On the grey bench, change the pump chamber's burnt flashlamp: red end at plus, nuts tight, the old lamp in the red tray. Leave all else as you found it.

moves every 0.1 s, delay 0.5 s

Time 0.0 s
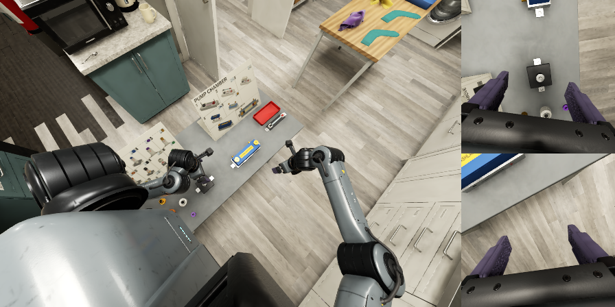C571 R560691297493599515589499545094e574605217 L462680288518598503539496408094e381633247

hold
R500498500 L500498500
R500492500e500492500 L500493500e500492500
R500485500e500484500 L500485500e501484498
R501479500e500479500 L501479500e500479500
R500475500e501478500 L500475500e496477507
R500475500e501478500 L500475500e496477506
R500478500e501479500 L500477500e498479503
R500480500e500480500 L500479499e499480501
R500481500e500480500 L500481500e500481499
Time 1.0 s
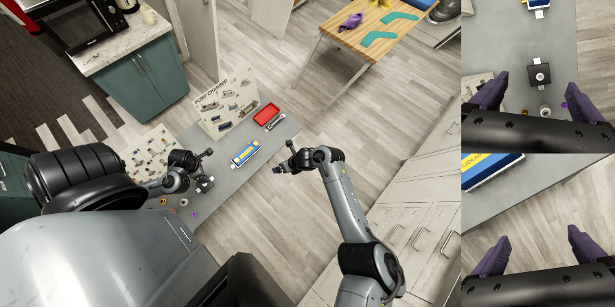C571 R568687296493599515589499545094e582602216 L471676287518598503539496408094e389631247

R500481500e500481500 L500482500e501481498
R501481500e500481500 L500481500e501481499
R500481500e500481500 L500480500e500480500
R499481500e499481500 L500481500e501481499
R500484500e499481500 L500484500e504482494
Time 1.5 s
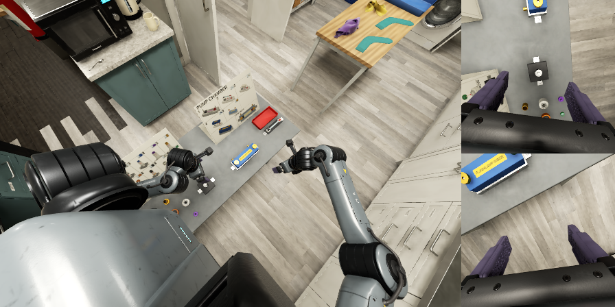C571 R565689297493599515590499545094e579605216 L467677288518598503539496408094e384633250

R500490500e498485501 L500490500e506486490
R500496500
hold
hold
hold
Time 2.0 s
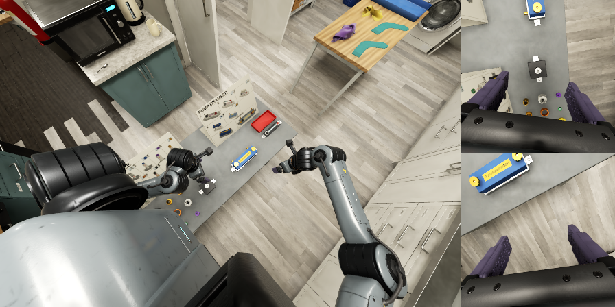C571 R566684302493599515590499544094e580601220 L468673293518598503538496408094e385629256

hold
R497503496499510501500 L503504499502513501500
R494506492498521503460 L506508498505527502460
R492509487497530504460 L509511496506538502460
R490510485496537504460 L511514496507545503460
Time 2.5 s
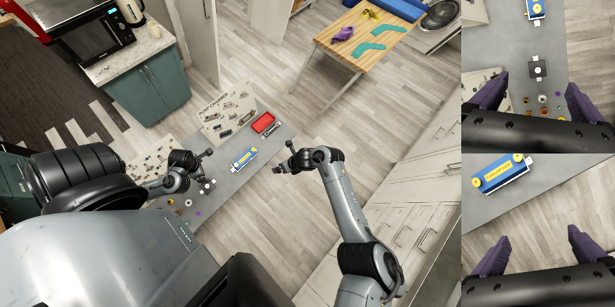C571 R566693299493599515590499543094e578607218 L468682291518598503538496408094e387636252

R488512484496540505500 L512515496508548503500
R488512484497541505500 L511515496507549502500
R489512483496541504465 L511515495506549502467
R489512483496542504500 L511515495507549503500
R487512485497542504500 L511514497507549503500
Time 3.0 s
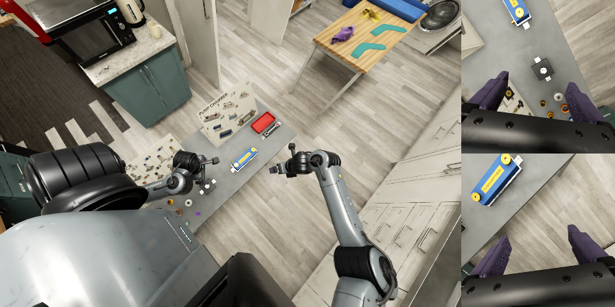C571 R564696296494599514599504516094e578611215 L470685290516599503502502400094e389637250

R487512484497542504500 L511515496506550502500
R489512484497541504500 L511515495505549502500
R489512484496541504500e485519486 L511514495505549502500
R488512484496542503500 L511514497505549502500
R487512484497542503500 L511515496505549502500
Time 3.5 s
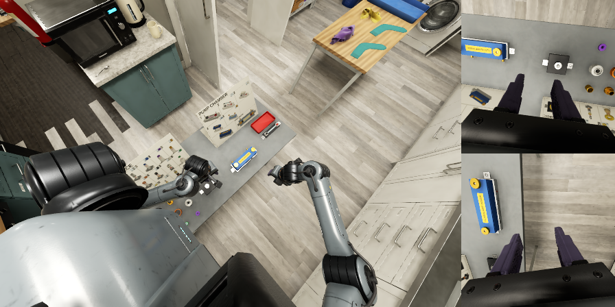C571 R557702287495599511580511441054e574621208 L477694288513599502421512440046e394640246

R488512484497542502500 L511515496505549502500
R488512484497542502500 L511515496504549502500
R488512484498542502500 L511515496503549502500
R488512483498542502500 L512515495503549502500
R489512484497542502500 L511515495504549502500
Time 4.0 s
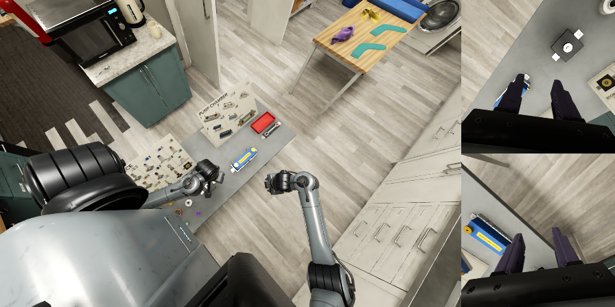C571 R551709278496600508513509401046e567632200 L483703286510599501405509531046e398641244

R488512485497541502500 L511514497503549502500
R488512484498541501500 L511514497502549502500
R489512483498542501500 L512515495502549502500
R488512484498542501500 L511515495502549502500
R488512484498542501500 L511515497501549502500
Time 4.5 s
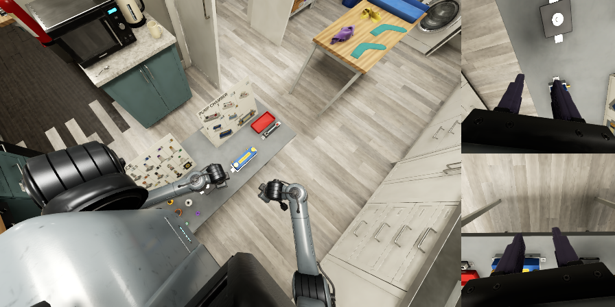C571 R544716269498600506437503423046e558641191 L489711283507600501471501596046e402644249

R488512483498542500500 L511515496501549502500
R488512484498541500500 L512515495501549501500
R488511485499540500500 L511515496500549501500
R489511485499539499500 L511514496500548502500
R491509486499533499500 L509512496500541502500e518502523
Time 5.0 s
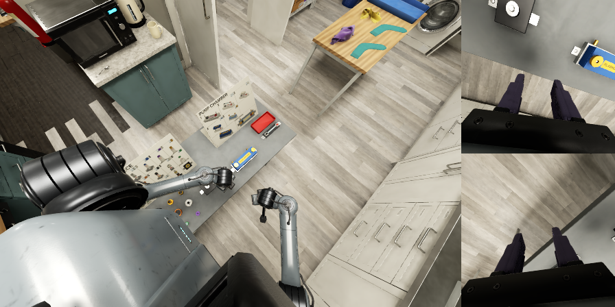C571 R537723260499600503400499500046e545648182 L496720281503600501568497573046e407648260

R494507490500525500500 L507510498500531501500e514501517
R497504495500513500500 L504506499499518500500e508500510
hold
R499500501500500500500 L500499501500500500500
R499500500
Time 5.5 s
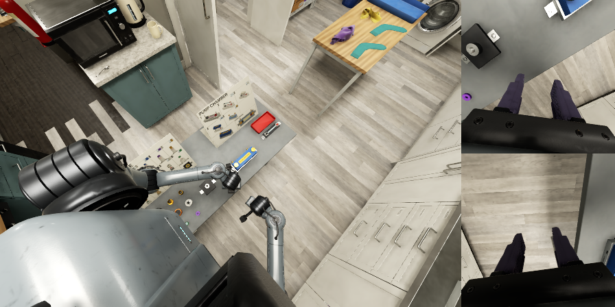C571 R530729251500600500428500570046e532652169 L502729278501600501599500489046e418651275

L500500499
hold
B501499502
B502497506
B504494512
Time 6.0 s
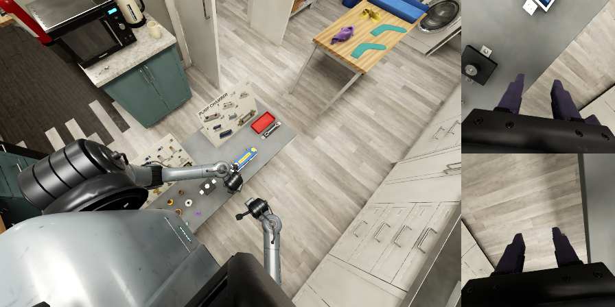C571 R529731249500600500442500581046e530652166 L503731278500600500594500467046e422651280

B507490520
B510487527
B512484533
B515481539
B517478545
B519476550
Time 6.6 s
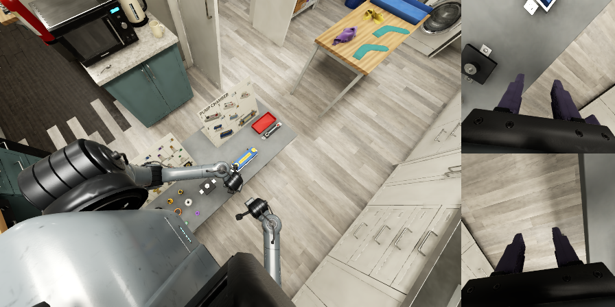C571 R529731249500600500441500581046e531652166 L503731278500600500595500468046e422651279

B521474555
B523471560
B525469565
B527467570
B528466573
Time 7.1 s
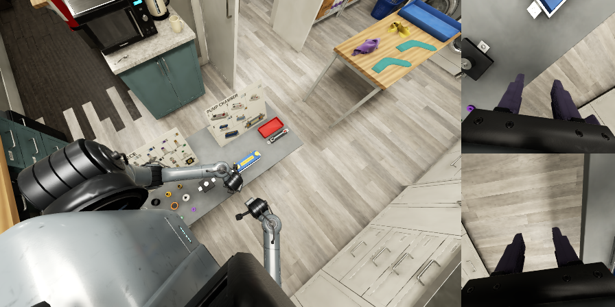C572 R531729248500600500439500579046e534651165 L504729276500600500595500469046e423649276

B529465575
B530464578
B531462580
B532461582
B533461583
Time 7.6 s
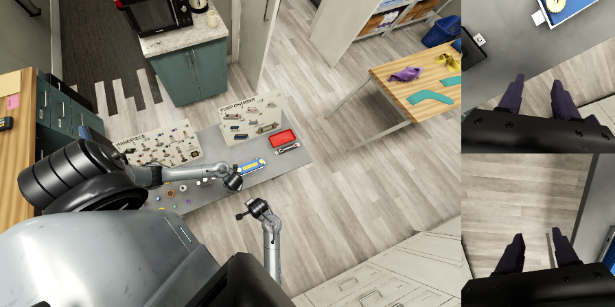C571 R527728252500600500438500578046e532649169 L500728280500600500596500471046e419648278

B533462583
B532462582
B532462582
B531462581
B531463579
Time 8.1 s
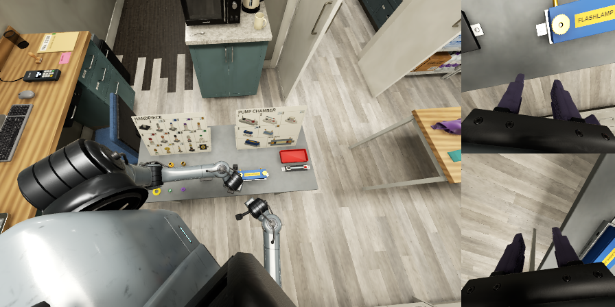C571 R530729249500600500437500578046e536650166 L503729277500600500596500472046e422649274

B530464577
B528465574
B527467570
B526469566
B524471562
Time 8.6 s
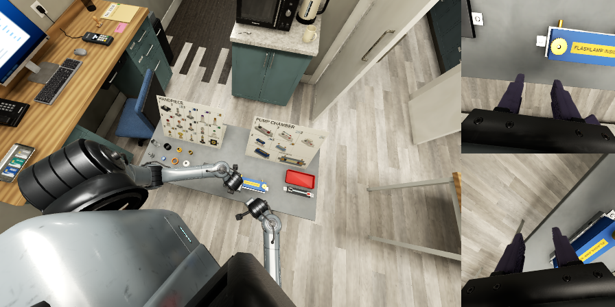C571 R533728248500600500437500578046e538649165 L506728275500600500596500472046e424647274

B521473557
B519475552
B518477547
B516480542
B513483535
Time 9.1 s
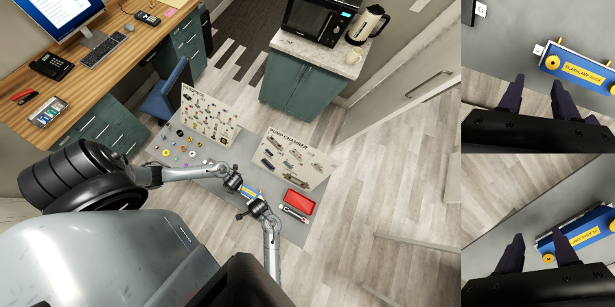C571 R532729249500600500438500578046e537650166 L505729276500600500596500471046e423649275

B510486528
B508489522
B505493516
B503496509
hold
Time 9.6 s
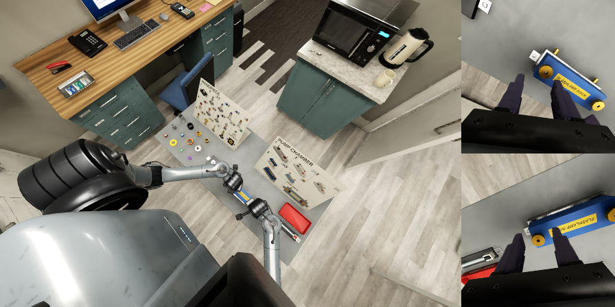C572 R527729245500600500439500580046e530651162 L501729273500600500595500469046e419649274

hold
hold
hold
hold
R501502500500502500500 L500501500500508500500
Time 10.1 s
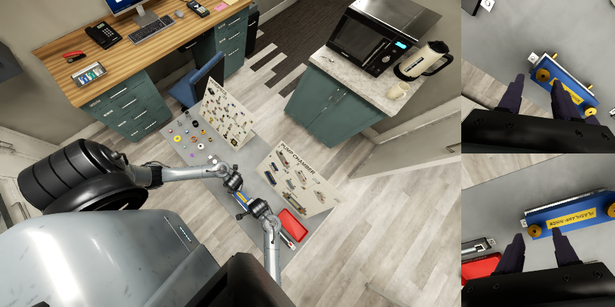C571 R531728245500600500440500580046e534650162 L505728273500600500595500469046e423648273

R502505499500504500500 L501503499500517500500
R503509499500507500500 L502506499500528500500
R505512498500510500500 L503507499500537500500
R505514498501513500500 L503507500500542500500
R504515498501515500500 L503508498500543500500e516493526
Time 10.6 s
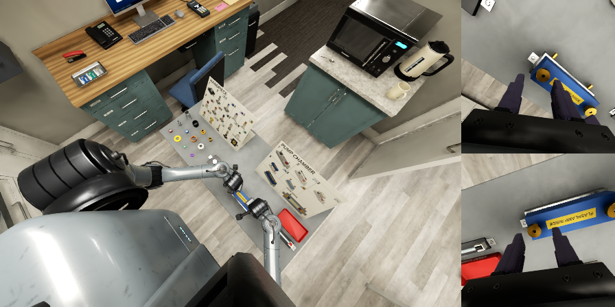C571 R531728245500600500440500580046e533650162 L505728273500600500594500467046e423648273

R502514499500515500500 L503509498499543500500e517492524
R500511499500513500500 L502511499499543500500e518491523
R500508501500510500500 L502513500500539500500
R500507500500508500468 L501515498500532500469
R500505500500505500500 L500513500500522500500
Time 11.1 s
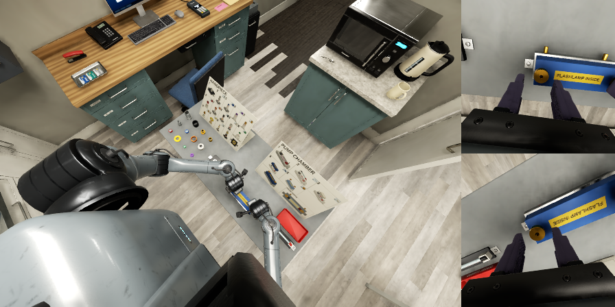C571 R532734244500600500453500588046e535649161 L506731273500600500563500422046e428646286

R500502500500503500500 L500508501500512500500
L500504500500505500500
hold
hold
hold
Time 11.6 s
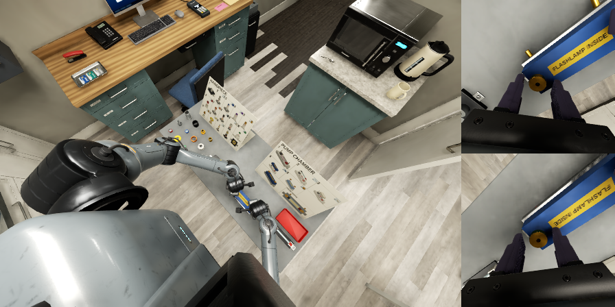C571 R533740244500600500475500597046e534650162 L507739272500600500488500401046e438641298

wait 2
Le503499503
L501499499e509495510
Le514491514
Le515489515
Le516489514
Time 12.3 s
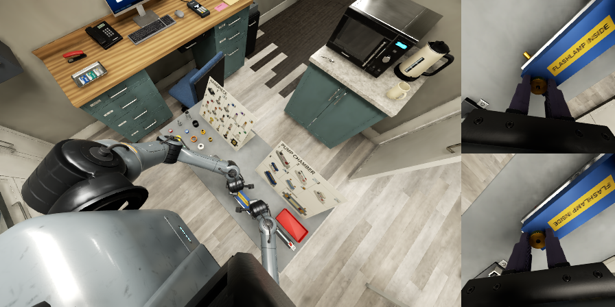C571 R533740244500600500477500597026e533650162 L507741272500600500481500402027e440641299

Le517489514
R500500500500492500500 L501499499500491500500e511493508
R500500500500473500500 L501499499500473500500
R501500500500458500500 L501499499500458500500
R501500500500449500500e531493511 L501499499500449499500
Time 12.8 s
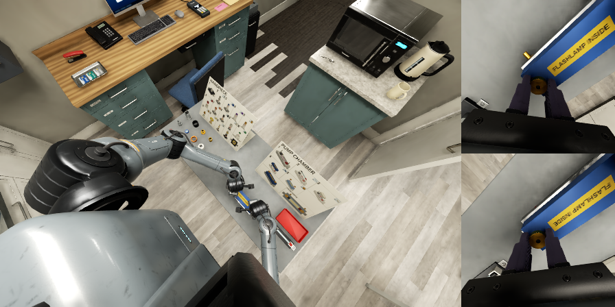C571 R533740244500600500477500597026e534650162 L507740272500600500481500402027e445637304

R501500500500446500500 L501499500500446499500
R500500500501445500500 L501499500500445500500
R500500500501445500500 L501499500499445500500
R500500500500445500500 L501499500500445499500
R500500500500445500500e528486521 L500499500500445499500
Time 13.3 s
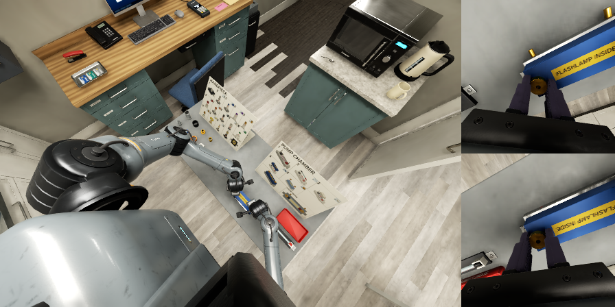C571 R533740244500600500444500583025e539649164 L507740272500600500517500401027e446636305

R500500500500445500500 L500499501500445500500
R500500500500446500500 L500499501500445500500e482511467
R500500500500446500500 L500499501500445500500
R499500500500445500500 L499499501500445500500
R499500500500445500500 L499499501500446500500
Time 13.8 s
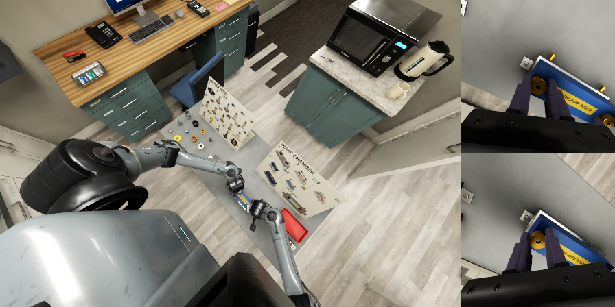C571 R533740244500600500400500493025e555644172 L507740272500600500594500465027e436643294

R499500500500446500500 L499499500500446500500
R499500500500446500500e513483523 L499500500500446500500
R499500499500446500500 L499500500500446500500
R499500499500446500500 L498500500500446500500
R499500499500445500500 L498500500500446500500
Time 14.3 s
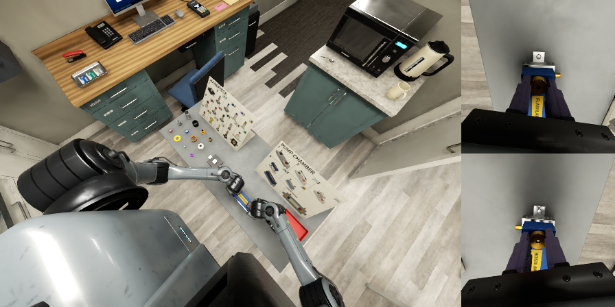C571 R533740244500600500447500415025e567636184 L507740272500600500583500556027e427648277

R499500499500445500500 L498500499500446500500
R499500499500446500500 L498500499500446500500
R500500499500446500500 L499500499500446500500
R500500498500445500500e501487518 L499500499500446500500
R500500498500445500500e500494508 L499500499500446500500
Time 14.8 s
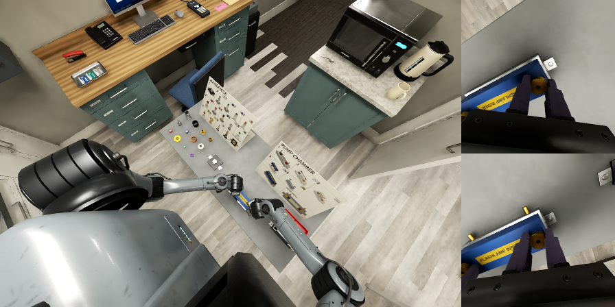C571 R533740244500600500556500417025e573627196 L507740272500600500483500599027e425650261

R500500498500455500511e500498502 L499500498499455500510
R501500498500473500500 L499500498499473500500
R501500499500488500500 L499500498500488500500
hold
hold
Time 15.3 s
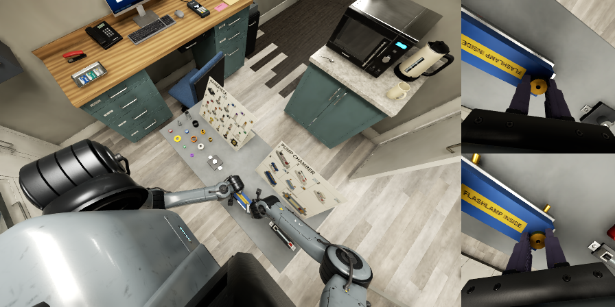C571 R533740244500600500600500507025e575618208 L507740272500600501406500535027e428650247

R499500501
hold
hold
hold
R499500501500523500500 L501500501500524500500
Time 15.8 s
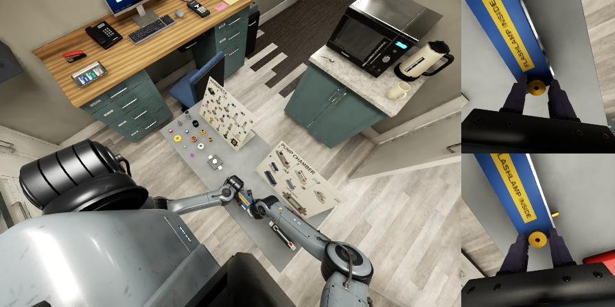C571 R533740243500600500586500552036e575617210 L506740272500600500401500488037e432649240

R499500500500547500500 L501500501500547500500
R500500500500554500500 L500500501500554500500
R501500500500554500500 L501500500500554500500
R501501500500555500500 L501500500500554500500
R499501500500554500500 L499500500499554500500
R499500500500554500500 L500500500499555500500
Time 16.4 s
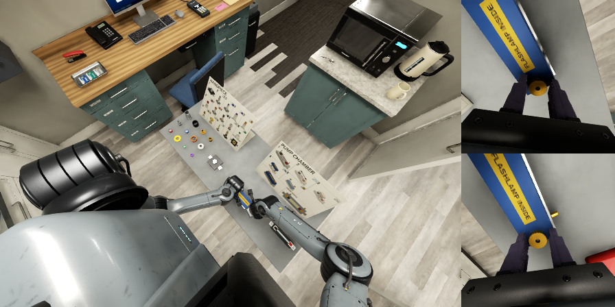C571 R533740244500600500592500539036e575619208 L507740272500600500400500503037e431649243

R500500501500554499500 L500500500500554500500
R500500500500554499500 L500500500500553500500
R500500500500555500500 L500500500499554501500
R500500500500555500500 L501500500499554501500
R501500500500554500500 L501500500500554500500
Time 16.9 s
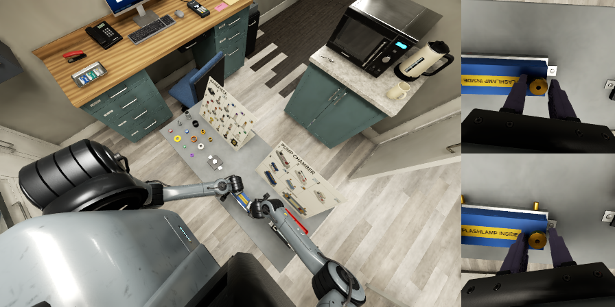C571 R533740244499600500580500440036e573628194 L507740272500600500452500588037e425650256

R500501500500554500500 L499500500500554500500
R500500500500554500500 L500500500499554500500
R499500500500554500500 L501500501499554500500
R500500500500554499500 L500500500499553500500
R499500500500554499500 L500500500500553501500
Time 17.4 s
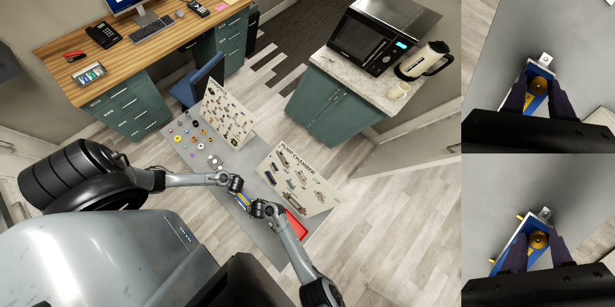C571 R533740244500600500487500401036e565637182 L507740272500600500553500585037e426649271

R499500501501554500500e475509484 L500500500500554501500
R500500500501554500500 L500500500499554500500
R501500500500554500500 L500500500499554500500
R499500500500554500500 L500500500500554500500
R500500501500554499500 L500500500500554500500e518488518
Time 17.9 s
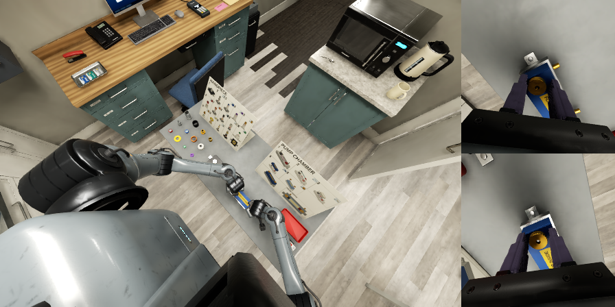C571 R533740244500600500412500452036e553645171 L507740272500600500600500507037e433645289

R500500501500554499500 L500499500500554500500
R499500500500554500479 L500499500500554500478
R500500500500553500500 L501500500500554500500
R500500501500549499500e482500499 L500500500500550501500
R500499501500531499500 L500500500500531501500
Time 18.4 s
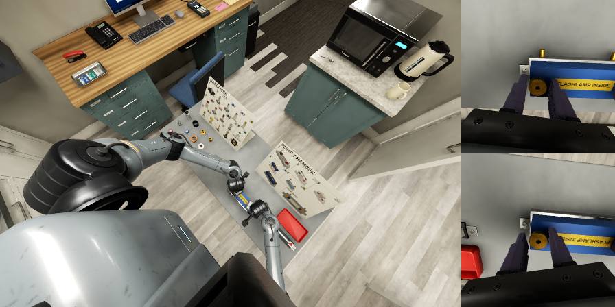C571 R533740244499600500415499552036e537649163 L507740272500600500557500418037e444638303

hold
L501500500
hold
hold
hold
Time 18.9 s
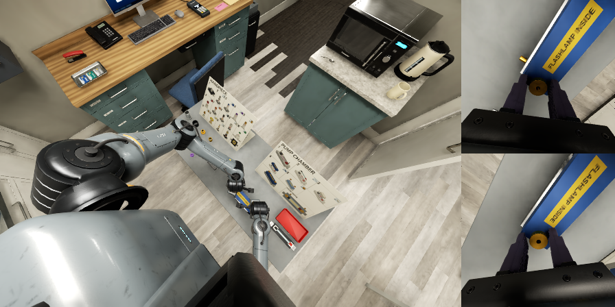C571 R533740244499600500501500600036e522650161 L507740272500600500458501409037e455630311

R500500500501480500500 L501500500499481500500
R500500500501460500500 L501500500499461500500
R500500500500451500500 L501500500500450499500
R500500500500447500500 L501500500500446499500e477515485
R500500500501446500500 L501500500500445500500
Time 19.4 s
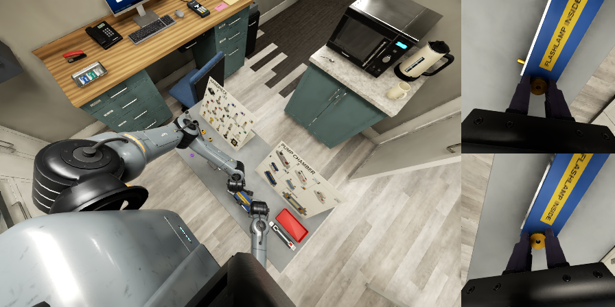C571 R533740244500600500519500598025e521650161 L507740272500600501442500418027e456630312

R500500500501446500500e532496507 L501500500500445500500
R500500500500445500500 L501500500500445499500
R500500500500446500500 L501500500500445499500
R500500500500446500500 L501500500500445500500
R500500500500446500500 L501500500500446500500e481513472
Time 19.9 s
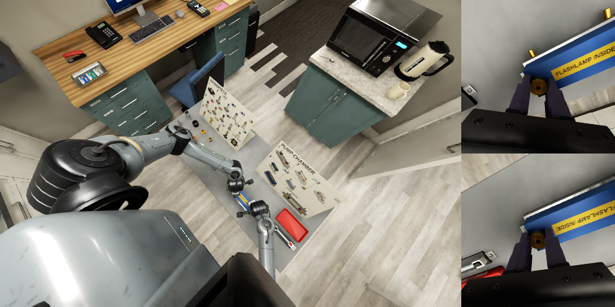C571 R533740244500600500442500582025e530650162 L507740272500600500519500402027e448635307

R500500500500446500500 L501500500500446500500
R500500500500446500500 L501500500500445500500
R500500500500446500500 L501500500500446500500
R500500500500446500500 L501500500500446500500
R500500500500446500500 L501500500500446500500
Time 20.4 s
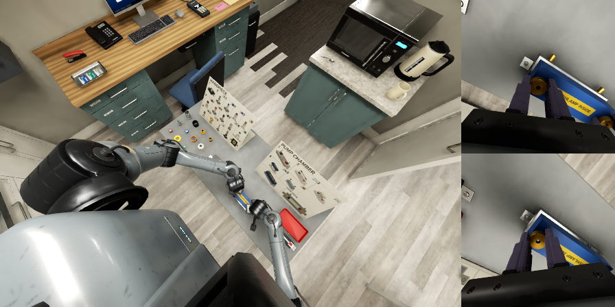C571 R533740244500600500400500491025e547647168 L507740272500600500594500467027e437642296

R500500500500446500500 L501500500500445500500
R500500500500446500500e519483522 L500500500500446500500
R500500500500445500500 L500500500500446500500
R500500500500445500500 L500500500500445500500
R500500500500446500500 L500500500500446500500
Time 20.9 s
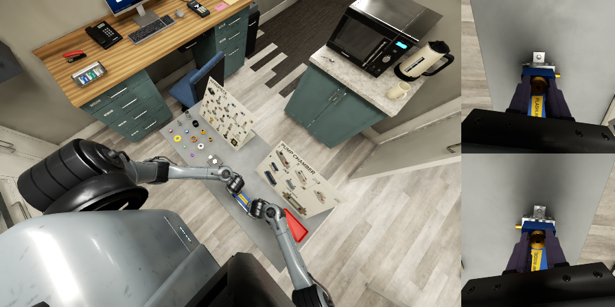C571 R533740244500600500458500409025e561640178 L507740272500600500576500565027e428648279

R500500500500446500500 L500500500500447500500
R500500500500445500500 L500500500500446500500
R500500500500445500500 L500500500500445500500
R500500499500446500500 L500500500500446500500
R500500499500446500500 L500500500500447500500
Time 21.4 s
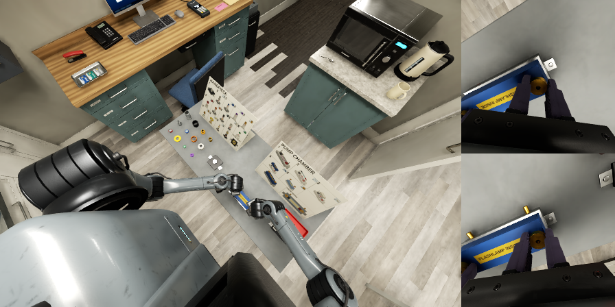C571 R533740244500600500549500413025e571632190 L507740272500600500491500600027e425650263

R500500499500449500511 L500500500500449500510
R500500499500465500500 L500500500500465500509
R500500499500483500500 L500500500500484500500
R500500500500494500500 L500500500500494500500
R499499503
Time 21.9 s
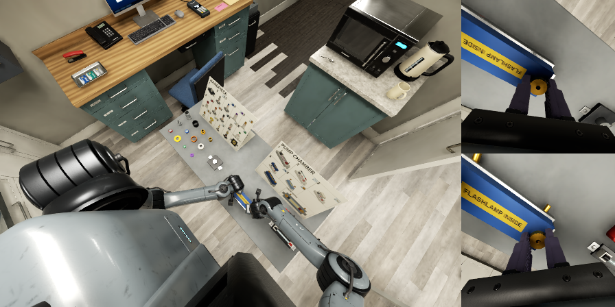C571 R533740244500600500600500509025e575623202 L507740272500600500406500533027e427650249

hold
hold
hold
hold
R500500500500523500500 L500500500500524500500
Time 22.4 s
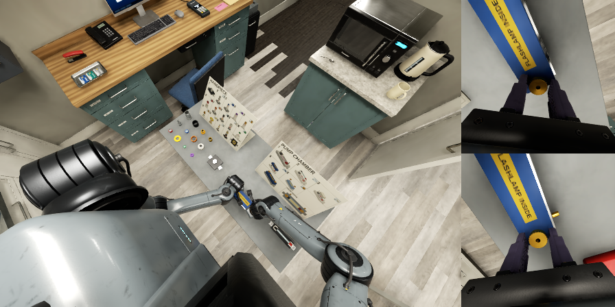C571 R533740244500600500586500552036e575618209 L507740272500600500401500488036e432649241

R500500500500547500500 L501500500500547500500
R499500500500555500500 L500500500500554500500
R500500500500554500500 L500500500500555500500
R500501500500554500500 L500500500500554500500
R500501500500554500500 L500500500500554500500
R500500500500554500500 L500500500499554500500
R500500500500554500500 L500500500499554500500
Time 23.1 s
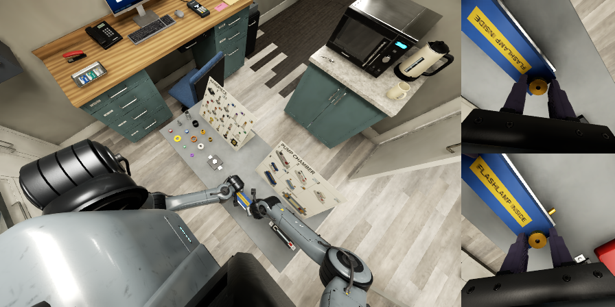C571 R533740244500600500598500519036e575621204 L507740272500600500403500523036e429649246

R500500500500555500500 L501500500500554500500
R500500500500554500500 L500500500500554500500
R500500500500554500500 L500500500499554500500
R500500500500554500500 L500500500499553500500
R500500500500554500500 L500500500500553501500
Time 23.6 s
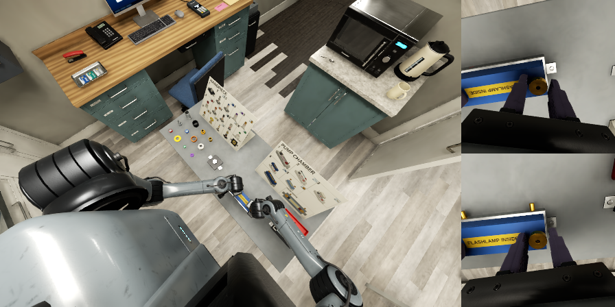C571 R533740244500600500566500425036e572630191 L507740272500600500472500596036e425650260

R500500500500554500500 L500500500500554501500
R499500500500554500500 L500500501499554500500
R499500500500555499500 L500500501499554500500
R500501500500554500500 L500500500500554500500
R500501500500554500500 L501500499500554500500
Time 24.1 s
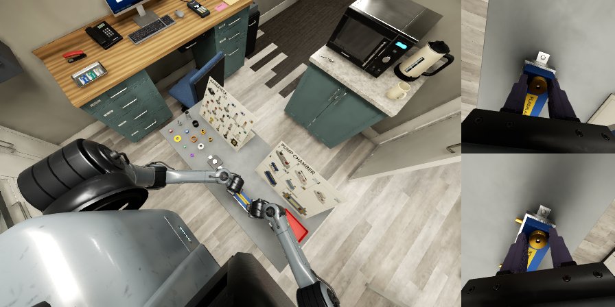C571 R533740244500600500477500403036e563639179 L507740272500600500561500579036e427648275

R500500500500554500500 L500500500500553500500
R499500501500554500500 L500500500499554501500
R500500501500554499500 L500500500499554501500e519489519
R500499500500554499500 L501499500500554500500
R500500500500554500500 L499500500500554500500
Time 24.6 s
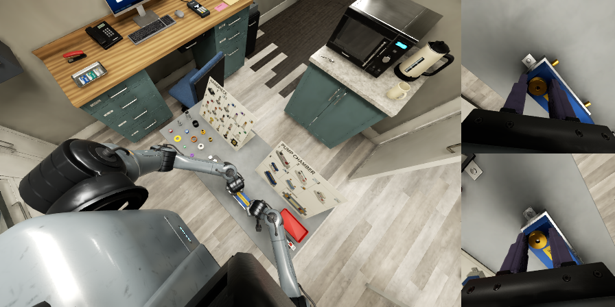C571 R533740244500600500404500471036e549646168 L507740272500600500599500486036e435644293

R500500501500553500479 L500500500500554500479
R500500501500554499500e480500498 L501500500500554500500
R499500500500550499500 L501500500499550500500
R500500500500530499500 L500500500499531500500
hold
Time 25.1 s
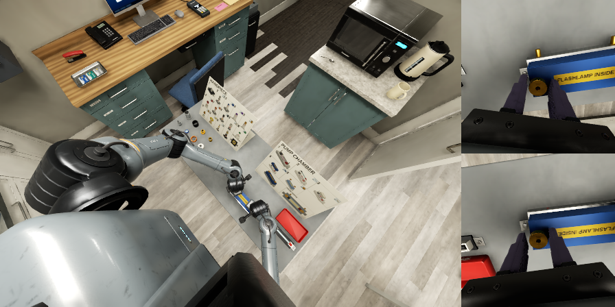C571 R533740244500600500428500569036e532650162 L507740272500600500538500408036e446637305

R500500500500501500500 L500499501500501500500
hold
hold
hold
R500500500500480500500 L500499500500480500500
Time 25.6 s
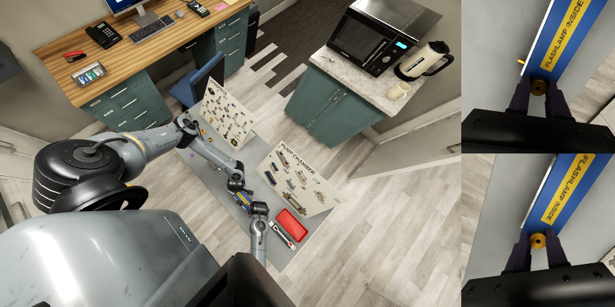C571 R533740244500600500519500598026e521650161 L507740272500600500443500418027e456629312

R500500500500460500500 L500499500500460500500
R500500500500450500500 L500499500500450500500
R500500500501446500500 L500499500500446500500e478516484
R500500500501445500500e531497504 L500499500500446500500
R500500500500445499500 L500499500500446500500
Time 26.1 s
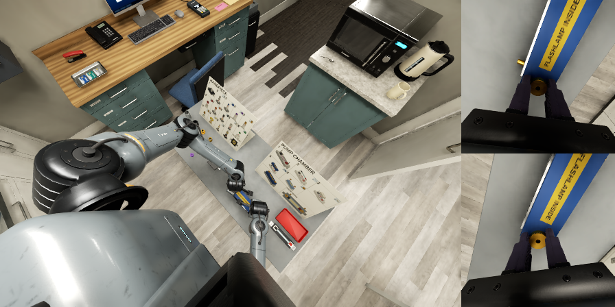C571 R533740244500600500520500598026e520650161 L507740272500600500442500419027e456629312

R500500500500444499500 L500499500500445500500
R500500500500445500500 L500499500500445500500
R500500500500445500500 L500499499500446500500
R500500500500445500500 L500499499500446500500
R500500500500445500500 L501499499500446500500e481512470
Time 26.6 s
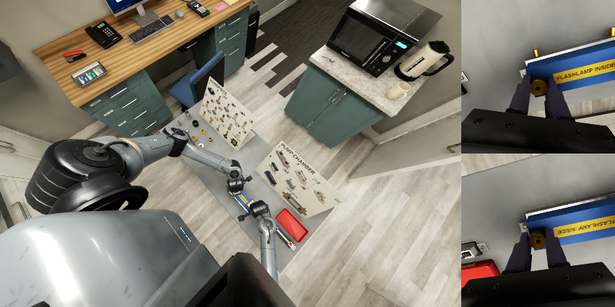C571 R533740244500600500427500569026e533650162 L507740272500600500539500408027e446636305

R500500500500445500500 L501499499500446500500
R500500500500445500500 L501499499500445500500
R500500500500445500500 L501499499500445499500
R500500500500445500500 L501499499500446499500
R500500500500446499500 L501499499500446499500
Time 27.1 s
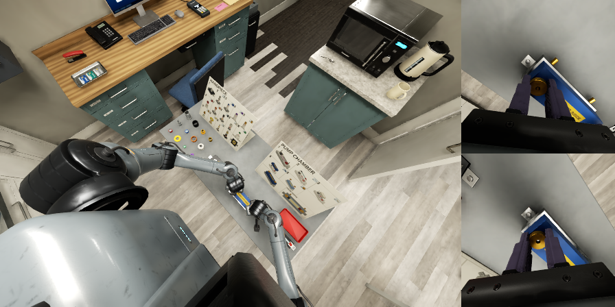C571 R533740244500600500402500481025e549646168 L507740272500600500597500477027e435643293

R500500500500446499500 L501499500500446499500
R500500500500446500500 L501499500500445499500
R500500500500446500500 L501499500500445499500
R500500500500446500500 L501499500500446500500
R500500499500445500500 L501499500500446500500
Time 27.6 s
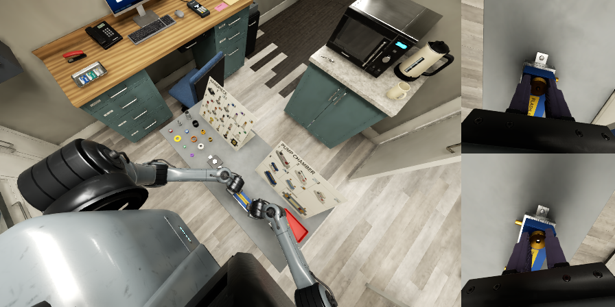C571 R533740244500600500478500403025e563639179 L507740272500600500561500579027e427648276

R500500499500445500500e511482525 L501499500500446499500
R500500499500446500500 L501499500500446499500
R500500499500446500500 L501499501500446500500
R500500499500445500500 L501499501500446500500
R500500499500449500511 L501499501501449500510
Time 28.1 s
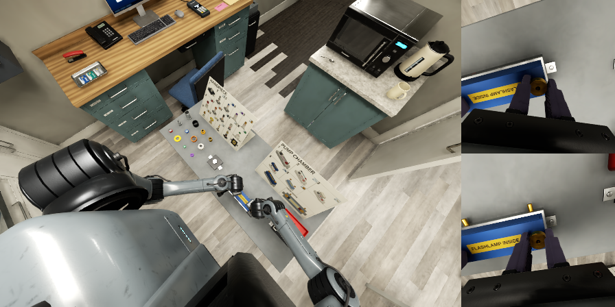C571 R533740244500600500573500432025e571631191 L507740272499600500461500592027e425650260

R500500499500465500500 L500499501500465500509
R501500499500483500500 L500499501500483500500
R500499500500494500500
hold
hold
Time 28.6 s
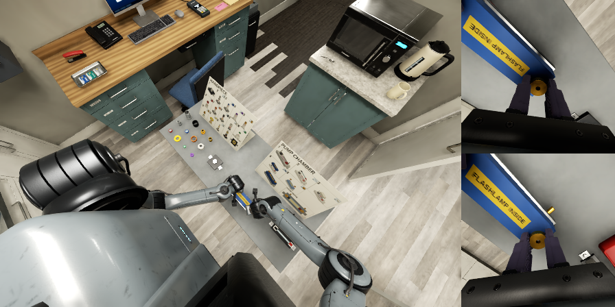C571 R533740244500600500596500529025e575621204 L507740272500600500401500513027e429649246

L501501498
L500501499500500500500
hold
hold
hold
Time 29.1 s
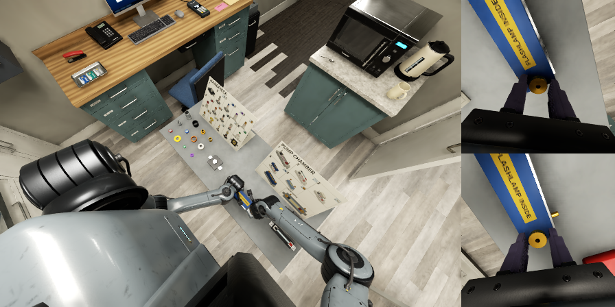C571 R533740244500600500586500551036e575618209 L507739272499600500401499489036e432649242

R499500500500523500500 L501500500500523499500
R499500500500546500500 L501500500500546500500
R500501499500554500500 L499500501500554500500
R501501500500555500500 L500499500500555500500
R501500500500555500500 L500500500500555500500
R500500500500554499500 L500500500499555500500
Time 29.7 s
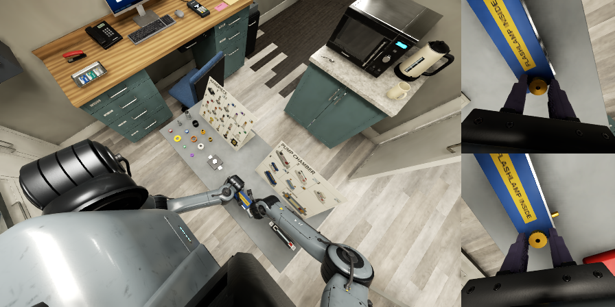C571 R533739244500600500588500547036e575618209 L507740272500600500400500493036e432649242

R500500500500554499500 L500500500499554500500
R499500500500554500500 L500500500499554500500
R500501500500555500500 L500500500500554500500
R500501500500554500500 L500500501500553500500
R500500500500554500500 L499500500499554500500
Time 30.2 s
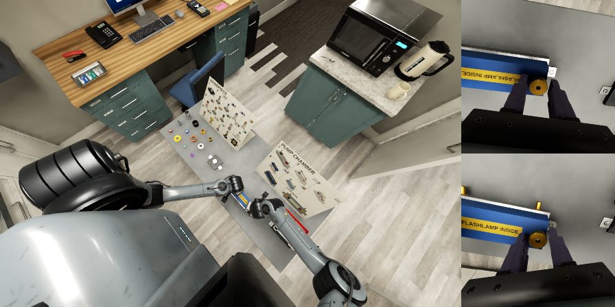C571 R533739244500600500585500448036e574627196 L507740272500600501444499583036e425650255

R500500500500555499500 L500500500499554500500
R500500500500554499500 L501500500500553500500
R499500501501554500500 L501500500500554500500
R500500501501554500500e479511482 L500500500500554501500
R500500500500554500500 L500500500500553501500
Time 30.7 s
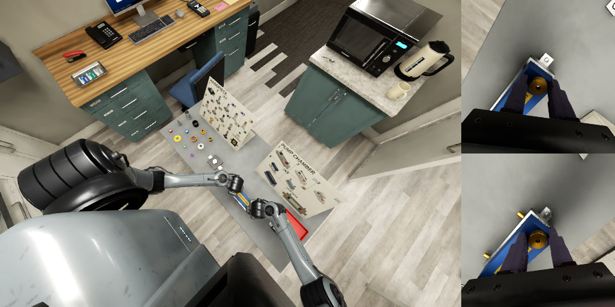C571 R533740244499600500498500400036e567636184 L507740272500600501543499590036e425649269

R500500500500554500500 L500500500499554500500
R499500500500554500500 L500500500499554500500
R500500500500554500500 L500500501500553501500
R500500500500554499500 L501500500500554500500
R500500500500554499500 L500500500499554500500
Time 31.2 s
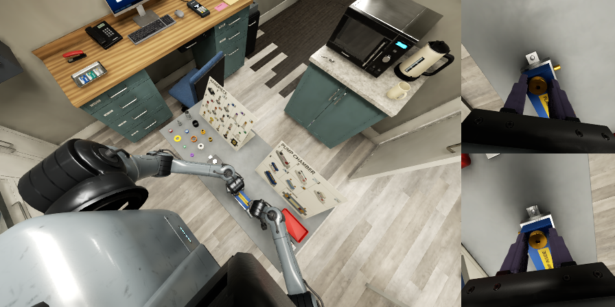C571 R533740244500600500412500452036e556643173 L507740272500600501600500508036e431646286

R499500501500554500500 L499500500500554500500
R500500500500553500500 L501499500500554500500
R500500500500553499479e479501495 L501499499500554500479
R500500500500554499500 L501500500500554500500
R501500501501550499500 L500500500500550501500e518488509
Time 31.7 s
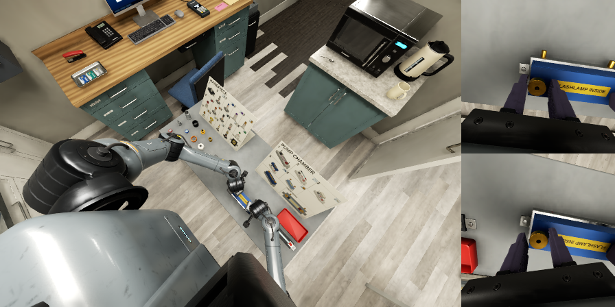C571 R533740244500600500415500552036e539649164 L507740272500600500557500418036e442639301

R499500500501531500500 L499500500500531501500
L499500501500511500500
hold
hold
hold
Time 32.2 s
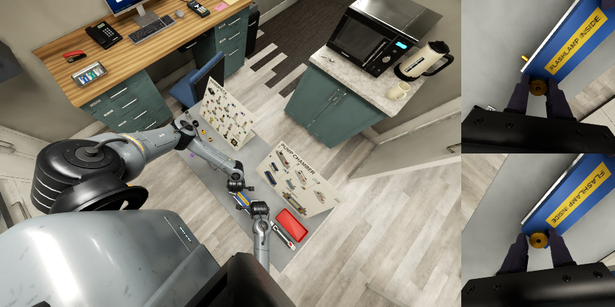C571 R533740244499600500502500600033e524650161 L507740272500600500458500409026e453631311

hold
R500500500500479499500 L500500501500479501500
R500499500500459499500 L500500501500459501500
R500499500500450500500 L500500501500450500500
R500500500500445500500 L499500500500447500500
R500500500500444500500e531497505 L499500500500445500500
R500499500500444500500 L499500500500445500500
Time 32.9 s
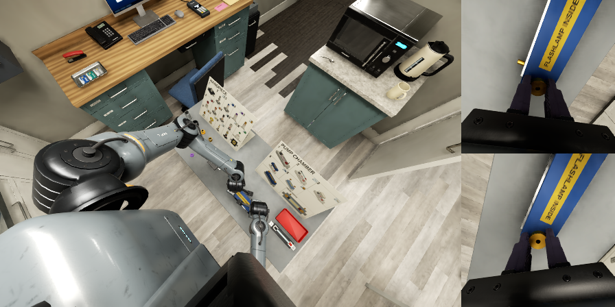C571 R533740244499600500520500598026e521650161 L507740272500600500441500419025e456630312

R500499500500443499500 L500500500500445500500
R500499500500443499500 L500500499500446500500
R500499500500444500500 L500500499500446500500e479514475
R500500500500444500500 L500500499500445500500
R500500500500444500500 L500500499500445500500
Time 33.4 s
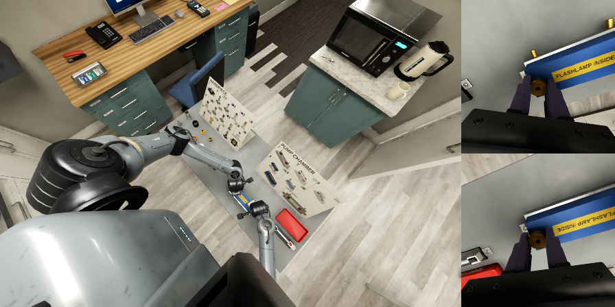C571 R533740244500600500444500583026e533650162 L507740272500600500518500402025e446636306

R500499500500445500500 L501500499500445500500
R500499500500445500500 L501500499500446500500
R500499500500444500500 L501500499500445499500
R500500500500445500500e525484521 L501500499500445499500
R500500500500446500500 L501500499500445500500
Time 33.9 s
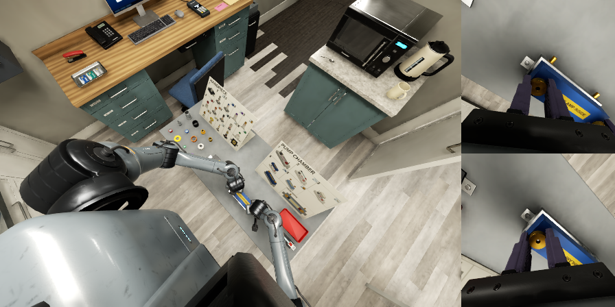C571 R533740244500600500400500492026e549646169 L507740272500600500594500467025e435643293

R500500500500446500500 L502500499500445500500
R500500500500445500500 L502500499500445500500
R500500500500445500500 L502500500500446499500
R500500500500446500500 L502500500500446500500
R500500500500446500500 L502500500500445500500
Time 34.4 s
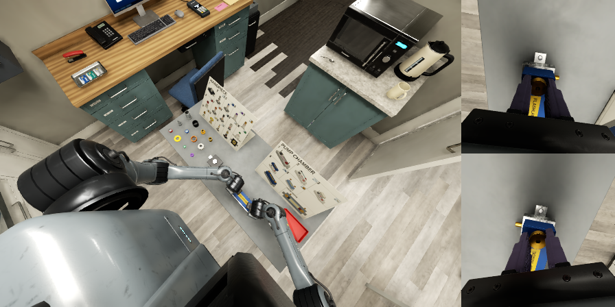C571 R533740244500600500467500405026e563639180 L507740272500600500569500573025e427648277

R500500499500446500500 L502500500501445499500
R500500499500446500500 L502500501501445499500
R500500499500446500500 L502500501500445500500
R500500499500445500500 L501500501500446500500
R500500499500448500510 L501500501501449500511
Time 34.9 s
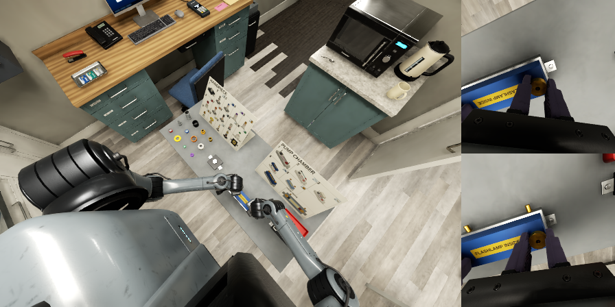C571 R533740244500600500566500425026e572630191 L507740272499600500472500596025e424650261

R500500499499465500500 L501500501501465500500
R501500499499483500500 L500500501500483500500
R501500499500494500500 L500500501500494500500
hold
hold
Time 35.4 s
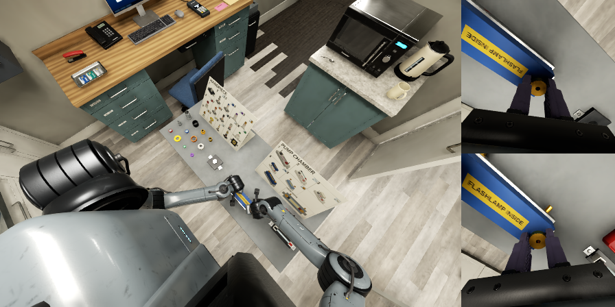C571 R533740244500600500600500508026e575621204 L507740272500600500406500533025e428649247

R499499502
hold
hold
hold
hold
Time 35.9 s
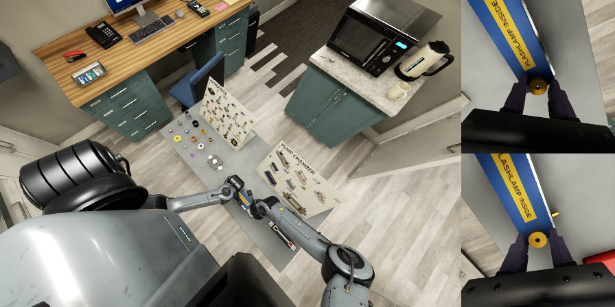C571 R533740243500600500586500552036e575618208 L507740272500600500401500488036e431649242

R499500500500523500500 L500500500500523500500
R499500500500546500500 L501500500500546500500
R500501499500554500500 L499500501500554500500
R501500500500555500500 L500500500500555500500
R500500500500555500500e494515480 L500500500499555500500
R500501500500554500500 L500500501499554500500
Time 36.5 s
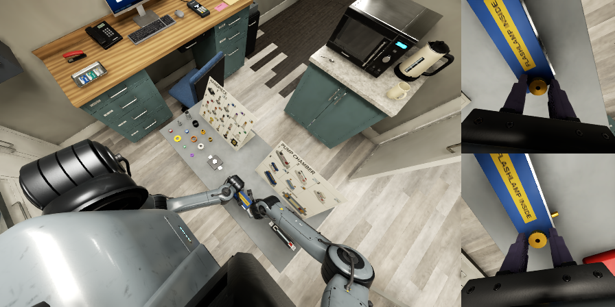C571 R533739244500600500588500547036e575618208 L507740272500600500400500494036e431649243

R500501501500554500500 L500500501499554500500
R500500499500554500500 L500500500499554500500
R500500500500555500500 L500500499500554500500
R500500500500555500500 L500500500500554500500
R500500500500554500500 L500500501499554500500
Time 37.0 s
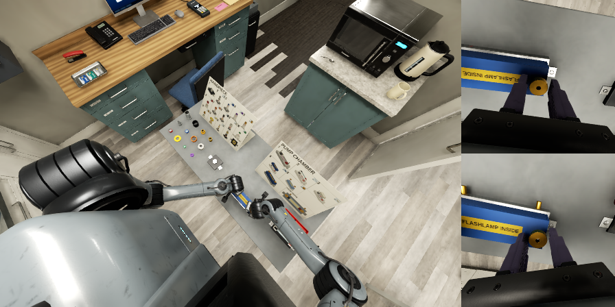C571 R533739244500600500585500448036e574627196 L507740272500600500444500583036e425650255

R500500500500554500500 L501500500499554500500
R500500500500554500500 L501500500500553500500
R499500500500554500500 L500500500500553500500
R499500501500554500500 L500500500499554501500
R500500501500554500500 L500500500499554501500
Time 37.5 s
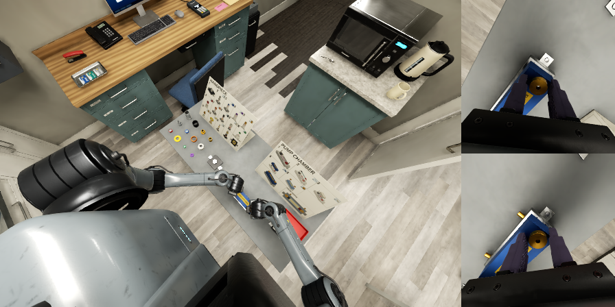C571 R533740244500600500498500400036e567636184 L507740272500600501544499590036e425649270

R501500500500554500500 L500500500500554500500
R500501500500554500500 L500500500500554500500
R499501500500554499500e473508487 L500500500499554500500
R500500500500554499500 L501500500499553500500
R500499500500554500500 L500500500500554500500
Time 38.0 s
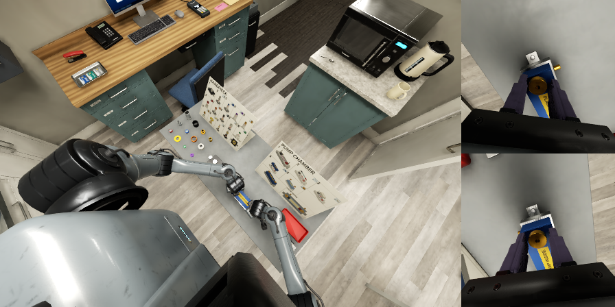C571 R533740244499600500412500452036e556643173 L507740272500600500600500508036e432646287

R500500499500554500500 L500499500500554500500e519488517
R500500501500554500500 L500499500500554500500
R500500501500554499478 L500500500500554500479
R500500500500554499500 L501500500500555501500
R500500500500550499500e482501498 L501500499500550501500
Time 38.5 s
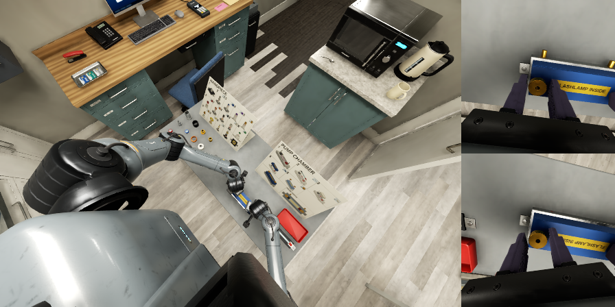C571 R533740244500600500415500552036e540649164 L507740272500600500557500418036e442639302

R500500500500530499500 L500500500499531500500
R500500501500509500500
R500500500500501500500 L500499501500501500500
hold
hold
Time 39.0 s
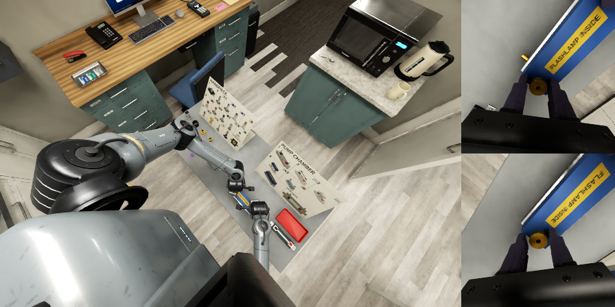C571 R533740244499600500502500600036e524650161 L507740272500600501458500409036e453631311

hold
R500500500500476500500 L501499500500477500500
R500500500500453500500 L501499500500453500500
R499500500500446500500 L501499500500446500500
R499500500500445500500e528497503 L501499500500446500500e477515484
R499500500500445500500 L501499500500446500500
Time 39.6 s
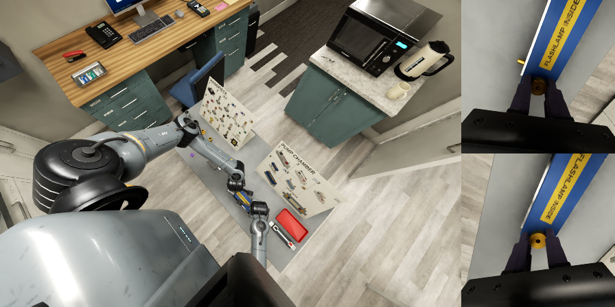C571 R533739244500600500520500598027e522650161 L507740272500600500442500418025e456629312

R500500500500445500500 L501499500500445500500
R500500500500445500500 L501499500500445500500
R500500500500446500500 L501499500500446500500
R500500500500446500500e533491515 L501499500500446500500
R500500500500446500500 L501499500500445500500
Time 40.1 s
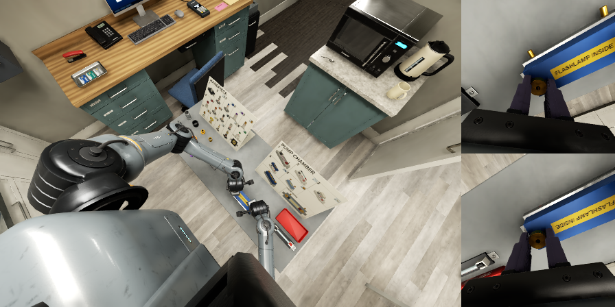C571 R533739244500600500446500584027e531650162 L507739272500600500515500401025e448635307

R500500499500446500500 L501499500500445500500
R500500499500446500500 L501499500500446500500e482511467
R500500499500446500500 L501499500500446500500
R500500500500446500500 L501499500500446500500
R500500500500446500500 L501499500500445500500
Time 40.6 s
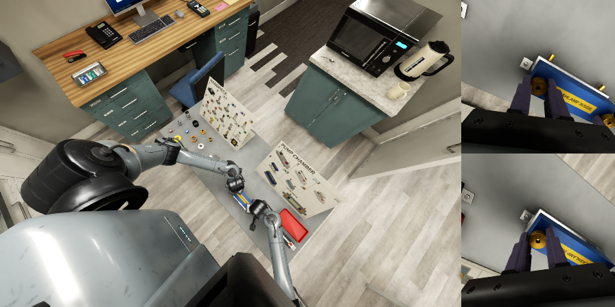C571 R533740244500600500400500495027e548646168 L507740272500600500593500463025e437642296

R500500500500446500500 L501499500500446500500
R500499500500446500500 L501499500500446500500
R500499500500446500500 L501499500500446500500
R500499500500446500500 L501499500500446500500
R500498500500446500500 L501498500500446500500
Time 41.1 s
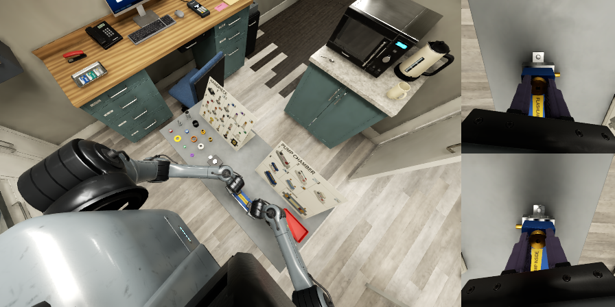C571 R533740244500600500455500411027e562640178 L507740272500600500578500562025e428648279

R500498500500445500500 L501498500500446500500
R500498500500445500500 L501498500500446500500
R500498500500446500500 L501498500501446500500
R500498500500446500500 L501499500501446500500
R500498500500446500500 L500499500501446500500
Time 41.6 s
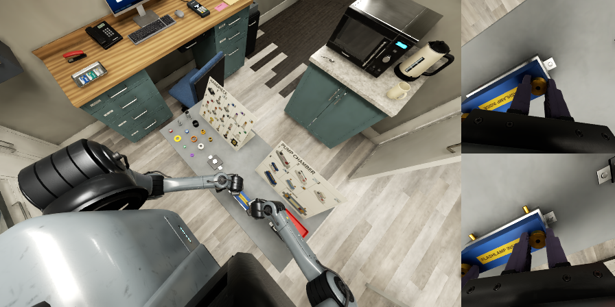C571 R533739244500600500554500416027e571631190 L507739272500600500485500599025e424650263

R500499501499450500500 L501499500500451500500
R500499500499469500500 L500500500500470500500
R500499500500489500500
L500500500501499500500
hold
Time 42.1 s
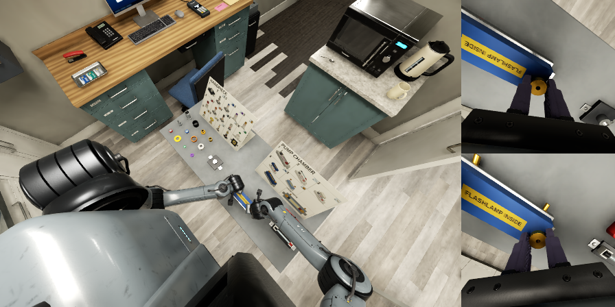C571 R533739244500600501600500505027e576622202 L507739272500600500407500536025e427650249

hold
R500497500 L500496500
R500495500 L499491499500502500500
R500492500 L496486500500512500500
R500489500e505493503 L492484500500524500500
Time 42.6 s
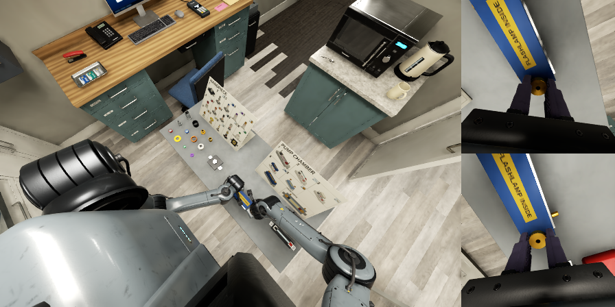C571 R533739244500600500586500552027e576617208 L507739272500600500401500488025e431649243

R498487498 L486490502500536500500
R498487492 L482499503499545500500
R500494480 L481503502499549500500
R501502473 L481503502500549500500
R501505469e509507473 L481503502500549500500
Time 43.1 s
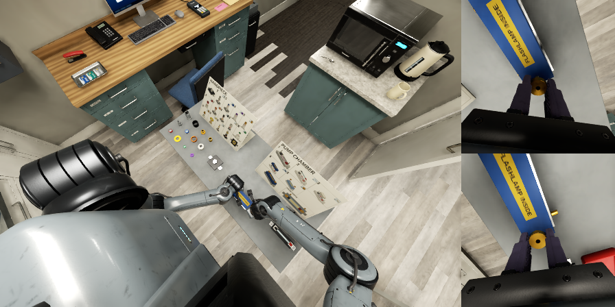C571 R534737243500600500586500552027e577617208 L506735272500600500400500496025e428649244

R501505469e508509470 L481503502500549500500
R501507469e506508471 L481503502500549500500
R500510473e503510471 L481503503500549500500
R501518481e497512480 L482505503499549501500
R501526491 L485508502499549501500
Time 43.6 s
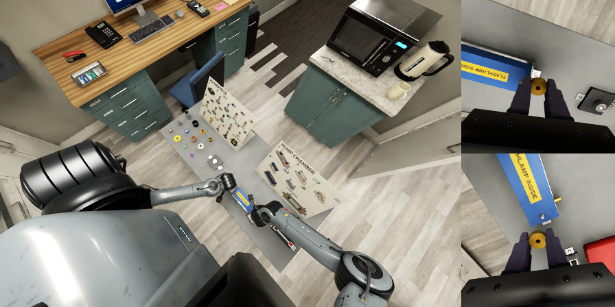C571 R534733235500600500586500551027e582614204 L497733273500600500430500571025e414647251

R500530498 L490515502500548500500
R499529500e485517498 L494521501500548500500
R500523500e487516493 L497526500499549500500
R501516499e490511494 L500528500499547500500
R501510500 L500526501500537500500
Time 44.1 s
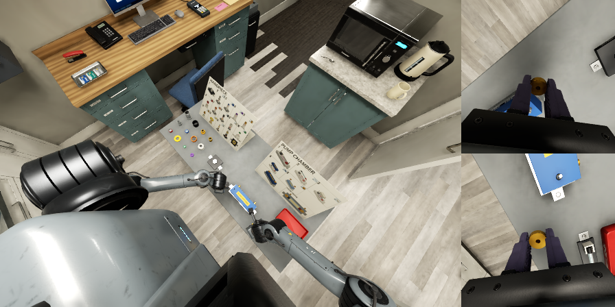C571 R534739220500600500586500551027e584619189 L486735274500600500518500598025e405644263

R501506501 L500522501500525500500
R500504500 L500515500500513500500
R500503499500500500519 L500508499500504500521
L500503500
hold
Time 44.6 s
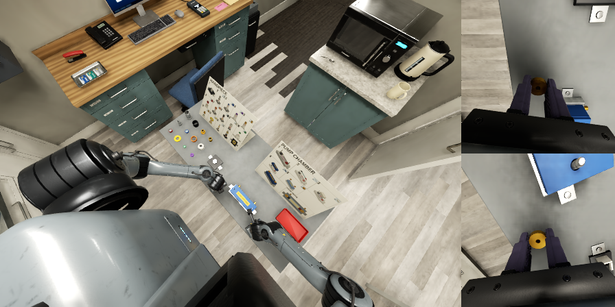C571 R534753220500600500586500551027e577627188 L483747275500600500589500545025e411642285

hold
hold
hold
hold
hold
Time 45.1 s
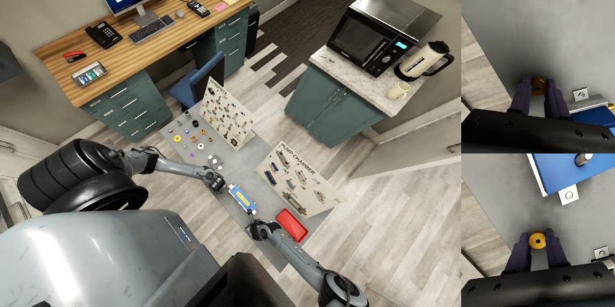C571 R534755220500600500586500551027e575628188 L483755275499600500598501522025e417643289

R500498500 L500491499
R500495500 L500481499
R500491501 L501468500499503499500
R500487501 L504460499498508498536
R500483500 L511466496496523494500
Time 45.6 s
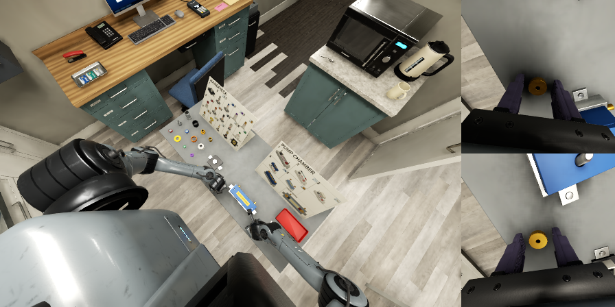C571 R534755220500600500586500551046e575628188 L483755275500600500598500522046e417643289

R501480500501500500500 L519478492493538490500
R503479502504499504500 L522488491493544487500
R505479504508497508512 L521494490494544485500
R506483504512496511500e521482471 L521497490495543482500
R506487507516496513500e516487460 L521498491497543481500
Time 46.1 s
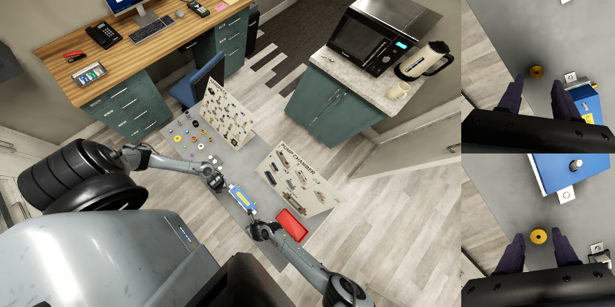C571 R534750220500600500586500551046e578627187 L485740274503600498599498512046e411640291

R508490507518495514500e511489461 L520498491499542479500
R509491507518495514500e508490469 L521497490501541477500
R509492508518495514500 L521496491503540475500
R508493508519495514500 L521496492504539474500
R508493506518496513500 L520496492505537472500
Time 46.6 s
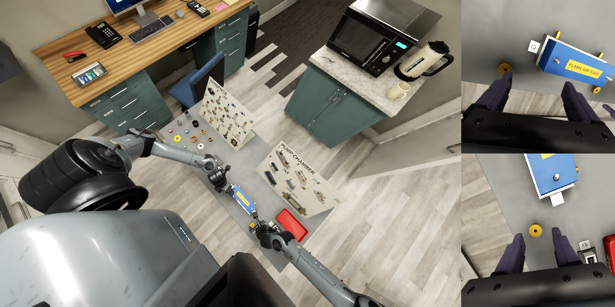C571 R536740222487598514583503555046e587618179 L496735269521595478572470438082e415634303

R508493505517497511500 L520496491506536470500
R507494505515497509500 L520496491508534469500
R505495503512498508500 L520496492509531470500
R504496503509499506500 L515497494509524474500
R503498502505499503500 L511497496507517481500
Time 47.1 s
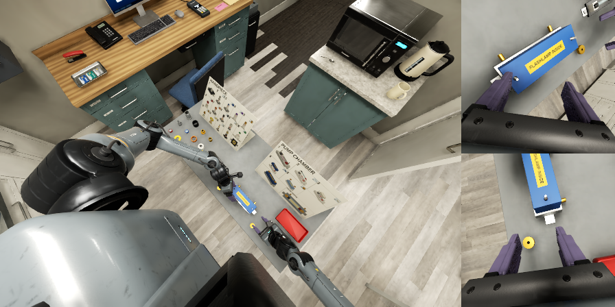C571 R541735226460581543577504564058e591614163 L508733264538583459491459409082e421632310

R501499501503499502500 L505499497503509490500
R500500501501500501500
hold
hold
L504506496e508501499
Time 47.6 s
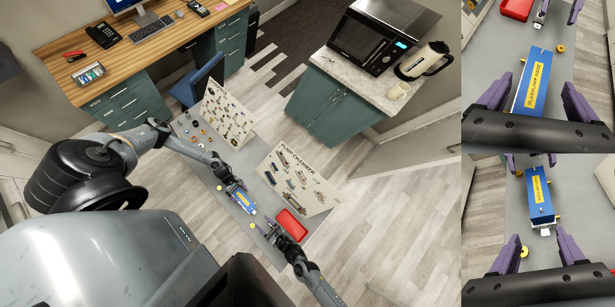C571 R544732228447563557574500568058e589616159 L517731260551566445430495429082e429631312

L507513492e517504496
L509520491e521507492
L506523493e521508490
L503518497e515506492
L501511500501499500462
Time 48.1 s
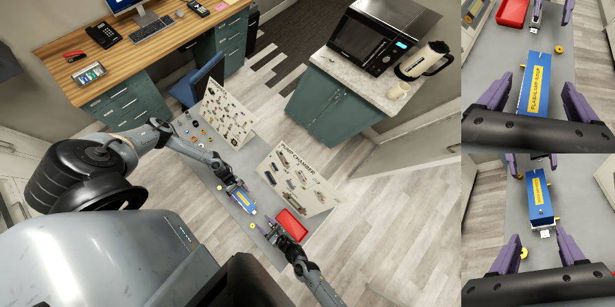C571 R544732228446561558573500568058e588617159 L518731260552564444426500432082e431632312

L500505501
L500502499500500500500
L500501500
hold
hold
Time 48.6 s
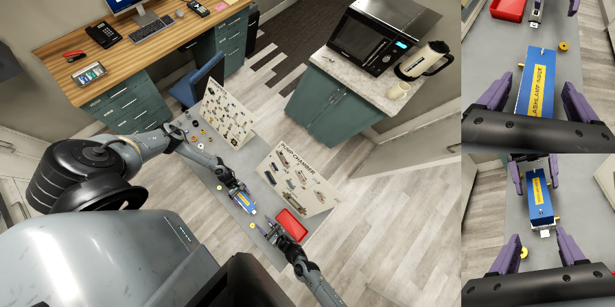C571 R544732228447562558573500568058e588617159 L522741256552564444427500432082e441635308

hold
hold
hold
L500494500
L500487500
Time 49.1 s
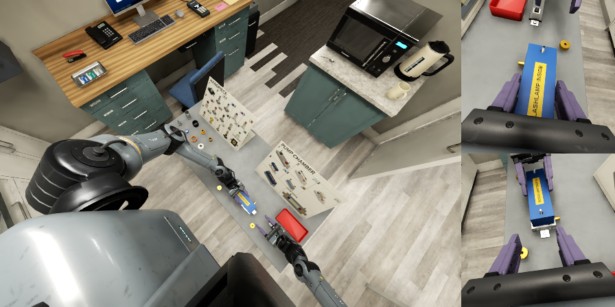C571 R544732228447562558573500568058e588617159 L522742256552564444427500432056e441635307

L501477501
L501470501
L500466501
R499500501 L497467502
R495500506 L487474511499499499500
R490500513499500499500 L476483522499497499500
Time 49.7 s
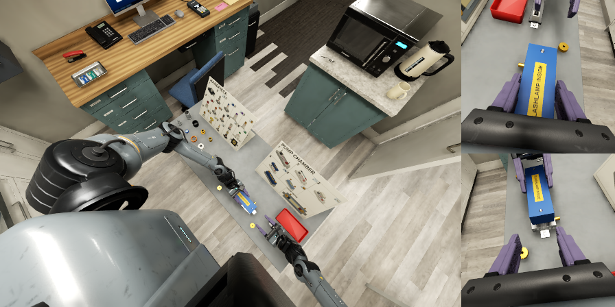C571 R544732228446562558573500568058e588617159 L522738256552565444427500432056e440634309

R482500522 L467491530499496499500
R477499528499500499500 L465496532499496499500
R475500532498500498500 L464499533499496499500
R474500534498500498500 L464499532499496499500
R474499533498500498500 L464499532499496499500
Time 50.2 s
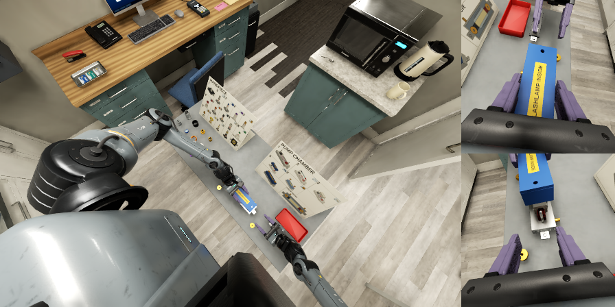C571 R543732230447562558574500568058e588617159 L518722260553564445428500431056e431626318

R476499530498500498500 L466499531499496499500
R482499524 L473499525499497500500
R488500516499500499500 L482499518500498500500
R494500507 L491500508
L496500502
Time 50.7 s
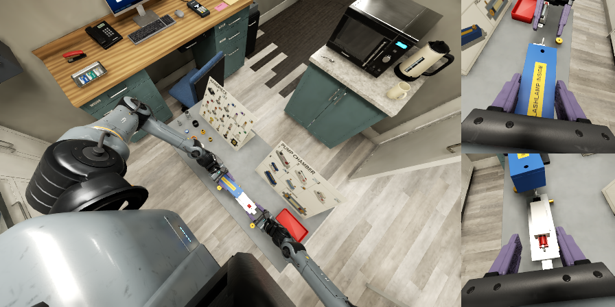C571 R531732245448565556573500568058e585621169 L500721275558563448433500426056e414616323

hold
hold
R496508505
R493516508
R491522509
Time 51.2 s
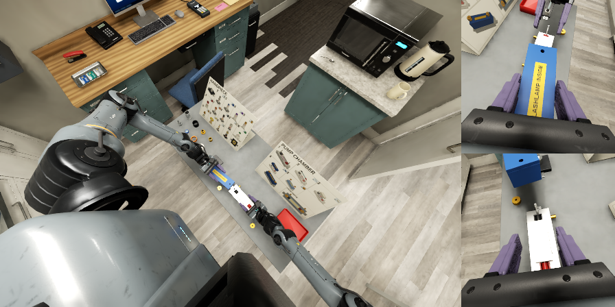C571 R522731256450567555573500568058e582625178 L487720287561562450437500423056e406610324

R494525508
R496520504
R499512501500500500471
R501505500
R501502500
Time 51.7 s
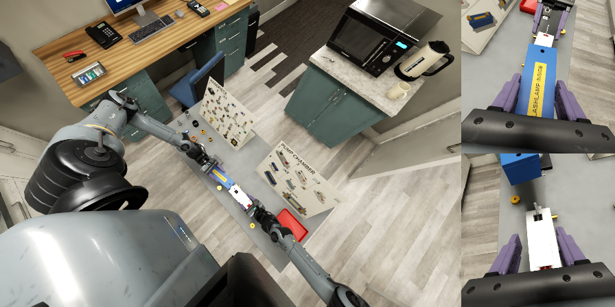C571 R520735257450567554573500568058e579627180 L487720287561562450437500423056e406610324

hold
hold
hold
hold
hold
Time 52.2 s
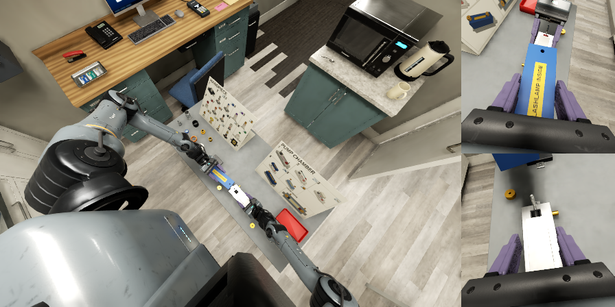C571 R519744259450567555573500568058e572632184 L487720287561562450437500423056e406610324

hold
R500495500500500500504
R500489500
R501481501
R505475503
R517479511
R530489518
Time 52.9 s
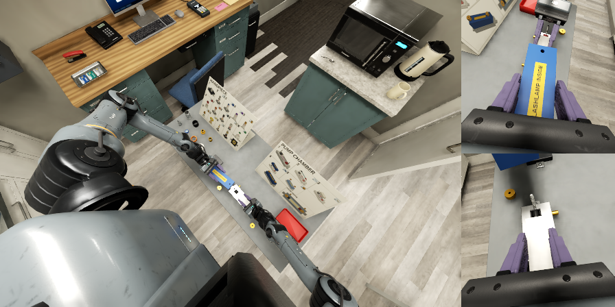C571 R519744259450567555573500568036e571633184 L487720287561562450437500423056e406610324

R539497523
R540504524
R531518520
R519532512
R507533505
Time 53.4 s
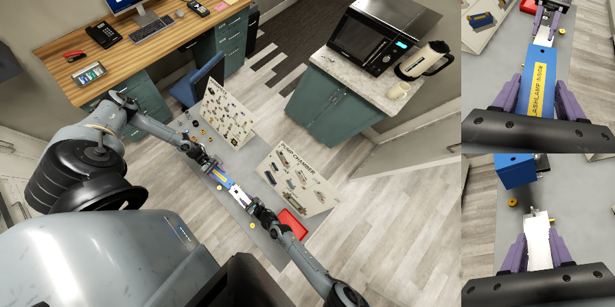C571 R522734261450567554573500568036e579627183 L487720287561562450437500423056e406610324

R502526501
R501516500
R500507500
R501502500
hold
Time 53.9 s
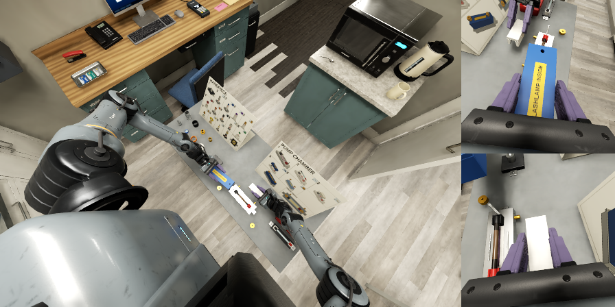C571 R539741272449567554573500568036e573629192 L487720287561562450437500423056e406610324

hold
hold
R500500500500500500518
hold
hold
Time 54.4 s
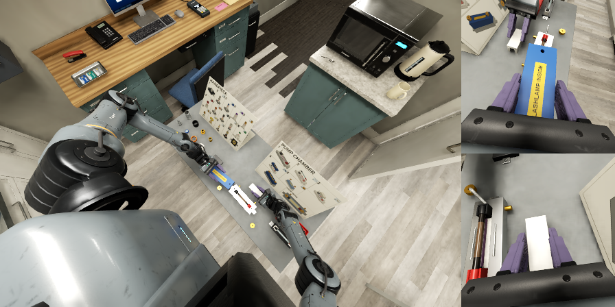C571 R540749272450567555573500568036e563634197 L487720287561562450437500423056e406610324

hold
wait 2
R500497500
R500489500
R500479500
R499467498 L501499500
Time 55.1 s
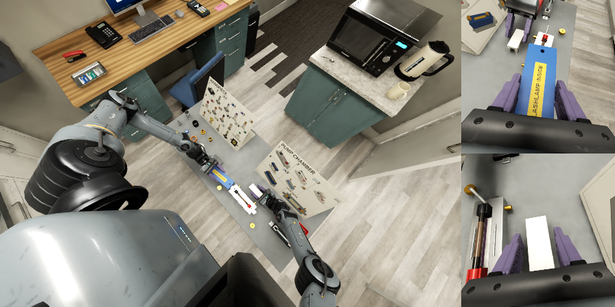C571 R540749272450567555573500568054e563634197 L487720287561562450437500423056e406610324

R491467490500500500472
R480478478499500499500
R470490470498500499500
R468496469498500499500
R474499473498499499500
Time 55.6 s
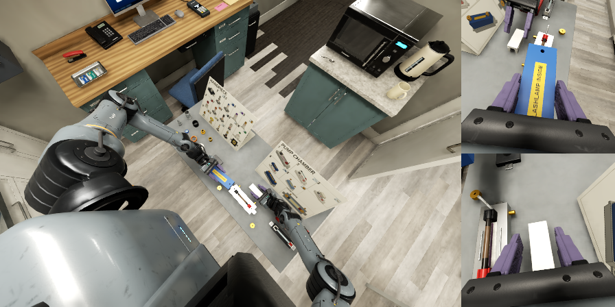C571 R540742272450567555573500568054e570631194 L487720287561562450437500423056e406610324

R481500480
R490499490500500499500
R496500496
R499500499
hold
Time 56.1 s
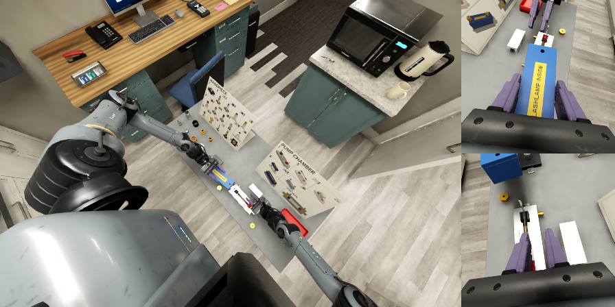C571 R527734259452570553574500568026e581624182 L487720287561562450437500423056e406610324

hold
R498505503
R495511506
R491518508
R492522509
R495520506
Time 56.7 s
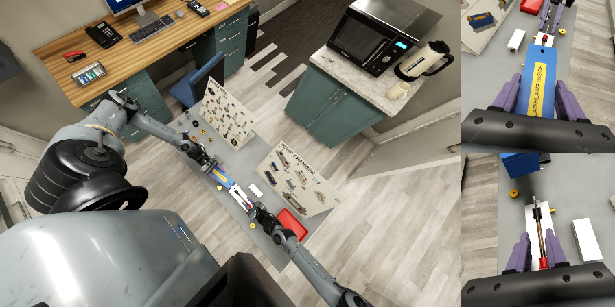C571 R523734254452571552573499568026e582625178 L487720287561562450437500423056e406610324

R498515503
R500509500
R501505500499500500482
R501503500
hold
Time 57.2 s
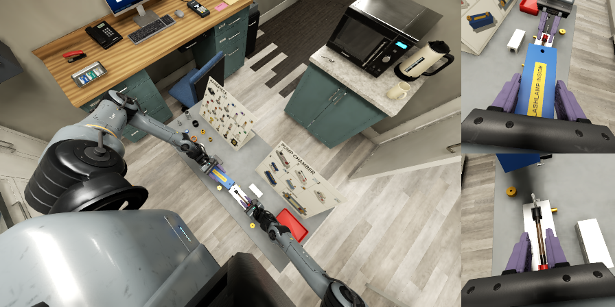C571 R520741257452571552573500568026e575630183 L487720287561562450437500423056e406610324

hold
hold
hold
hold
hold
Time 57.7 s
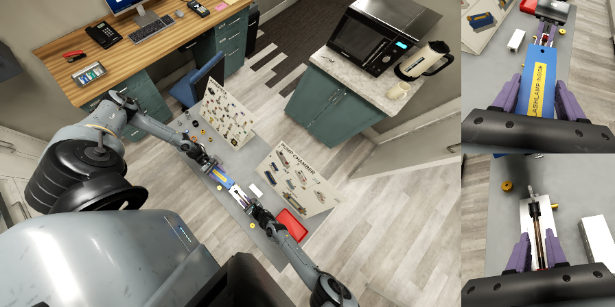C571 R520746258452571552573500568025e571632185 L487720287561562450437500423056e406610324

R499494500
R499487500
R501478500
R503471500
R507469498501501500500
R513471493
R527482486500503500500e520481483
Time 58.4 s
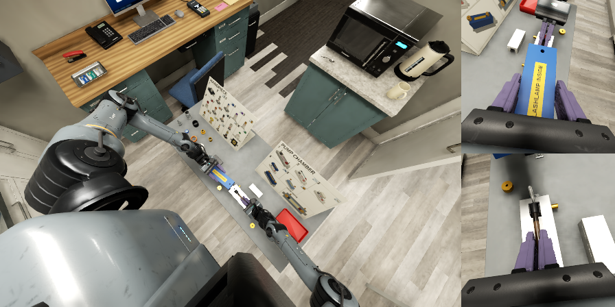C571 R520745258452571552573500568009e572632185 L487720287561562450437500423056e406610324

R541495480499504500500
R547501476499504501500
R548502475500504501500
R547502476500505500500
R547502476500505500500
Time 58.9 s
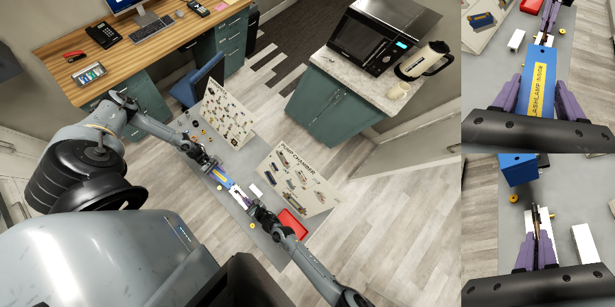C571 R523730256453571552574500567009e583623179 L487720287561562450437500423056e406610324

R547501476500505500500
R548501476500505500500
R547502476500504500500
R547502476501504500500
R547501477501505500500
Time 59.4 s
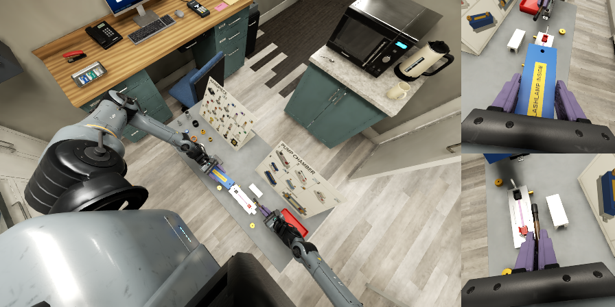C571 R547730244457571556579501561009e590615166 L487721287561562450437500423056e406610324

R546503477500505500500
R542509479500504500500
R535516481500503500500
R520520490
R506520497500501500500
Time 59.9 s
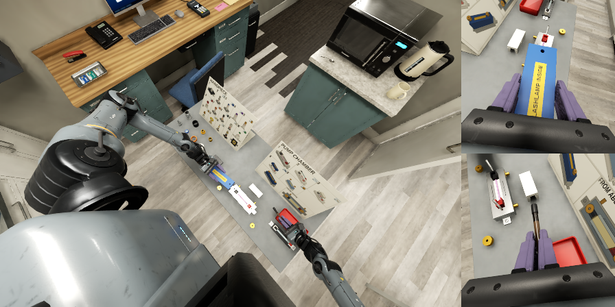C571 R574730231462571559584500554009e592611157 L487720287561562450437500423056e406610324

R499513501
hold
hold
hold
R499507500
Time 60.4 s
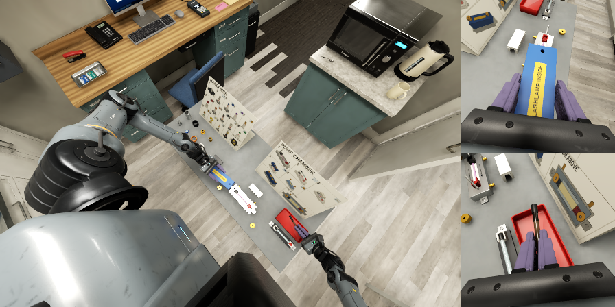C571 R594736221466571562588500548009e589615157 L487721287561562450437500423056e406610324

R499514500
R498520500
R499522500500500499500
R500519501
R500514500
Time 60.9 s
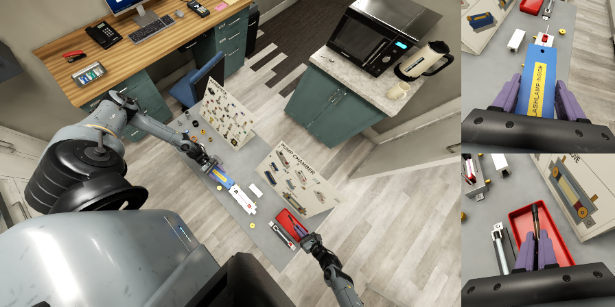C571 R594740221466571562588500548009e587619158 L487721287561562450437500423056e406610324

R500509500
R500505500500500500513
R500502500
hold
hold
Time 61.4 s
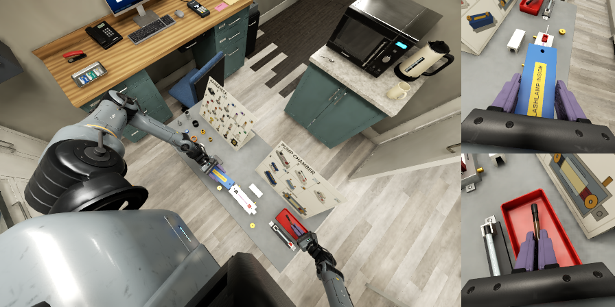C571 R593749221466571562588500548009e577629166 L487721287561562450437500423056e406610324

hold
hold
hold
hold
hold
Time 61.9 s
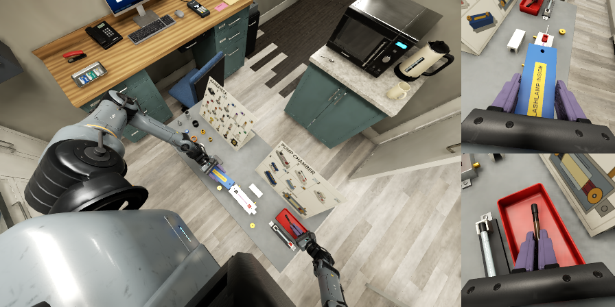C571 R593752220466571562588500548009e573633169 L487721287561562450437500423056e406610324

R500491501
R500480500
R499469493500498500500
R492464487500495500504
R482473475500490500500
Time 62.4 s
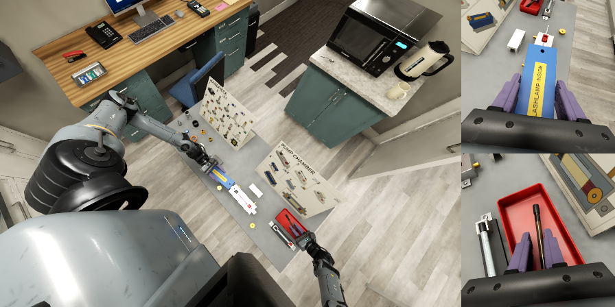C571 R593752221466571562588500548022e573633169 L487721287561562450437500423056e406610324

R472487463500485501500
R473496465500485501500
R481499475500489501500
R490499487500494501500
R496500495
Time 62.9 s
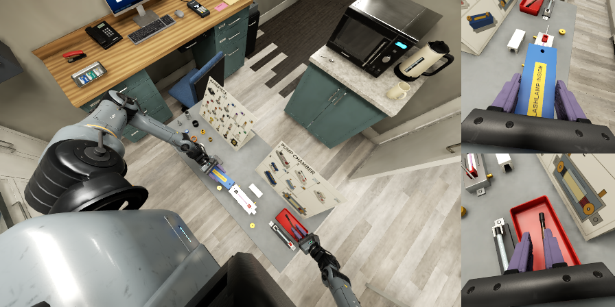C571 R592740218465571561586499551022e587618158 L487721287561562450437500423056e406610324

R500500499500499500500
hold
hold
R498505502
R496511505
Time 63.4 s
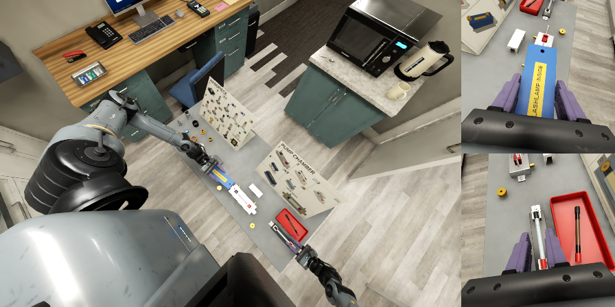C571 R581736203452571552574500567026e591611152 L487721287561562450437500423056e406610324

R493519507
R493525508
R495524506
R497518503
R500511500
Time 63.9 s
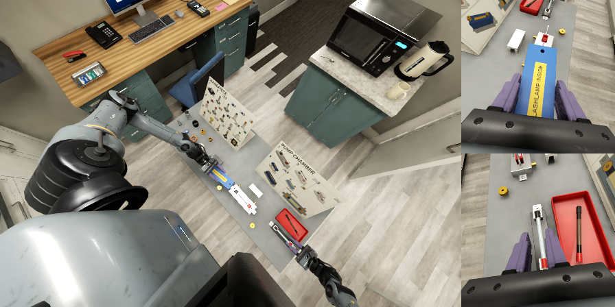C571 R581737203452571552573500568026e591612153 L487721287561562450437500423056e406610324

R501506500500499499482
R501503500
R500502500500500500500
hold
hold
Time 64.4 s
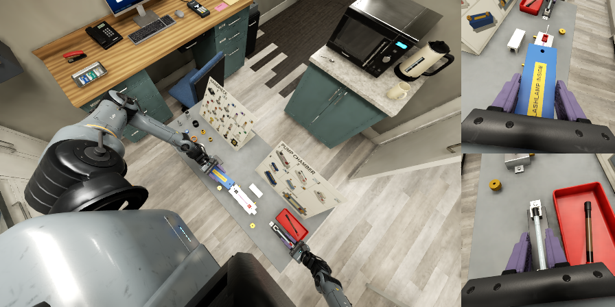C571 R578748206451570552573500568026e583624159 L487720287561562450437500423056e406610324

hold
hold
hold
R500494500
R500486500
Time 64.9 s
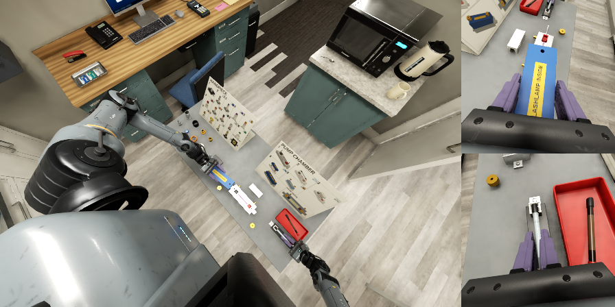C571 R578750206452571552573500569009e581626161 L487721287561562450437500423056e406610324

R501477500
R500471501
R497467503
R492468507
R481479517
R469490528
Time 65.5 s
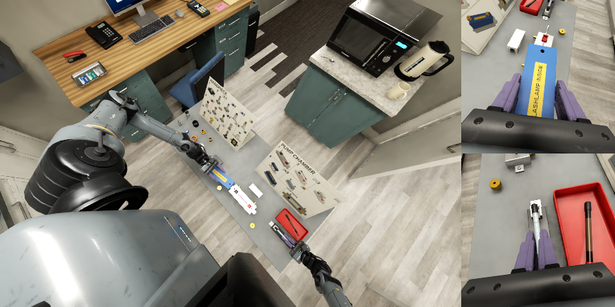C571 R578746206452571551573500569009e584622159 L487720287561562450437500423056e406610324

R462497534
R462498534
R462499534
R462499534e497510521
R462499534e496510522
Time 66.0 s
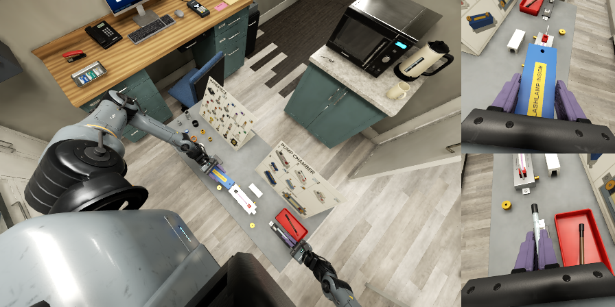C571 R574732210452571551573500568009e594608153 L487721287561562450437500423056e406610324

R463499534e494511521
R463499534500501500500e491513522
R463499534
R463498534
R463500533
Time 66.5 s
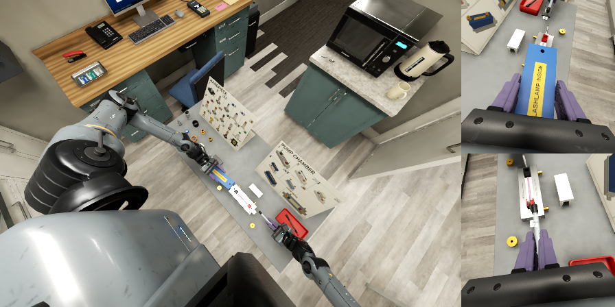C571 R553731229451571551573500569009e593611162 L487720287561562450437500423056e406610324

R466505530
R472511526
R484519514
R495523505
R500520500
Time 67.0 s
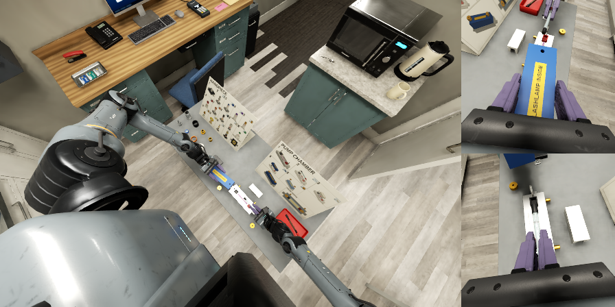C571 R532731247452571552573500568009e588619174 L487721287561562450437500423056e406610324

R500513500
R501506500
hold
hold
R500500500
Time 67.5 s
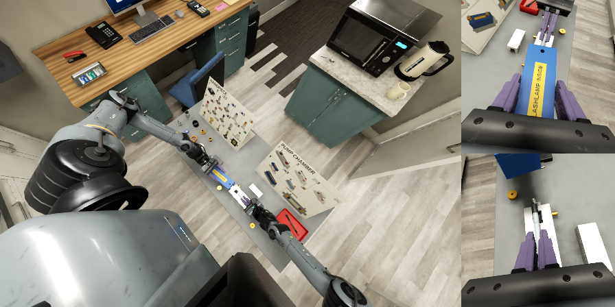C571 R520739258452571552573500568009e578627184 L487721287561562450437500423056e406610324

R500501500
R500503500
R500505500
R500505500
R500504500
R500504500
R500504501
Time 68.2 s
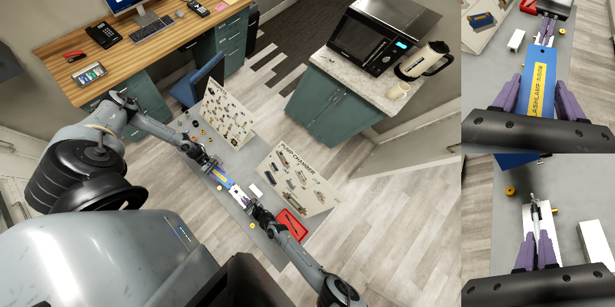C571 R520742258452571552573500568009e575629185 L487721287561562450437500423056e406610324

R500504501
R500504500
R500504499
hold
hold
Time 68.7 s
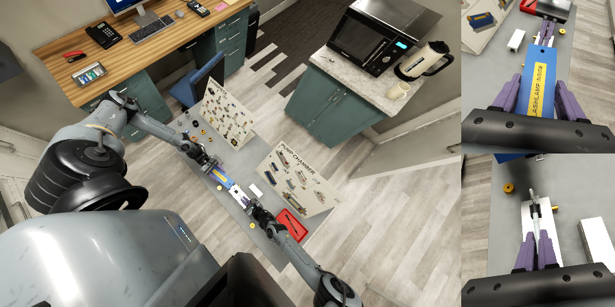C571 R520745258452571552573500568009e573631186 L487721287561562450437500423056e406610324

R500500500500500500513
hold
hold
hold
hold
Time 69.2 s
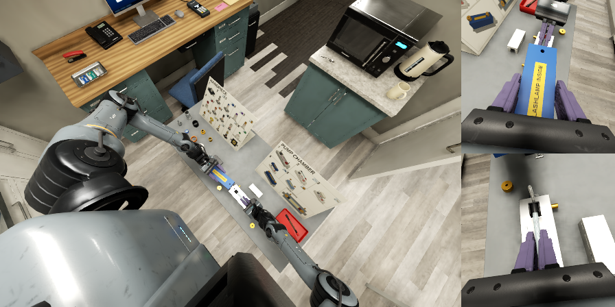C571 R520746258452571552573500568009e571632186 L487721287561562450437500423056e406610324

R500494500
R500487500
R504477502
R508469505500500500536
R522476510501500501500
R534490515502500502500
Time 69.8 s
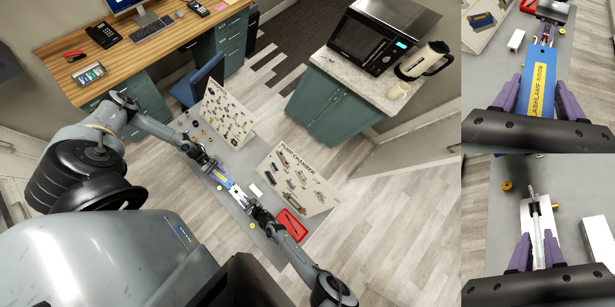C571 R520746258452571552573500568022e571632186 L487721287561562450437500423056e406610324

R539498517502500502500
R538500518502499502500
R531500514
R521500509501500501500
R511500505
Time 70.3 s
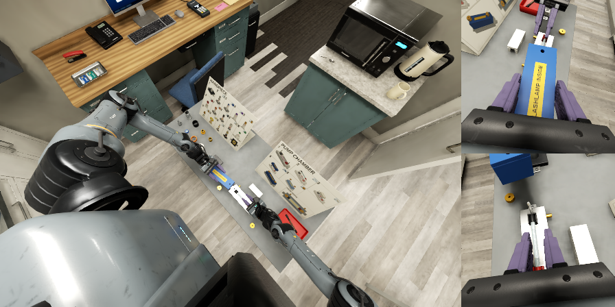C571 R525735260452570552573500568022e580625184 L487721287561562450437500423056e406610324

hold
hold
hold
R498506502
R496513504
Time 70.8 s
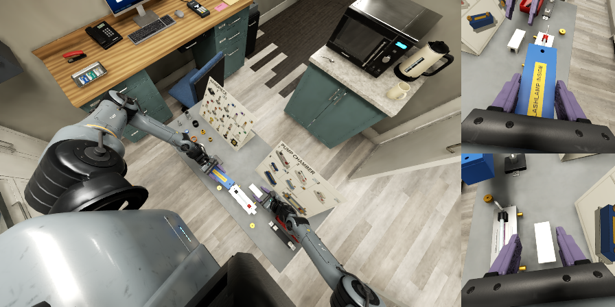C571 R542734268449567554573500568058e581623188 L487721287561562450437500423056e406610324

R492521507
R491527509
R493525507
R497519503
R500512500
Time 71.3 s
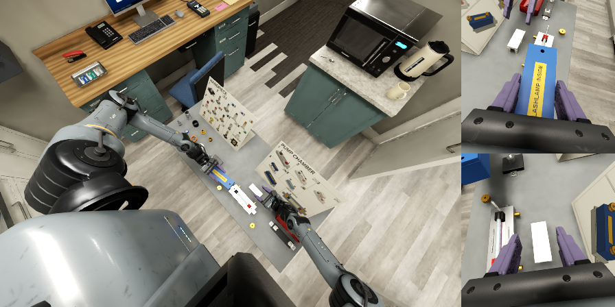C571 R543735269449567554573500568058e580624189 L487721287561562450437500423056e406610324

R500507500500501500471
R500504501
hold
hold
hold
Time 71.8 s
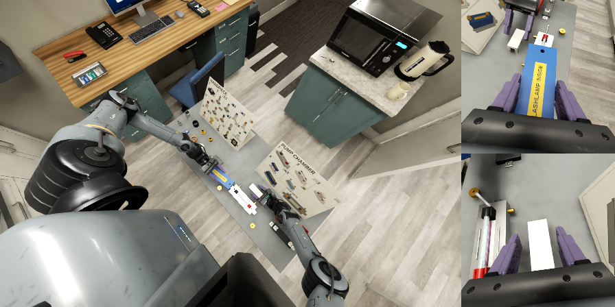C571 R540746272449567554573500568058e566633196 L487721287561562450437500423056e406610324

hold
hold
hold
hold
R500495500
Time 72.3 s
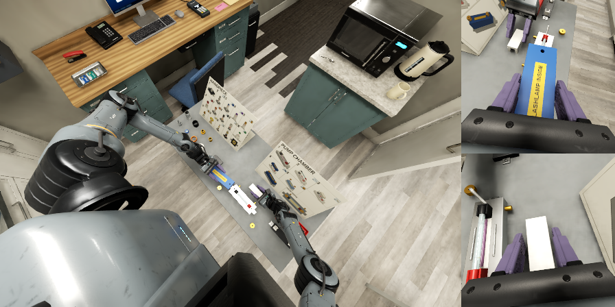C571 R540749272449567555573500568038e563634197 L487721287561562450437500423056e406610324

R500488500
R501478500
R500471500
R498468498
R492470496
R478480488
R465491480
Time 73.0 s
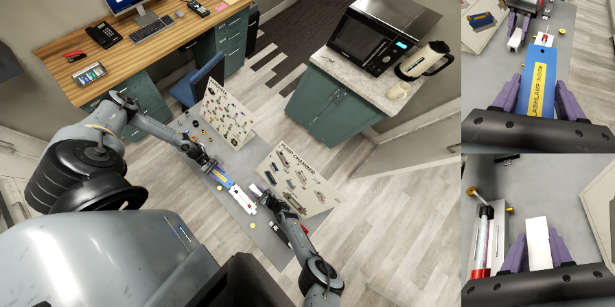C571 R539748272450567555574500568036e566632196 L487721287561562450437500423056e406610324

R458498476
R461502477
R473509485
R487515492
R496513498
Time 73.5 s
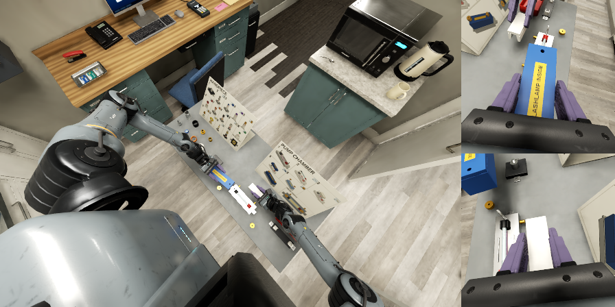C571 R535732270450567555574500568036e581623188 L488721287561562450437500423056e406610324

R499509500
hold
R500501500
hold
hold
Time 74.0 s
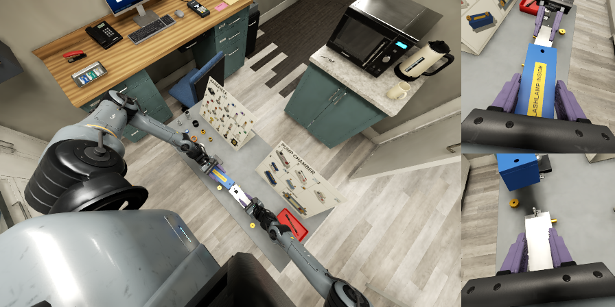C571 R519736260449567555574500568036e578628183 L487721287561562450437500423056e406610324

hold
R500502500
R500504500
R500505500
R500505501
R500505501
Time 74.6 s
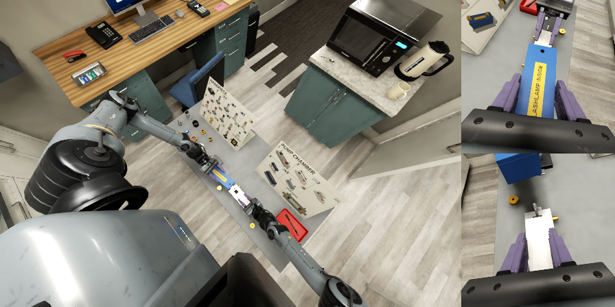C571 R518738260449567555573500568036e576629184 L487721287561562450437500423056e406610324

R500505500
R501505499
R501505500
R500505500
hold
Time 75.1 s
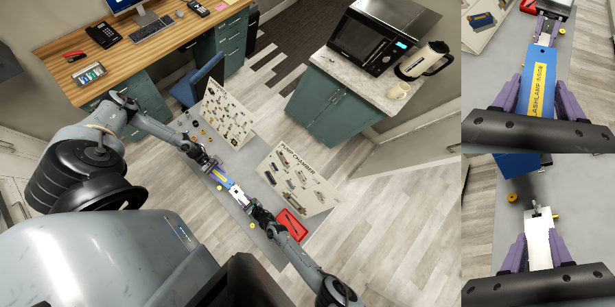C571 R518741260449567555573500568036e574630184 L487721287561562450437500423056e406610324

R500501500
hold
hold
R500500500500500500518
hold
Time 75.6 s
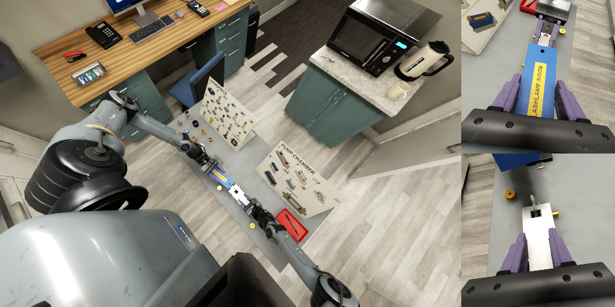C571 R518744260450567555573500568036e572632185 L487721287561562450437500423056e406610324

hold
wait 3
R500498500
R500490500
R502482498 L503500497
R508474491 L511500491500501500500
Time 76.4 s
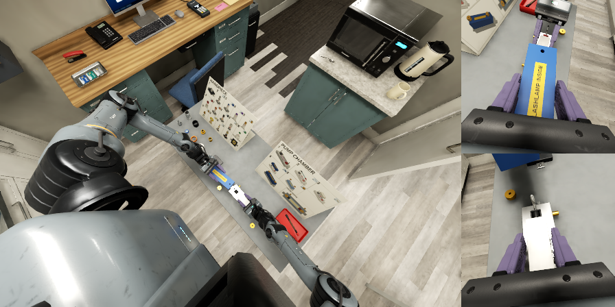C571 R518744260449567555573500568050e571632185 L487721287561562450437500423056e406610324

R515474481501500501500 L521500481500502500500
R524485472e522482478 L532501472500503500500
R528495465502500502500 L537502466501504501500
R530498463 L539501465501505501500
R529500463502500502500 L539500464501505500500
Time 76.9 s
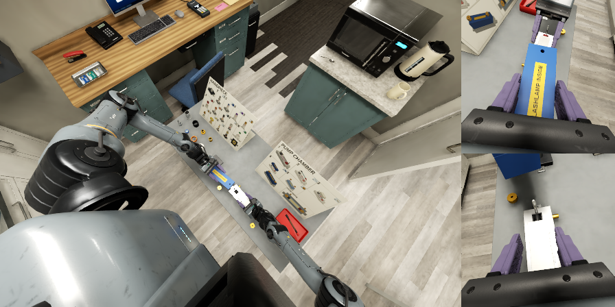C571 R519740259450567555574500568054e575630184 L488721287561562450437500423056e406611324

R529499465502500502500 L539501464501504501500
R525500467501499502500 L536505468500504501500
R520499476501500501500 L528513476500503500500
R513499486 L517520486501502500500
R504500493 L506524493
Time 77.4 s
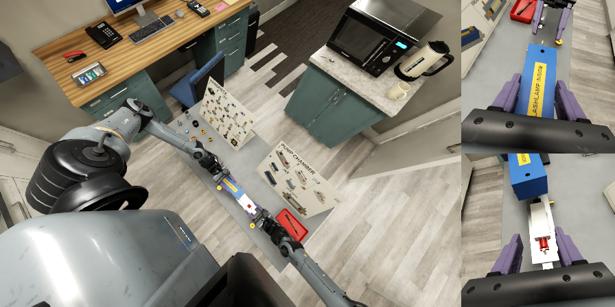C571 R531732244448565556574500568054e586621171 L505722271557563447432500427056e418619322

L500523499500500500500
L498518501
L499511501
L501504500
hold
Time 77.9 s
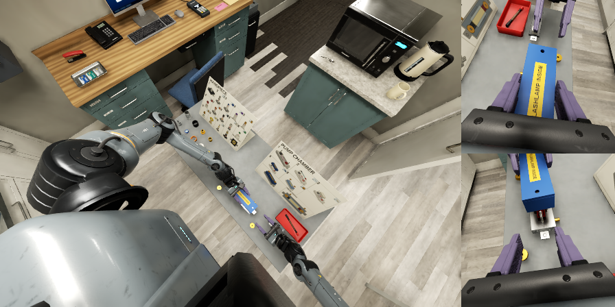C571 R543732229447562558574500568054e589616160 L521726257553564444427500431056e434629315

hold
hold
L500501501
L500504501
L500505500
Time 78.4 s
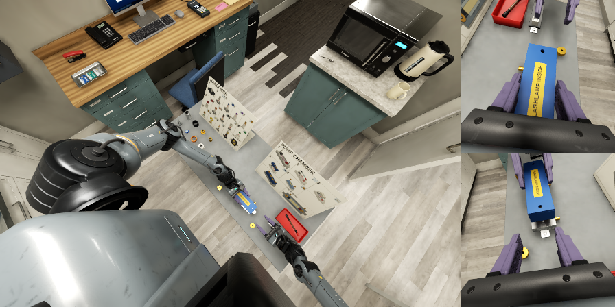C571 R544732228447562558574500568054e589616160 L522736256552564444427500432056e438633311

L500505500
L500504500
L500504500
L500504500
L500504500
L500504500
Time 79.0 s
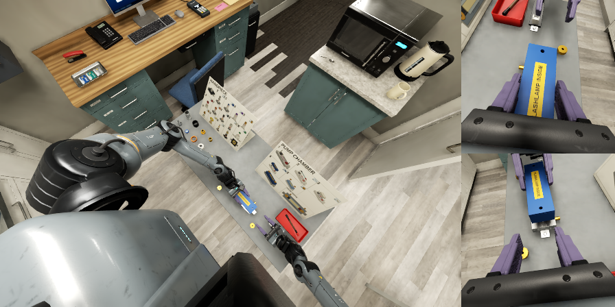C571 R544732228447562558574500568054e589616160 L522737256552564444427500432056e439634310

L499504500
L500504500
hold
R501500500
hold
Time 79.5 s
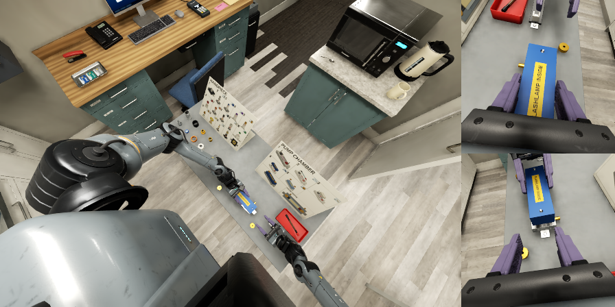C571 R544732228447562558574500568054e589616160 L522740256552564444427500432056e440635308

hold
L500500500500500500520
hold
hold
hold
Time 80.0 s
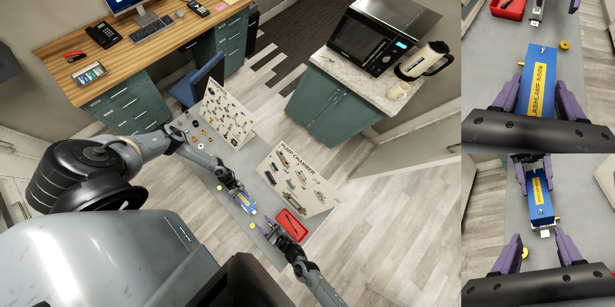C571 R544732228447562558574500568054e589616160 L522742256552564444427500432056e441636307

L499500501
R499501499499500499500 L497493503
R498501498496500498500 L494485506500499501500
R496502499493501496500 L486480512497492510500
R496503498490502494500 L479479514494483520500
R493504496487503491500 L476488514492474527500
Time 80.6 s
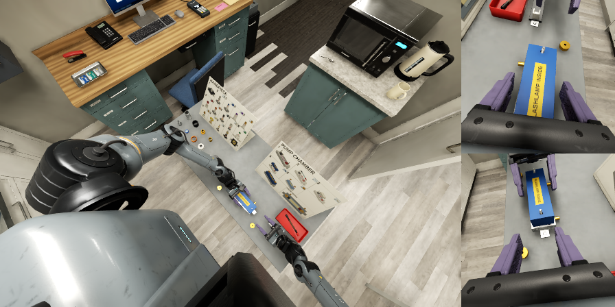C571 R544732228447562558574500568054e589616160 L522742256552564444427500432076e441636307

R492505494485503489500 L476498511492468532500
R492504493483503488500e502498508 L477503509493464532500
R492504493482504488500e499502509 L477504510494462531500
R491504493482505487500 L475504510496460529500
R492504493482505486500 L476503511498459527474
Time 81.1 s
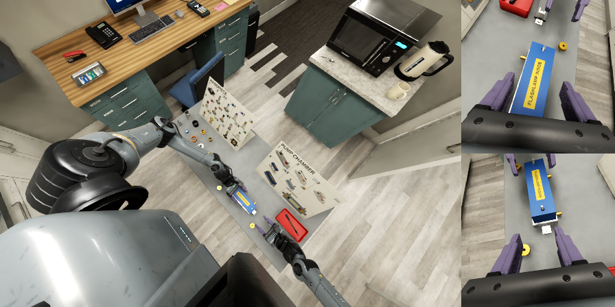C571 R543732228451569553574502567054e591614161 L517735260550568447434491426076e432630314

R492504493482505486500 L476503511500458525500
R493505493483505486500 L477503511502456523500
R494509494485504488500 L476503510504455520500
R495512495488503490500 L476503510506455518500
R496513497493502494500 L477507510507456516500
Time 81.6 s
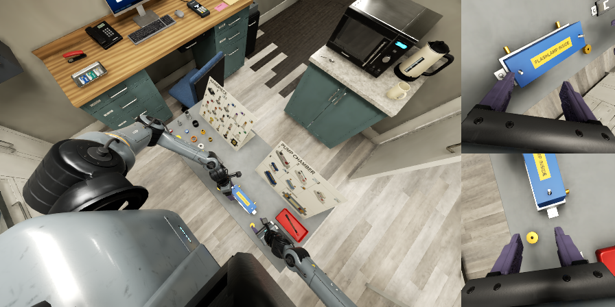C571 R538735224473592529580505559054e591614167 L503734266532589466517460410076e423629313

R498513499 L479512509508458514500
R500510499 L487517505506473508500
R500506499 L495519501503490503500
R500503501 L499512501
L501504500
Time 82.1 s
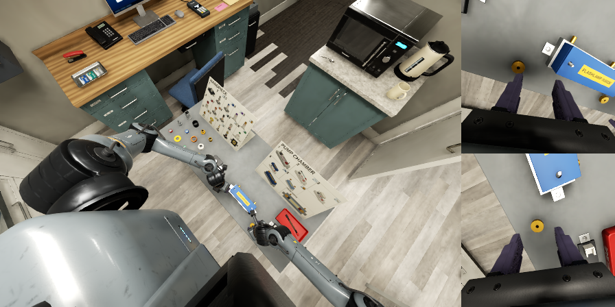C571 R534739220498600502586501552054e584622181 L489736272511599489589485457050e417633307

hold
hold
R500508500 L500508499
R500517500500500499500 L500516499
R500521500 L500521500
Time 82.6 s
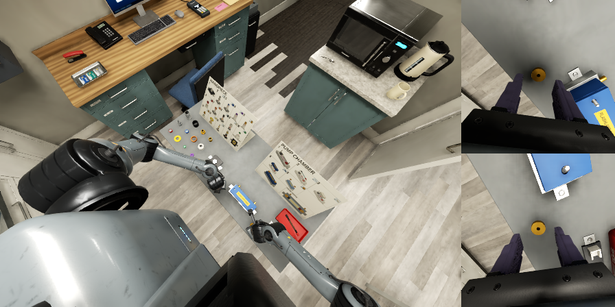C571 R534744220500600500586500551054e581624183 L483744275500600500600500497050e417637300

R500521500 L500521500
R500516500 L501516500
R500509499500500500461 L500509500500501500465
R500504501 L500504500
R500502500 L500502501
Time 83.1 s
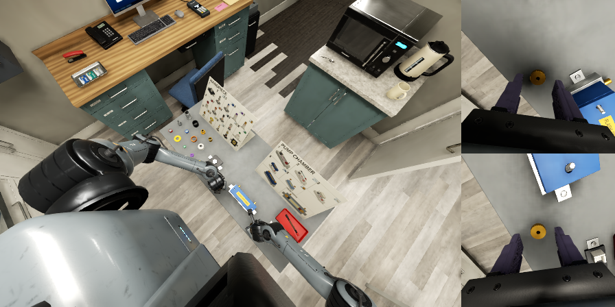C571 R534749220500600500586500551054e579626184 L483748275500600500600500497050e418638299

L500501500
hold
hold
hold
hold
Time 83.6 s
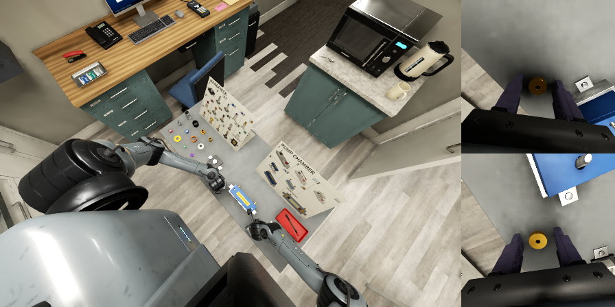C571 R534755220500600500586500551051e575629186 L483755275500600500600500496050e422640297

hold
R500498500 L500493500500495500500
R500494500 L500485500500487500500
R500489500 L500481500500473500500
R501485500 L500480499500460500500
R501480500 L499480500500453500500
R500475500 L500480500500451500500
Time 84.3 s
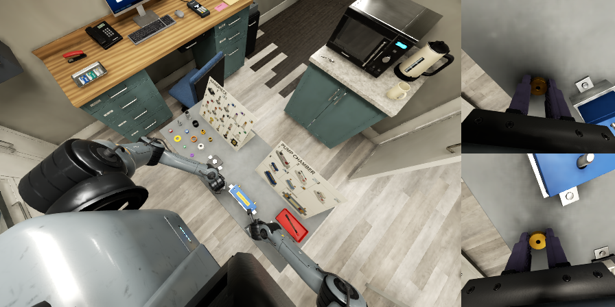C571 R534755220500600500586500551027e575629186 L483755275500600500600500496027e422640297

R500473501 L500480500500451500500
R500473501 L501481500500451500500
R500475505 L502482500500451500500
R500478510 L504484499501450500500
R500485518 L508488499501450500500
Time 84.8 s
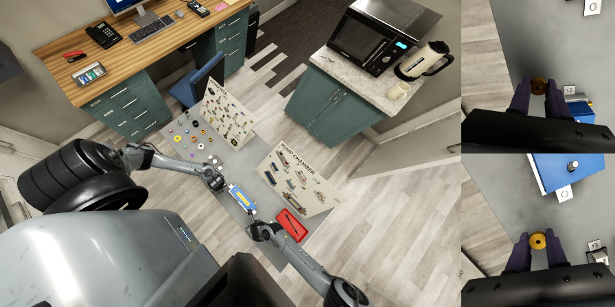C571 R534748220500600500586500551027e579626184 L483745275500600500586500551027e412640290

R500493525 L513491499500451500500
R500497528 L517495499500451500500
R499499528 L520498499500451500500
R499500528 L520499498500452500500
R499501526 L521498498501452500500
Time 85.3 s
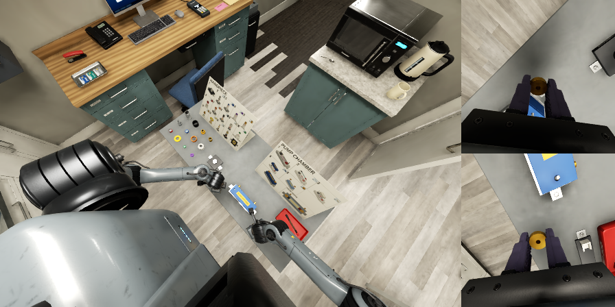C571 R534734222500600500586500551027e584621183 L484735275500600500508500600027e404643270

R499505522 L521498498501451500500
R498509516 L522500498500453500500
R498509508 L524505496500462500500
R500506502 L524510494500473500500
R501504499 L516510497500486500500
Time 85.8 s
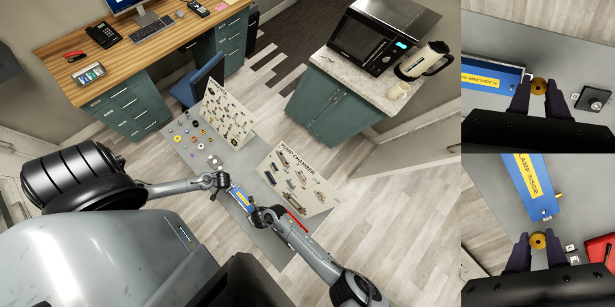C571 R534732237500600500586500551027e581621193 L493732274500600499423501564027e411646254

L505507499
R498501501 L499504500
hold
hold
hold
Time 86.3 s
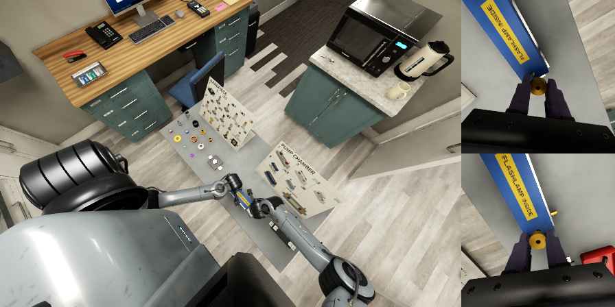C571 R533735244500600500586500551027e576623199 L504733272500600500400500496027e424649249

R500500500
R500502500 L500502500
R500505500 L500505500
R500505500 L500505500
R500504500 L500504500
R500504500 L501504500
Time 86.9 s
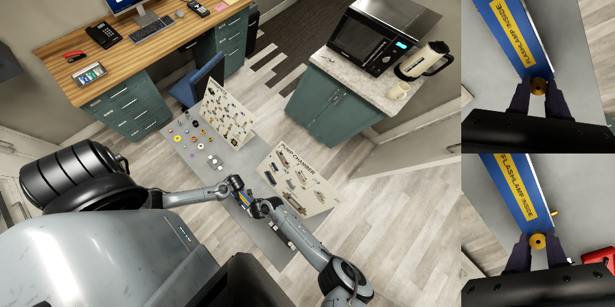C571 R533736244500600500586500551027e576623199 L507736272500600500401500488027e426649248

R500504500 L500504500
R500503500 L500503500
R500502500 L500502500
hold
hold
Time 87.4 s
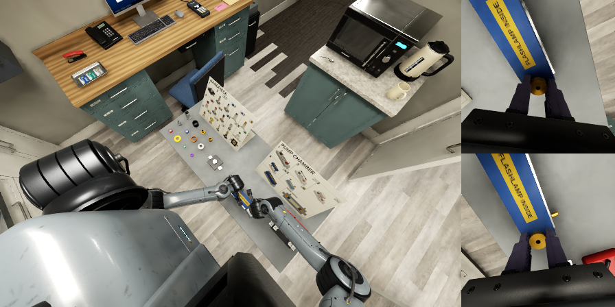C571 R533739244500600500586500551027e575624199 L507739272500600500401500489027e427649248

R500501499500519500500 L500501500501520500500
R500501499500539500500 L500501500501540500500
R500501499500549501500 L500501500500549500500
R500501499500554501500 L500501500500553500500
R500501499500556500500 L500501500500555500500
R500501499500555500500 L500501500500556500500e498500531
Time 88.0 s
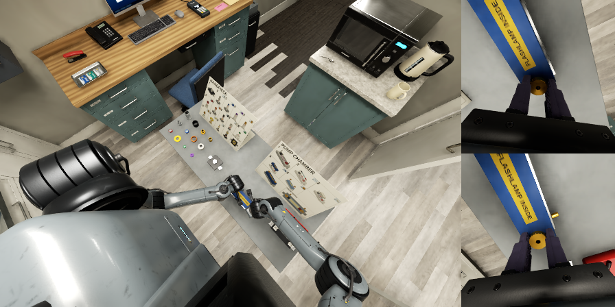C571 R533740244500600500588500548027e574625200 L507740272500600500400500493027e428649248

R500501499500555500500 L500501500501556500500
R500501499500555500500 L500501500501555500500
R500501499500555500500 L500501500500555500500
R500501499500556500500 L500501500500556500500
R500501499500556500500 L500501500501556500500
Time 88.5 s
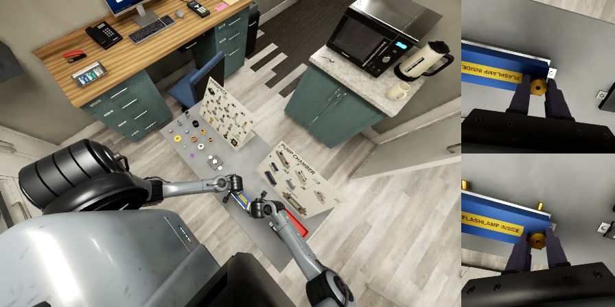C571 R533740244500600500589500455027e570632189 L507740272500600500437500578027e424650259

R499501499500555500500 L500501500500555500500
R499501499500555500500 L501501500500555500500
R499501499500555500500 L501501500500556500500
R499501500500555500500 L501501500500555500500
R499501500500556500500 L501501500500556499500
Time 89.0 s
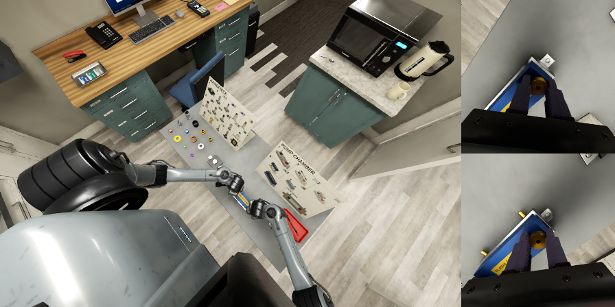C571 R533739244500600500505500400027e561640177 L507739272500600500536500593027e427648275

R499501500501555500500 L501501500500556499500
R499501500501555500500 L501501500500555500500
R499501500500556500500 L501501500500555500500
R499501500500555500500 L501501500500555499500
R499501500500555500500 L501501500500556499500
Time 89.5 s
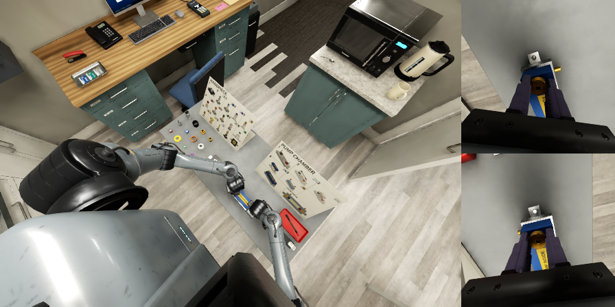C571 R533739244500600500416500445027e547647167 L507739272500600500599500516027e435644293

R499501500500555500500 L501501500500555500500
R499501500500555500500 L501501500500555500500
R499501500500556500500 L501501500500556499500
R500501500500556500500 L501501500500555499500
R500502500500552500510 L501501500500552500510
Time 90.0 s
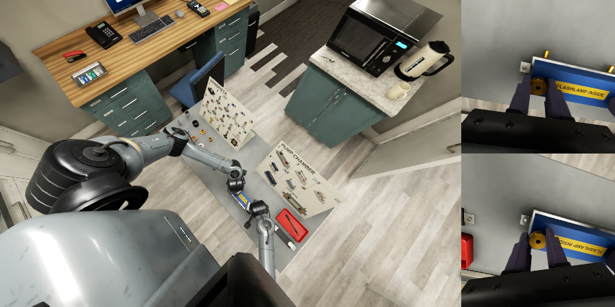C571 R533739244500600500411500545027e531650161 L507739272500600500563500422027e446636306

R500501500500536500509 L501501500500536500509
R500501500500518500500 L501501500500518500500
L501501500500507500500
R500500500
L499500500
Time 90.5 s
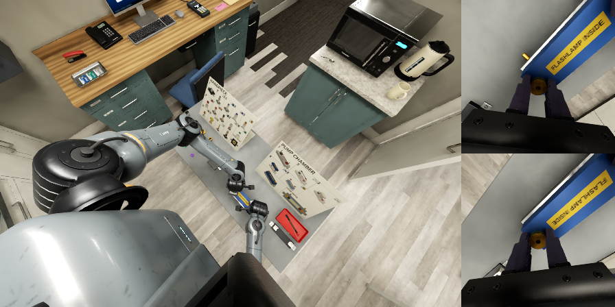C571 R533739244500600500484500599027e517650162 L507740272500600500474500403027e458628313

hold
hold
hold
R500500500501477500500 L500500500500477500500
R500500500500454500500 L500500500500454500500
R501500499500446500500 L499500499500446500500
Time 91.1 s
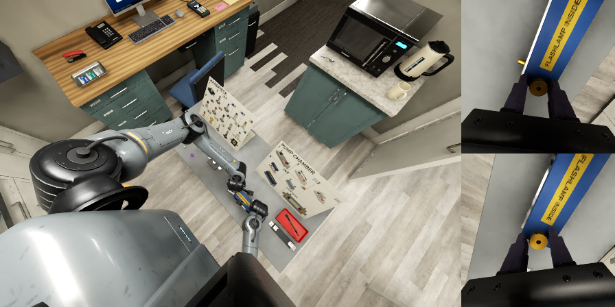C571 R533740244500600500519500598036e512650163 L507740272500600500442500418036e463625314

R501500501500446501500 L500500501500445500500
R500500501500445501500 L500500500500445500500
R500500500500446500500e527498500 L500500500501446500500e476516484
R500500499500446500500 L500501500501446500500
R500500500500446501500 L500501500500446500500
R500500500500446501500 L500500500500446499500
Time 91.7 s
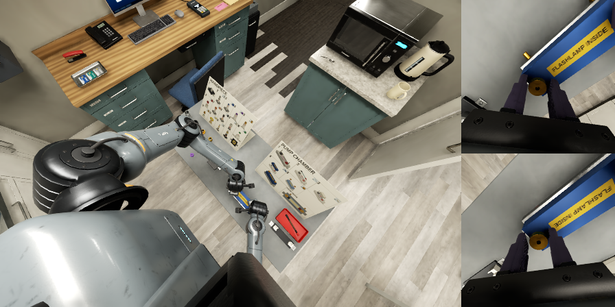C571 R533740244501600500464500593036e519650161 L507740272500600500494500400036e456629312

R500500500500446500500 L500500500500446500500
R500500500500446500500 L500500500500445500500
R500500501500446500500 L501500500500445500500
R500500500499447500500 L500500500500446500500
R500500500499446501500 L500500499501446500500
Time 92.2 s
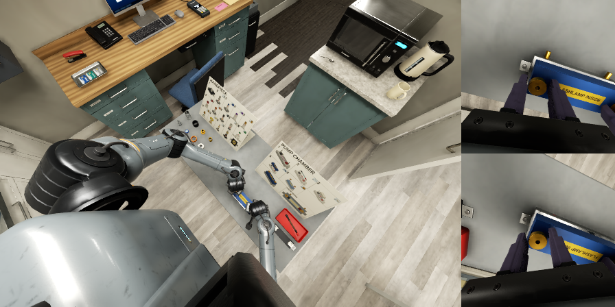C571 R533740244500600500401500515036e533650162 L507740272500600500584500445036e444638303

R501500500500446501500 L500500500501446500500
R500500500500446500500 L500500500500446500500
R500500500500446500500 L500500500500446500500
R500500500500446500500 L500500500501446500500
R501500499499446500500 L501500500501446500500
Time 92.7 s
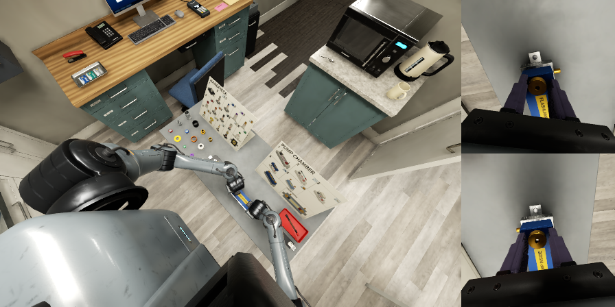C571 R533740244501600500437501422036e549646168 L507740272500600499589500545036e434645290

R500500500499446500500 L500500500500446500500
R499499501500446501500 L500500500501446499500
R500499500500446501500 L500500499501446500500
R500500500500446500500 L500500499500446500500
R500500501500446500479 L501499500501446500479
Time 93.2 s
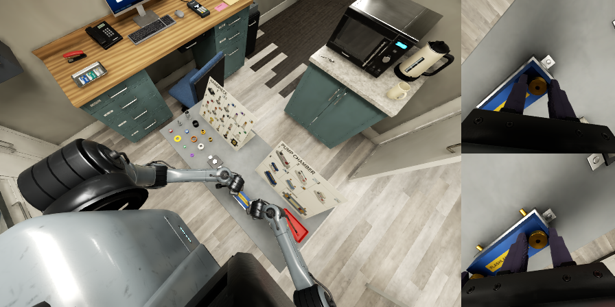C571 R533740244500600501536500407036e563639179 L507740272500600500506500600036e426649273

R499500501500446500500 L500499501501447500500
R500499500500449500500 L500500500501451500500
R500500499500468500500 L500500500501469500500
R500500500
hold
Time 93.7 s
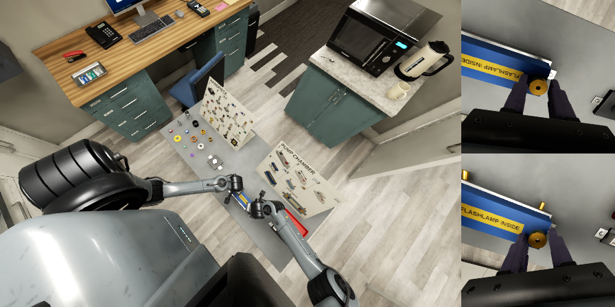C571 R533740244500600500599500484036e572630191 L507740272500600499416500554036e425650257

hold
hold
hold
R499500500500519501500 L500501499500519500500
R499500500500540501500 L500501499500540500500
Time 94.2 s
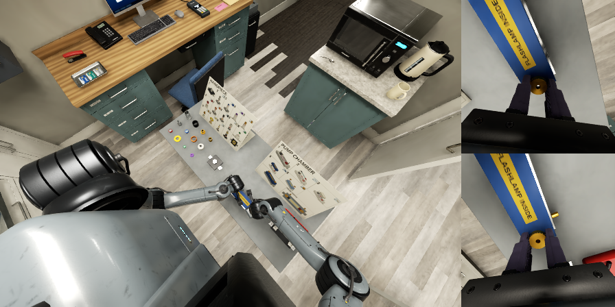C571 R533740244500600500586499551025e574624200 L507740272500600500401500488027e427650248

R499500500500550500500 L500501499500550500500
R499500500500553501500 L500501499500553500500
R500500500500554501500 L500501500500555500500
R500500500500555500500 L500501500500555500500
R500500500500555500500 L500501500500555500500e502499530
R500500500500554500500 L500501500500555500500
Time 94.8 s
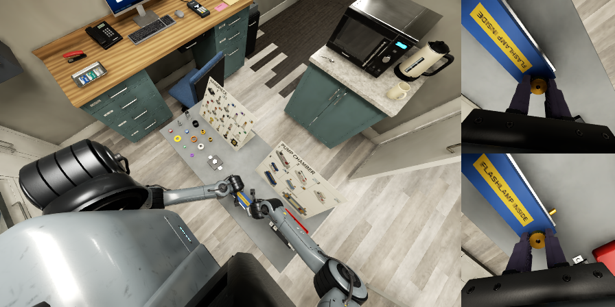C571 R533740244500600500597500524025e574627196 L507740272500600500402500518027e426650252

R500500500500554500500 L500501500500555500500
R500500500500554500500 L500501500500555500500
R500500500500555500500 L500501500501555500500
R500500500500555500500 L500501500500554500500
R500500500500554500500 L500501500500554500500
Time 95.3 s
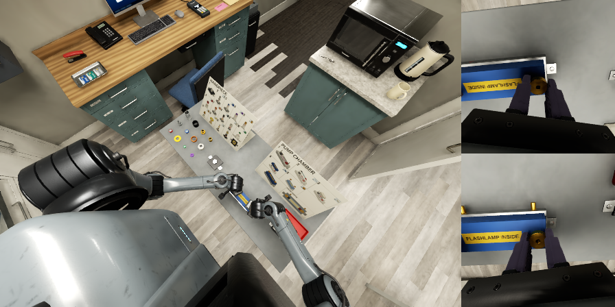C571 R533740244500600500570500429025e567636184 L507740272500600500465500594027e425649266

R500500500500554500500 L500501500500555500500
R500500500500554500500 L500501500500554500500
R500500499500554500500 L500501500500554500500
R500500499500554500500 L501501500500554500500
R500500499500554500500 L501501500500555499500
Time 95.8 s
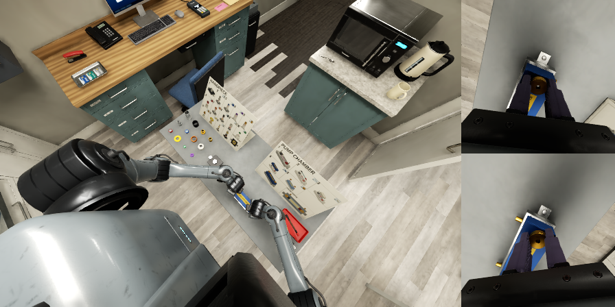C571 R533740244500600500473500404025e556643173 L507740272500600500564500577027e430647283

R500500499500554500500 L501501501500554499500
R499500499500554500500 L501501500501554500500
R499500499500554500500 L501500500501554500500
R499500499500554500500 L501500500500554500500
R499500499500554500500 L501500500500554500500
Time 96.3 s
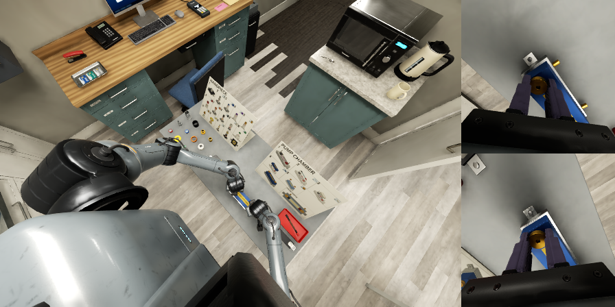C571 R533740244500600500406500465025e540649164 L507740272500600500600500494027e440641299

R499500499500554500500 L501500500500555500500
R499500500500554500500 L501500500500555500500
R499500500500551500511 L501500500500551500510
R499500500500535500500 L501500500500534500500
R499500500500517500500 L501500500500517500500
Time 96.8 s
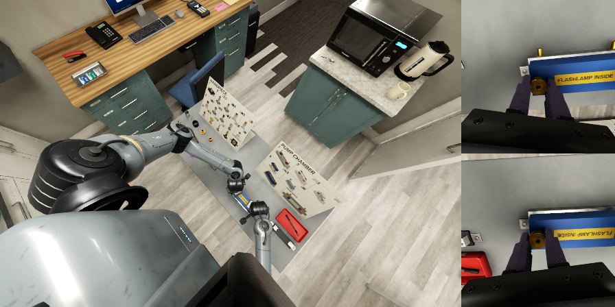C571 R533740244500600500430500571025e525650160 L507740272500600500535500406026e451633309

L501500500500506500500
R499500501500500500500
hold
hold
hold
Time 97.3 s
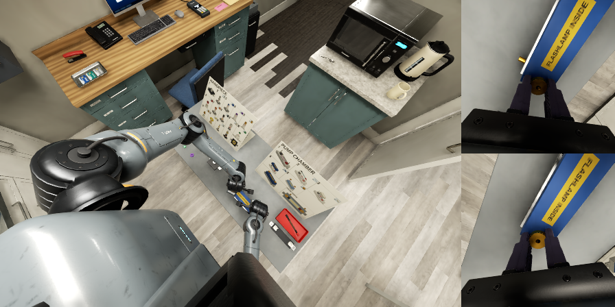C571 R533740244500600500514500599025e513650163 L507740272500600500447500415025e462626314

hold
R500500500500477500500 L500500500500477500500
R500500500500454500500 L500500500500454499500
R501500499500446500500 L500501499500446500500
R500499501500445501500 L500500500500445500500
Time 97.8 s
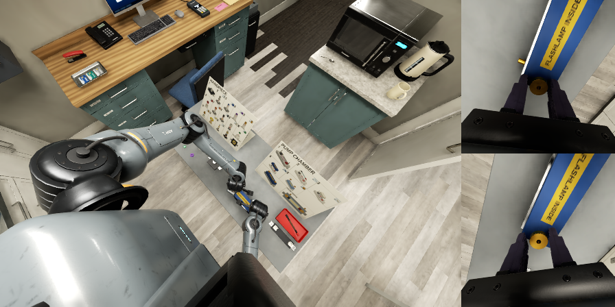C571 R533740244500600500519500598036e513650163 L507740272500600500442500418036e463625314

R500499501500446501500e525499499 L500500500500446500500
R500500500500446500500 L499500500500446500500
R501501499500446500500 L501500500501445500500
R500501500500446501500 L500500500501445500500
R500500500500446501500 L500500500500446500500
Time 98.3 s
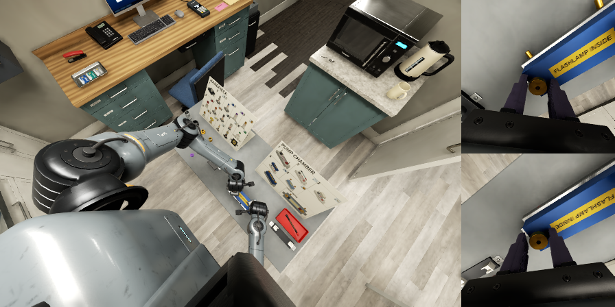C571 R533740244501600500455500589036e519650161 L507740272500600500505500400036e456630312

R500500500500446500500 L500500501500446500500e478514478
R500500500500446500500 L500500500500446500500
R500500500499446500500 L500501499500446500500
R500500500499446500500 L501500500501446499500
R500500501500446501500 L500500500501446500500
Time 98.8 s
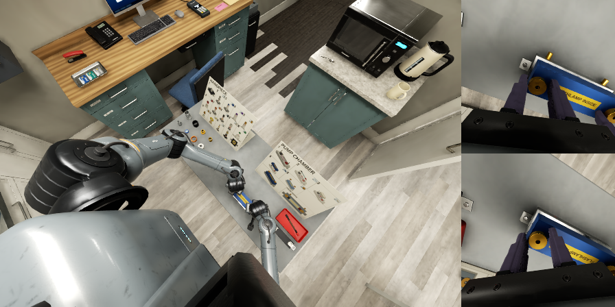C571 R533740244500600500401500515036e534650162 L507740272500600500584500446036e445637304

R500500499500446501500 L499500500500445500500
R500500500500446500500 L500500500500445500500
R500500500499446500500 L500500500501446500500
R500500500499446500500 L501500500501447500500
R500499500500446500500 L500500500500446500500
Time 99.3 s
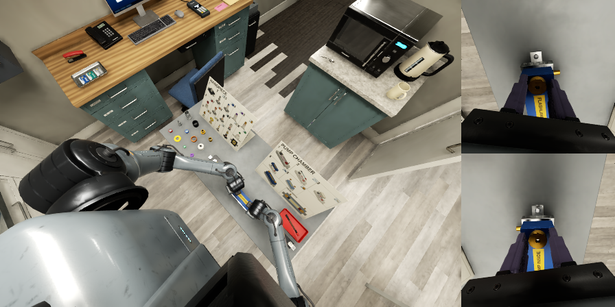C571 R533740244501600500437501422036e550646169 L507740272500600500590500545036e434644291

R500500500500446501500 L500500500500446499500
R500500500500446501500 L500500499501447499500
R500500501500446500500 L501500500501446500500
R500499500500446500500 L501500500500446500500
R500499500500446500479 L500500500500447500480
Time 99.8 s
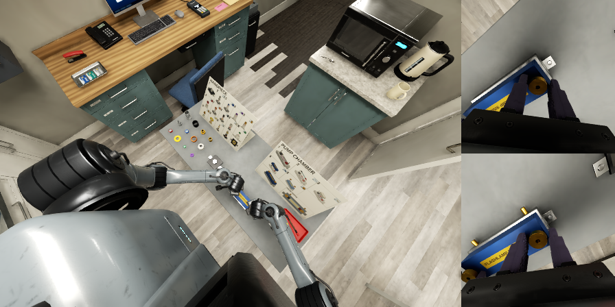C571 R533740244501600500546500411036e563639180 L507740272500600500495500600036e426649273

R500500500500446500500 L500500500501446500500
R500500501500449500500 L500500500501450500500
R500500500500469500500 L500500500501470500500
L500500500500490500500
L500500500500499500500
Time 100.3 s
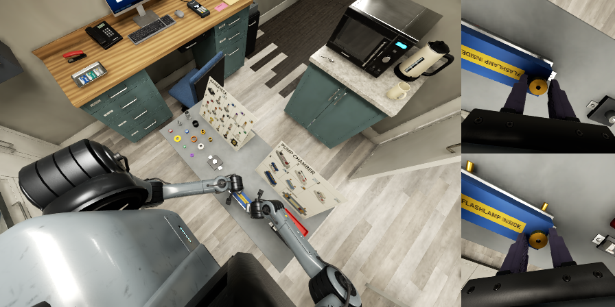C571 R533740244500600500600500494036e572630192 L507740272500600499411500546036e425650257

hold
hold
hold
R499500500500519501500 L500500500500520500500
R499500500500539501500 L500500500500540500500
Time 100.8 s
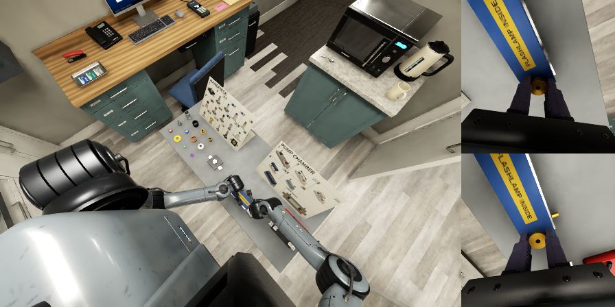C571 R533740244500600500586499551026e574624200 L507740272500600500401500488025e427649248

R499500500500549500500 L500500500500549500500
R499500500500553500500 L500500500500553500500
R499500500500555501500 L500500500500555500500
R500500500500555501500 L500500500501556500500e499499532
R500500500500555500500 L501500500501556500500
R500500500500555500500 L501500500500555500500
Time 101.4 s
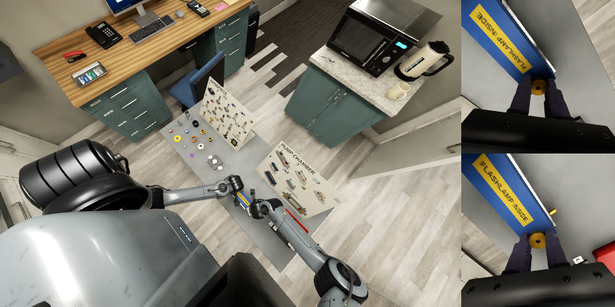C571 R533740244500600500594500533026e574627197 L507740272500600500400500509025e426650252

R500500500500555500500 L501500500500555500500
R500500500500555500500 L501500500500555500500
R500500500500554500500 L501500500500555500500
R500500500500554500500 L501500500500556500500
R500500500500555500500 L501500500500556500500
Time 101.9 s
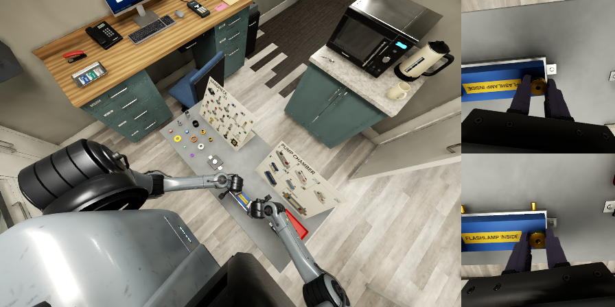C571 R533740244500600500578500437026e568635185 L507740272500600500455500589025e425649266

R500500500500554500500 L501500500500555500500
R500500499500554500500 L501500500500555500500
R500500499500555500500 L501500500500555500500
R500500499500555500500 L501500500500555500500
R500500499500554500500 L501500500500555500500
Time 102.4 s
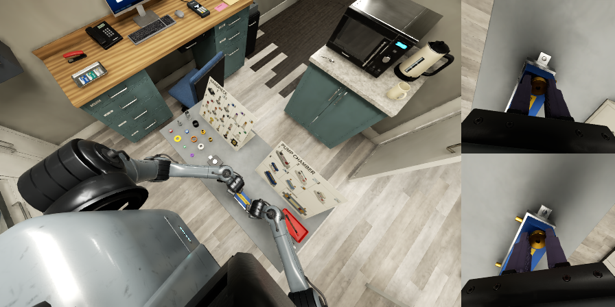C571 R533740244500600500474500404026e556643174 L507740272500600500563500577025e430647283

R500500499500554500500 L501500500500555500500
R499500499500555500500 L501500500500556500500
R499500499500555500500 L500500500500556500500
R499500499500555500500 L500500500500555500500
R500500500500555500500 L500500500500555500500
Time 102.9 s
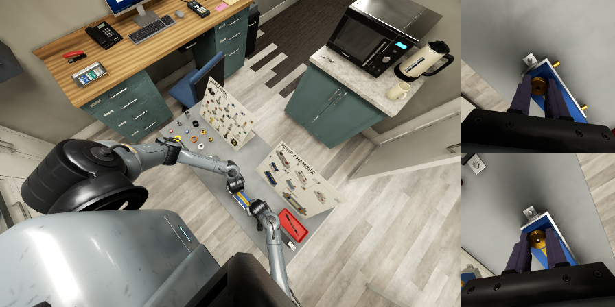C571 R533740244500600500403500475026e541648165 L507740272500600500599500484025e440641299

R500500500500554500500 L500500500500555500500
R500500500500554500500 L500500500500555500500
R500500500500552500511 L500500500500551500511
R500500500500536500500 L500500500500535500500
R500500500500517500500 L500500500500517500500
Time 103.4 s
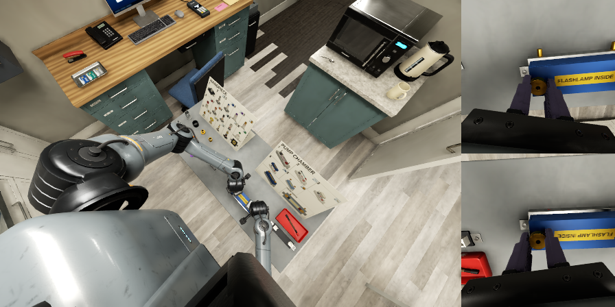C571 R533740244500600500422500563025e525650161 L507740272500600500545500411025e451633309

R500500499500506500500 L500500500500506500500
R499499501
hold
L501500500500500500500
hold
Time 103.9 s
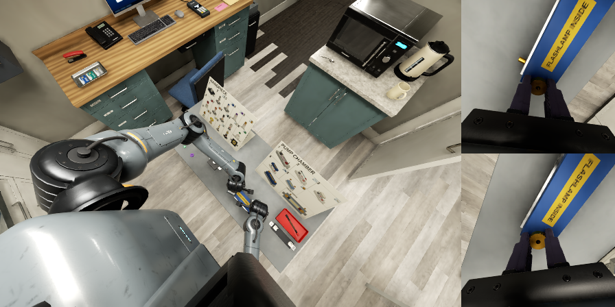C571 R533740244500600500514500599025e513650163 L507740272500600500447500415025e462625314

hold
hold
R500500500500477500500 L500500500500477500500
R500500500500454500500 L500500500500453500500
R501500499500446500500 L499500499500445500500
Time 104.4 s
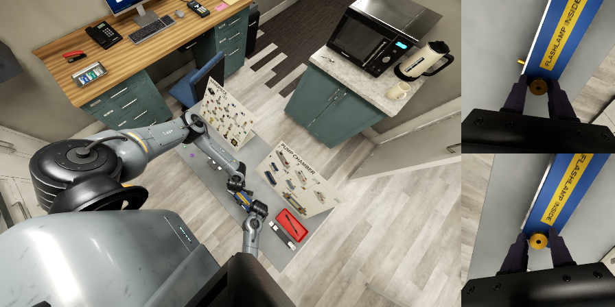C571 R533740244500600500519500598036e512650164 L507740272500600500442500418036e463625314

R500500500500445500500e526500495 L500500500500446500500
R500500500500445501500 L500500500500446500500
R501500500500446501500 L500500500500446500500
R500500500500446501500 L499500500500445500500
R500500500500446500500 L500501501500446500500
R500500500500446500500 L500500500500446500500
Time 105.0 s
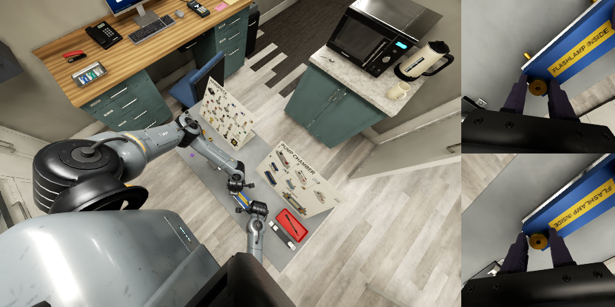C571 R533740244500600500475500597036e519650161 L507740272500600500484500401036e456629312

R500500500500446501500e531495511 L500500499501445500500
R500500500500446501500 L500500499501446500500
R501500500500446500500 L501500500500446500500
R500500500499446500500 L500500500500446500500e480512471
R500500501499447500500 L500500500500446500500
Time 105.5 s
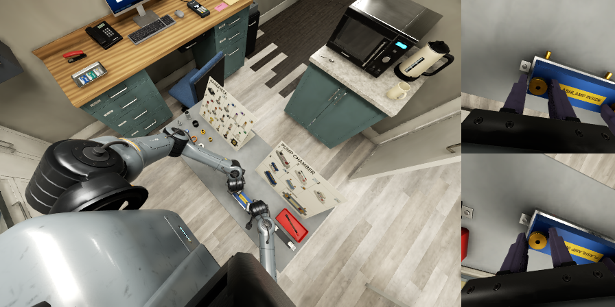C571 R533740244500600500403500526036e534650162 L507740272500600500577500437036e445637304

R500500500500447501500 L500500500500446500500
R500500500500446501500 L501500500501446500500
R501500500500446500500 L500501500501446500500
R500500500500446500500 L500500500501446500500
R500500500500446500500 L500500500501446499500
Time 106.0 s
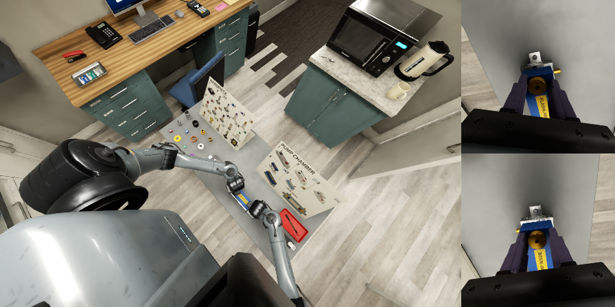C571 R533740244501600500438501422036e551645169 L507740272500600500589500545036e434644291

R500500500500446500500 L500500499500446499500
R500500500499446500500 L500500500500446500500
R500499500499446500500 L501500500501446500500
R500499501500446501500 L501500500501446500500
R499500501500446501479 L500500500500447500479
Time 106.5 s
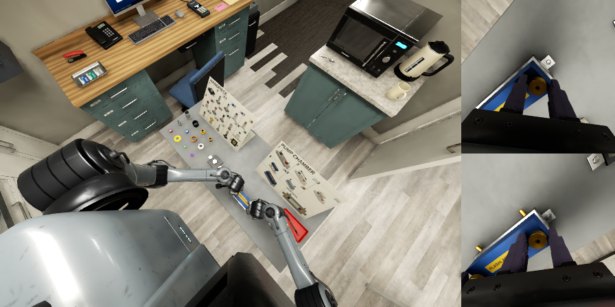C571 R533740244500600500536500407036e564638180 L507740272499600500506500600036e427649273

R500500500500445500500 L500499500500447500500
R500500500500449500500 L500499500501450500500
R500500500500469500500 L500500500501469500500
hold
hold
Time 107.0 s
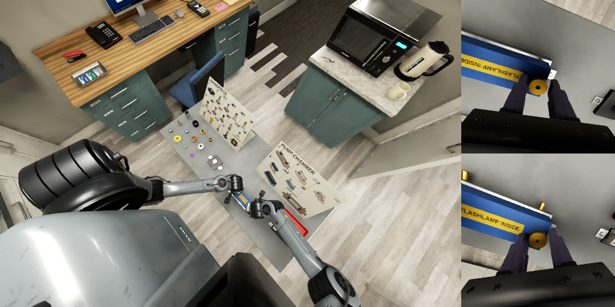C571 R533740244500600500599500484036e572630192 L507740272500600500416500554036e425650258

hold
hold
hold
hold
hold
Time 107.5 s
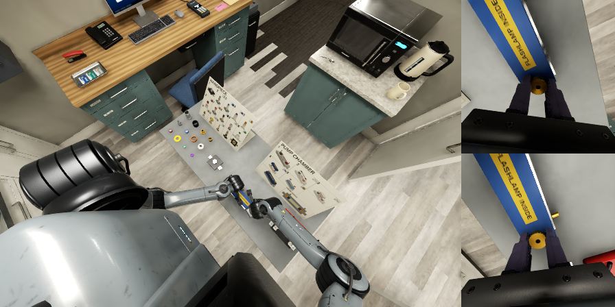C571 R533740244500600500586500551026e574624201 L507740272500600500401500488027e428650248

hold
R498499500
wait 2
R498499500500519500500 L500501500500519500500
R498499500500539500500 L500501500500539500500
R498499501500549500500 L500501500500550500500e492501526
R498499501500554500500 L500501500500554500500
R499499501500555500500 L500501500500555500500
R499499501501555500500 L500501500500555500500
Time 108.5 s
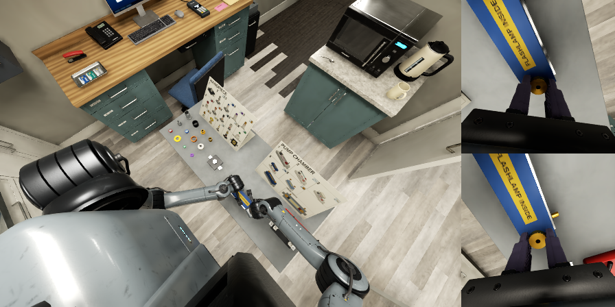C571 R533740244500600500588500548026e574624201 L507740272500600500400500493027e428650249

R499499501501555500500 L500501500500555499500
R499499501500555501500 L500501500500555499500
R499499500500556501500 L500501500500556500500
R499499500500556500500 L500501500500556500500
R499499500500555500500 L500501500501555500500
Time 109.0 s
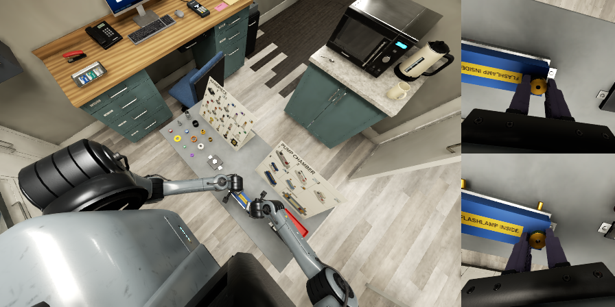C571 R533740244500600500589499455026e570631190 L507740272500600500437500578027e425650261

R499499500500555500500 L500501500501555500500
R499499500501556500500 L500501500500556500500
R499499500501556500500 L500501501500555500500
R499499500500555500500 L500501501500555500500
R499499500500555500500 L500501501500555500500
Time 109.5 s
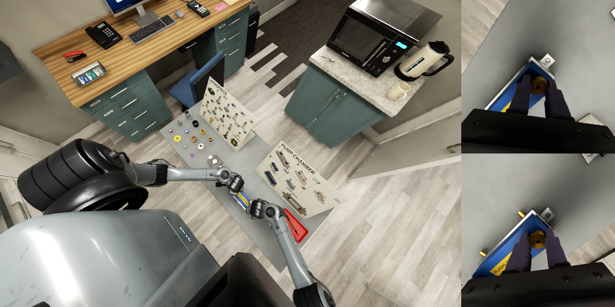C571 R533740244500600500516500401026e562640179 L507740272500600500526500596027e427648276

R499499499500556500500 L500501501500556500500
R499499499500556500500 L501501501501556500500
R499500499500555500500 L501501501501555500500
R498500499500555500500 L501501501500555500500
R498500499500555501500 L501500500500555500500
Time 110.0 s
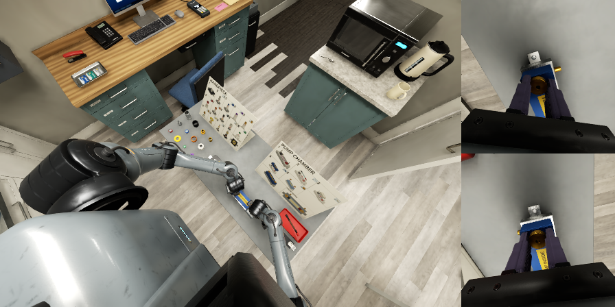C571 R533740244500600500423500436026e548646169 L507740272500600500597500526027e435643293

R498500499500555501500 L501500500500555499500
R498500499500555500500 L501500500500555499500
R498500500500555500500 L501500500500555500500
R498500500500555501500 L501500500500555500500
R498500500501553501510 L501500500500552500510
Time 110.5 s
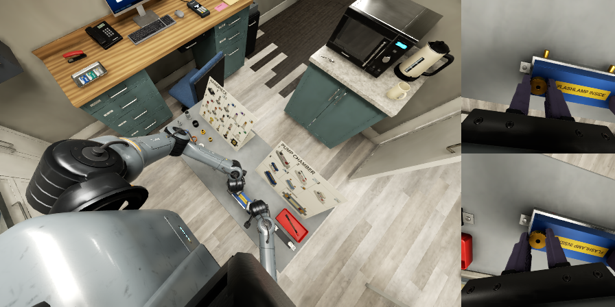C571 R533740244501600500411501545026e532650162 L507740272499600500563500422026e447636306

R498500500501536501500 L501500500500536500500
R498500500500518501500 L501500500500518500500
R498500500500507500500
hold
hold
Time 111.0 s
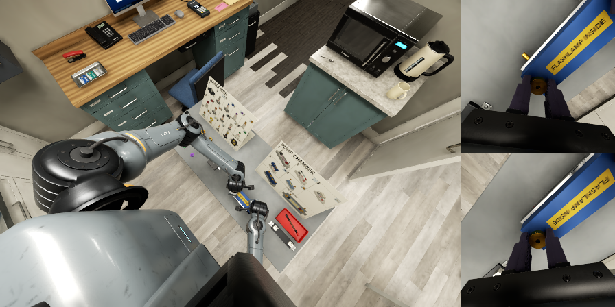C571 R533740244500600500493500600026e518650162 L507740272500600500465500406026e459628313

hold
hold
hold
hold
hold
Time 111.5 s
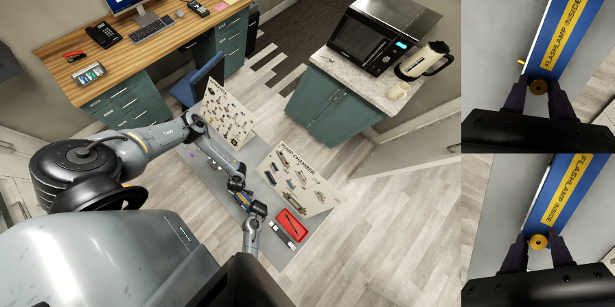C571 R533740244500600500519500598036e513650163 L507740272500600500443500418036e463625314

R501500500
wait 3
R500500500500477500500 L500500500500477500500
R500500500500454500500 L500500500500454500500
R501500499500446500500 L500501499500446500500
R500500500500445500500 L500500500500446499500
R500500500500445500500 L500500501500446499500
R500500500500446501500e527499502 L500500500500446500500
R501500500499446501500 L500501500500445500500
R501500500499446500500 L500501500500445500500
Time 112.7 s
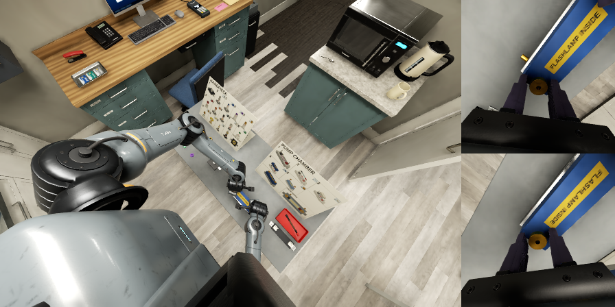C571 R533740244500600500485500599036e517650162 L507740272500600500474500403036e459628313

R499500500500446500500 L499500500500446500500
R500500500500446501500 L500500499500446500500
R501500500500447501500 L501500500500446500500
R500500501500447500500 L500500501500446500500
R500500500500446500500 L500500500501446500500
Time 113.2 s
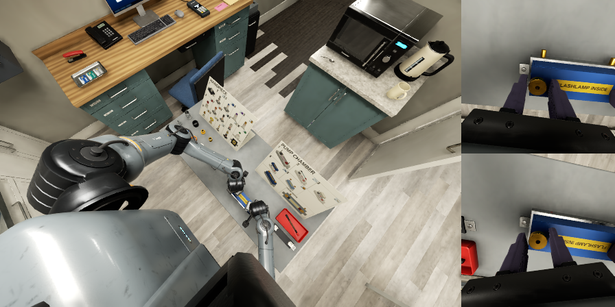C571 R533740244500600500406500535036e532650162 L507740272500600500570500429036e447636306

R500500500499446501500 L500500499501446500500
R501500499499446500500 L501500499500446500500
R500500500500446500500 L500500500500446500500
R500500500500446501500 L500500500500446500500
R500500500500446501500 L500500500501446499500
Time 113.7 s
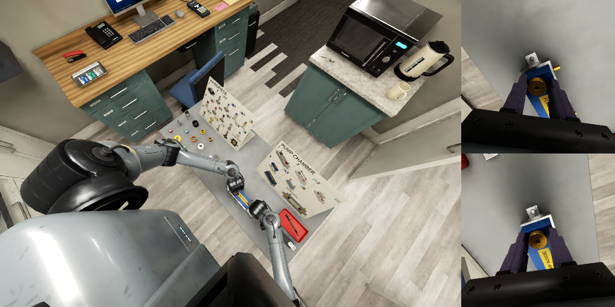C571 R533740244500600500416501445036e548647168 L507740272500600500599500515036e436643295

R500500500500446500500 L500500500501446500500
R500500500500446500500 L500500500500446500500
R500499500500446500500 L500500500500446500500
R500499501500446500500 L500500500501447500500
R499500501500446500500 L501500499501447500500
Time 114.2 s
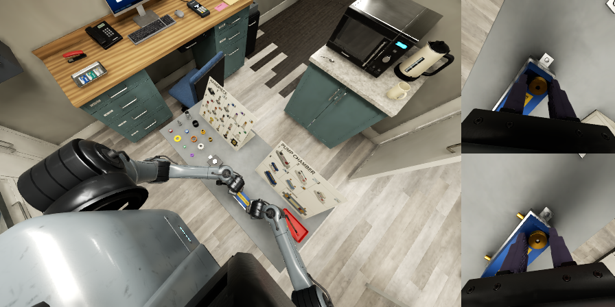C571 R533740244500600500506500400036e562640178 L507740272500600499536501593036e428648278

R500500500500446500478 L501500500501446500479
R500500500499446500500 L500500500501446500500
R500500501499450500500 L500500500501450500500
R500499500500469500500 L500500500501469500500
R500499500500489501500
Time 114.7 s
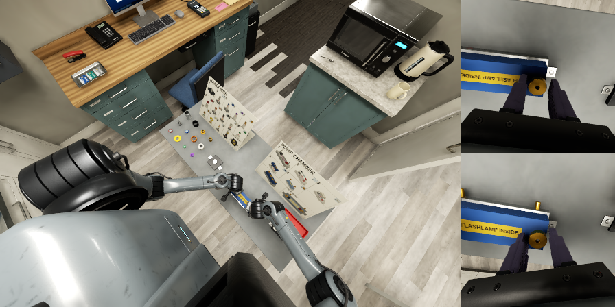C571 R533740244500600500593500464036e571631190 L507740272500600499430500571036e425650262

hold
L500500500500501500500
hold
hold
hold
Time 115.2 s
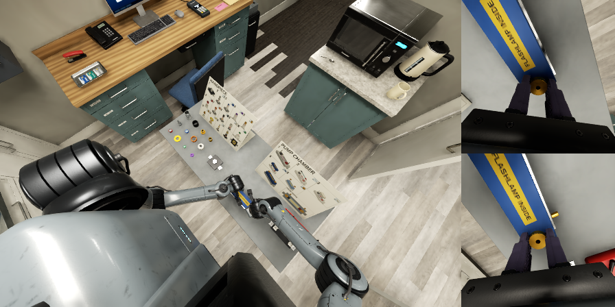C571 R533741244501600500587500550026e574624201 L507740272500600500401500489027e427650250

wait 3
R499499500500523500500 L500500500500523500500
R499499500500547500500 L500500500500546500500
R499499500500554500500 L500500500500554500500
R499499500500552500500 L500500500500552500500
R500499500500540500500 L500500500500540500500
R500499499500526500500 L500500500500526500500
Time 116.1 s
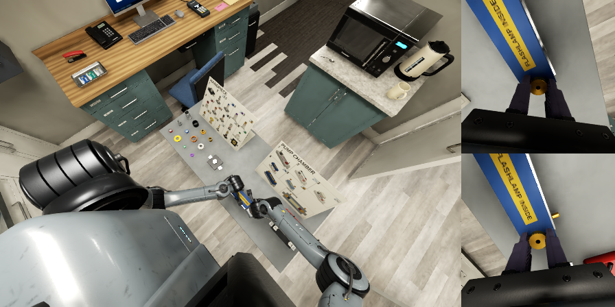C571 R533740244500600500588500547026e574623201 L507740272500600500400500493027e427650250

R500499499500519500500 L500500500500520500500
R500499499500518500500 L500500500500518500500
R499499499500518500500 L500500500500518500500
R499499499500520500500 L500500500500521500500
R499499500500533500500 L500500500500534500500e503498521
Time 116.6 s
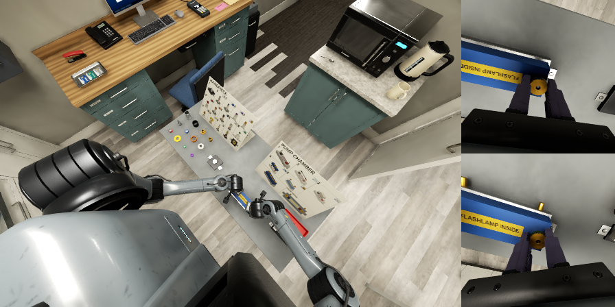C571 R533740244500600500593500463025e571631191 L507740272500600500430500572027e425650261

R499499500500545500500 L500500500500544500500
R499499499500538500500 L500500500500537500500
R499499499500525500500 L500500500500526500500
R499499499500519500500 L500500500500520500500
R499499499500518500500 L500500500500518500500
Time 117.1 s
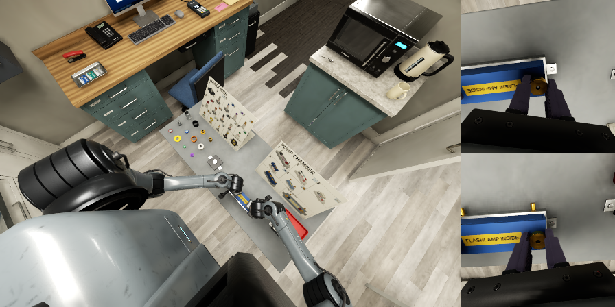C571 R533740244500600500572500430025e568634186 L507740272500600500464500593027e425649266

R499499499500518500500 L500500500500517500500
R499499499500521500500 L500500500500520500500
R499499500500533500500 L500500500500533500500
R499499500500546500500 L500500500500547500500
R499499500500549500500 L500500500500549500500
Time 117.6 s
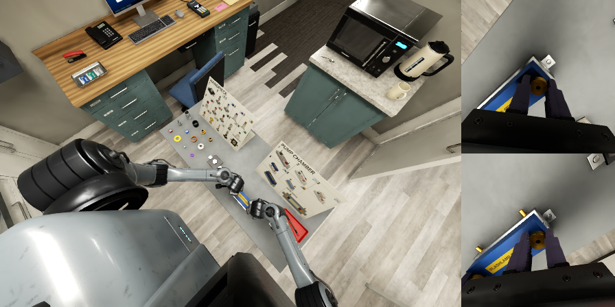C571 R533741244500600500522500402025e563639180 L507740272500600500521500598027e427648276

R499499500500547500500 L500500500500546500500
R499499500500542500500 L500500501500542500500
R499499499500537500500 L500500501500537500500
R499499499500526500500 L500500501500525500500
R499499499500515500500 L500500501500515500500
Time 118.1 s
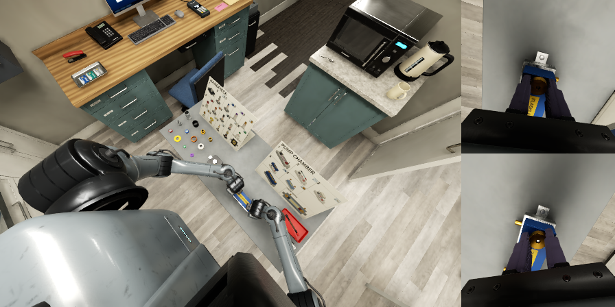C571 R533741244500600500460500408025e557643174 L507741272500600500575500567027e431646286

R499499499500510500500 L500500501500510500500
R499499499500509500500 L500499501500509500500
R499499499500510500500 L500499501501509500500
R499499499500511500500 L500499501501511500500
R499499500500518500500 L500499501500518500500
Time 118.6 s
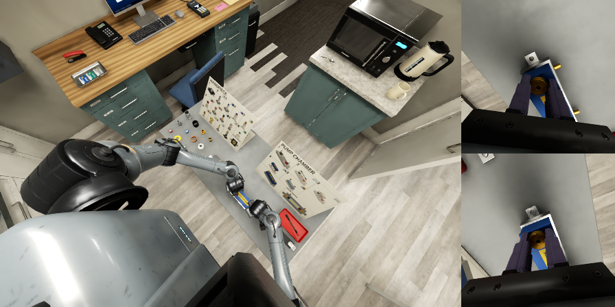C571 R533741244500600500414500450025e546647167 L507741272500600500599500510027e438642297

R499499500500525500500 L500499501500525500500
R499499500500528500500 L501499501500528500500
R499499500500530500500 L501499501500529500500
R499499500500530500500 L501499501500530500500
R499499500500529500500 L501499501501529500500
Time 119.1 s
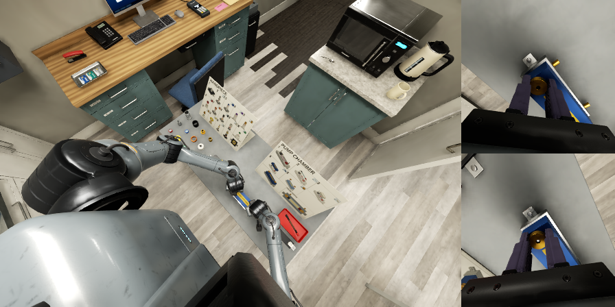C571 R533741244500600500404500472025e543648166 L507741272500600500599500486027e440640299

R499499500500529500500 L501499501501529500500
R499499500500530500500 L501499501500530500500
R499499500500530500500 L501499500500530500500
R499499500500528500500 L501499500501528500500
R499499500500521500500 L501499500500521500500
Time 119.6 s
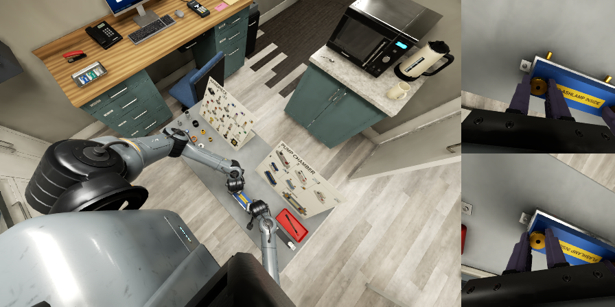C571 R533741244500600500402500521025e534650162 L507741272500600500580500441027e446637305

R500500500500499500500 L500500500500499500500
hold
hold
hold
hold
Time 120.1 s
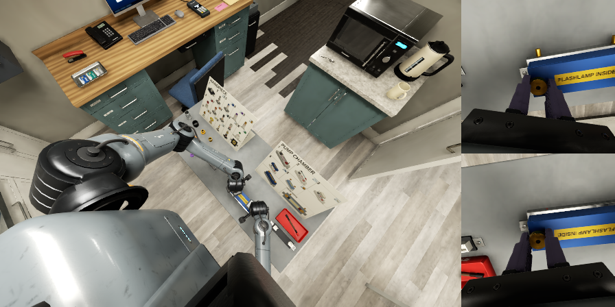C571 R533741244500600500430500572025e526650161 L507741272500600500534500406027e452633309

R500500500500506500500 L499500500500506500500
R500500500500512500500 L499500500500512500500
R500500500500509500500 L500500500500509500500
R500500500500504500500 L500500500
hold
hold
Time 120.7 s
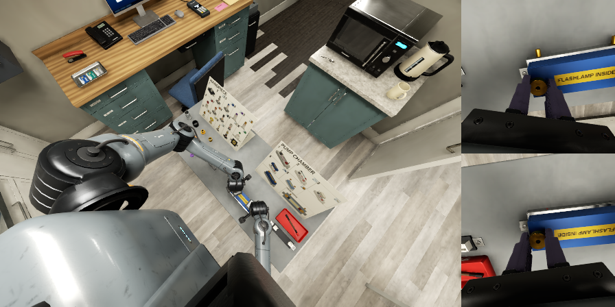C571 R533741244500600500427500569025e526650161 L507741272500600500538500408027e452633309

hold
R500500500500513500500
R500500500500525500500
R500500500500530500500
R500500500500530500500
R500500500500497500500
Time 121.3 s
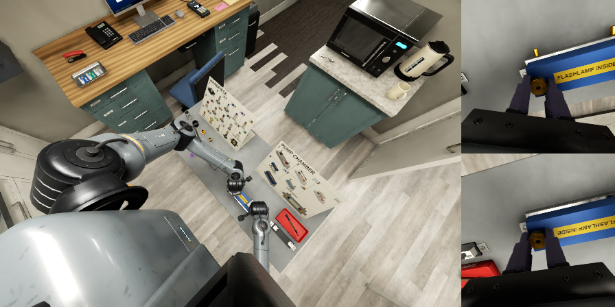C571 R533741244500600500436500576025e525650161 L507741272500600500528500404027e453632310

hold
hold
hold
hold
R500500500500505500500
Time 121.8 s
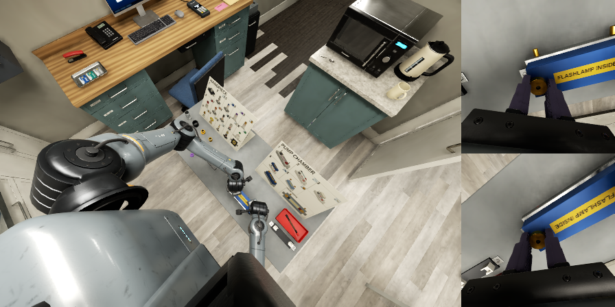C571 R533741244500600500470500595025e519650161 L507741272500600500528500404027e453632310

R500500500500511500500
R500500500500510500500
hold
hold
hold
hold
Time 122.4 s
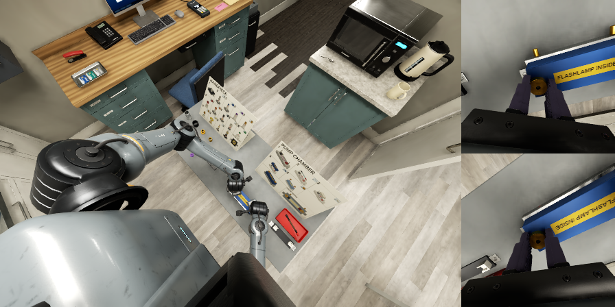C571 R533741244500600500461500592025e520650161 L507741272500600500528500404027e453632310

R500501500
hold
hold
R501501500500502500515 L500500500500500500514
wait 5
R499495500 L500495500
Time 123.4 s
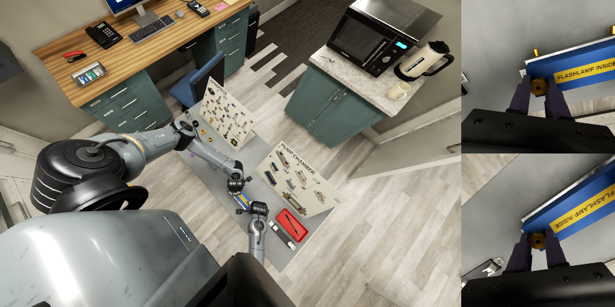C571 R533741244500600500468500595025e519650161 L507741272500600500527500404027e453632310

R499486500 L500486500
R502475497503500501540 L497475503499500497540
R507465492509500502540 L492465508497500491540
R511464486516500504540 L486465513495500485540
R514471482520500505540e448486473 L481472516494500481540
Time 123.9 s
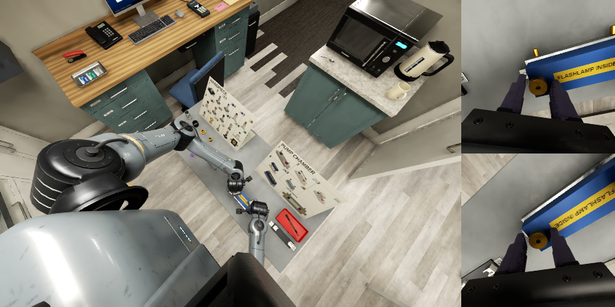C571 R533741244500600500469500595040e519650162 L507741272500600500527500404041e453632310

R517477479521500505540e445485491 L479477517493500479540
R518479479521500504530e449487511 L481478517493500478540
R516480479521500504500e468493516 L482478518494500479526
R512483481518500504500e496499502 L484481515495500481500
R510486485514500504500e510502491 L488485512496500484500
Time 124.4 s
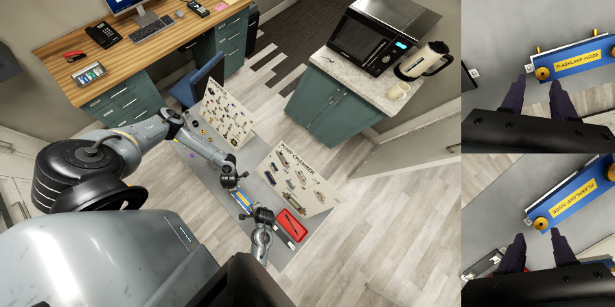C571 R535728242498599510469490595042e510648151 L505728274509600497527495404041e439624321

R507491491509500503500 L492491507497500490500
hold
L500500501
R500500500
hold
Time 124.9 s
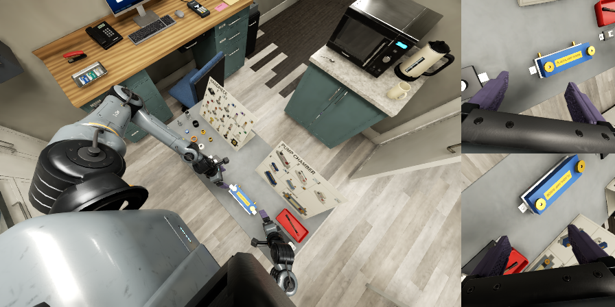C571 R545715230489586549472450582094e490643150 L493714284548587485521473406094e409607327

hold
hold
hold
hold
hold
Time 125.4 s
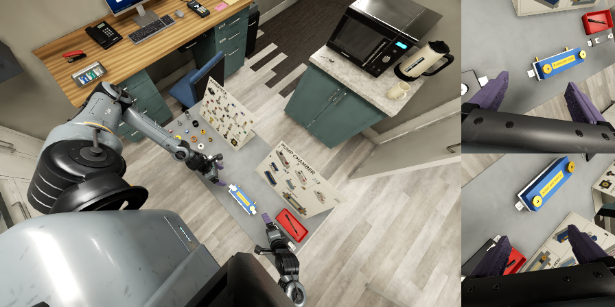C571 R546712228487582556474443578094e493643149 L491712286555582483518469407094e404604327

hold
hold
hold
hold
hold
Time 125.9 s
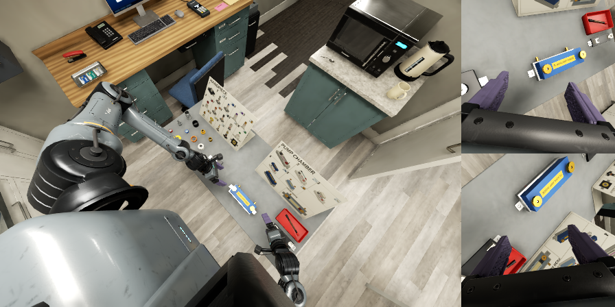C571 R546712228487582556474443578094e493643149 L491712286555582483518469407094e404604327

done
